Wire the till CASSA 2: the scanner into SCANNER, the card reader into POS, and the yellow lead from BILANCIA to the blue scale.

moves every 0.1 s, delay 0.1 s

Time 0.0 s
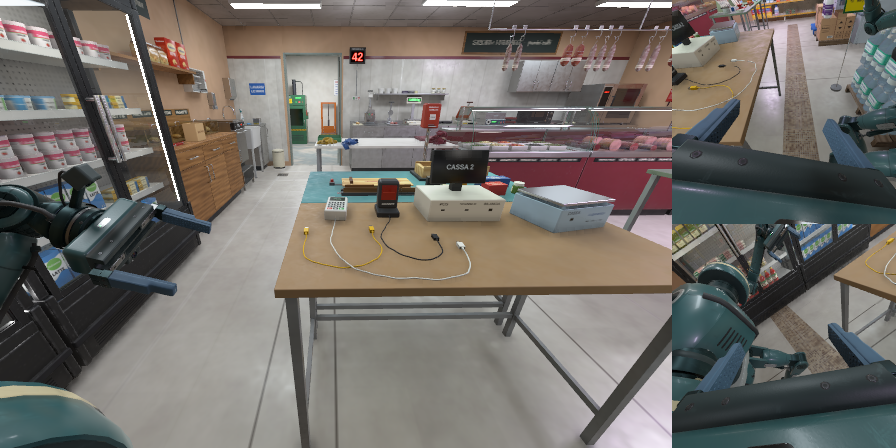C525 R563538274412540526536519591110e625578219 L445554334593536507496530405110e385585277 E523525

hold
E490506
E464520
E431538
E402554
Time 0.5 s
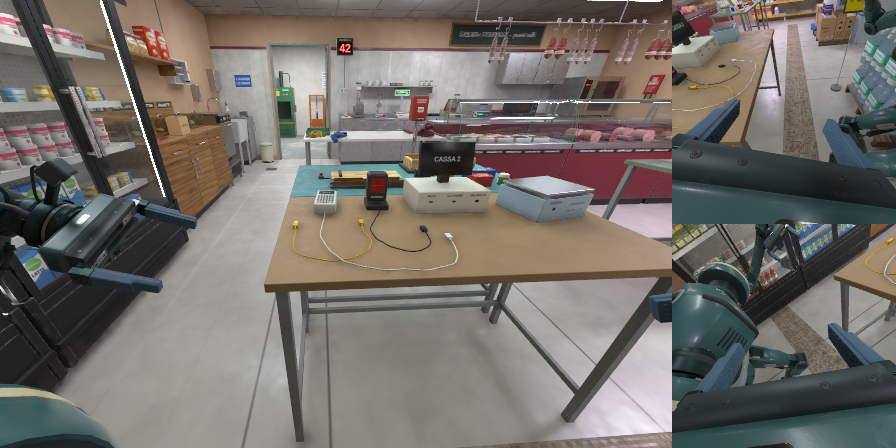C527 R560537278411540520529519594110e626577228 L438553330592536514503530405110e382584268 E519528

E389561
E397557
E424543
hold
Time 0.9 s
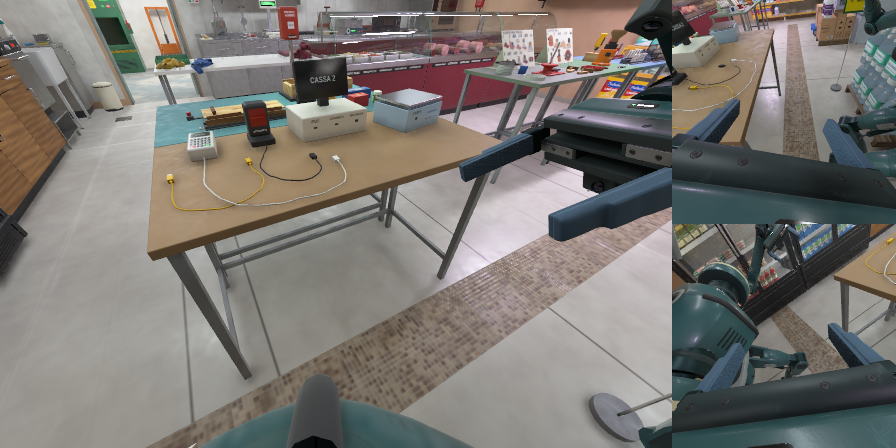C541 R533532301411540480487519597110e614572283 L401548296578536552543530415110e377579216 E494542

hold
hold
hold
hold
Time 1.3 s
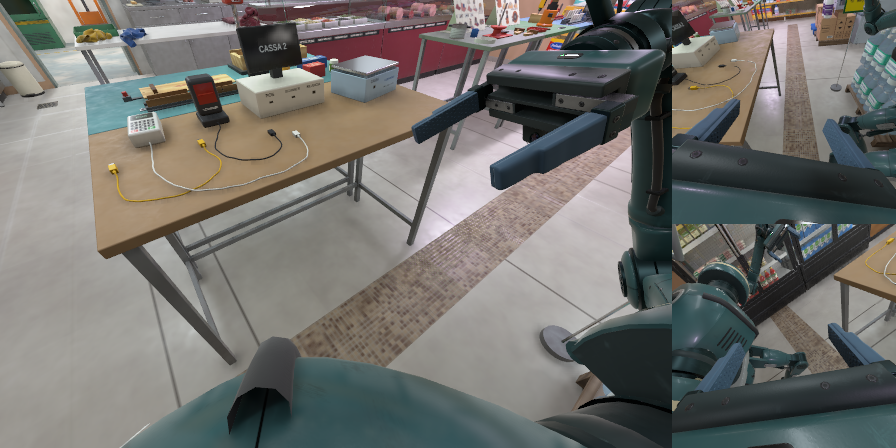C545 R526531305413540471477519595110e608571295 L395547286572536560552530420110e379578204 E488545

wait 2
R500498500 L500498500
R500492500e500492500 L500492500e500492500
R500484500e500484499 L500484500e500484500
R500477500e500477500 L500477500e500478500
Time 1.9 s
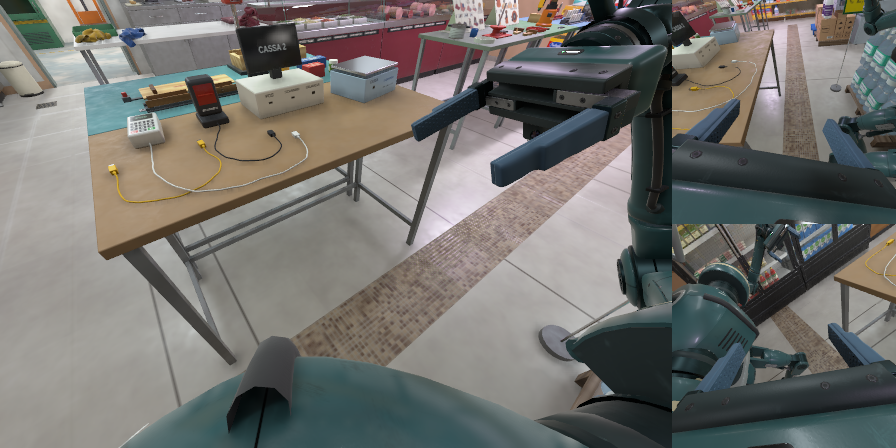C545 R526531304413540471477519595110e608572296 L395546286572536560552530420110e378579204 E488545

R500473500e500474503 L500473500e498475501
R500474500e500476503 L500474500e498476501
R500479500e500479501 L500479500e500479500
R500481500e500481499 L500481500e501481500
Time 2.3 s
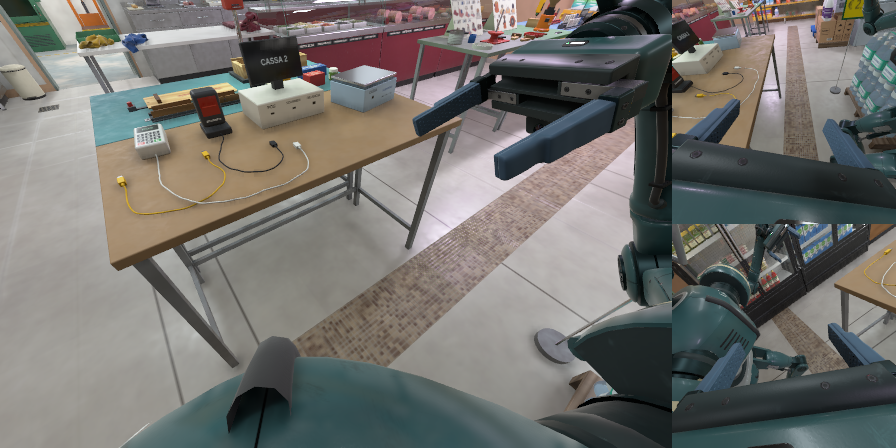C545 R526529305413540471477519595110e608571297 L395545286572536560552530420110e378578205 E488545

R500480500e500480499 L500480500e501480500
R500480500e500480499 L500480500e501480499
R500485500e501483497 L500485500e503482498
R500493500e501491497 L500493500e503490498
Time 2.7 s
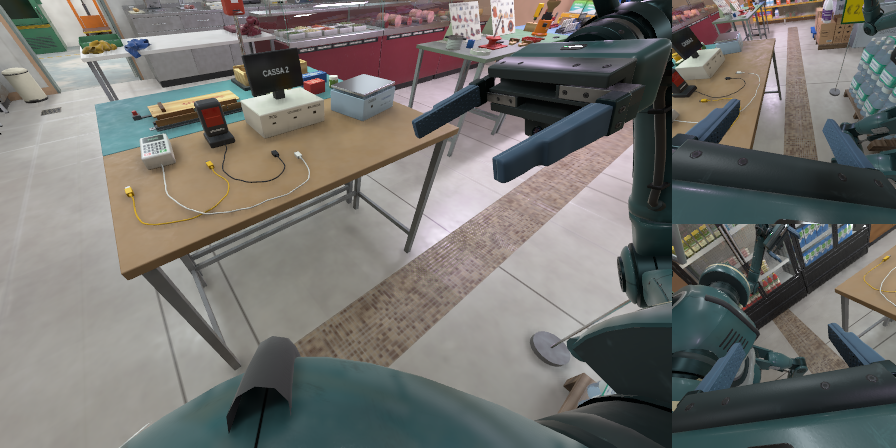C545 R526530305413540471477519595110e608571296 L395545286572536560552530420110e378578204 E488545

R500498500
hold
hold
hold
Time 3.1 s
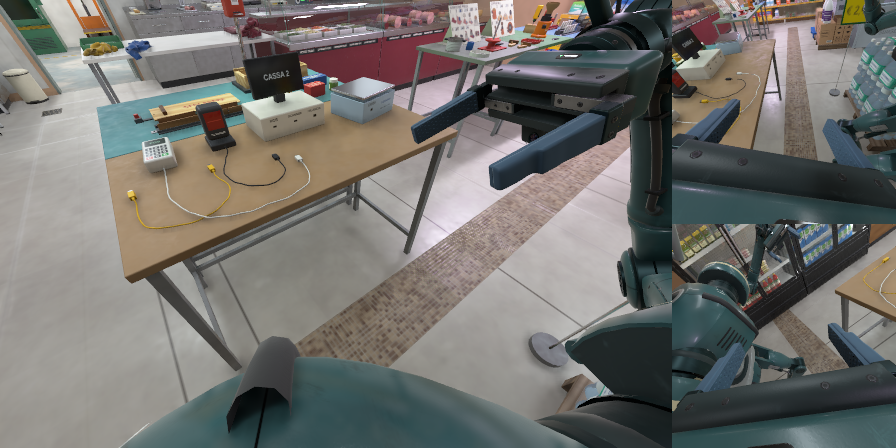C545 R526531305413540471477519595110e608571295 L395547286572536560552530420110e379578204 E488545

hold
B504498502
B511496506
B520492512
B528489517
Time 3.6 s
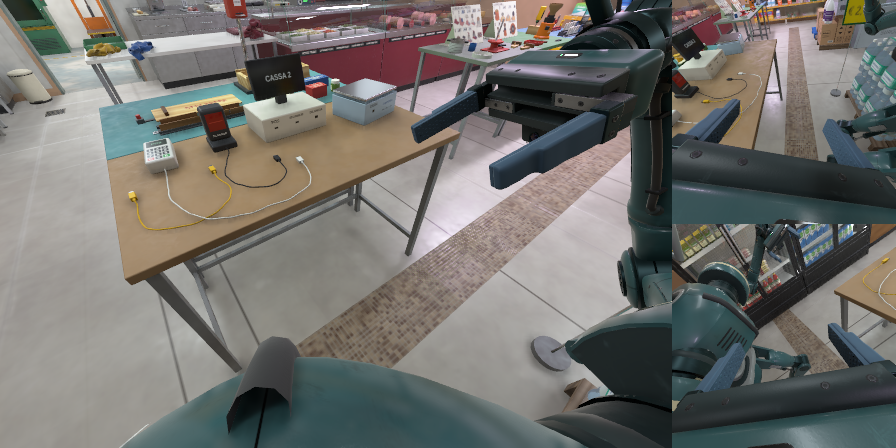C544 R526531305413540471477519595110e608571294 L395547286572536560552530420110e378578204 E488545

B536486522
B544483525
B550480529
B555479532
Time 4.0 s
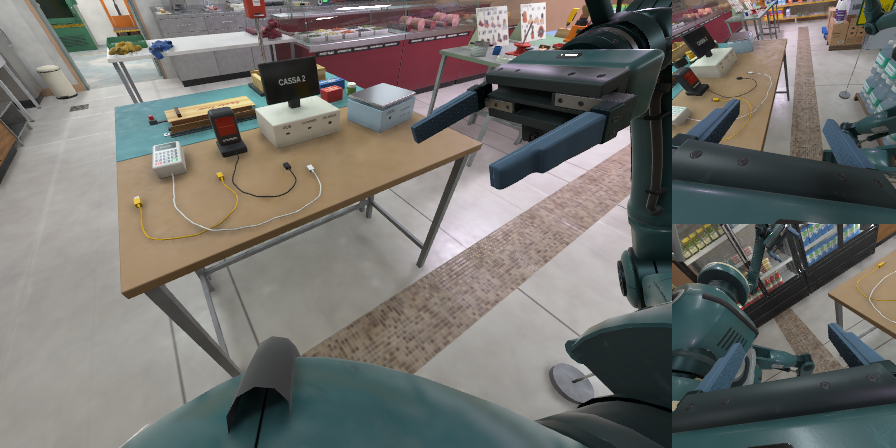C544 R526531305413540471477519595110e608571292 L395547286572535560552530420110e378578203 E488545

B560478535
B564476538
B566475539
B566475539
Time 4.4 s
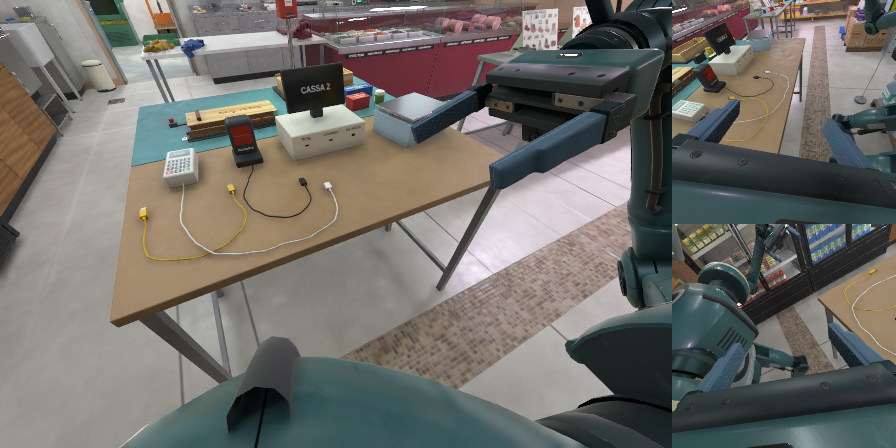C545 R526531305413540471477519595110e609571290 L395547286572536560552530420110e378578202 E488545

B566476539
B565476538
B563477537
B559478535
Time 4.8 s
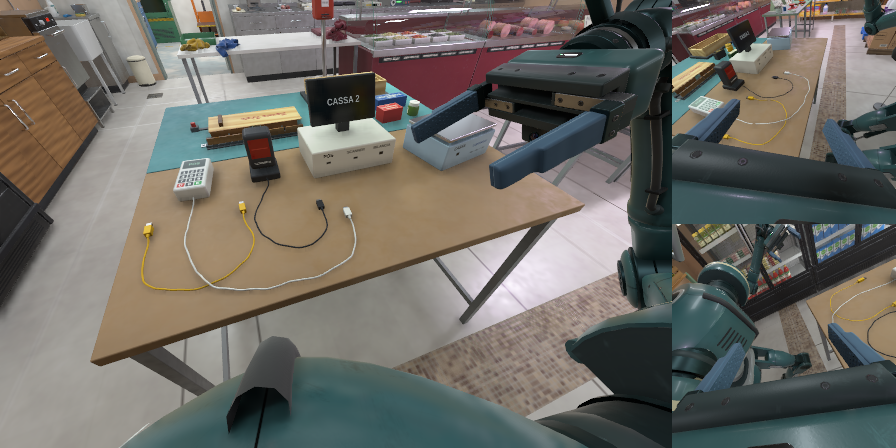C545 R526531305413540471477519595110e608571290 L395547286572536560552530420110e378578202 E488545

B554479532
B548481528
B542484525
B535486521
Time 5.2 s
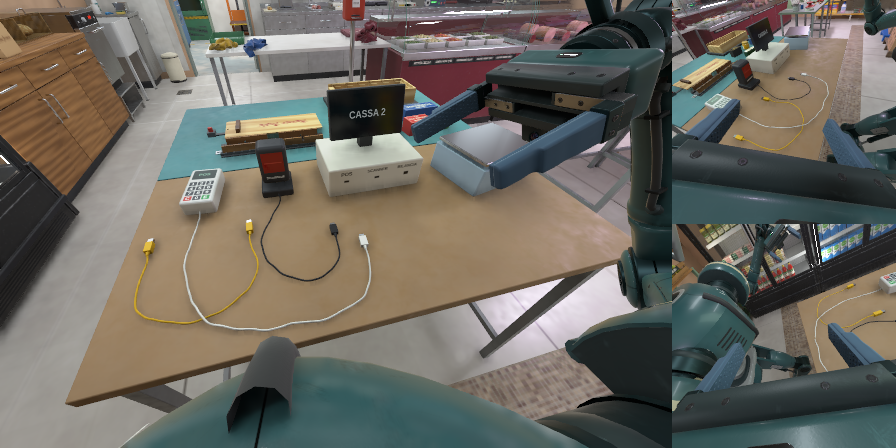C545 R526531305413540471477519595110e608571292 L395547286572536560552530420110e378578202 E488545

B527489516
B518492511
B510496506
hold
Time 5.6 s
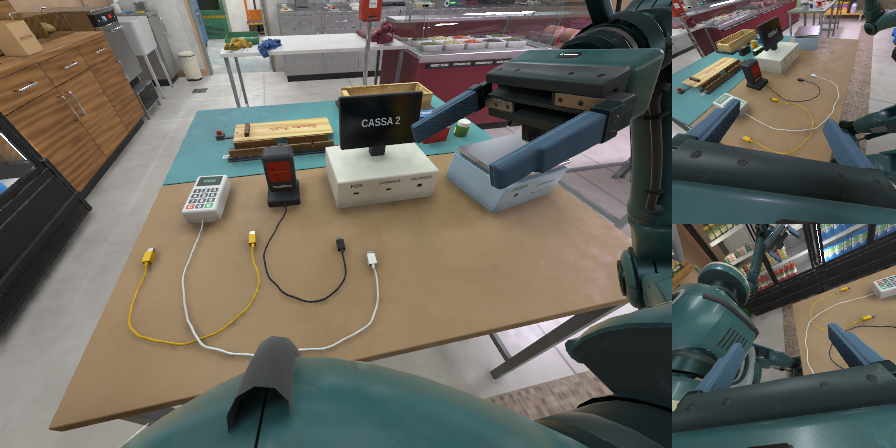C545 R526531305413540471477519595110e608571294 L395547286572536560552530420110e378578203 E488545

hold
hold
hold
hold
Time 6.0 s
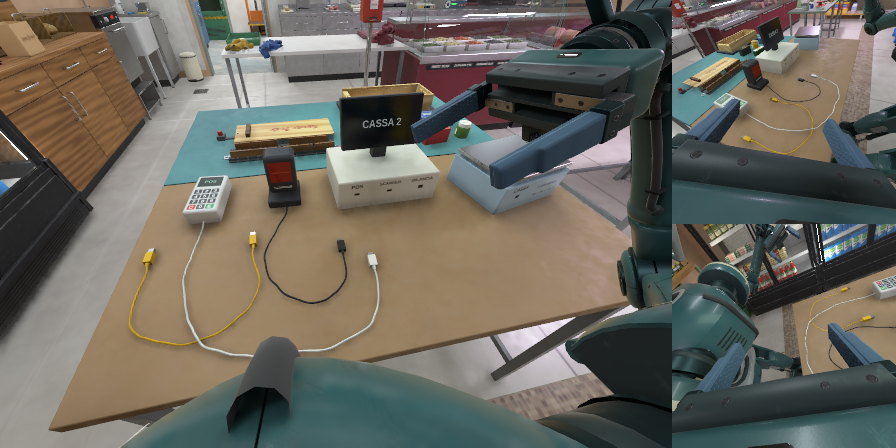C545 R526531305413540471477519595110e608571296 L395547286572536560552530420110e379578204 E488545

R499503501500502499495
R498506503499503498490
R496511506499506497500
R494516509499509496495
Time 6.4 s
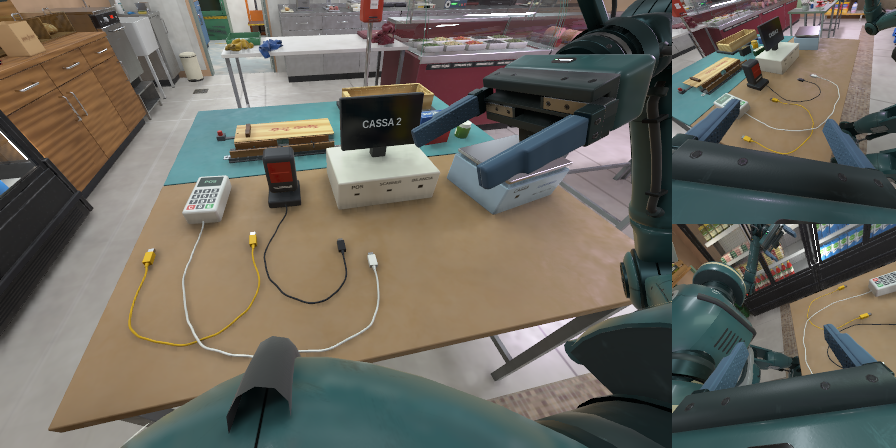C545 R525533305413541473480520596100e609571295 L395547286572536560552530420110e379578204 E488545

R492521512498513495500
R490524514498515494495
R490527515498516492500
R490528515498516492495
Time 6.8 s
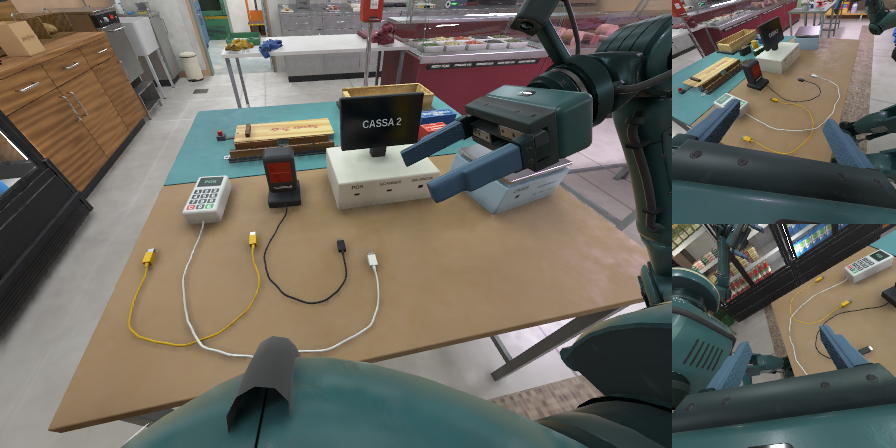C545 R522542311413548489500523597090e612571291 L395547286572536560552530420110e379578204 E488545

R491528515497516493500
R491528515497516493495
R491528515498517492500
R490527515498517492494
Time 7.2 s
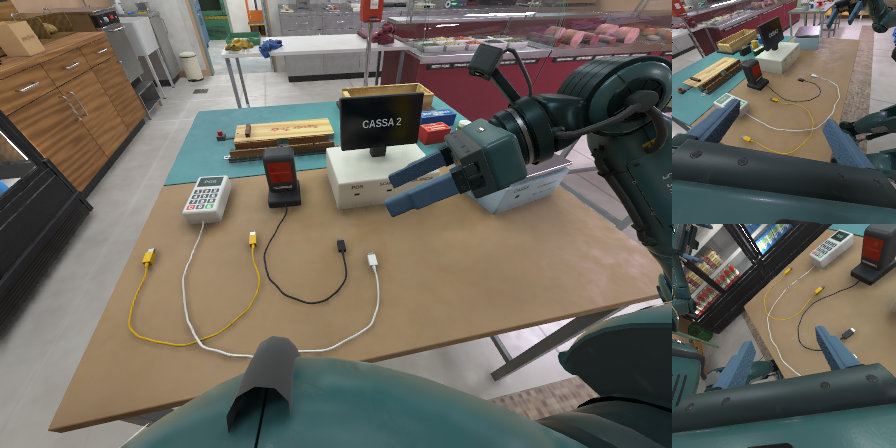C545 R518555317419558507526526593080e615570287 L395547286572536560552530420110e379578204 E488545

R491527515498517493500
R492528515498516493495
R492528514498516492500
R492527514497516492495
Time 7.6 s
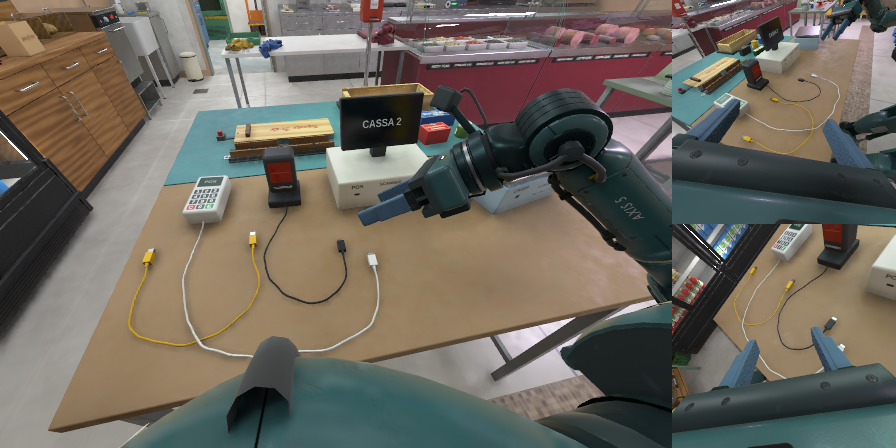C545 R514567323429567523550524583069e614570290 L395547286572536560552530420110e379578204 E488545

R492527514497517493500
R492527515498517493495
R492528514498517492500
R492528514498516492495
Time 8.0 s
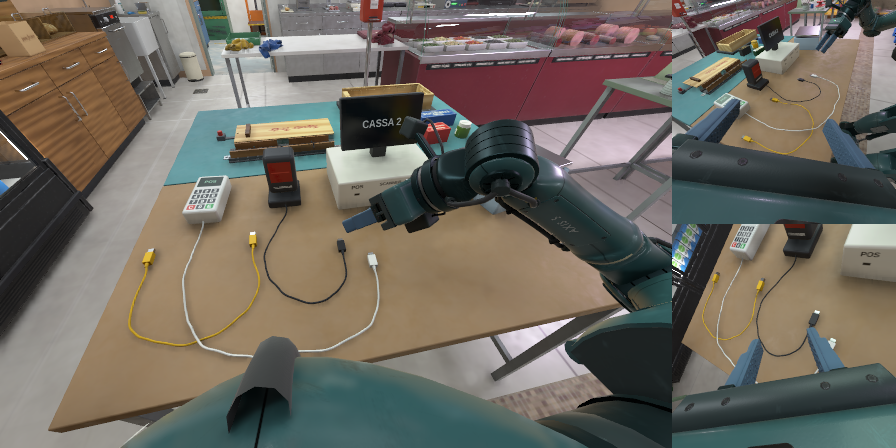C545 R511578330445575536571520567059e606574296 L395547286572536560552530420110e379578204 E488545

R493527513497516492500
R493527513497517492495
R493527513498517493500
R493528513498516493497
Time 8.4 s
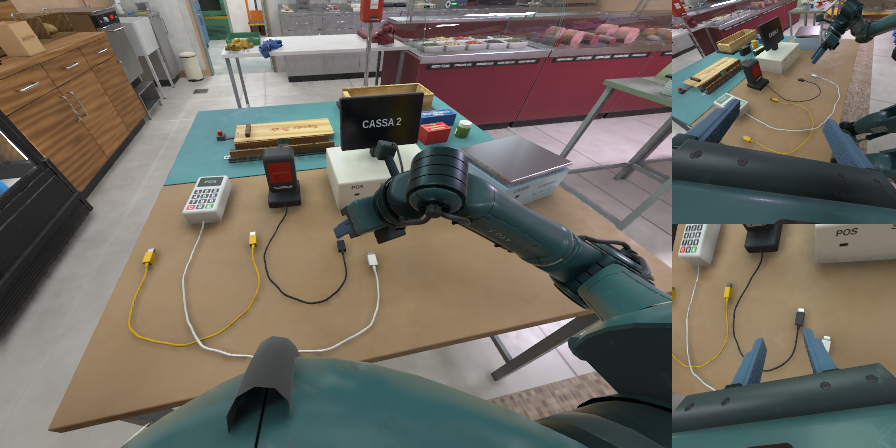C545 R507590335464582544587513547049e595579302 L395547286572536560552530420110e379578204 E488545

R493527512498516492500
R493525511498515492500e476500513
R494522510498513494500e483492514
R495518509498511495500e487491512
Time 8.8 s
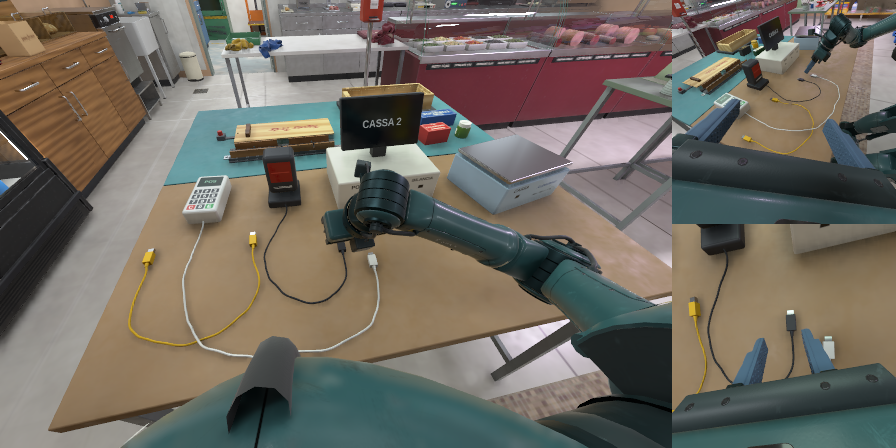C545 R505601340484586548597504526046e584582306 L395547286572536560552530420110e379578204 E488545

R497513505498508497500e490493508
R498507503499505498500e495494506
R499503501
hold
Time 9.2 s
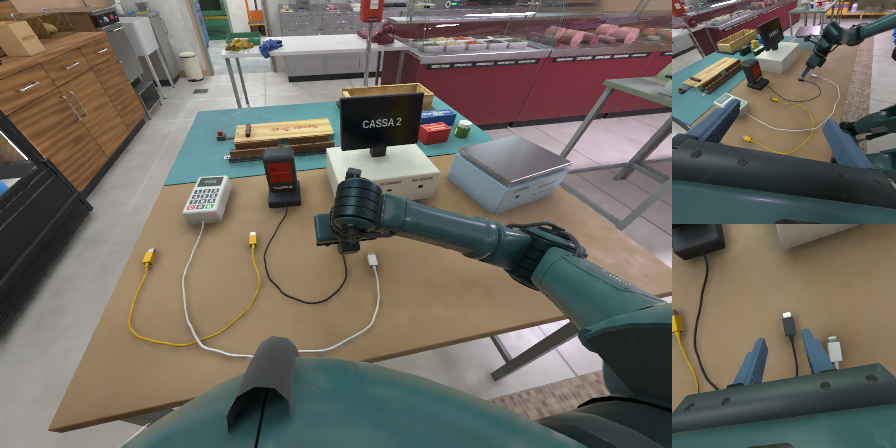C545 R503606342493588548599500515046e579579310 L395547286572536560552530420110e379578204 E488545

R500500500
hold
R500501501500500500494
R501503501
R502507503500500500495e505496501
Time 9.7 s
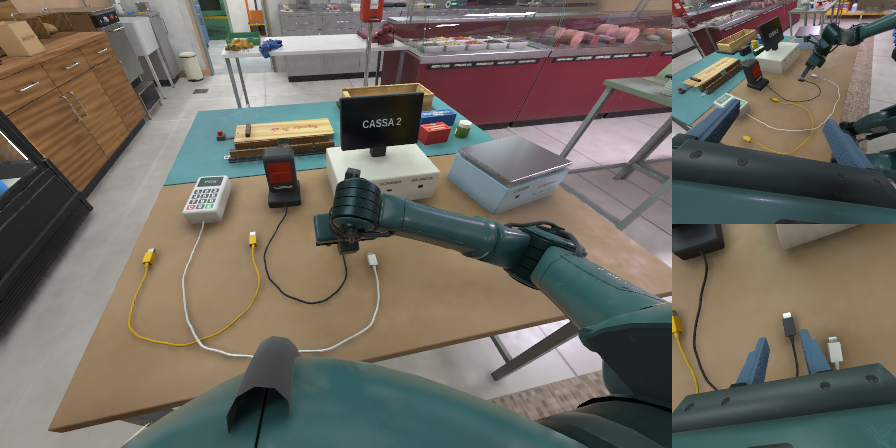C545 R503607343493588548599500515040e579579311 L395547286572536560552530420110e379578204 E488545

R503512505e507496500
R503515507500500500497
R503517507
R502517508
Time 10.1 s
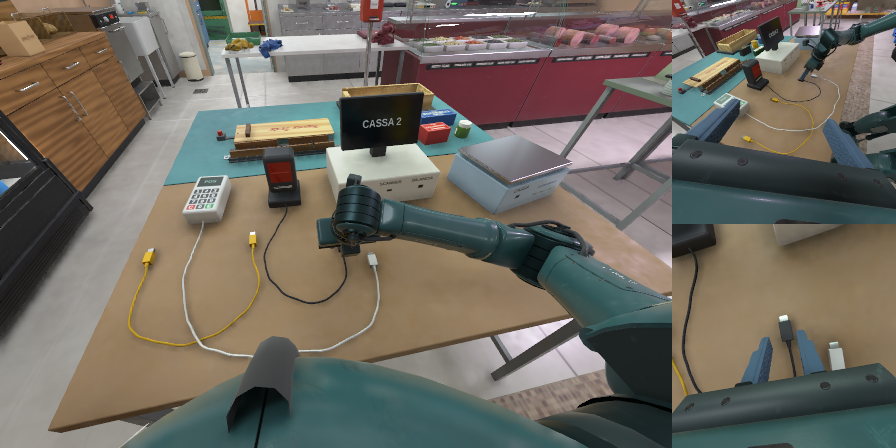C545 R505612345493588547599500515033e581578310 L395547286572536560552530420110e379578204 E488545

R501514507
R500510505
R500507503
R499504502
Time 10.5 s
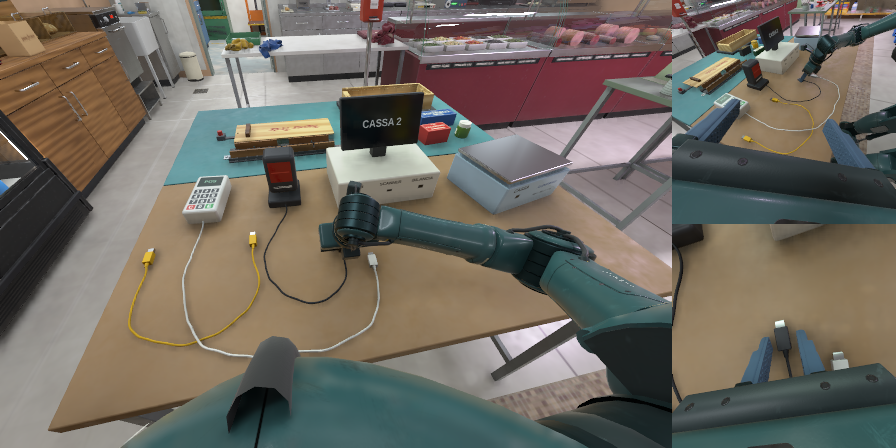C545 R505617347493588547599500515033e582580309 L395547286572536560552530420110e379578204 E488545

R499502501
R499502501500500500467
hold
hold
hold
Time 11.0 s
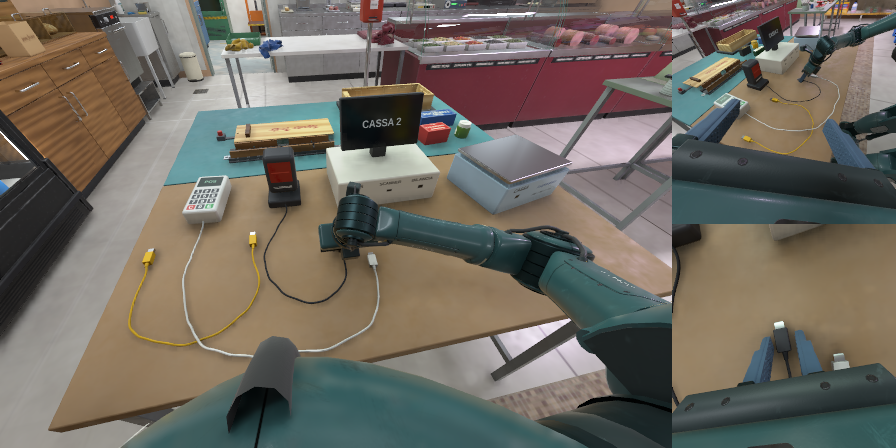C545 R505618348494588548599499515025e582580309 L395547286572536560552530420110e379578204 E488545

hold
hold
R499499500
R499494500
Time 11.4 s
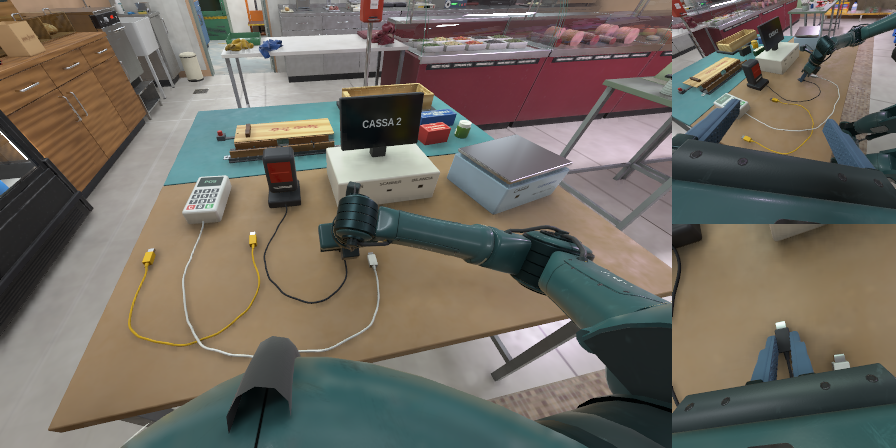C545 R505617348493588548599499515017e582580309 L395547286572536560552530420110e379578204 E488545

R500486500
R501477500
R501476500
R500481500
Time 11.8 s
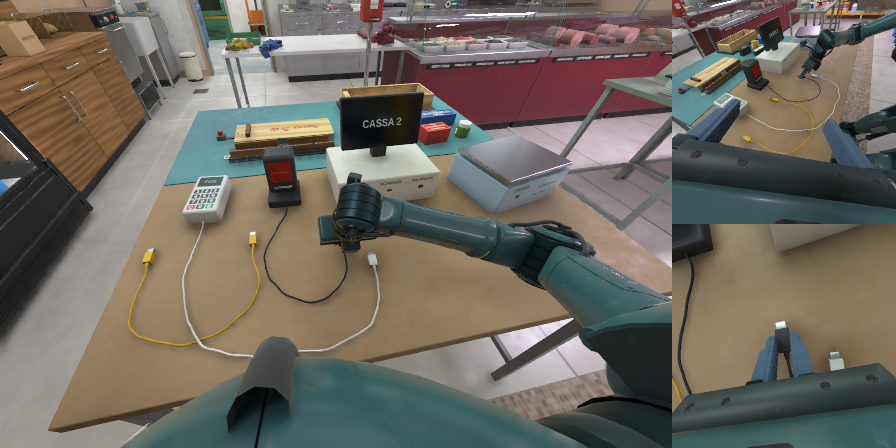C545 R505611348493588548599500515017e581578310 L395547286572536560552530420110e379578204 E488545

R500489500
hold
R500499500
hold
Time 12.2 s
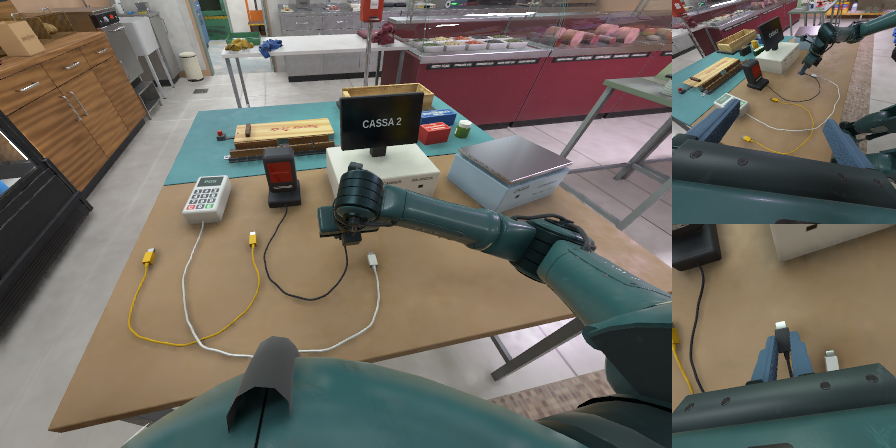C545 R505607348493588548599500515017e581576312 L395547286572536560552530420110e379578204 E488545

hold
R504500503
R509499507
R517498512
R525498517500499500500
R533498524
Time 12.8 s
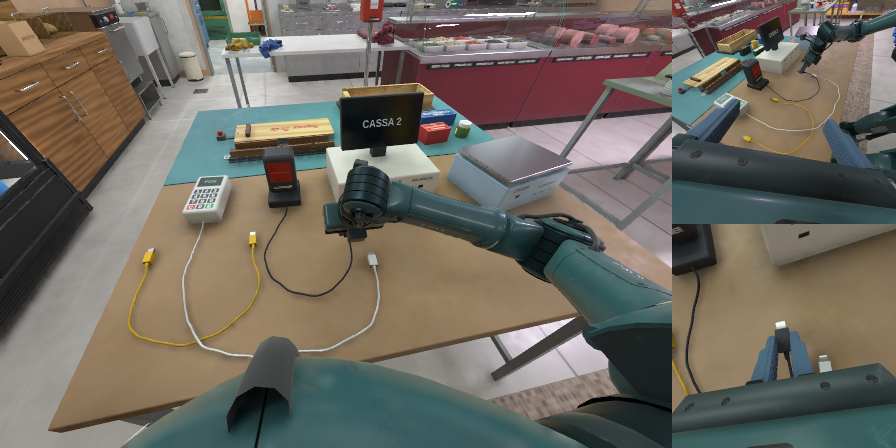C545 R509606350493588547599500515017e584575311 L395547286572536560552530420110e379578204 E488545

R539497528500498500500
R541496529501498500500
R541496528501498500500
R536497525
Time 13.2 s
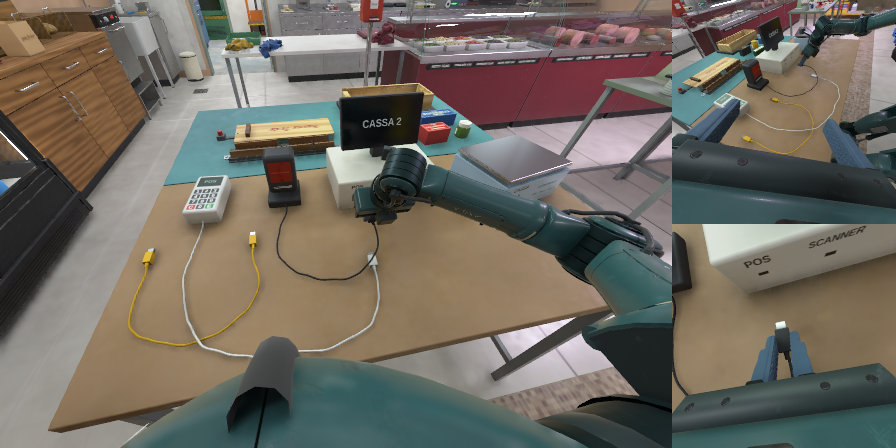C545 R524605361492588547598500518017e596571306 L395547286572536560552530420110e379578204 E488545

R529498521500499500500
R520499515
R513498509
R507498504501500500500
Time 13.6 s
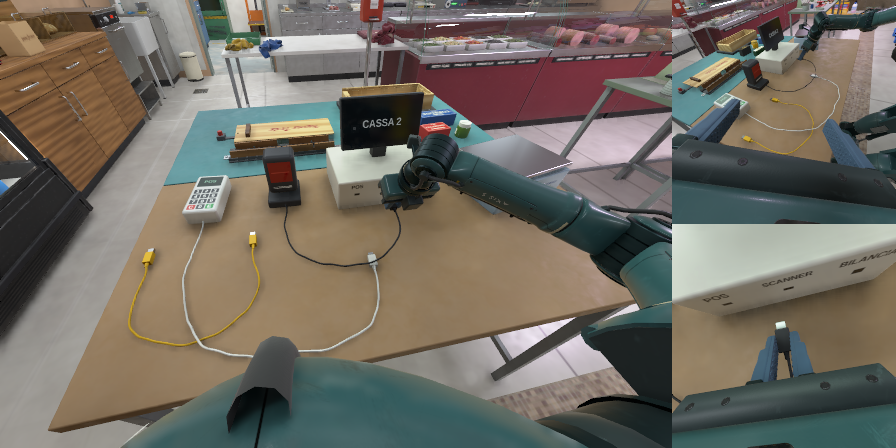C545 R537604370491588547598500519017e603567303 L395547286572536560552530420110e379578204 E488545

hold
hold
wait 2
R499501500
hold
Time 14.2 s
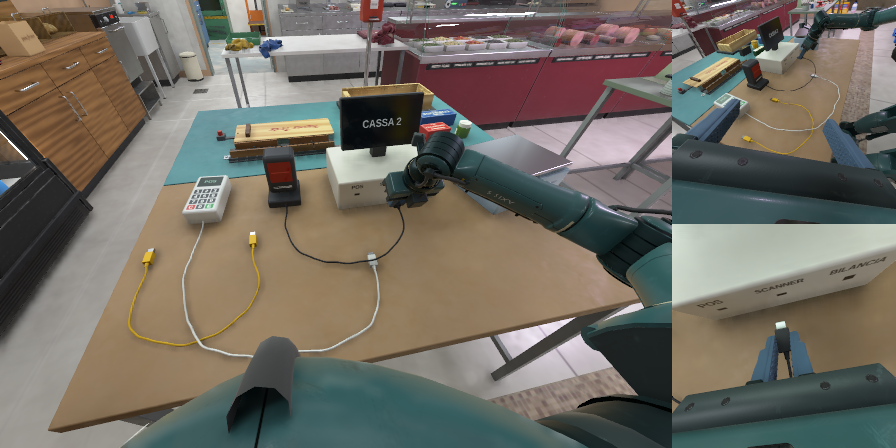C545 R539604371491587548598500519017e604567302 L395547286572536560552530420110e379578204 E488545

hold
hold
R501502507
R502505514499500500500
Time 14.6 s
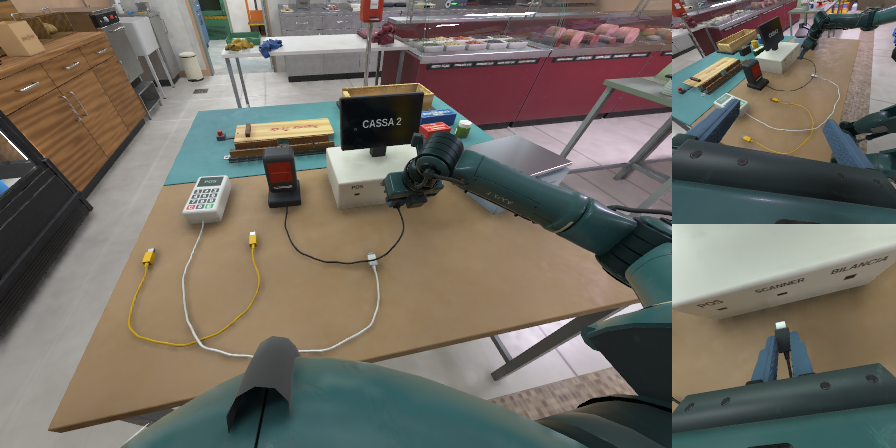C545 R538604371491587548598500519017e604567302 L395547286572536560552530420110e379578204 E488545

R502506518
R502505517
R500503513
R499501509
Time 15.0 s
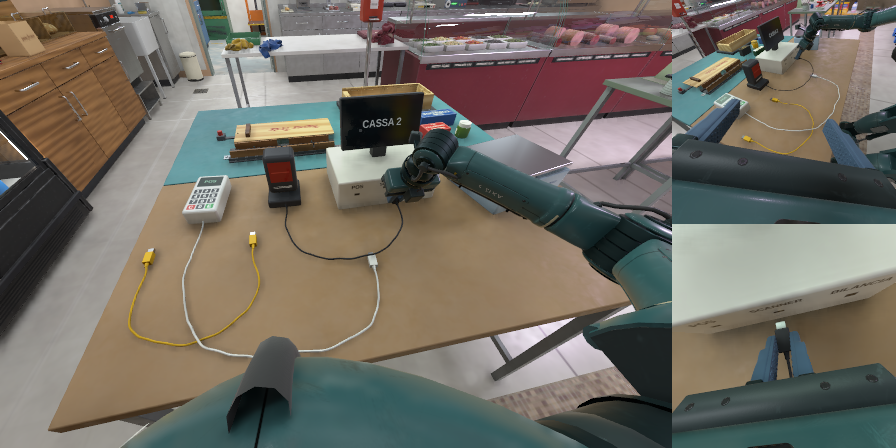C545 R539607378491588547598500519017e601567304 L395547286572536560552530420110e379578204 E488545

R499500507
R499500507
R498500507
R498500508501499500500
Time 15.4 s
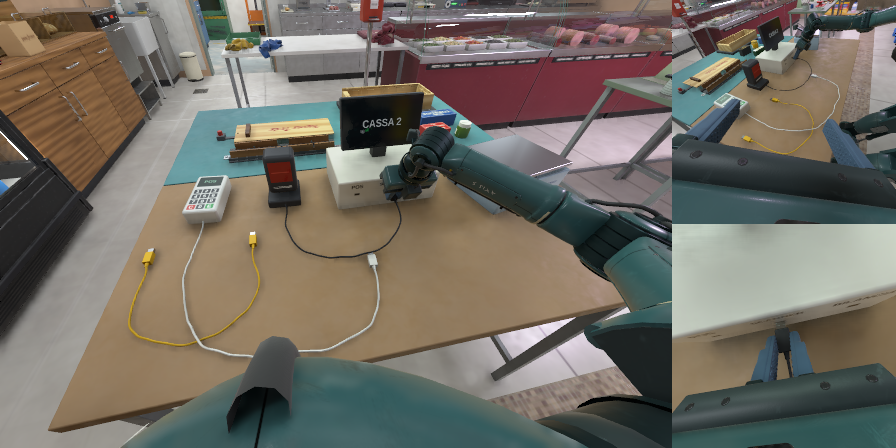C545 R539607381491588547598500519017e599568306 L395547286572536560552530420110e379578204 E488545

R498501509
R498501511502500501500
R497501513
R497501513
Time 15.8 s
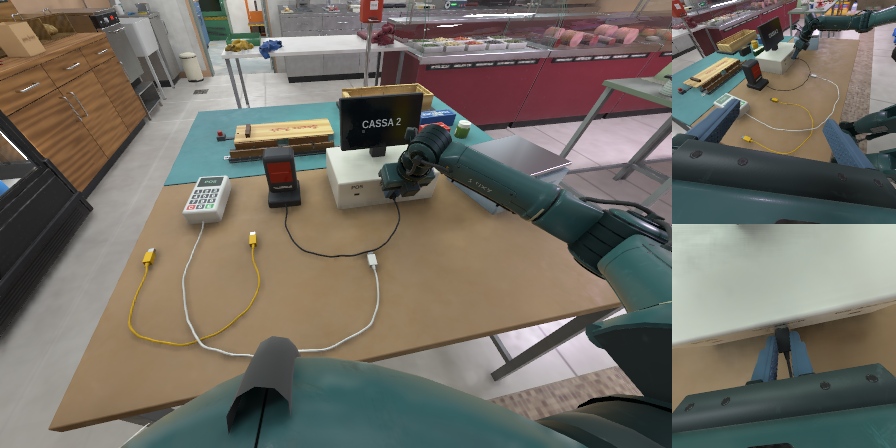C544 R538607384490588547598500520017e598568307 L395547286572536560552530420110e379578204 E488545

hold
hold
R499501508
R499500504502500500500
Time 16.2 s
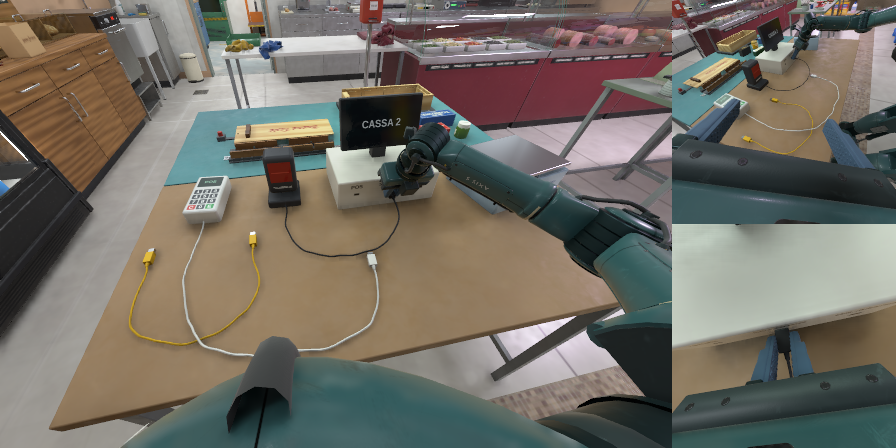C544 R538607384491588546598500520017e597568308 L395547286572535560552530420110e378578205 E488545

R500500501
R500500498
hold
R500500498
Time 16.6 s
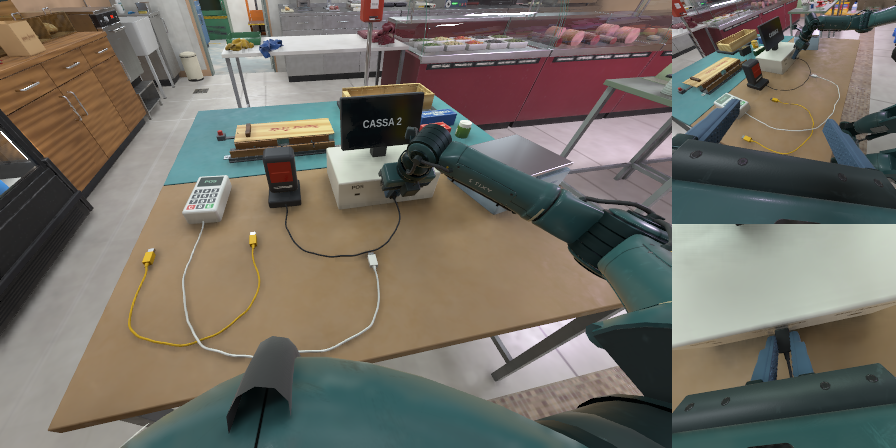C545 R538607383491588547598500519017e598568307 L395547286572536560552530420110e379578204 E488545

hold
hold
R500500498499500500516
hold
hold
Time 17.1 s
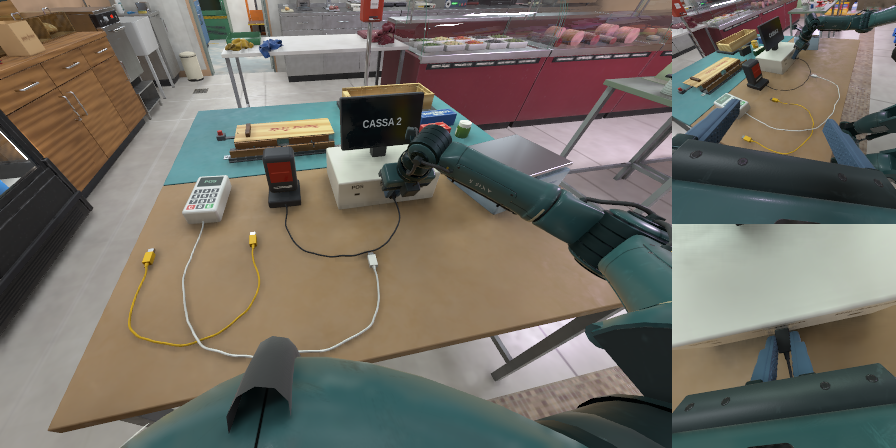C545 R538607383491588547598500519022e598568307 L395547286572536560552530420110e379578204 E488545

hold
hold
hold
R500498500
R500494499
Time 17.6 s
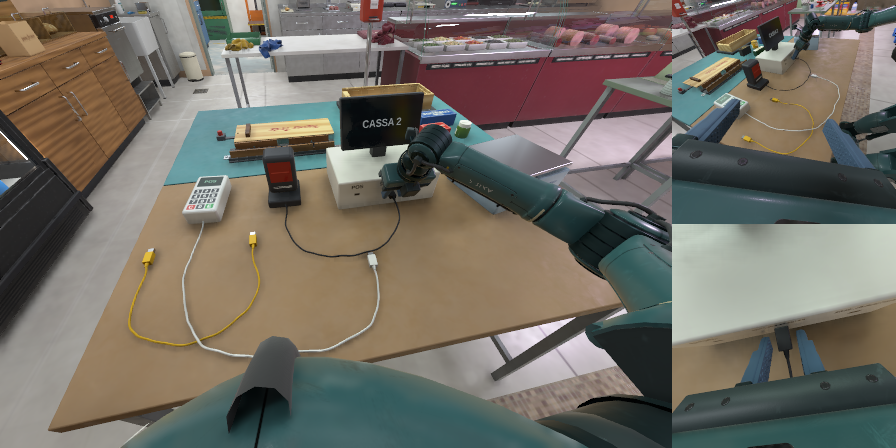C545 R538607383491588547598500519033e598568307 L395547286572536560552530420110e379578204 E488545

R500486498
R501479497
R500474493500500500503
R498474486
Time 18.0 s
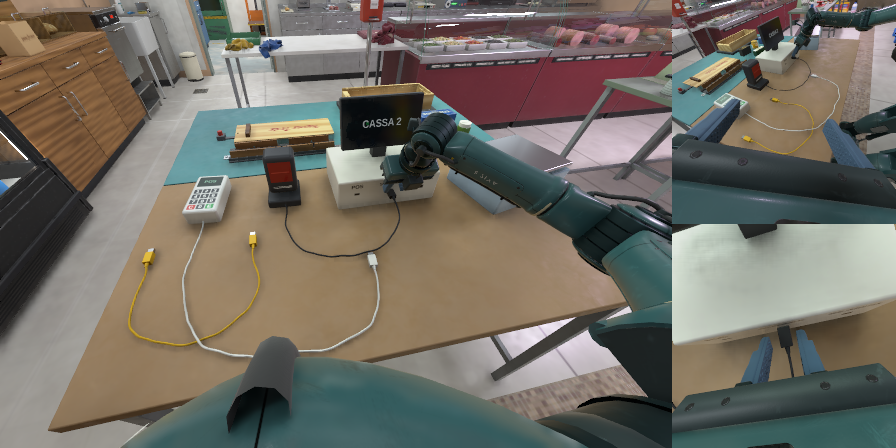C545 R538600382491588547598500519033e598566307 L395547286572536560552530420110e379578204 E488545

R495481479500501500503
R491490471499502500500
R487502463
R485511457499502500500
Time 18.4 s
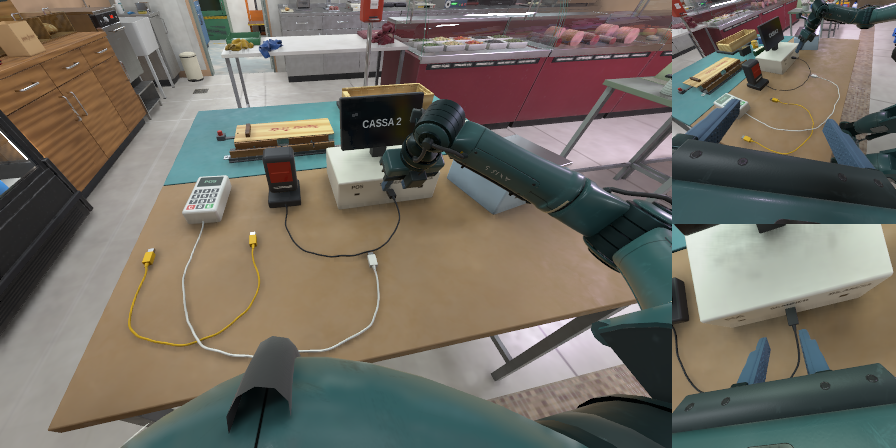C545 R535593372491588547598500518039e600564306 L395547286572536560552530420110e379578204 E488545

R483517453499503500505e503507494
R482519452498503500500
R483519452498503500500
R483518453
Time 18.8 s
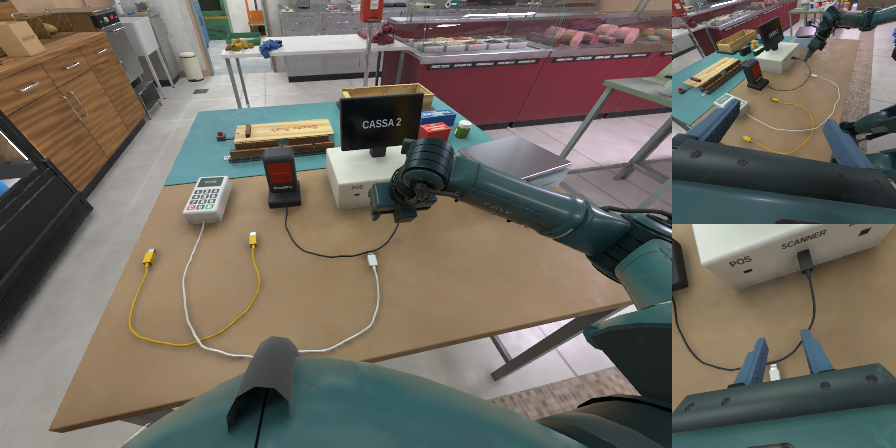C545 R528600352493589546599500514044e602567304 L395547286572536560552530420110e379578204 E488545

R484516457499502500500
R486514463498502500500
R489511472499502500503
R493507482
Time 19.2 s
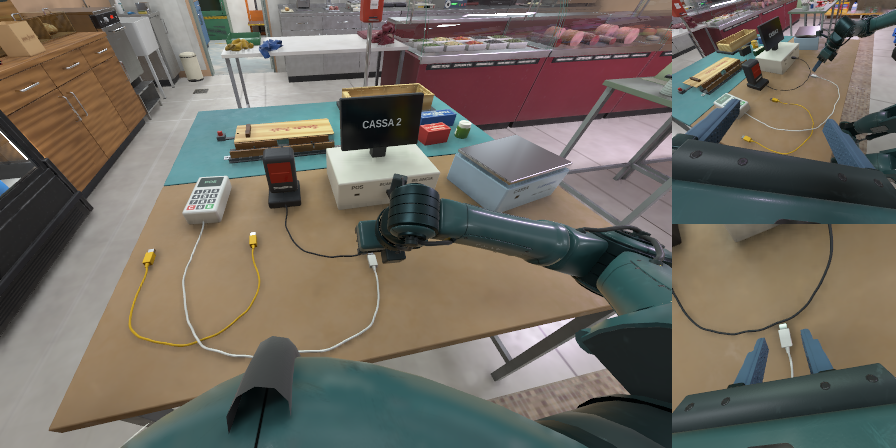C545 R522606335495589545599501511045e598573303 L395547286572536560552530420110e379578204 E488545

R497505490
R499502496499500500500
hold
hold
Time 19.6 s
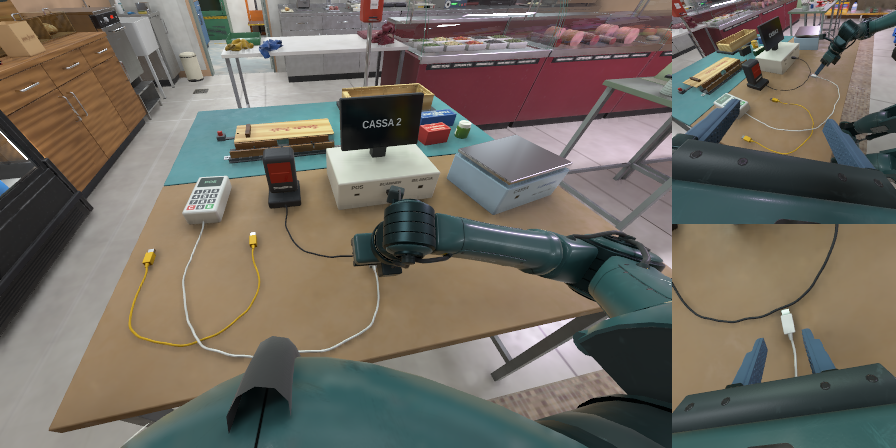C545 R521608331495589545599500510047e596576303 L395547286572536560552530420110e379578204 E488545

hold
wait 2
R501504502500500500490
R502508505500500500487
R503513508
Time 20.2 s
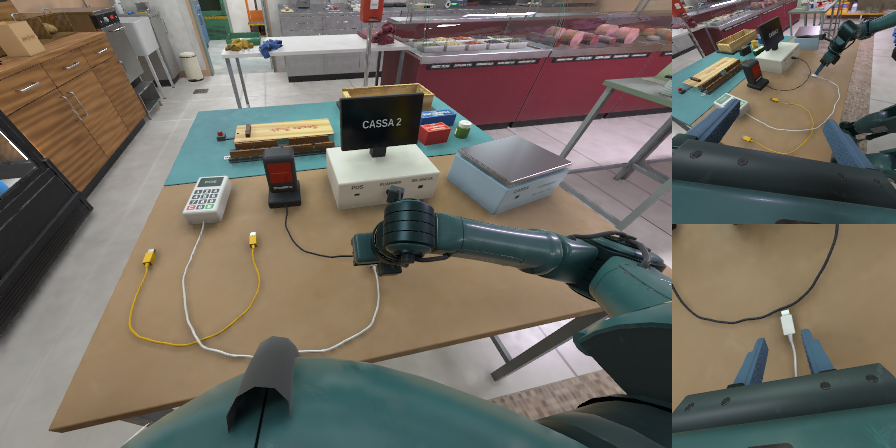C545 R521609332495589545599500510040e597576303 L395547286572536560552530420110e379578204 E488545

R503516510501500499496
R502517510
R501514508
R500509505
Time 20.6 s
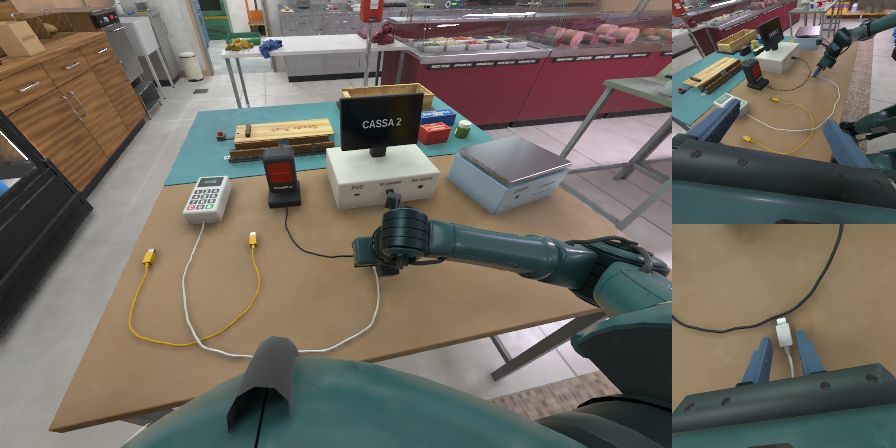C545 R522616336496589545599499510032e598577301 L395547286572536560552530420110e379578204 E488545

R500506503
hold
hold
R500500500500500500468
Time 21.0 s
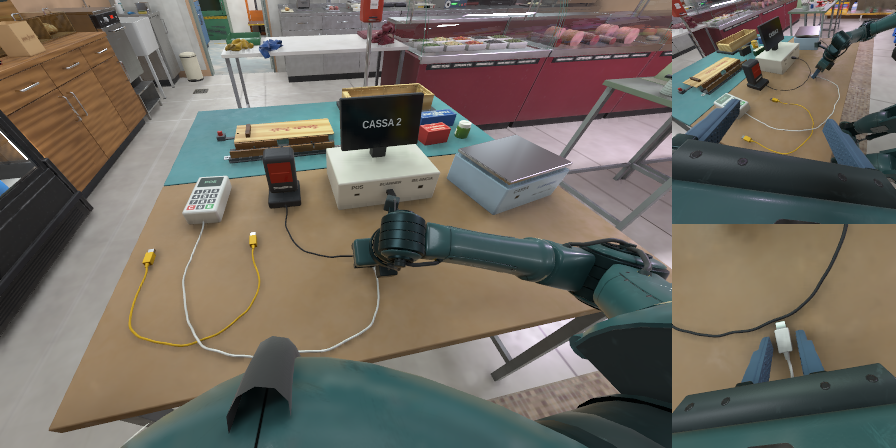C545 R522618337496589545599499510032e598578301 L395547286572536560552530420110e379578204 E488545

hold
hold
hold
hold
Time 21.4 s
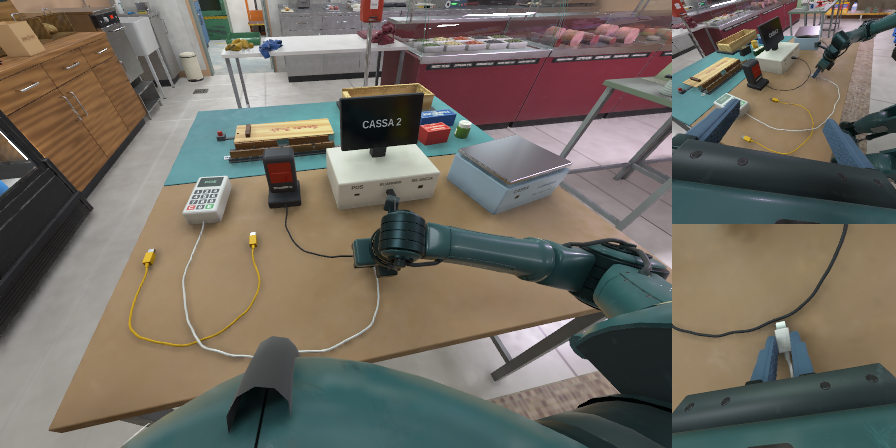C545 R522618337496589545599499510018e598578301 L395547286572536560552530420110e379578204 E488545

hold
R500499500
R500495499
R500489498
R500481497
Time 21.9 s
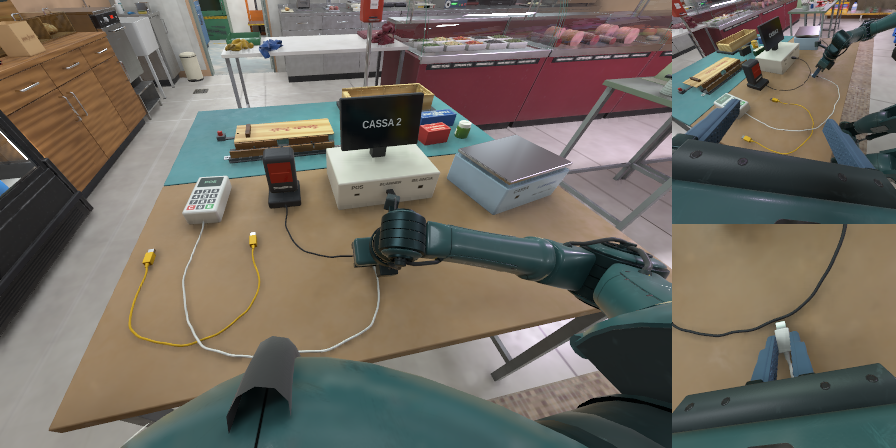C545 R522616336496589545599499510017e598578301 L395547286572536560552530420110e379578204 E488545

R500476497
R500479497
R500485498
R500492500
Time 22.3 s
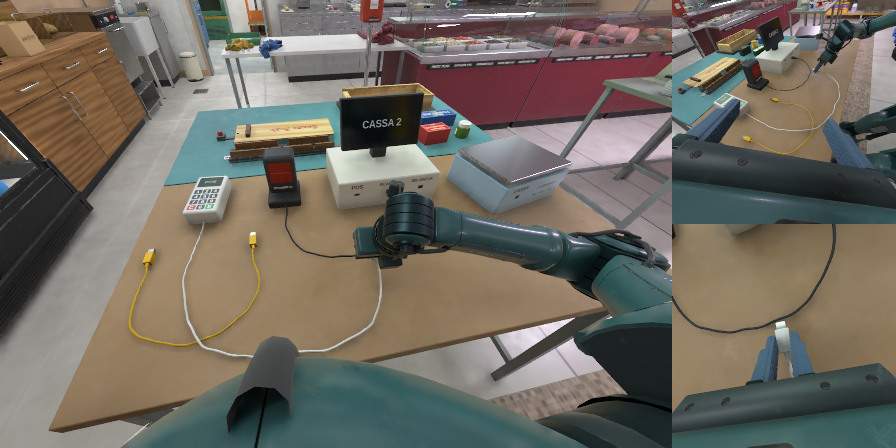C545 R522608335496589545599499510017e597575303 L395547286572536560552530420110e379578204 E488545

hold
R500500500
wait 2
R500500504
R499500509
R498499517500499501500
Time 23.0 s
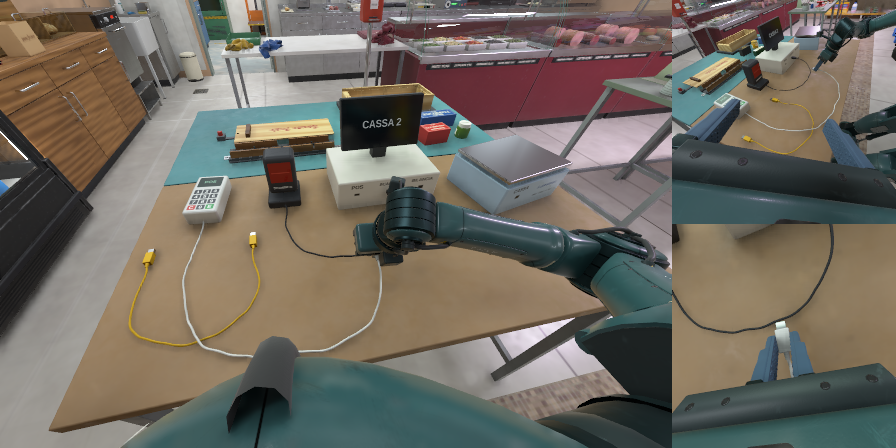C545 R522606336496589545599499510017e597574304 L395547286572536560552530420110e379578204 E488545

R497498524500498501500
R496498533500497500500
R495498539500496500500
R495497542501496500500
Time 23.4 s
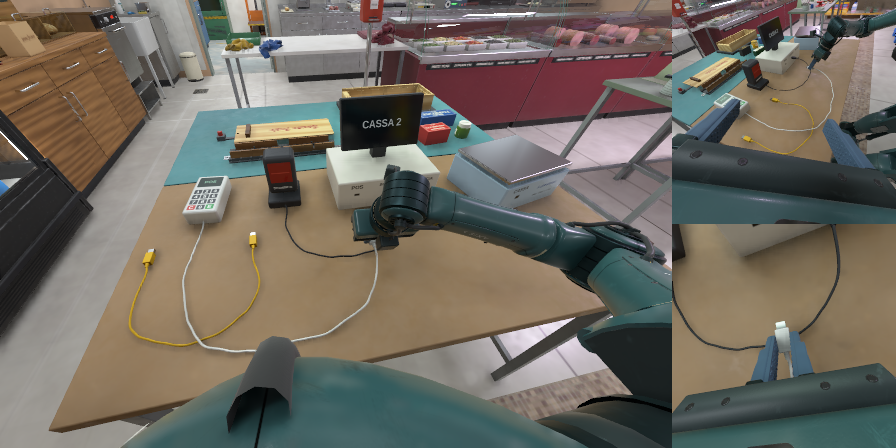C545 R521606346494589545599500513017e595573306 L395547286572536560552530420110e379578204 E488545

R496497541501497501500
R496497535501497501500
R497498528
R497498520500499500500
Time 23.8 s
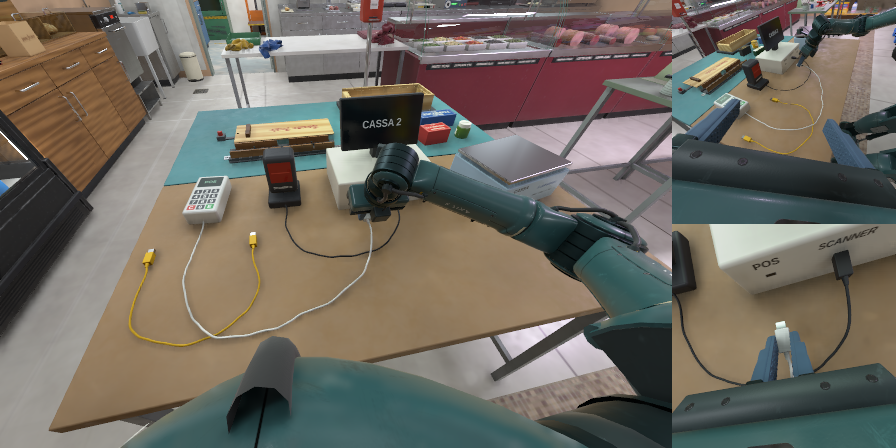C545 R519605362492589545598500518017e591571309 L395547286572536560552530420110e379578204 E488545

R499499513500499500500
R499500506
hold
R500500500
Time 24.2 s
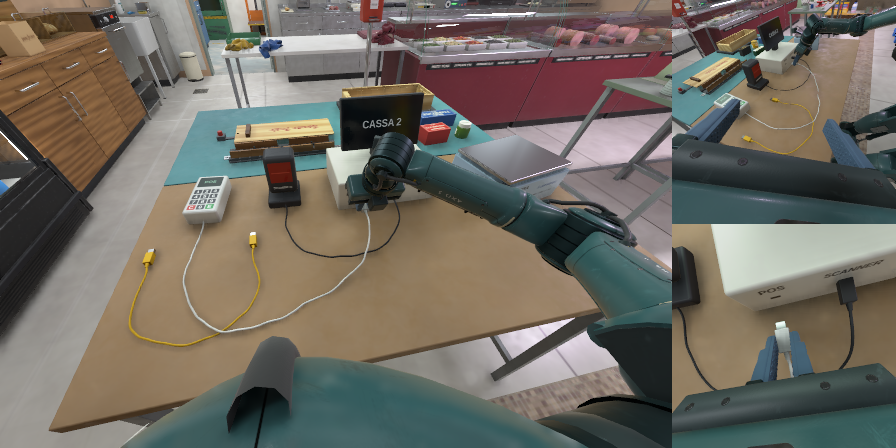C545 R518605368491589545598501519017e589571311 L395547286572536560552530420110e379578204 E488545

hold
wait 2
R499502505
R498504511
R497505514500500499500
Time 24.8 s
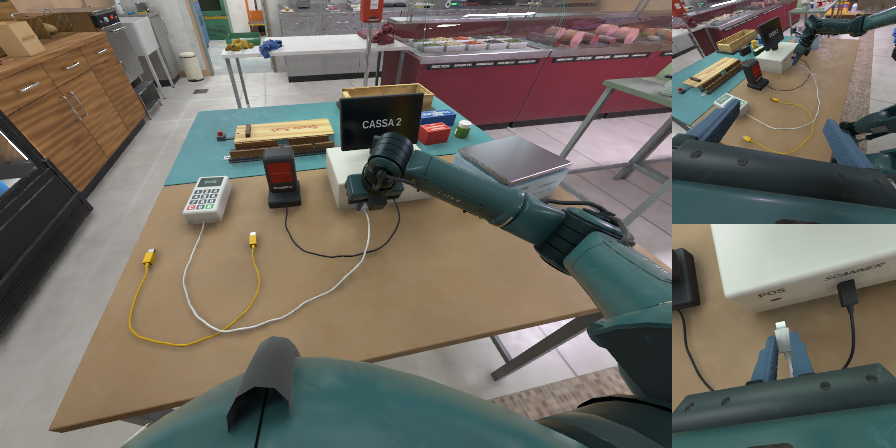C545 R518605370491589545598501519017e589571311 L395547286572536560552530420110e379578204 E488545

R497504514
R497502511
R498501509
R499500507
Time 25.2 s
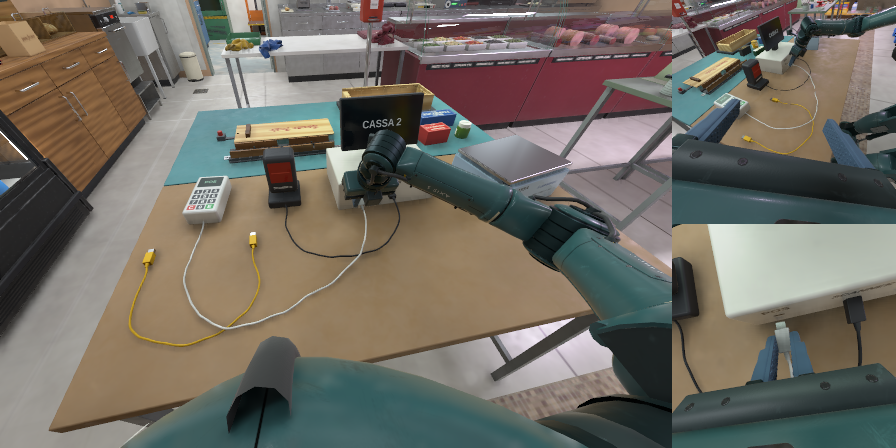C545 R517607375492589545598500519017e585571313 L395547286572536560552530420110e379578204 E488545

R499500506
R498500507
R498500508
R498500509501501500500
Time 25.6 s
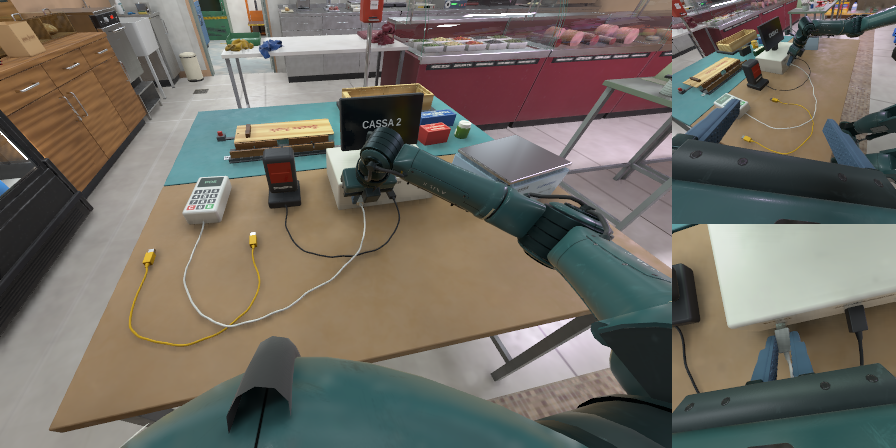C545 R516607378492589544598500519017e584570314 L395547286572536560552530420110e379578204 E488545

R498501511502500501500
R498501513503500501500
R498501513
R498501512
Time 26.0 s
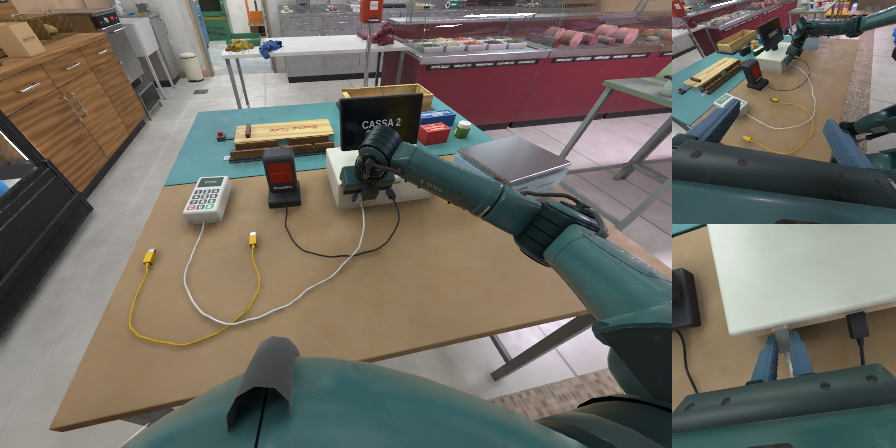C544 R516607380492589544598500519017e582570315 L395547286572536560552530420110e379578205 E488545

hold
R499500508
R500500504502500501500
R500500501501500501500
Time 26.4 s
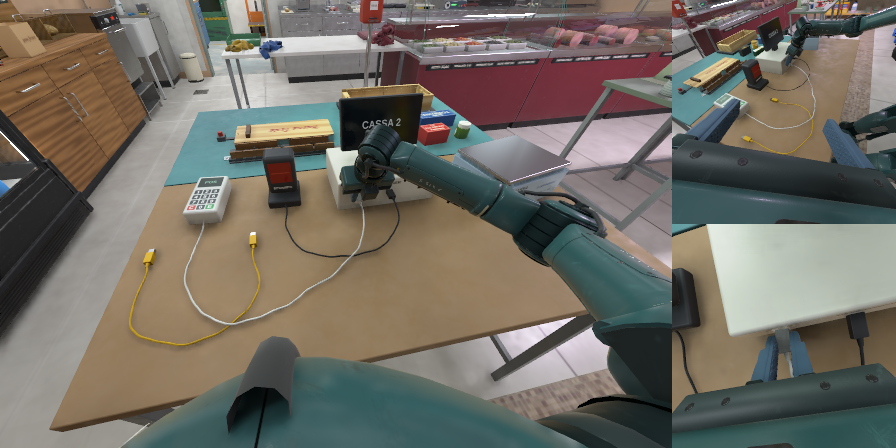C544 R516607380492589544598499519017e582570315 L395547286572536560552530420110e379578204 E488545

R500500498
R500500498
hold
hold
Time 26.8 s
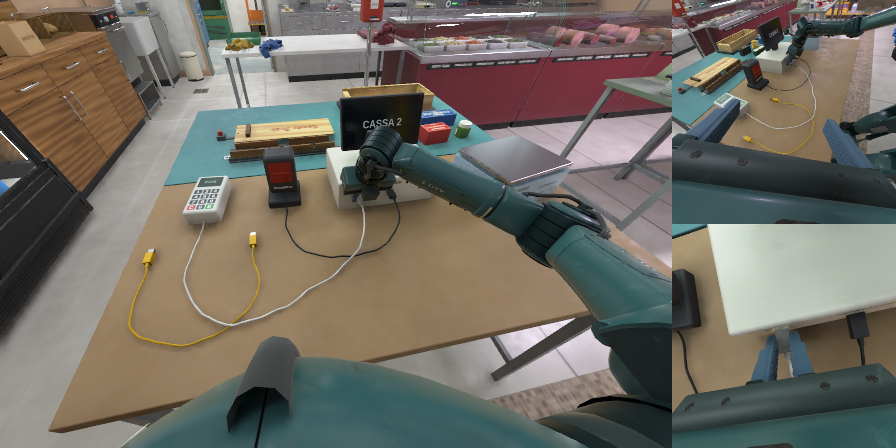C545 R516607379491589545598500519017e583570314 L395547286572536560552530420110e379578204 E488545

R500500498499500500516 L499504501499498500500
L499510502498496500500
L498519505496494500500
R501499499 L497527508494491500500
R501496499 L496536510492488500500
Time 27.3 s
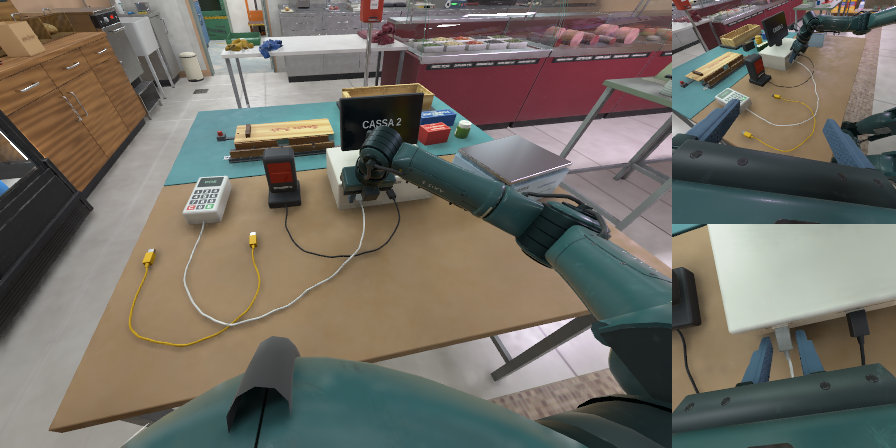C545 R516607379491589544598500519033e583570314 L394551287569538562556528422110e380580203 E488545

R500491499 L496541510490485500493
R500483498 L496543511490484500500
R500478496 L498541513490484500487
R496475494500500500503 L502537514490484500500
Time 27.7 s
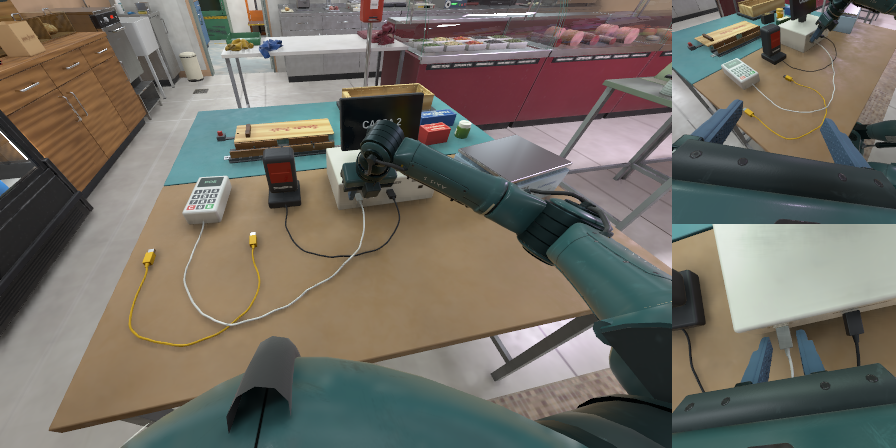C545 R516603378491589544598500519033e583569314 L393568291555546569571517432103e386585197 E488545

R490475491500500500504 L507532514489484500490
R482482487501500500500 L512526515489484500500
R474491485e485496507 L516521516490484501489
R465502482501500500500 L518519517490484500500
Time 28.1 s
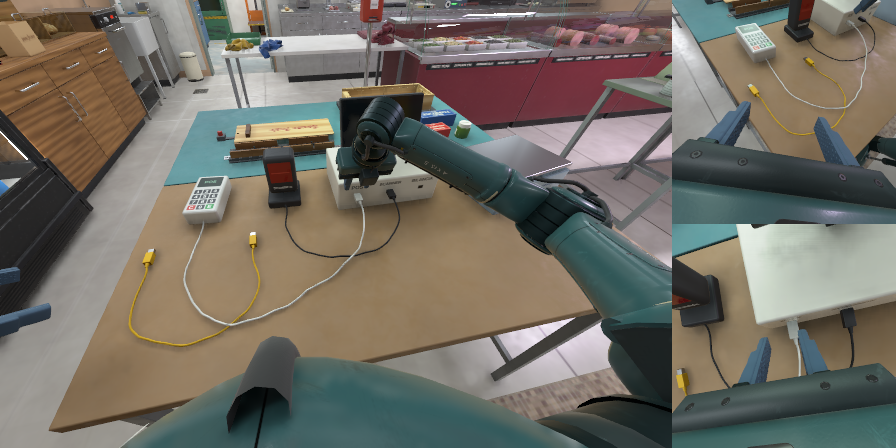C545 R512593375491589545598500519037e581566317 L395582298539558572585507448085e388585194 E488545

R459508479501500500504 L518518517490484500490
R456513478501500500500 L518518517490484500500
R456514478502500500500 L519518516489484500490e475476524
R458514479 L518517515490485499500e475473531
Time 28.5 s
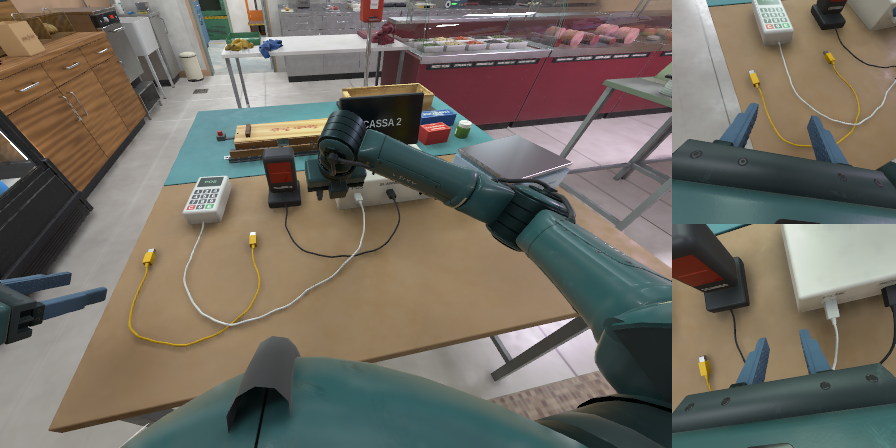C545 R496596366491588547598500519041e570567319 L403590305521569569595502469066e381579198 E488545

R459512480501499501504 L516516514491486499490e479477535
R461511481501499501500 L514516513491486500500e489496540
R462512481502499501500 L513515512491485500500
R462512481e469500498 L514515513491485499493
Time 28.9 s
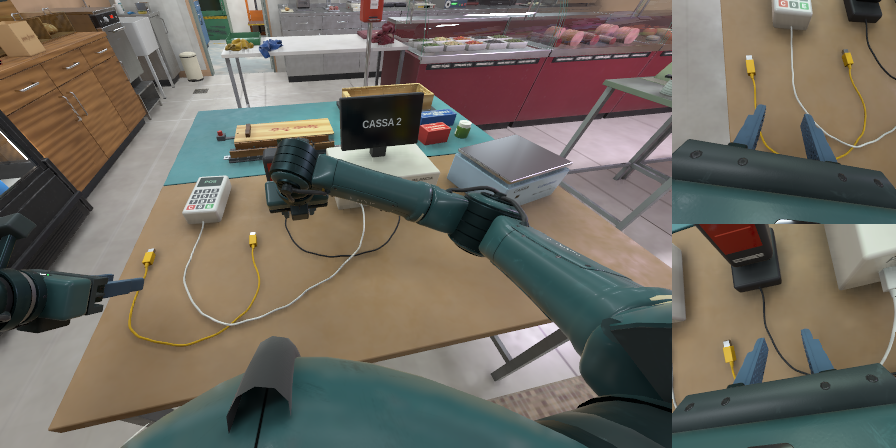C545 R478601358490587549598500520045e555570320 L410597312507578562599499490047e373571213 E488545

R459512480e467491500 L516516514490485500500
R460512480501500500500e466490499 L517516515490486500500
R466511483502500500500 L516514513492487500500
R473508487 L513511510493490500500
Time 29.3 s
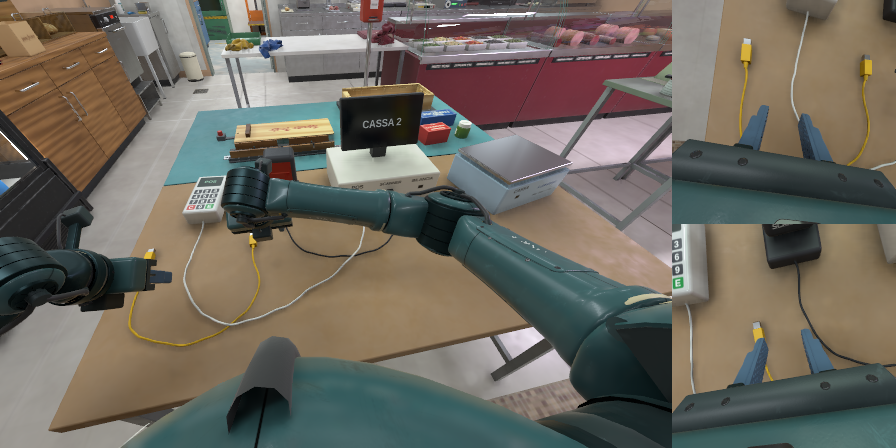C545 R462606350490586550598500520045e541568319 L417603318495586550599499512040e380584233 E488545

R482505491 L509508506495493500500e509505520
R489503494 L505505503497496500500e502499511
L502502501
hold
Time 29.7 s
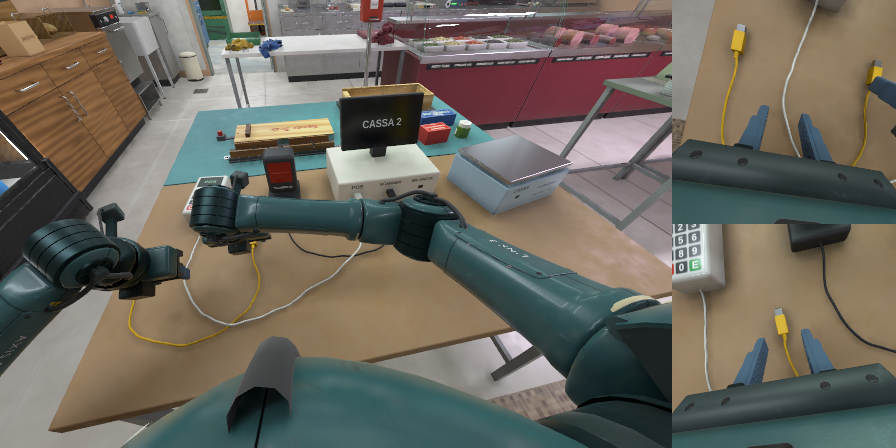C545 R453609346490585551598499520045e533569317 L421607321490590543597500523040e384588243 E488545

hold
hold
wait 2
L499500499
hold
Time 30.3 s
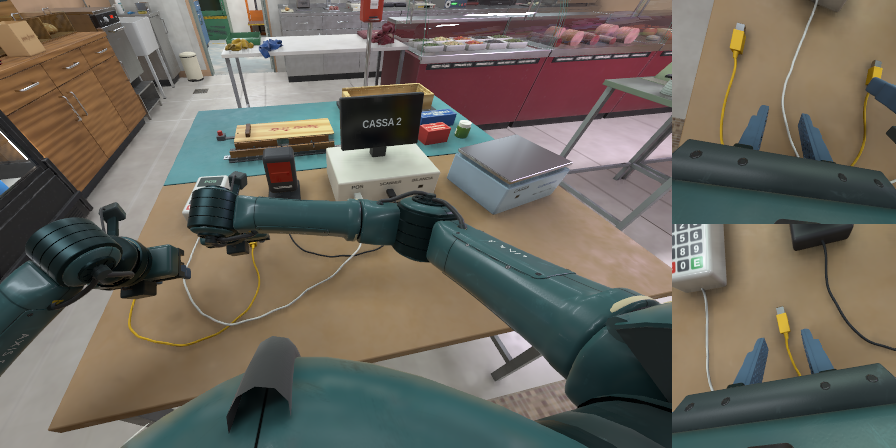C545 R453609345490585551598500520045e533569317 L422607321490590543597500523040e384587243 E488545

hold
hold
R499503503501499501492 L499503503500499500493
R499507507501498501489 L498507507500499500488
R499512511 L497512512499498500500
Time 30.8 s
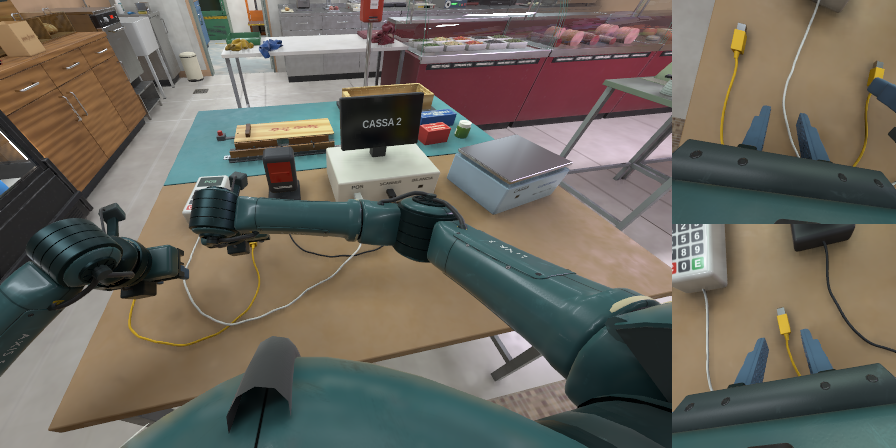C545 R453609346489585552598500521039e533569317 L421608321489590543597500524031e384588243 E488545

R498515513500498500500 L495516515499498499497
R497515511 L495517515
R498513508 L496515512500499500500
R498509505 L498512508
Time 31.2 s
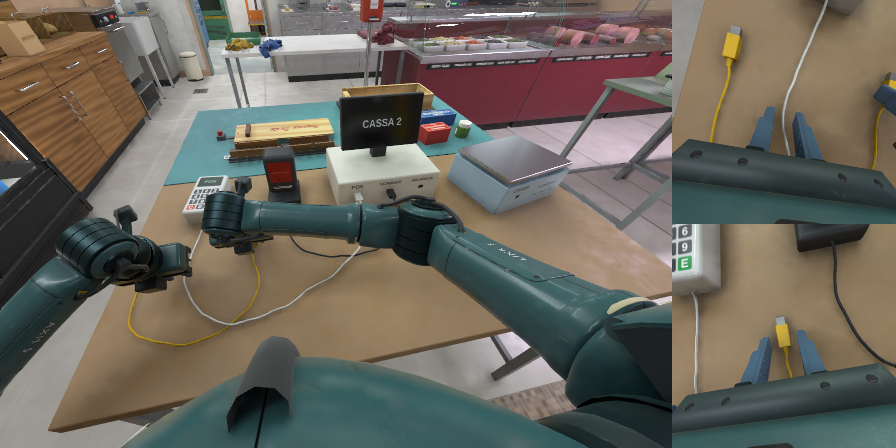C545 R452615351488585552597500523034e533570316 L419614327489591541597500526025e386589244 E488545

R499505504501500500497 L499509505
R500502502501500500497 L499507503
L499505502
hold
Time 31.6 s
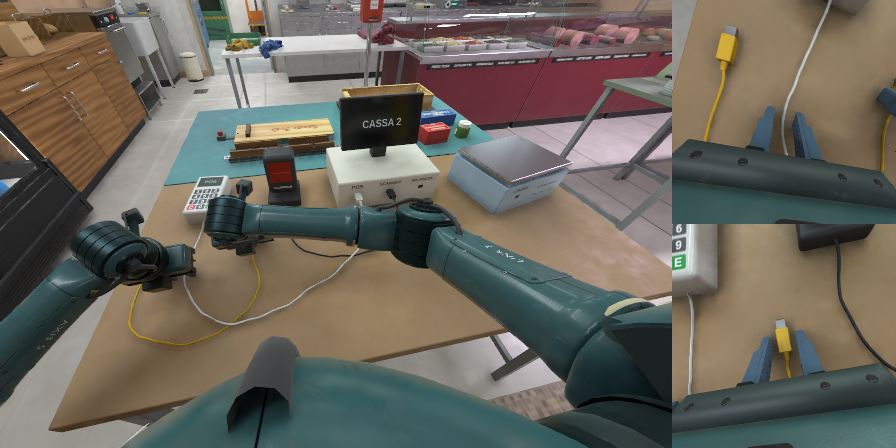C545 R451617352488584553597500523031e533571316 L419617329489590541597500526025e387590245 E488545

hold
R499501501499500500469 L499505502499500500475
hold
hold
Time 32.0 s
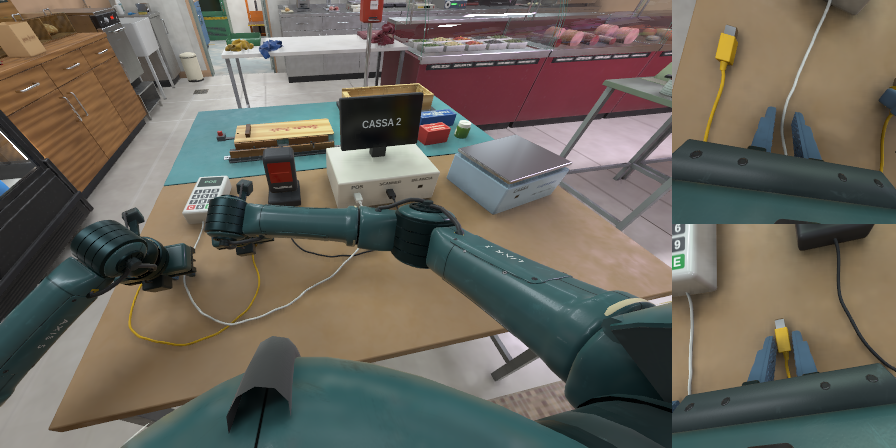C545 R451617352488585552597500523018e533571316 L419617329489591541597500526018e387590245 E488545

hold
hold
hold
R501497501 L499502501
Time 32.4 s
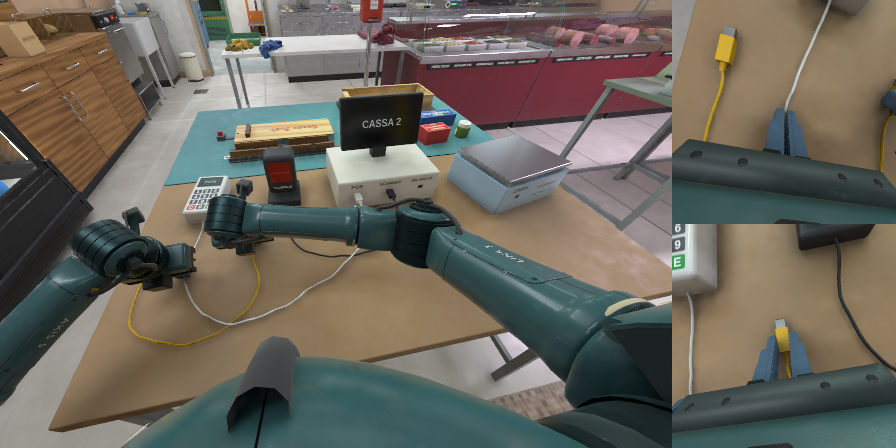C545 R451617352488585552597500523015e533571316 L419617330489591541597500526003e387590246 E488545

R503491501 L498498503
R505483501 L497490505
R507476501 L497479508
R507475501 L496474508
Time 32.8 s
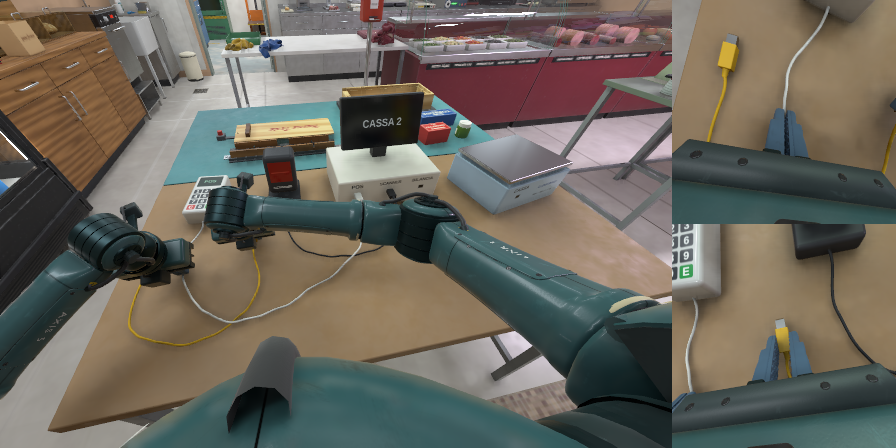C545 R453612352488585552597500523015e534570317 L418614331489591541597500526003e387589247 E488545

R506480502 L496472509
R504488501 L497476508e495486513
R502495500 L498483506e494485510
L498491503e495490505
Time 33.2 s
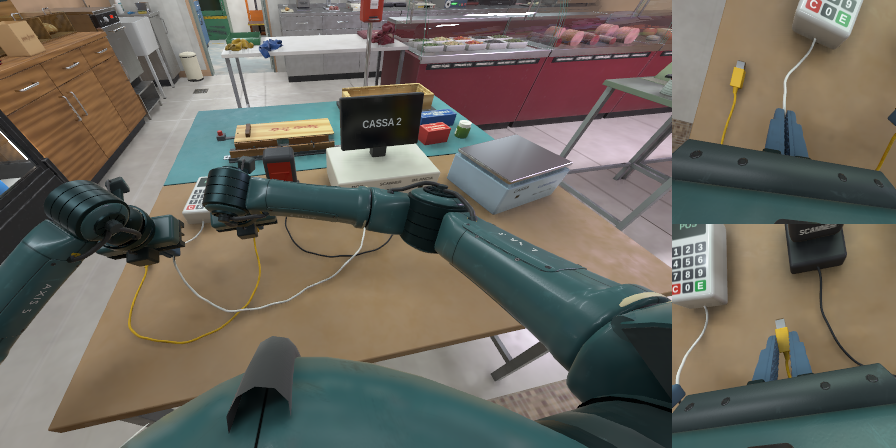C545 R455605353488585552597500523015e536566319 L417604334489591541597500526003e386585253 E488545

L499496501
L500499501501499500500
hold
L500500500500500500500
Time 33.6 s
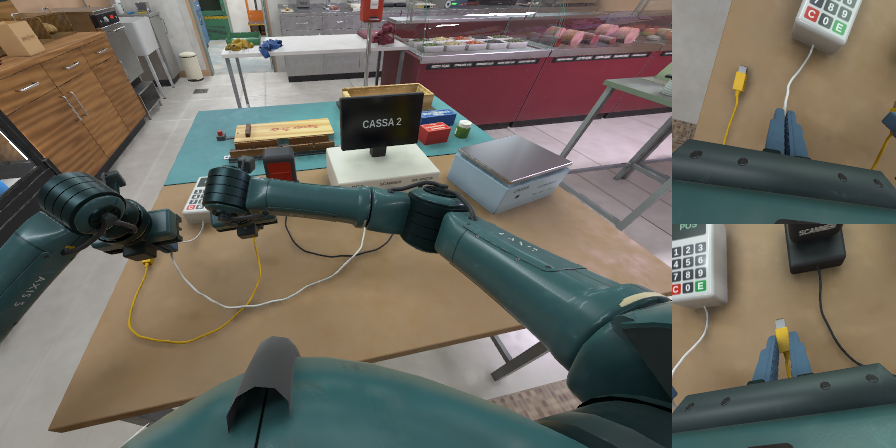C545 R455605353488585552597500523015e536566319 L417602335489590541596500527003e385583254 E488545

L500500500
R502499501
R507499502
R515499503
R523498505
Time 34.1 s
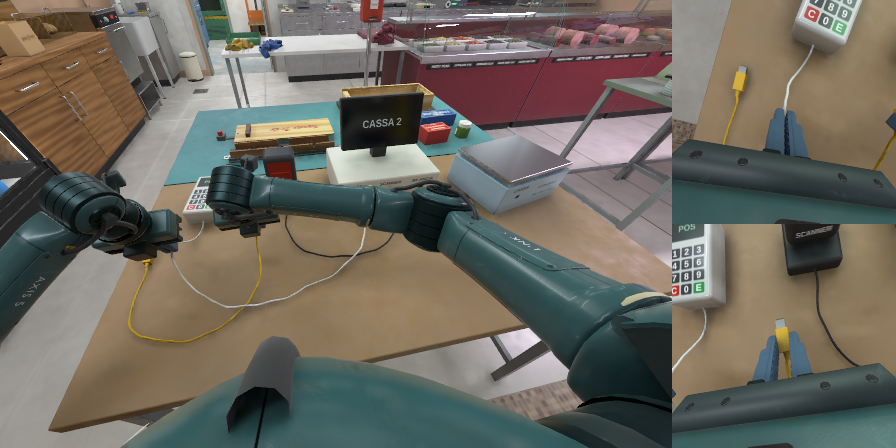C545 R457605353488585552597500523015e538566319 L417602335489591541596500526003e385583254 E488545

R531497507
R539496509
R544496510500501500500
R546496511
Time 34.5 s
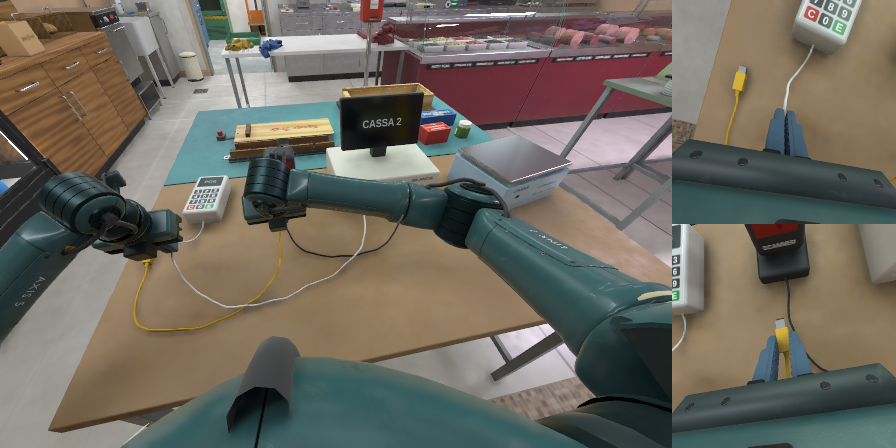C545 R471603356487584552597500523015e550566321 L417602335489591541596500526003e385583254 E488545

R546496511
R547496510
R546495510
R546496511
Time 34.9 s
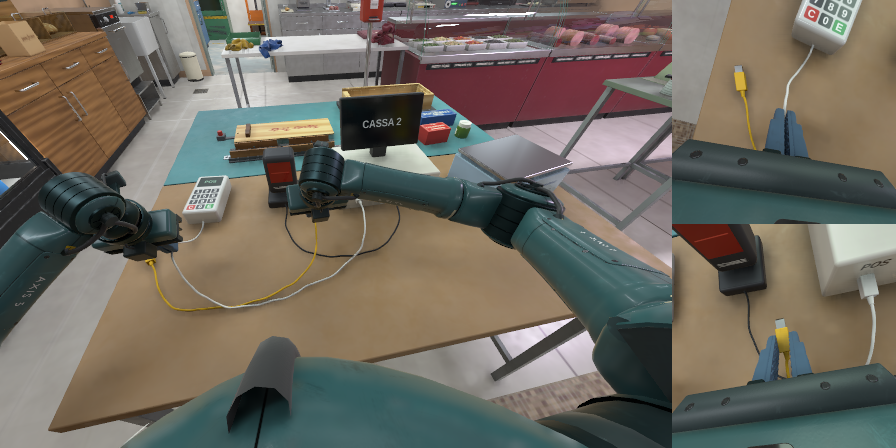C545 R491601361488584552597501522015e569566320 L417602335489591541596500526003e385583254 E488545

R546496511500501499500
R547496511
R547497510
R547498511
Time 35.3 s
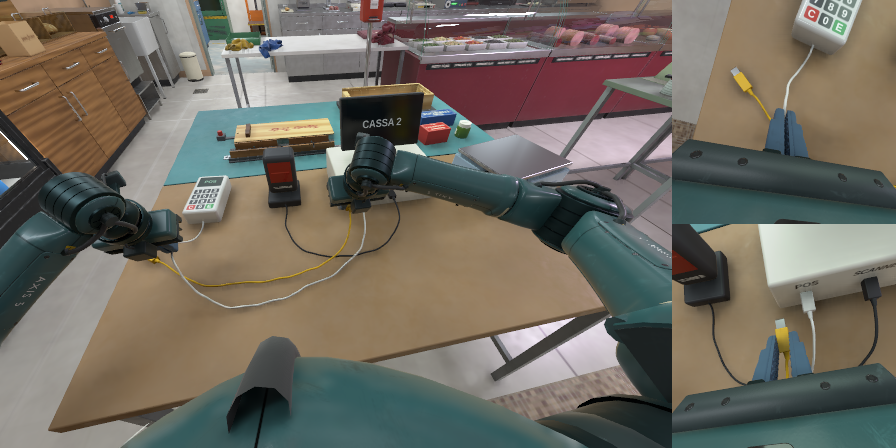C545 R511599365489585552598500521015e586564315 L417602335489591541596500526003e385583254 E488545

R546499511500501500500
R546499511
R547501510
R547502511e530488478
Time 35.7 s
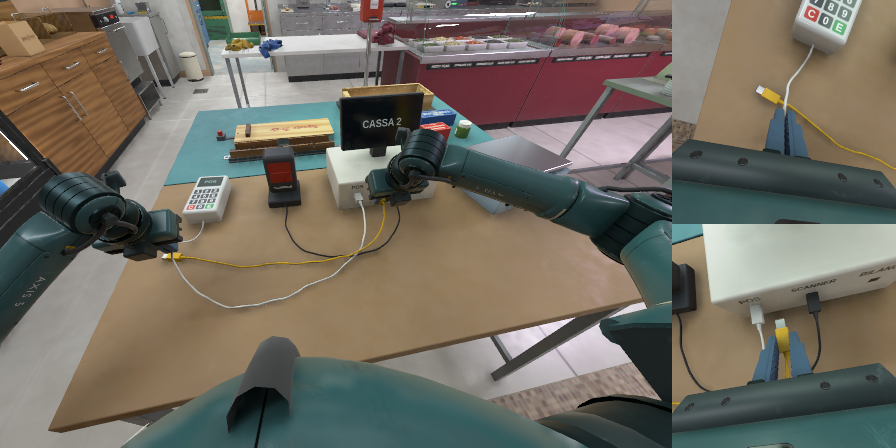C545 R531599369489585552598500521015e601561307 L417602335489591541596500526003e385583254 E488545

R548504511
R547506511501501500500
R544509510
R538509509
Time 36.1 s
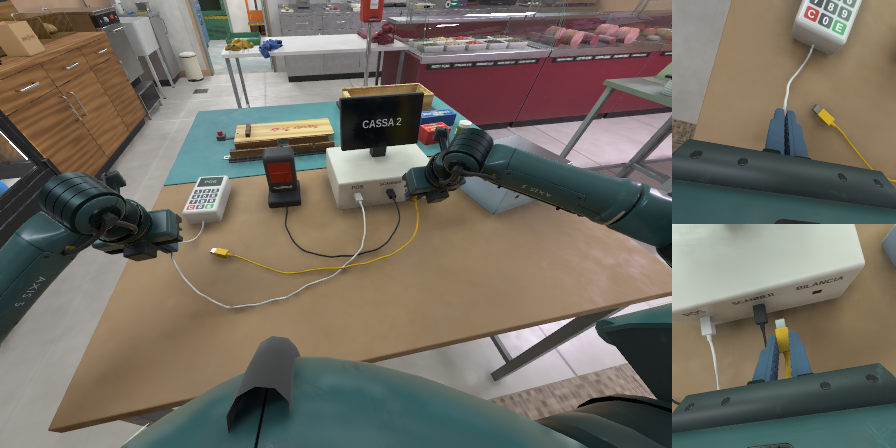C545 R551601374489584553598500520015e613557297 L417602335489591541596500526003e385583254 E488545

R530507507
R520506504
R511504503
hold
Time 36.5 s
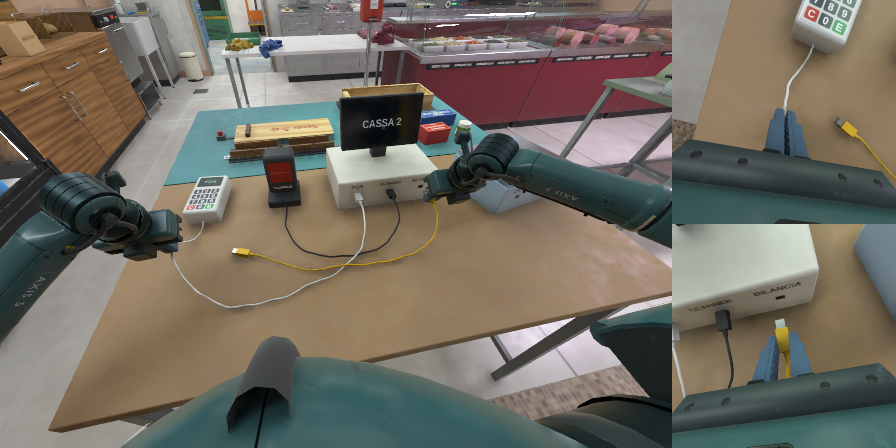C545 R562604376489584553598500520015e618555291 L417602335489591541596500526003e385583254 E488545

hold
hold
R499502505
R498505510499501500500
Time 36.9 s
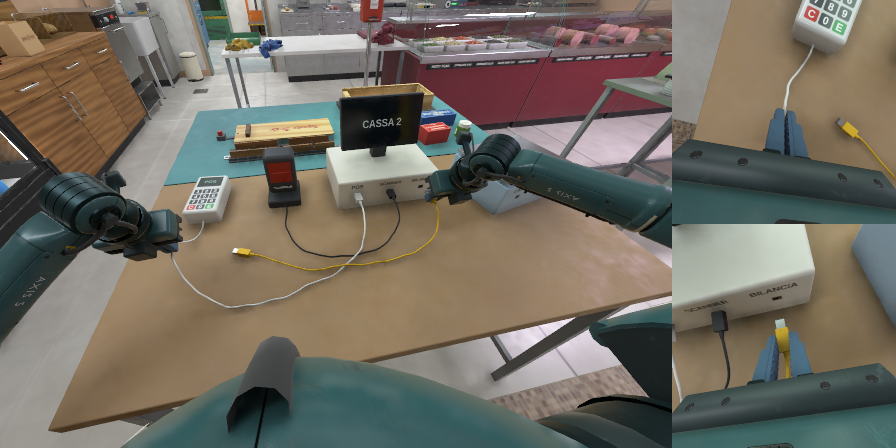C545 R563605377489584553598500520015e618555291 L417602335489591541596500526003e385583254 E488545

R497507513
R497506512
R498503511
R498501509
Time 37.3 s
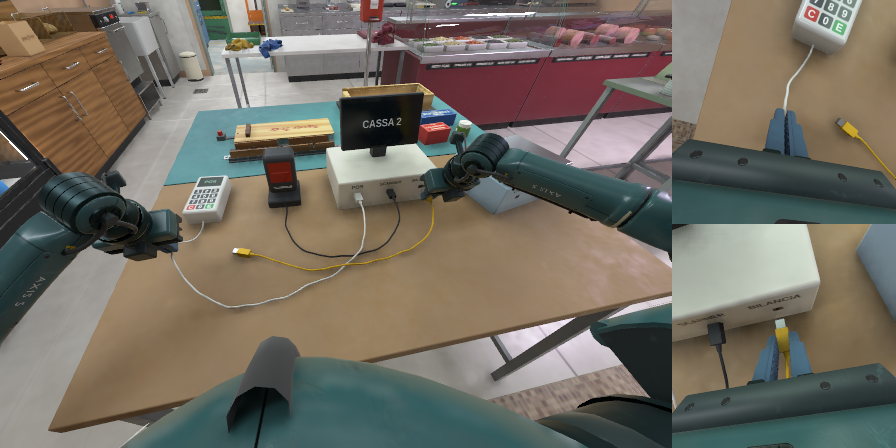C545 R561607382490585552598500519015e615557295 L417602335489591541596500526003e385583254 E488545

R499500507
R499500506
R499500506
R498500507
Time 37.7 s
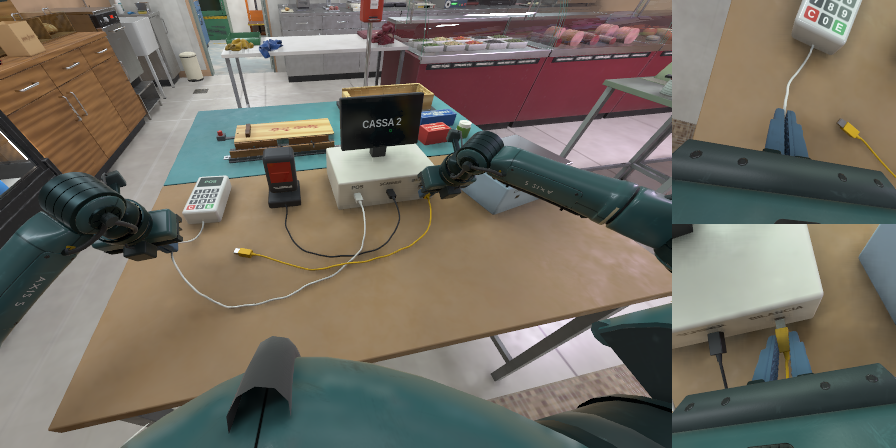C545 R561607385490585552598500519015e613558297 L417602335489591541596500526003e385583254 E488545

R498500508501500500500
R498501509
R498501509501500500500
R498501512502500500500
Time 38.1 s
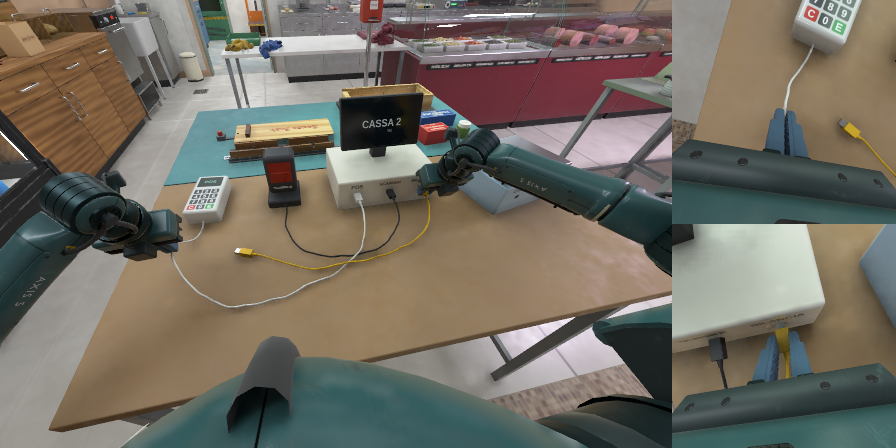C544 R561607387490585552598500519015e611558299 L417602335489591541596500526003e385583255 E488545

R497501514
R497501515
hold
hold
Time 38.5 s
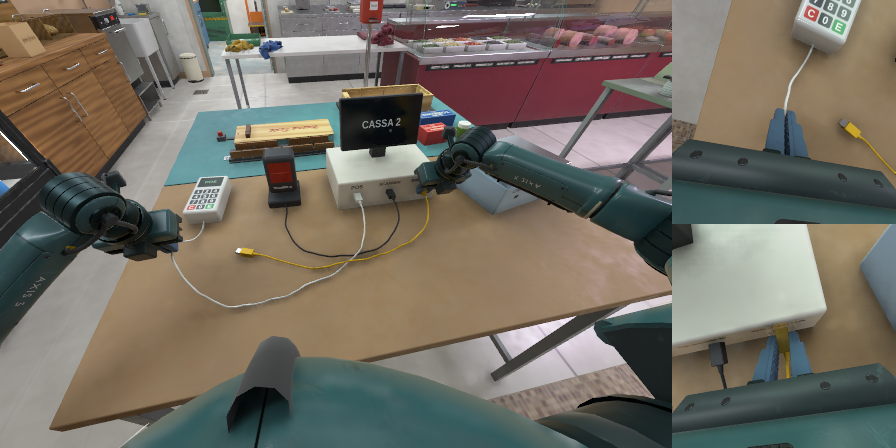C544 R560607389491585551598499519015e610559301 L417602335489590541596500526003e385583255 E488545

R498501507
R499501504502500501500
R499500500
R500500498
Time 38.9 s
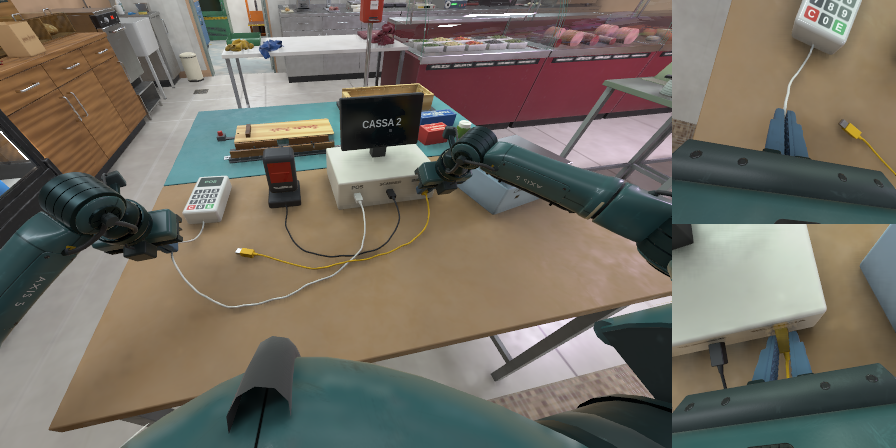C545 R560607388491585552598499519015e610559300 L417602335489591541596500526003e385583254 E488545

hold
R499500498
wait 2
R500500498499499500518 L500504498
L501510497
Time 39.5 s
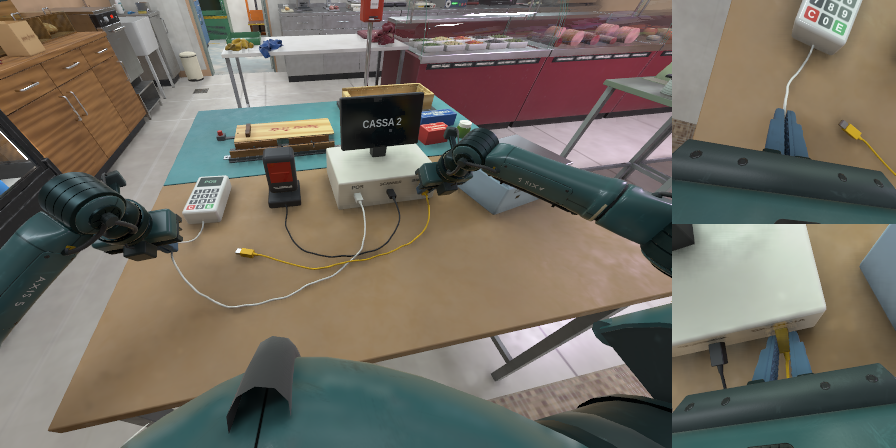C545 R560607388490584553598500519015e611559299 L417602335489591541596500526003e385583254 E488545

R500500498 L501517494
R500500499 L502523493
R500496499 L502526492
R501491499 L502525492
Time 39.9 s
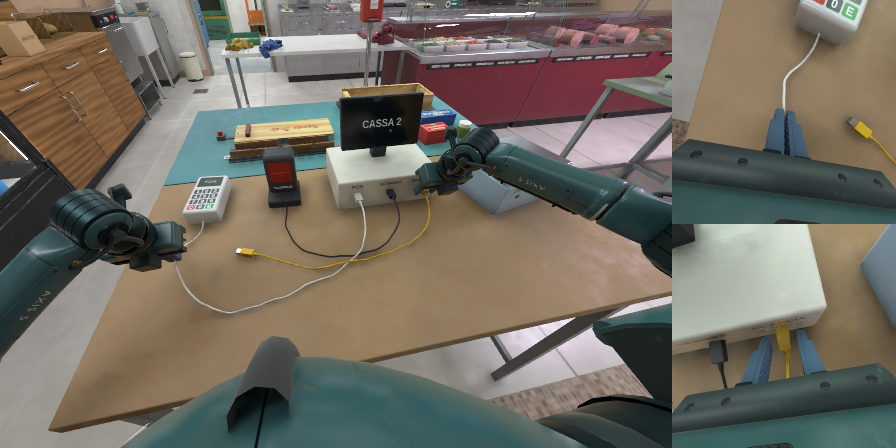C545 R560607387490585552598500519033e611559299 L417608333489591541596500527003e385585250 E488545

R501483498 L501519494
R500476496 L501513496500500500523
R494473493500498500500 L501506498
R487474491500496500503e502489501
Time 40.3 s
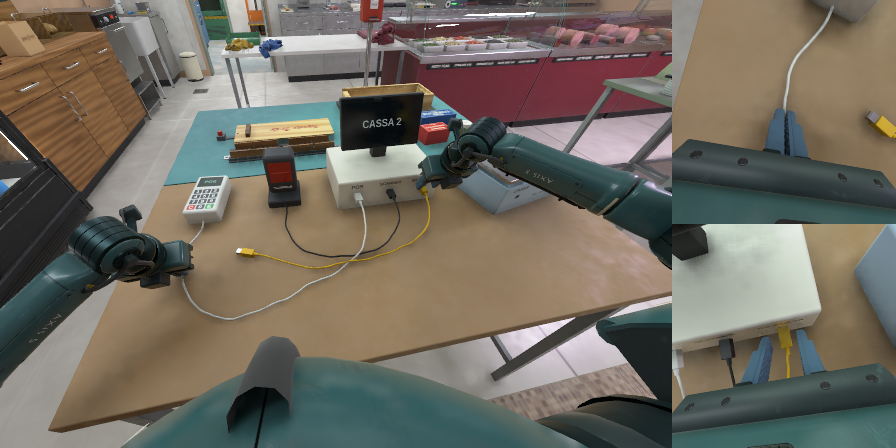C545 R561600386490585552598500519033e612556298 L418617330489590541596500527004e385587246 E488545

R478481488500493500500 L501502500
R470489485500490500500 L502501500
R460499482499487500500 L502498499
R453504481499485499500 L502494498500501500515
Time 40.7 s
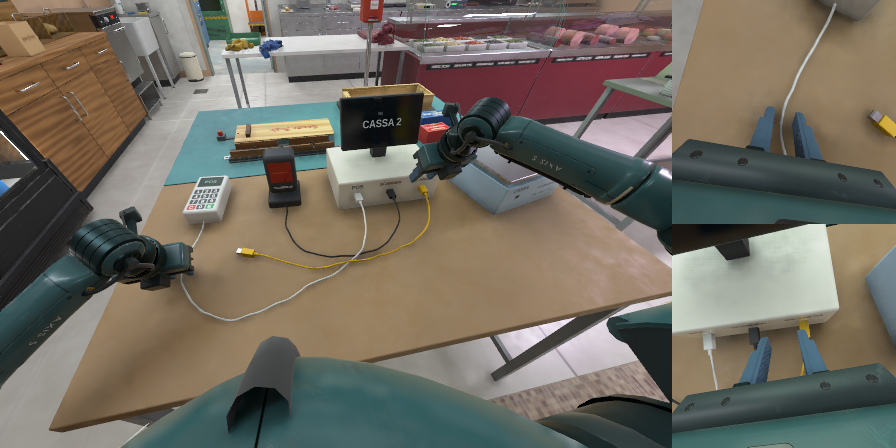C545 R552592381485585551596500529036e612554299 L417617330488590541596500527025e385587246 E488545

R449508479499483499500 L501485495
R448509478500483500504 L500478491500500500540
R449509478500484500500 L496471487501500500500
R449509478499484500505 L492465483502501500540
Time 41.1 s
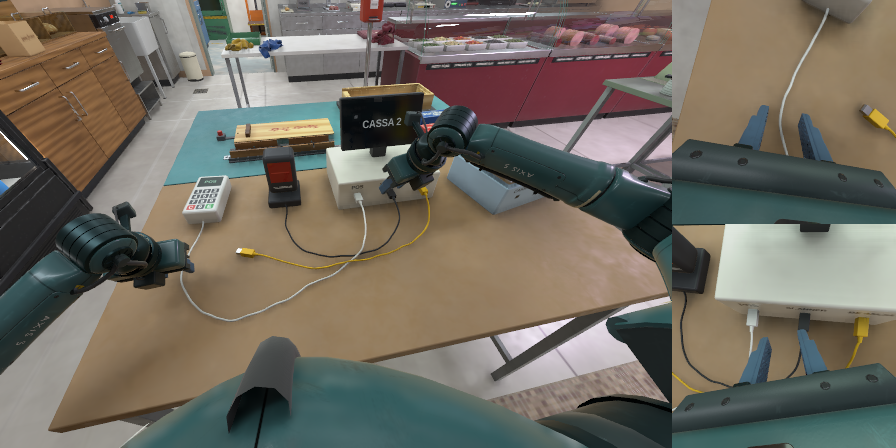C545 R531595373474585545586499550036e606557304 L418611328489590541597500526045e383585246 E488545

R449509478499483500500 L487462479504502501538
R449509478500483500500e476506515 L483461476505502501540
R449508478500483500500 L480461475505502501537
R450508478499484500503 L479463475505502501500
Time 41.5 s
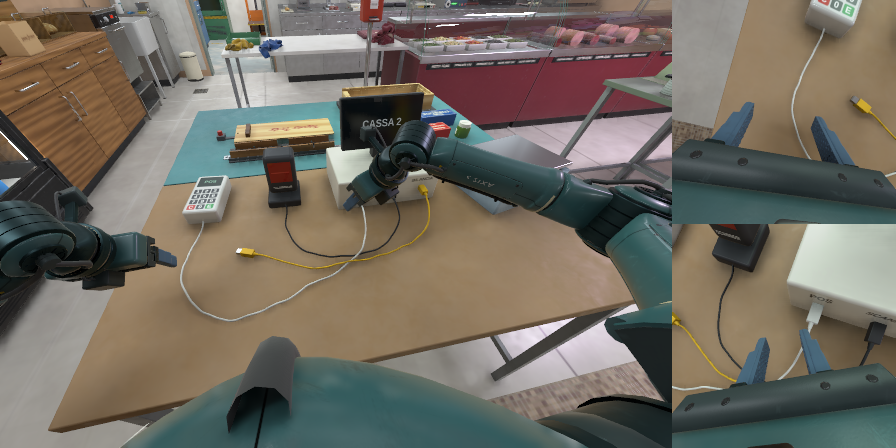C545 R509599364465586537572499570041e596560311 L413596319489588547597500524081e376577239 E488545

R450508478499484500500 L481467478505502502500e484468465
R450509478500483500500 L485473482504502502500e488470469
R450508478500483500500 L489482488503502501500e493477476
R451509478500484500500 L493489492e496484484
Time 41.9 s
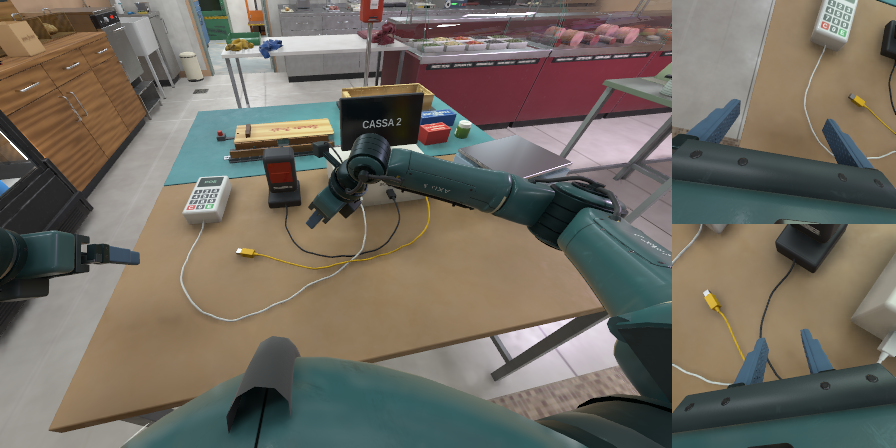C545 R488602354457586527553500585044e583563317 L405582310488584553598500521109e369564225 E488545

R451508478500484500500 L497494496e498492493
R453508478499485500503 Le499496498
R459506482499487500500
R467505486500489500500
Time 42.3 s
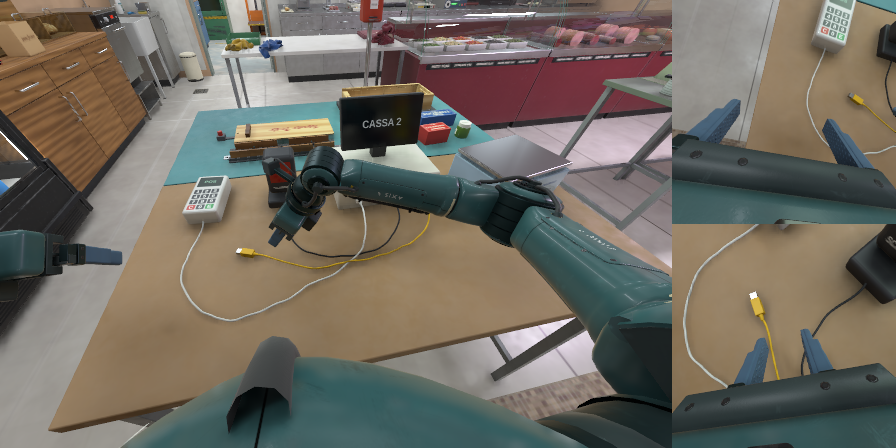C545 R467606345452587515531500595044e566566320 L403578307489583555598500520109e368559220 E488545

R477504489500492500500
R486503493500495500500
R494501497
hold
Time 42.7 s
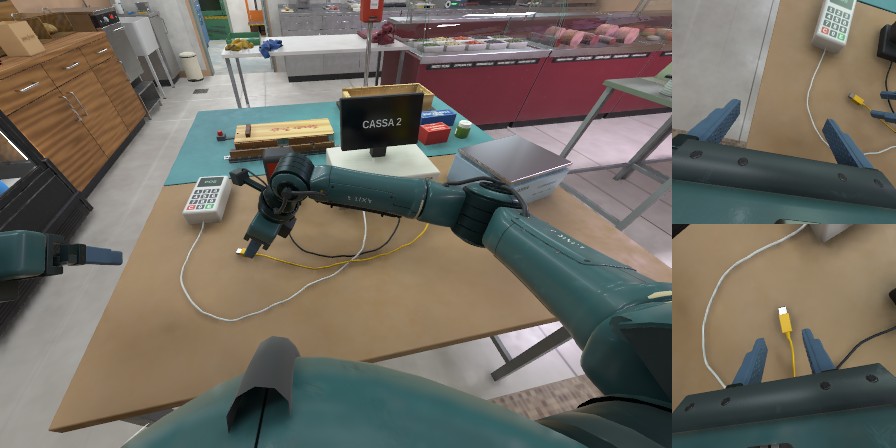C545 R457608340451587509519501598047e557566321 L403579308489583555598500520109e368559220 E488545

hold
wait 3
R501500501
hold
hold
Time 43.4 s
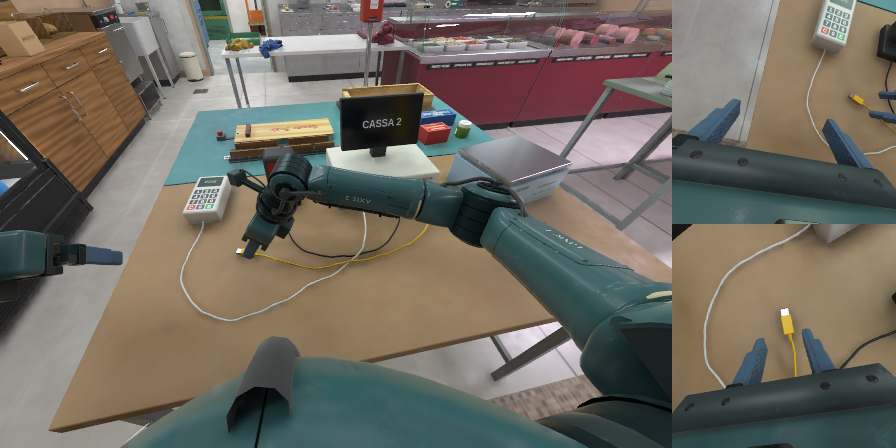C545 R456608340451587509519501598047e556566321 L403579308489583554598500520109e368559220 E488545

hold
R497504501500500500490
R495509503500500500487
R492514504
R490517504501500500495
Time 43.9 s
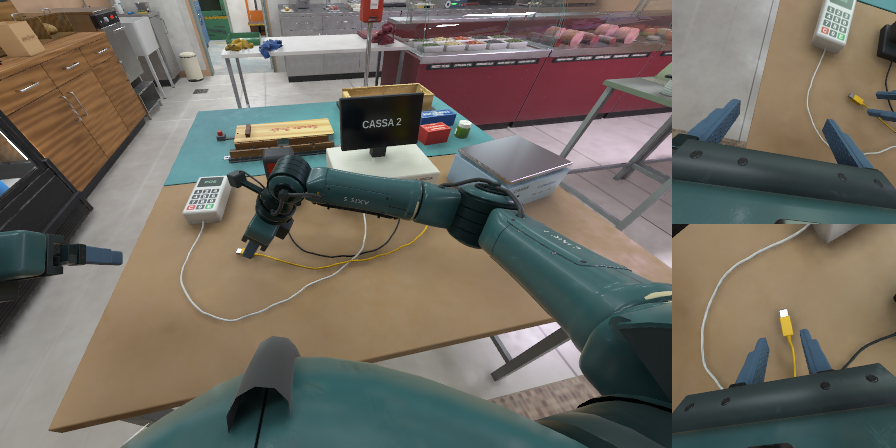C545 R455609341451587509519501598038e555567321 L403579308489583554598500520109e368559220 E488545

R490517503
R492514503
R495509502
R497506501
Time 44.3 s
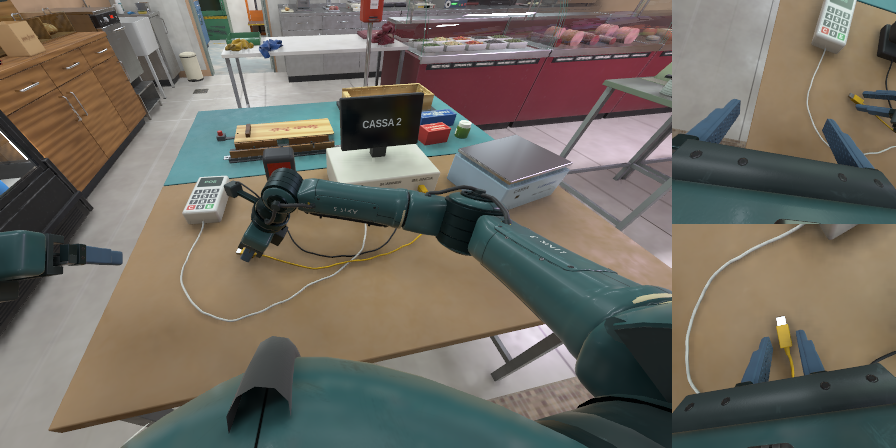C545 R451616342451587509519500598033e551570320 L403579308489583554598500520109e368559220 E488545

hold
hold
hold
R500500500500500500468
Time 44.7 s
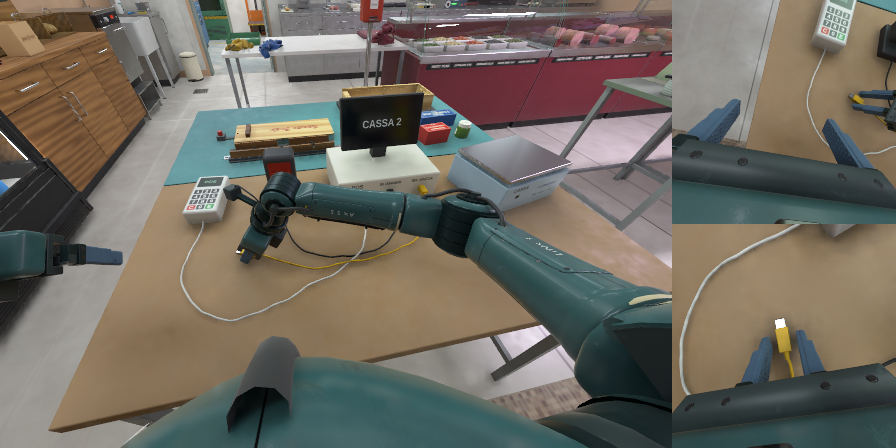C545 R451618343451587509519500598033e550570319 L403579308489583555598500520109e368559220 E488545

hold
hold
hold
hold
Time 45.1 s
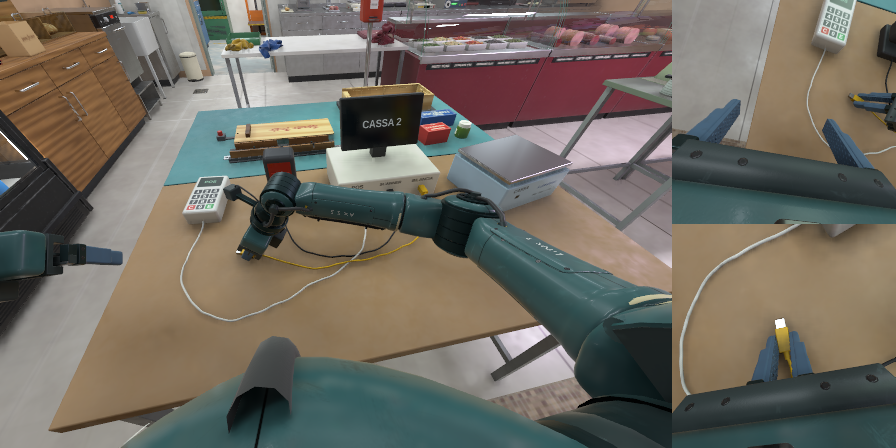C545 R451618343451587509519500598016e550570319 L403579308489583554598500520109e368559220 E488545

hold
R501496500
R504490499
R509482498
R513474498
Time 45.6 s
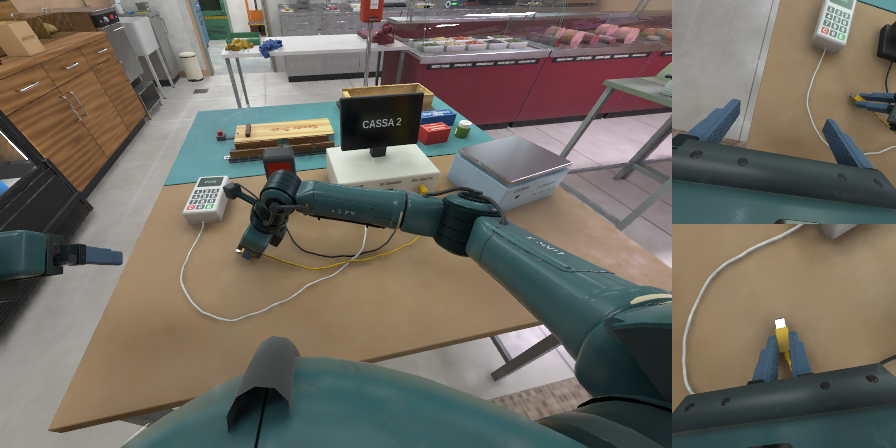C545 R451616342451587510519500598015e551569320 L403579308489583554598500520109e368559220 E488545

R513472498
R510477498
R506487498
R503494500
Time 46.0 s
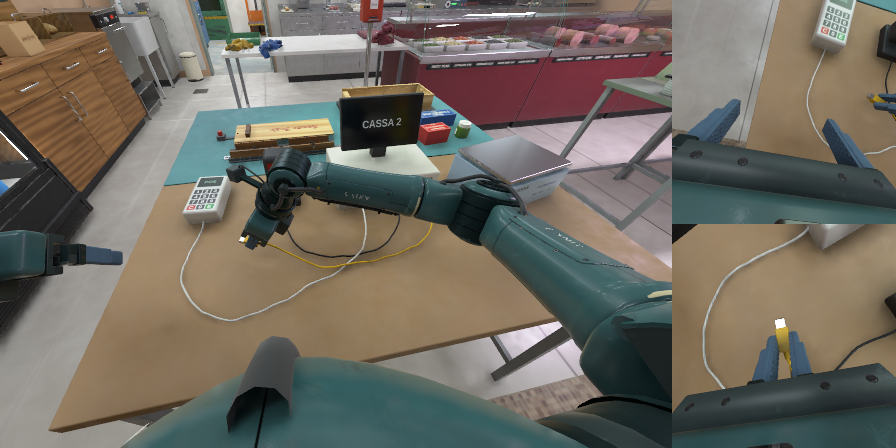C545 R456605342451587510519500598015e556565321 L403579308489583555598500520109e368559220 E488545

hold
hold
hold
hold
R505500500500502500500
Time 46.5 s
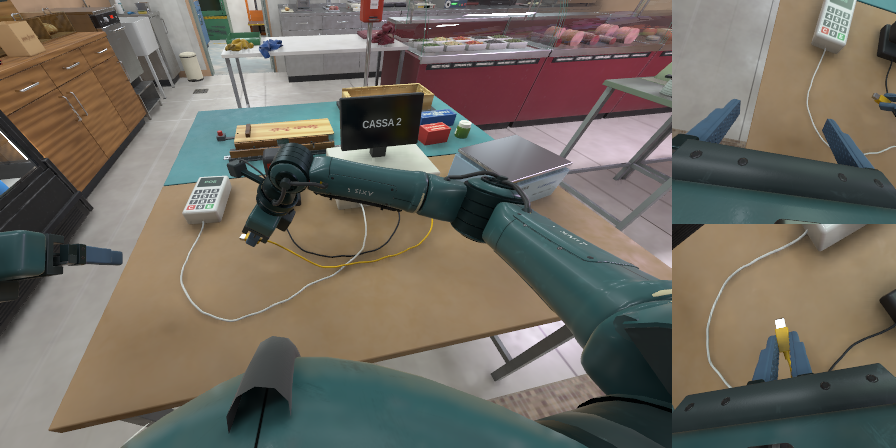C545 R457604342451587509519500598015e557564322 L403579308489583554598500520109e368559220 E488545

R512499500500504500500
R522498500500506500500
R532496499500508500500
R542495500500511500500
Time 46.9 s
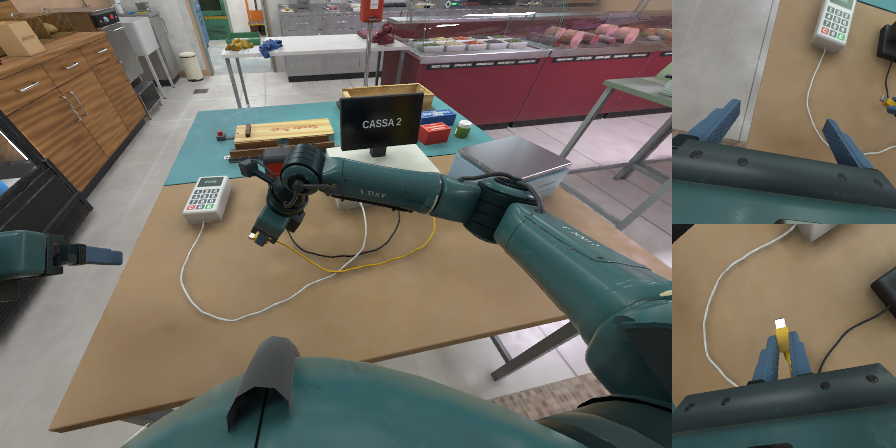C545 R463603341452587513525500597015e562564321 L403579308489583555598500520109e368559220 E488545

R549494500499513500500 L500500500
R553494500499514500500
R555495499500514500500
R556495500500514500500
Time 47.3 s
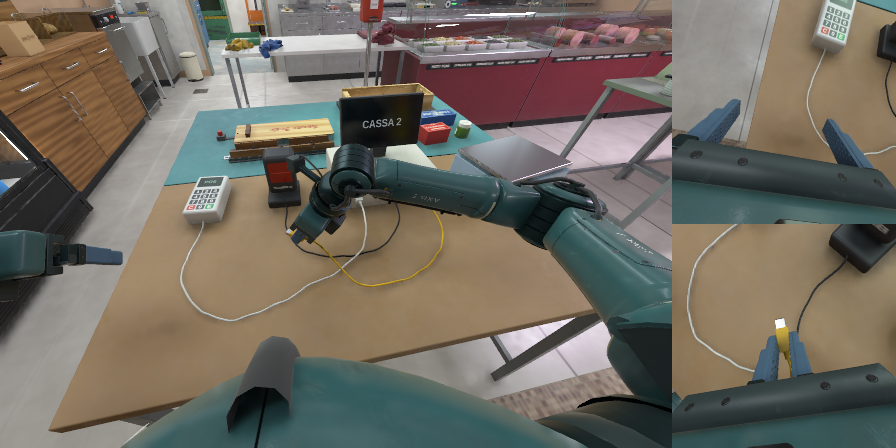C545 R484601341455586522544500590015e580564318 L403579308489583555598500520109e368559220 E488545

R555495501500513500500
R555497503499512499500
R555498505499512499500
R555500507500511500500
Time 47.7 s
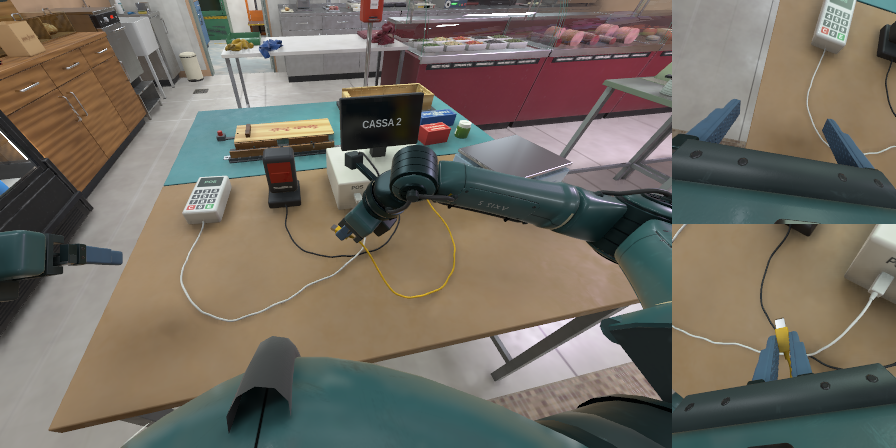C545 R508599342460587530560500580015e600561308 L403579308489583555598500520109e368559220 E488545

R554501508500510500500e539482467
R554501508500509500500
R555501508500509500500
R555502508500509500500
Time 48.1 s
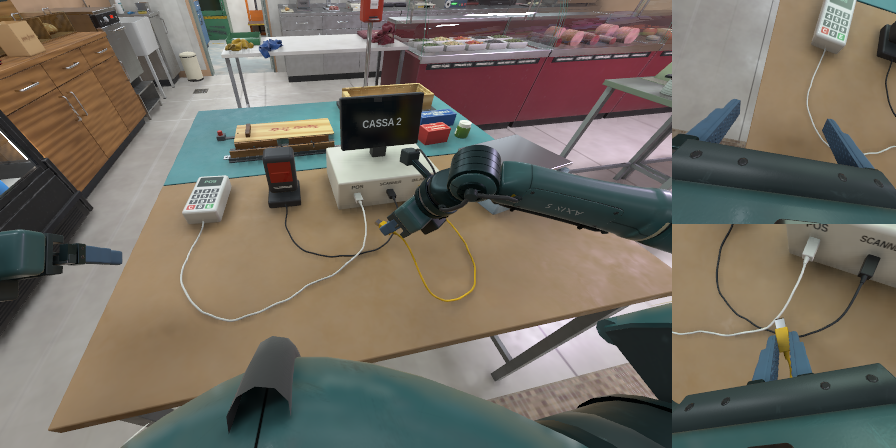C545 R531599345464586536571500570015e616554294 L403578308489583555598500520109e368559220 E488545

R555501509500509500500
R555501509500509499500
R555501508500509499500
R555501508500509500500
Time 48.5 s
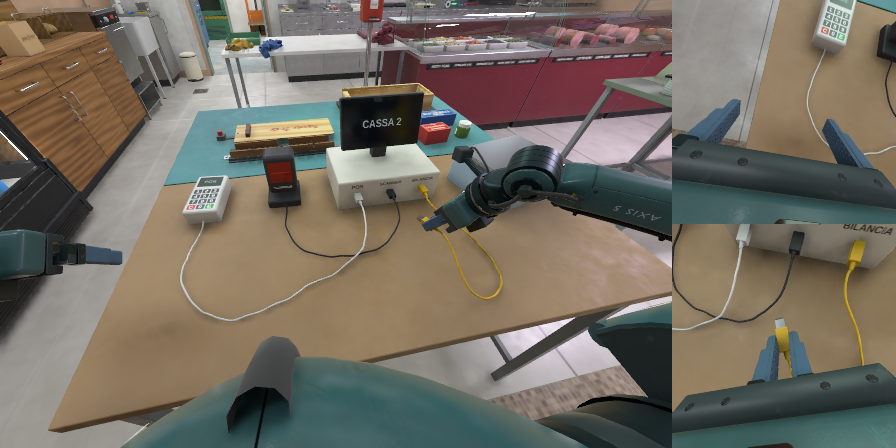C545 R555599348470586540580500560015e627547278 L403578308489583555598500520109e368559221 E488545

R555501509500509500500
R554502510500508500500
R554503511500507500500
R554504512500506499500
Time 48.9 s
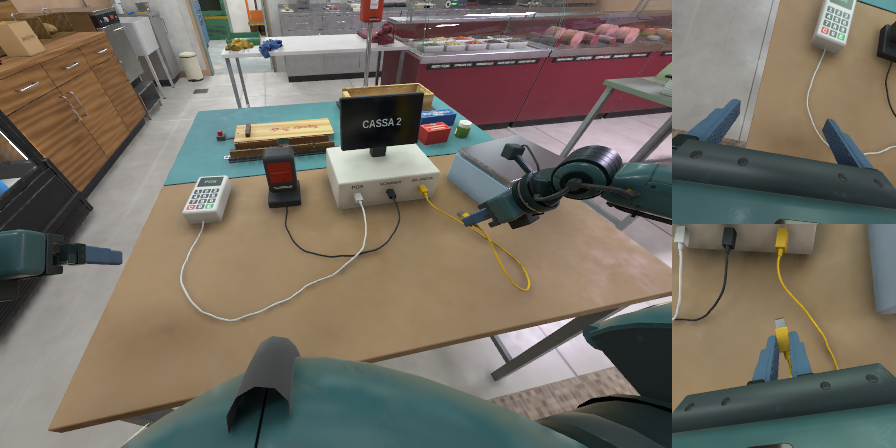C545 R578600352474586544586500550015e631539266 L403578308489583555598500520109e368559221 E488545

R554505513500505499500
R553506513500504500500
R553507513500503500500
R553506514500503499500
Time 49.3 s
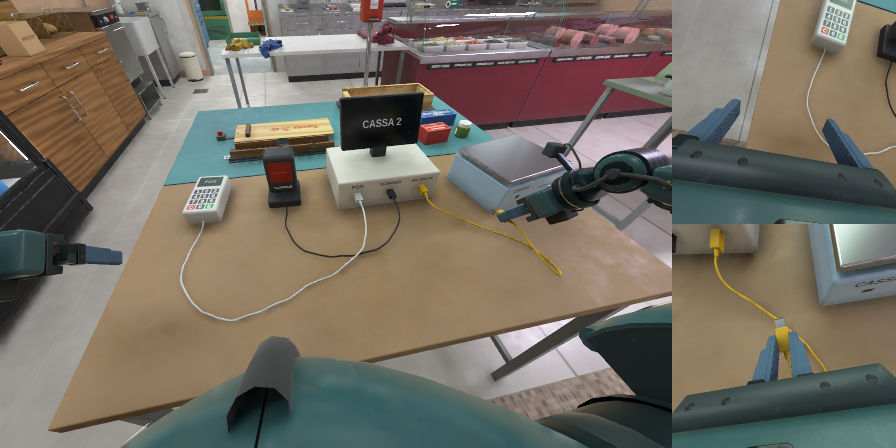C545 R601602357477586545590500544015e632536262 L403578308489583555598500520109e368559221 E488545

R550506514500503499500
R543505512500503500500
R536504509500503500500
R526503507
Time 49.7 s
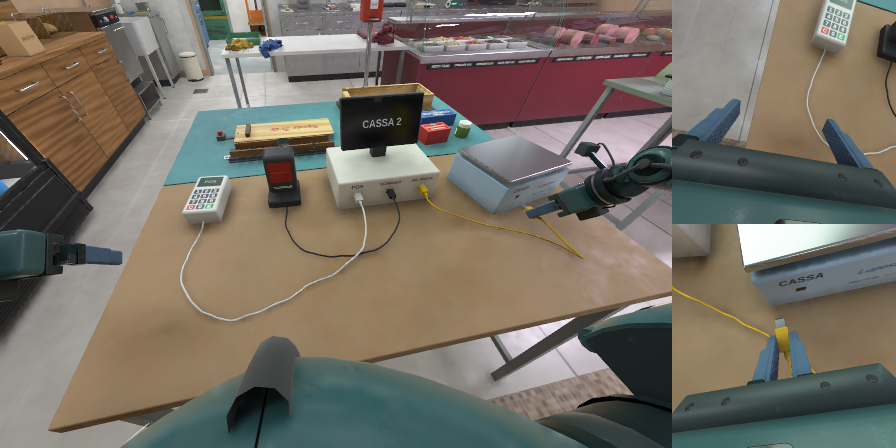C545 R621604362479587546591501541015e631538264 L403578308489583555598500520109e368559220 E488545

R516502505
R507501502
hold
hold
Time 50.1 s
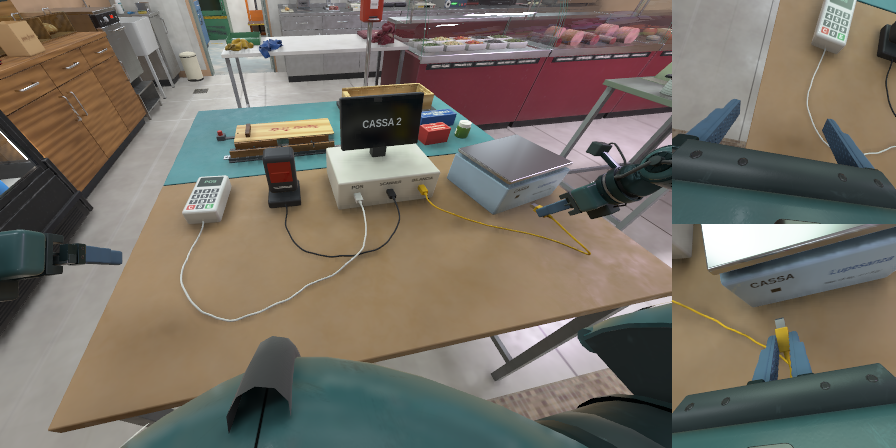C545 R627605363480587546592500540015e631539266 L403578308489583554598500520109e368559221 E488545

hold
R498501507500501500500
R495503514
R493504517500501500500
R494503516
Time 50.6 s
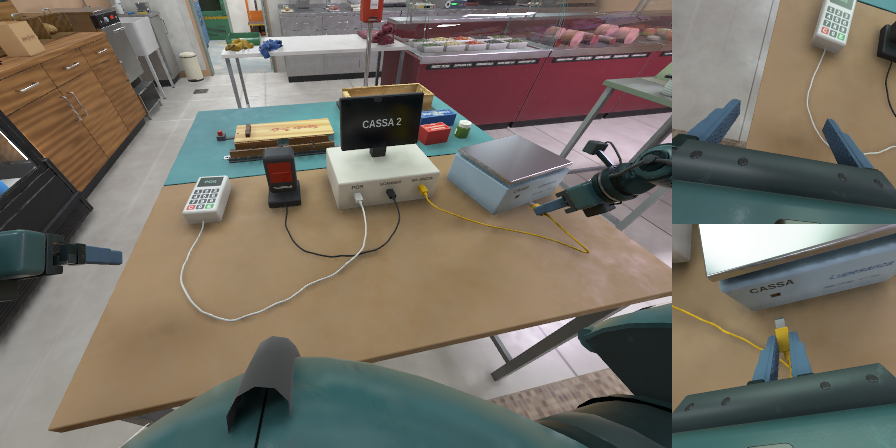C545 R626606366480587546592500539015e630541268 L403578308489583555598500520109e368559221 E488545

R495501513
R496501509
R497501506
R498500506
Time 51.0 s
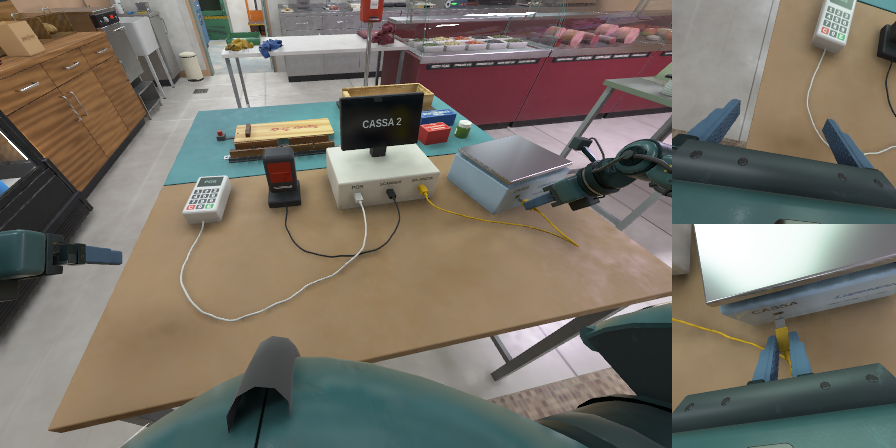C545 R624607372481587546592500538015e629544273 L403578308489583554598500520109e368559221 E488545

R498499506
R497500507501500500500
R497501507
R496501508
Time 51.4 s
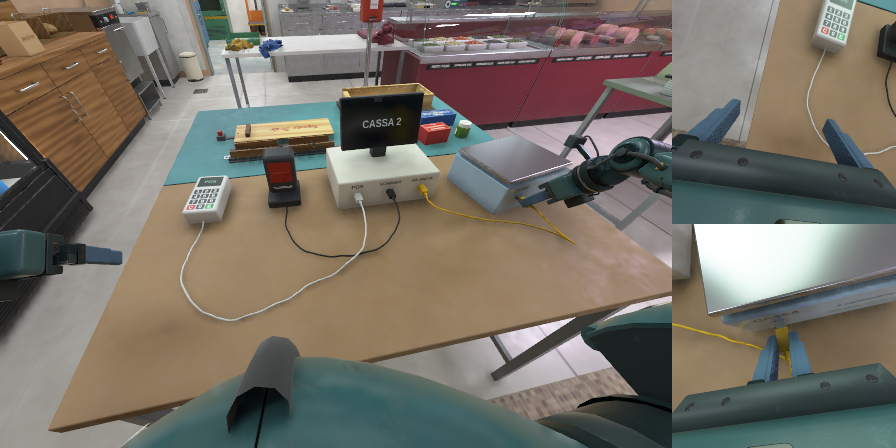C545 R623607374481586546592500538015e628546275 L403578308489583555598500520109e368559221 E488545

R496501509
R496501510501500501500
R495501512502500501500e497501508
R494501514503501501500
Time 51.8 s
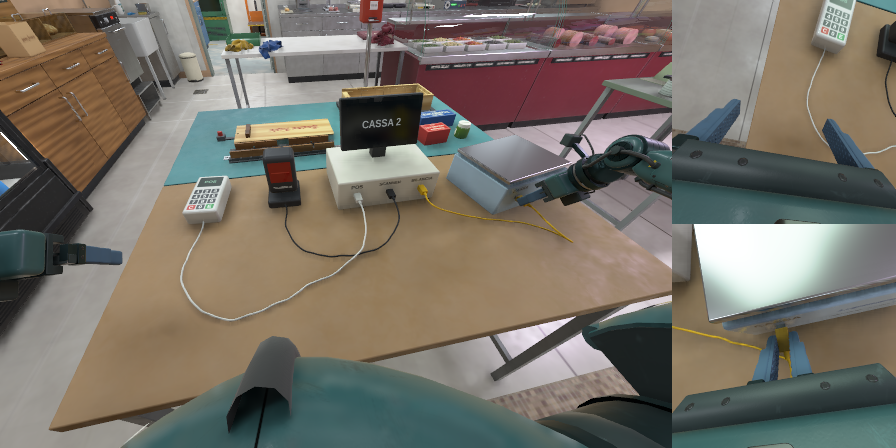C544 R622607376481587546592500539015e627547277 L403578308489583555598500520109e368559221 E488545

hold
hold
R497501507502500500500 L500501502500500500500
R499501503
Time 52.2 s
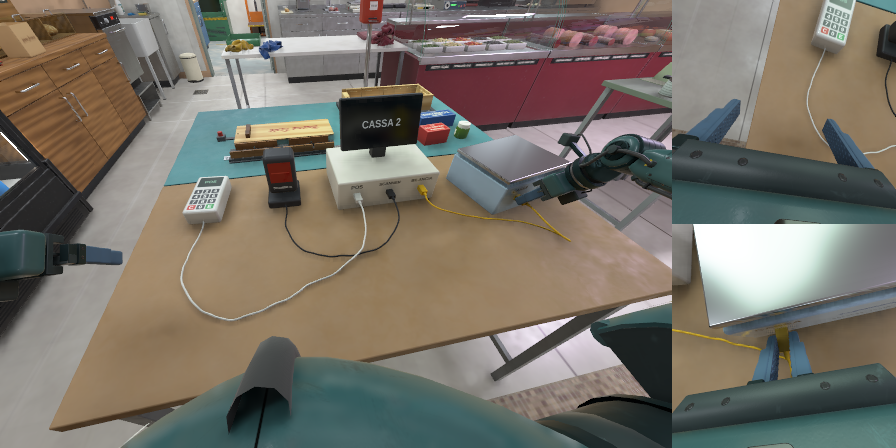C544 R622607377481587546592500538015e627546278 L403578308489583555598500520109e368559221 E488545

R500500500501500500500
R500500498
R500500498500500500500
hold
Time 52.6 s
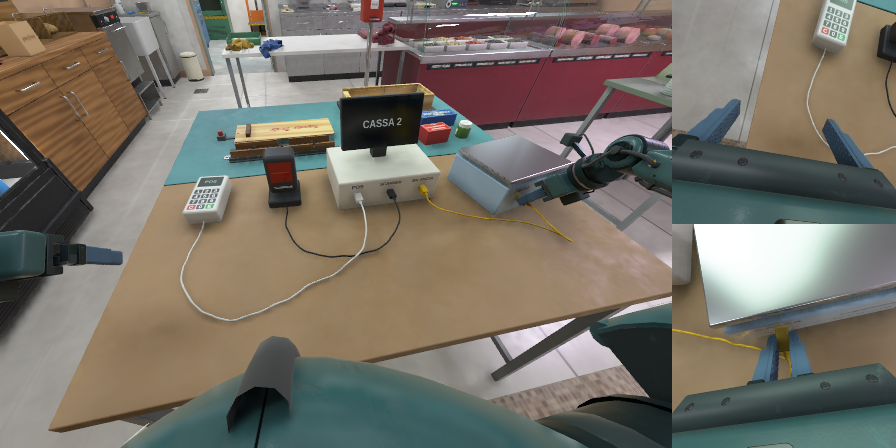C545 R622607376481586547593500538015e627546276 L403579308489583555598500520109e368559220 E488545

hold
R500500499500500500518
hold
hold
hold
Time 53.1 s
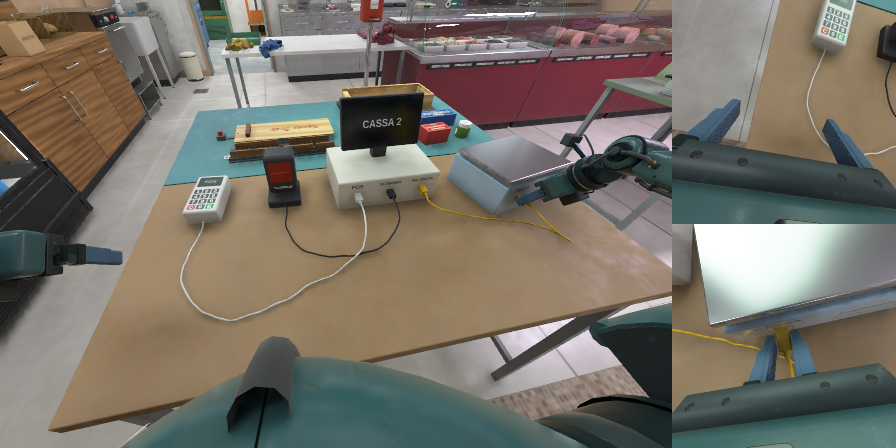C545 R622607376481586547593500538025e627546276 L403579308489583555598500520109e368559220 E488545

hold
hold
R500498499
R501495499
R501489498
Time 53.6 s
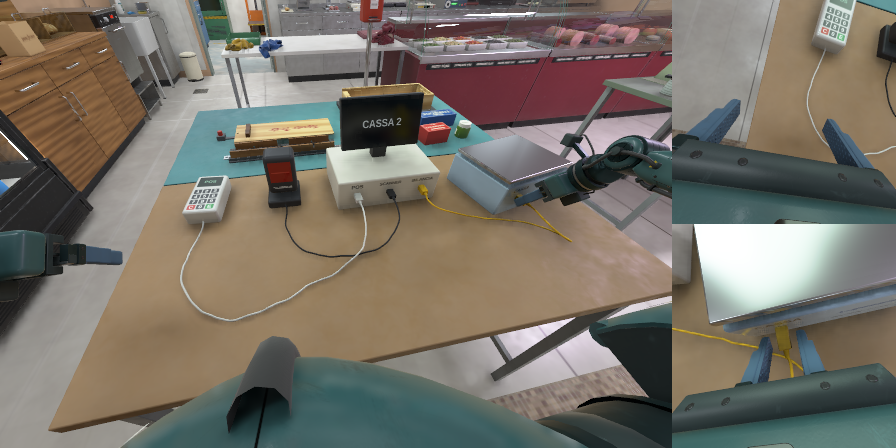C545 R622606375481586547593500538033e627546276 L403579308489583555598500520109e368559220 E488545

R501482497
R501474495500500500523
R499469492
R495469486500501500540
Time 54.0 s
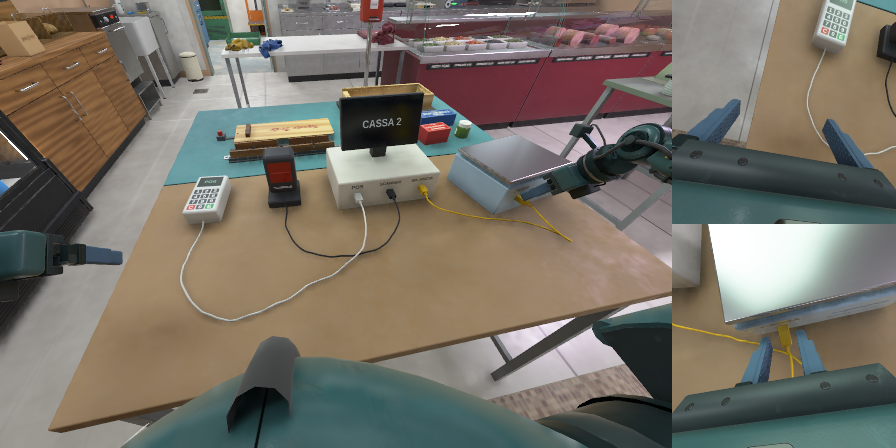C545 R622599374481586547593500538034e628544274 L403579308489583555598500520109e368559220 E488545

R491470480501502501536
R487473474501503501538
R484477469502504501500
R483482469502503501500
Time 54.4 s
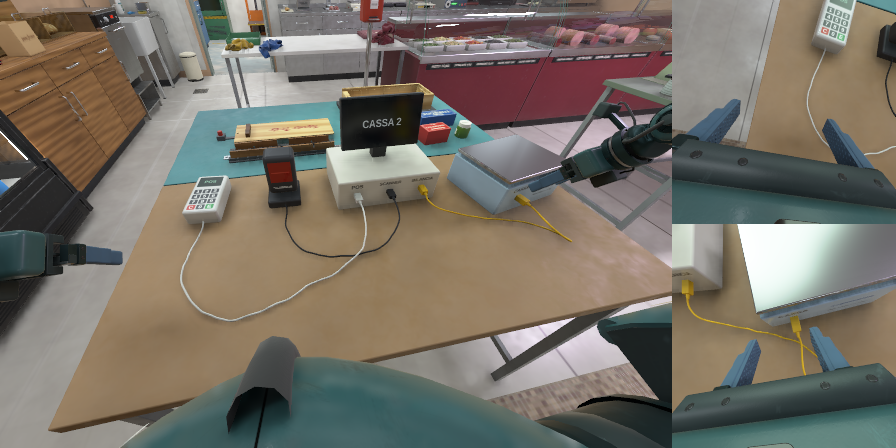C545 R619587366482586548594500535070e631538265 L403579308489583555598500520109e368559220 E488545

R485486473501503501500
R488491480501502501500
R492494487501501501500
R495497492500501501500e500499493
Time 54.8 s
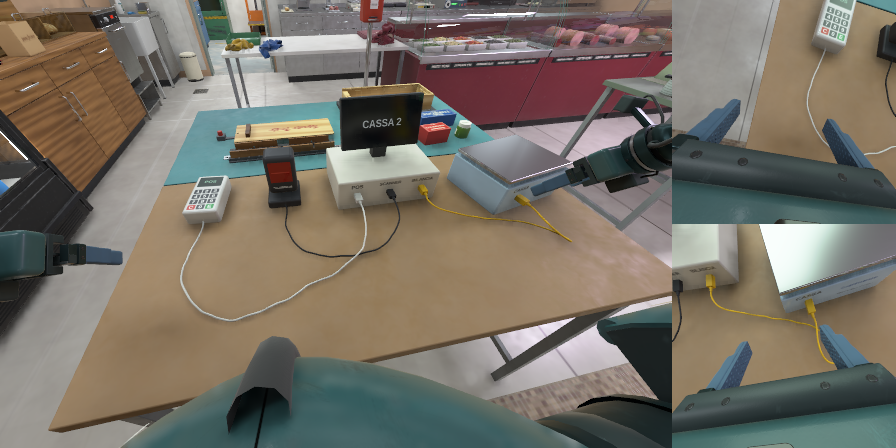C545 R613580355484584552595499530090e632532253 L403579308489583555598500520109e368559220 E488545

Re500502498
hold
hold
hold
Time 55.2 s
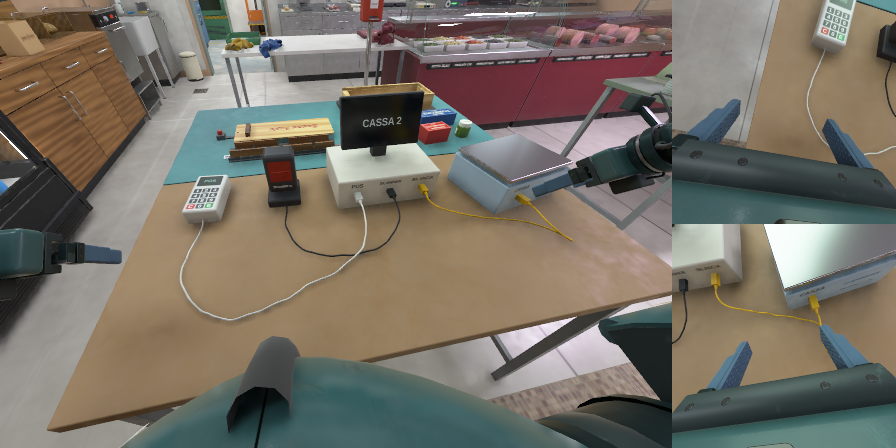C545 R611579353484584552596500530090e632531250 L403578308489583555598500520109e368559221 E488545

hold
R500500500
hold
hold
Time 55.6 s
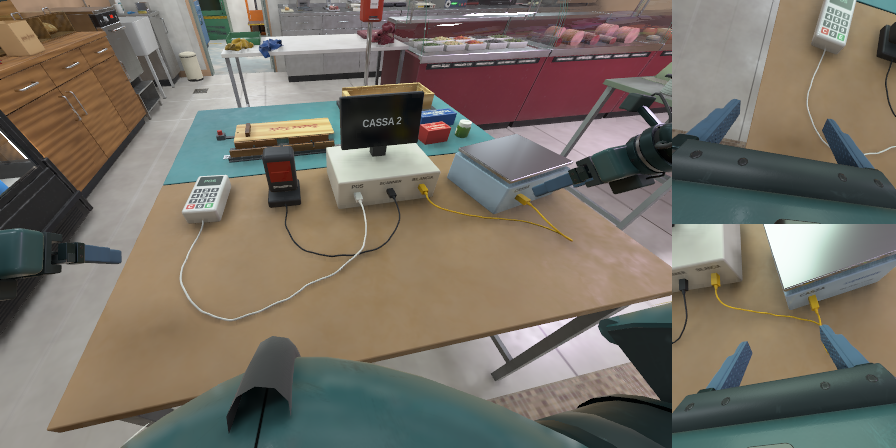C545 R611579353484584552596500530090e632531251 L403578308489583555598500520109e368559221 E488545

hold
hold
hold
hold
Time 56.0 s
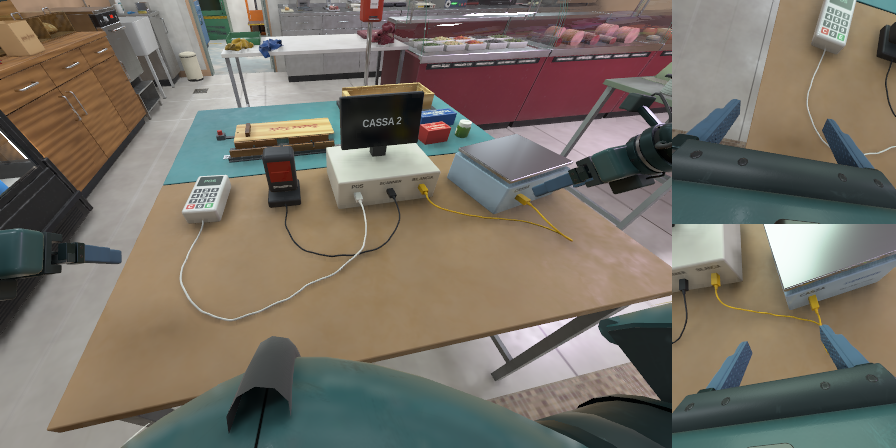C545 R611579353484584552596500530090e632531251 L403578308489583555598500520109e368559221 E488545

done
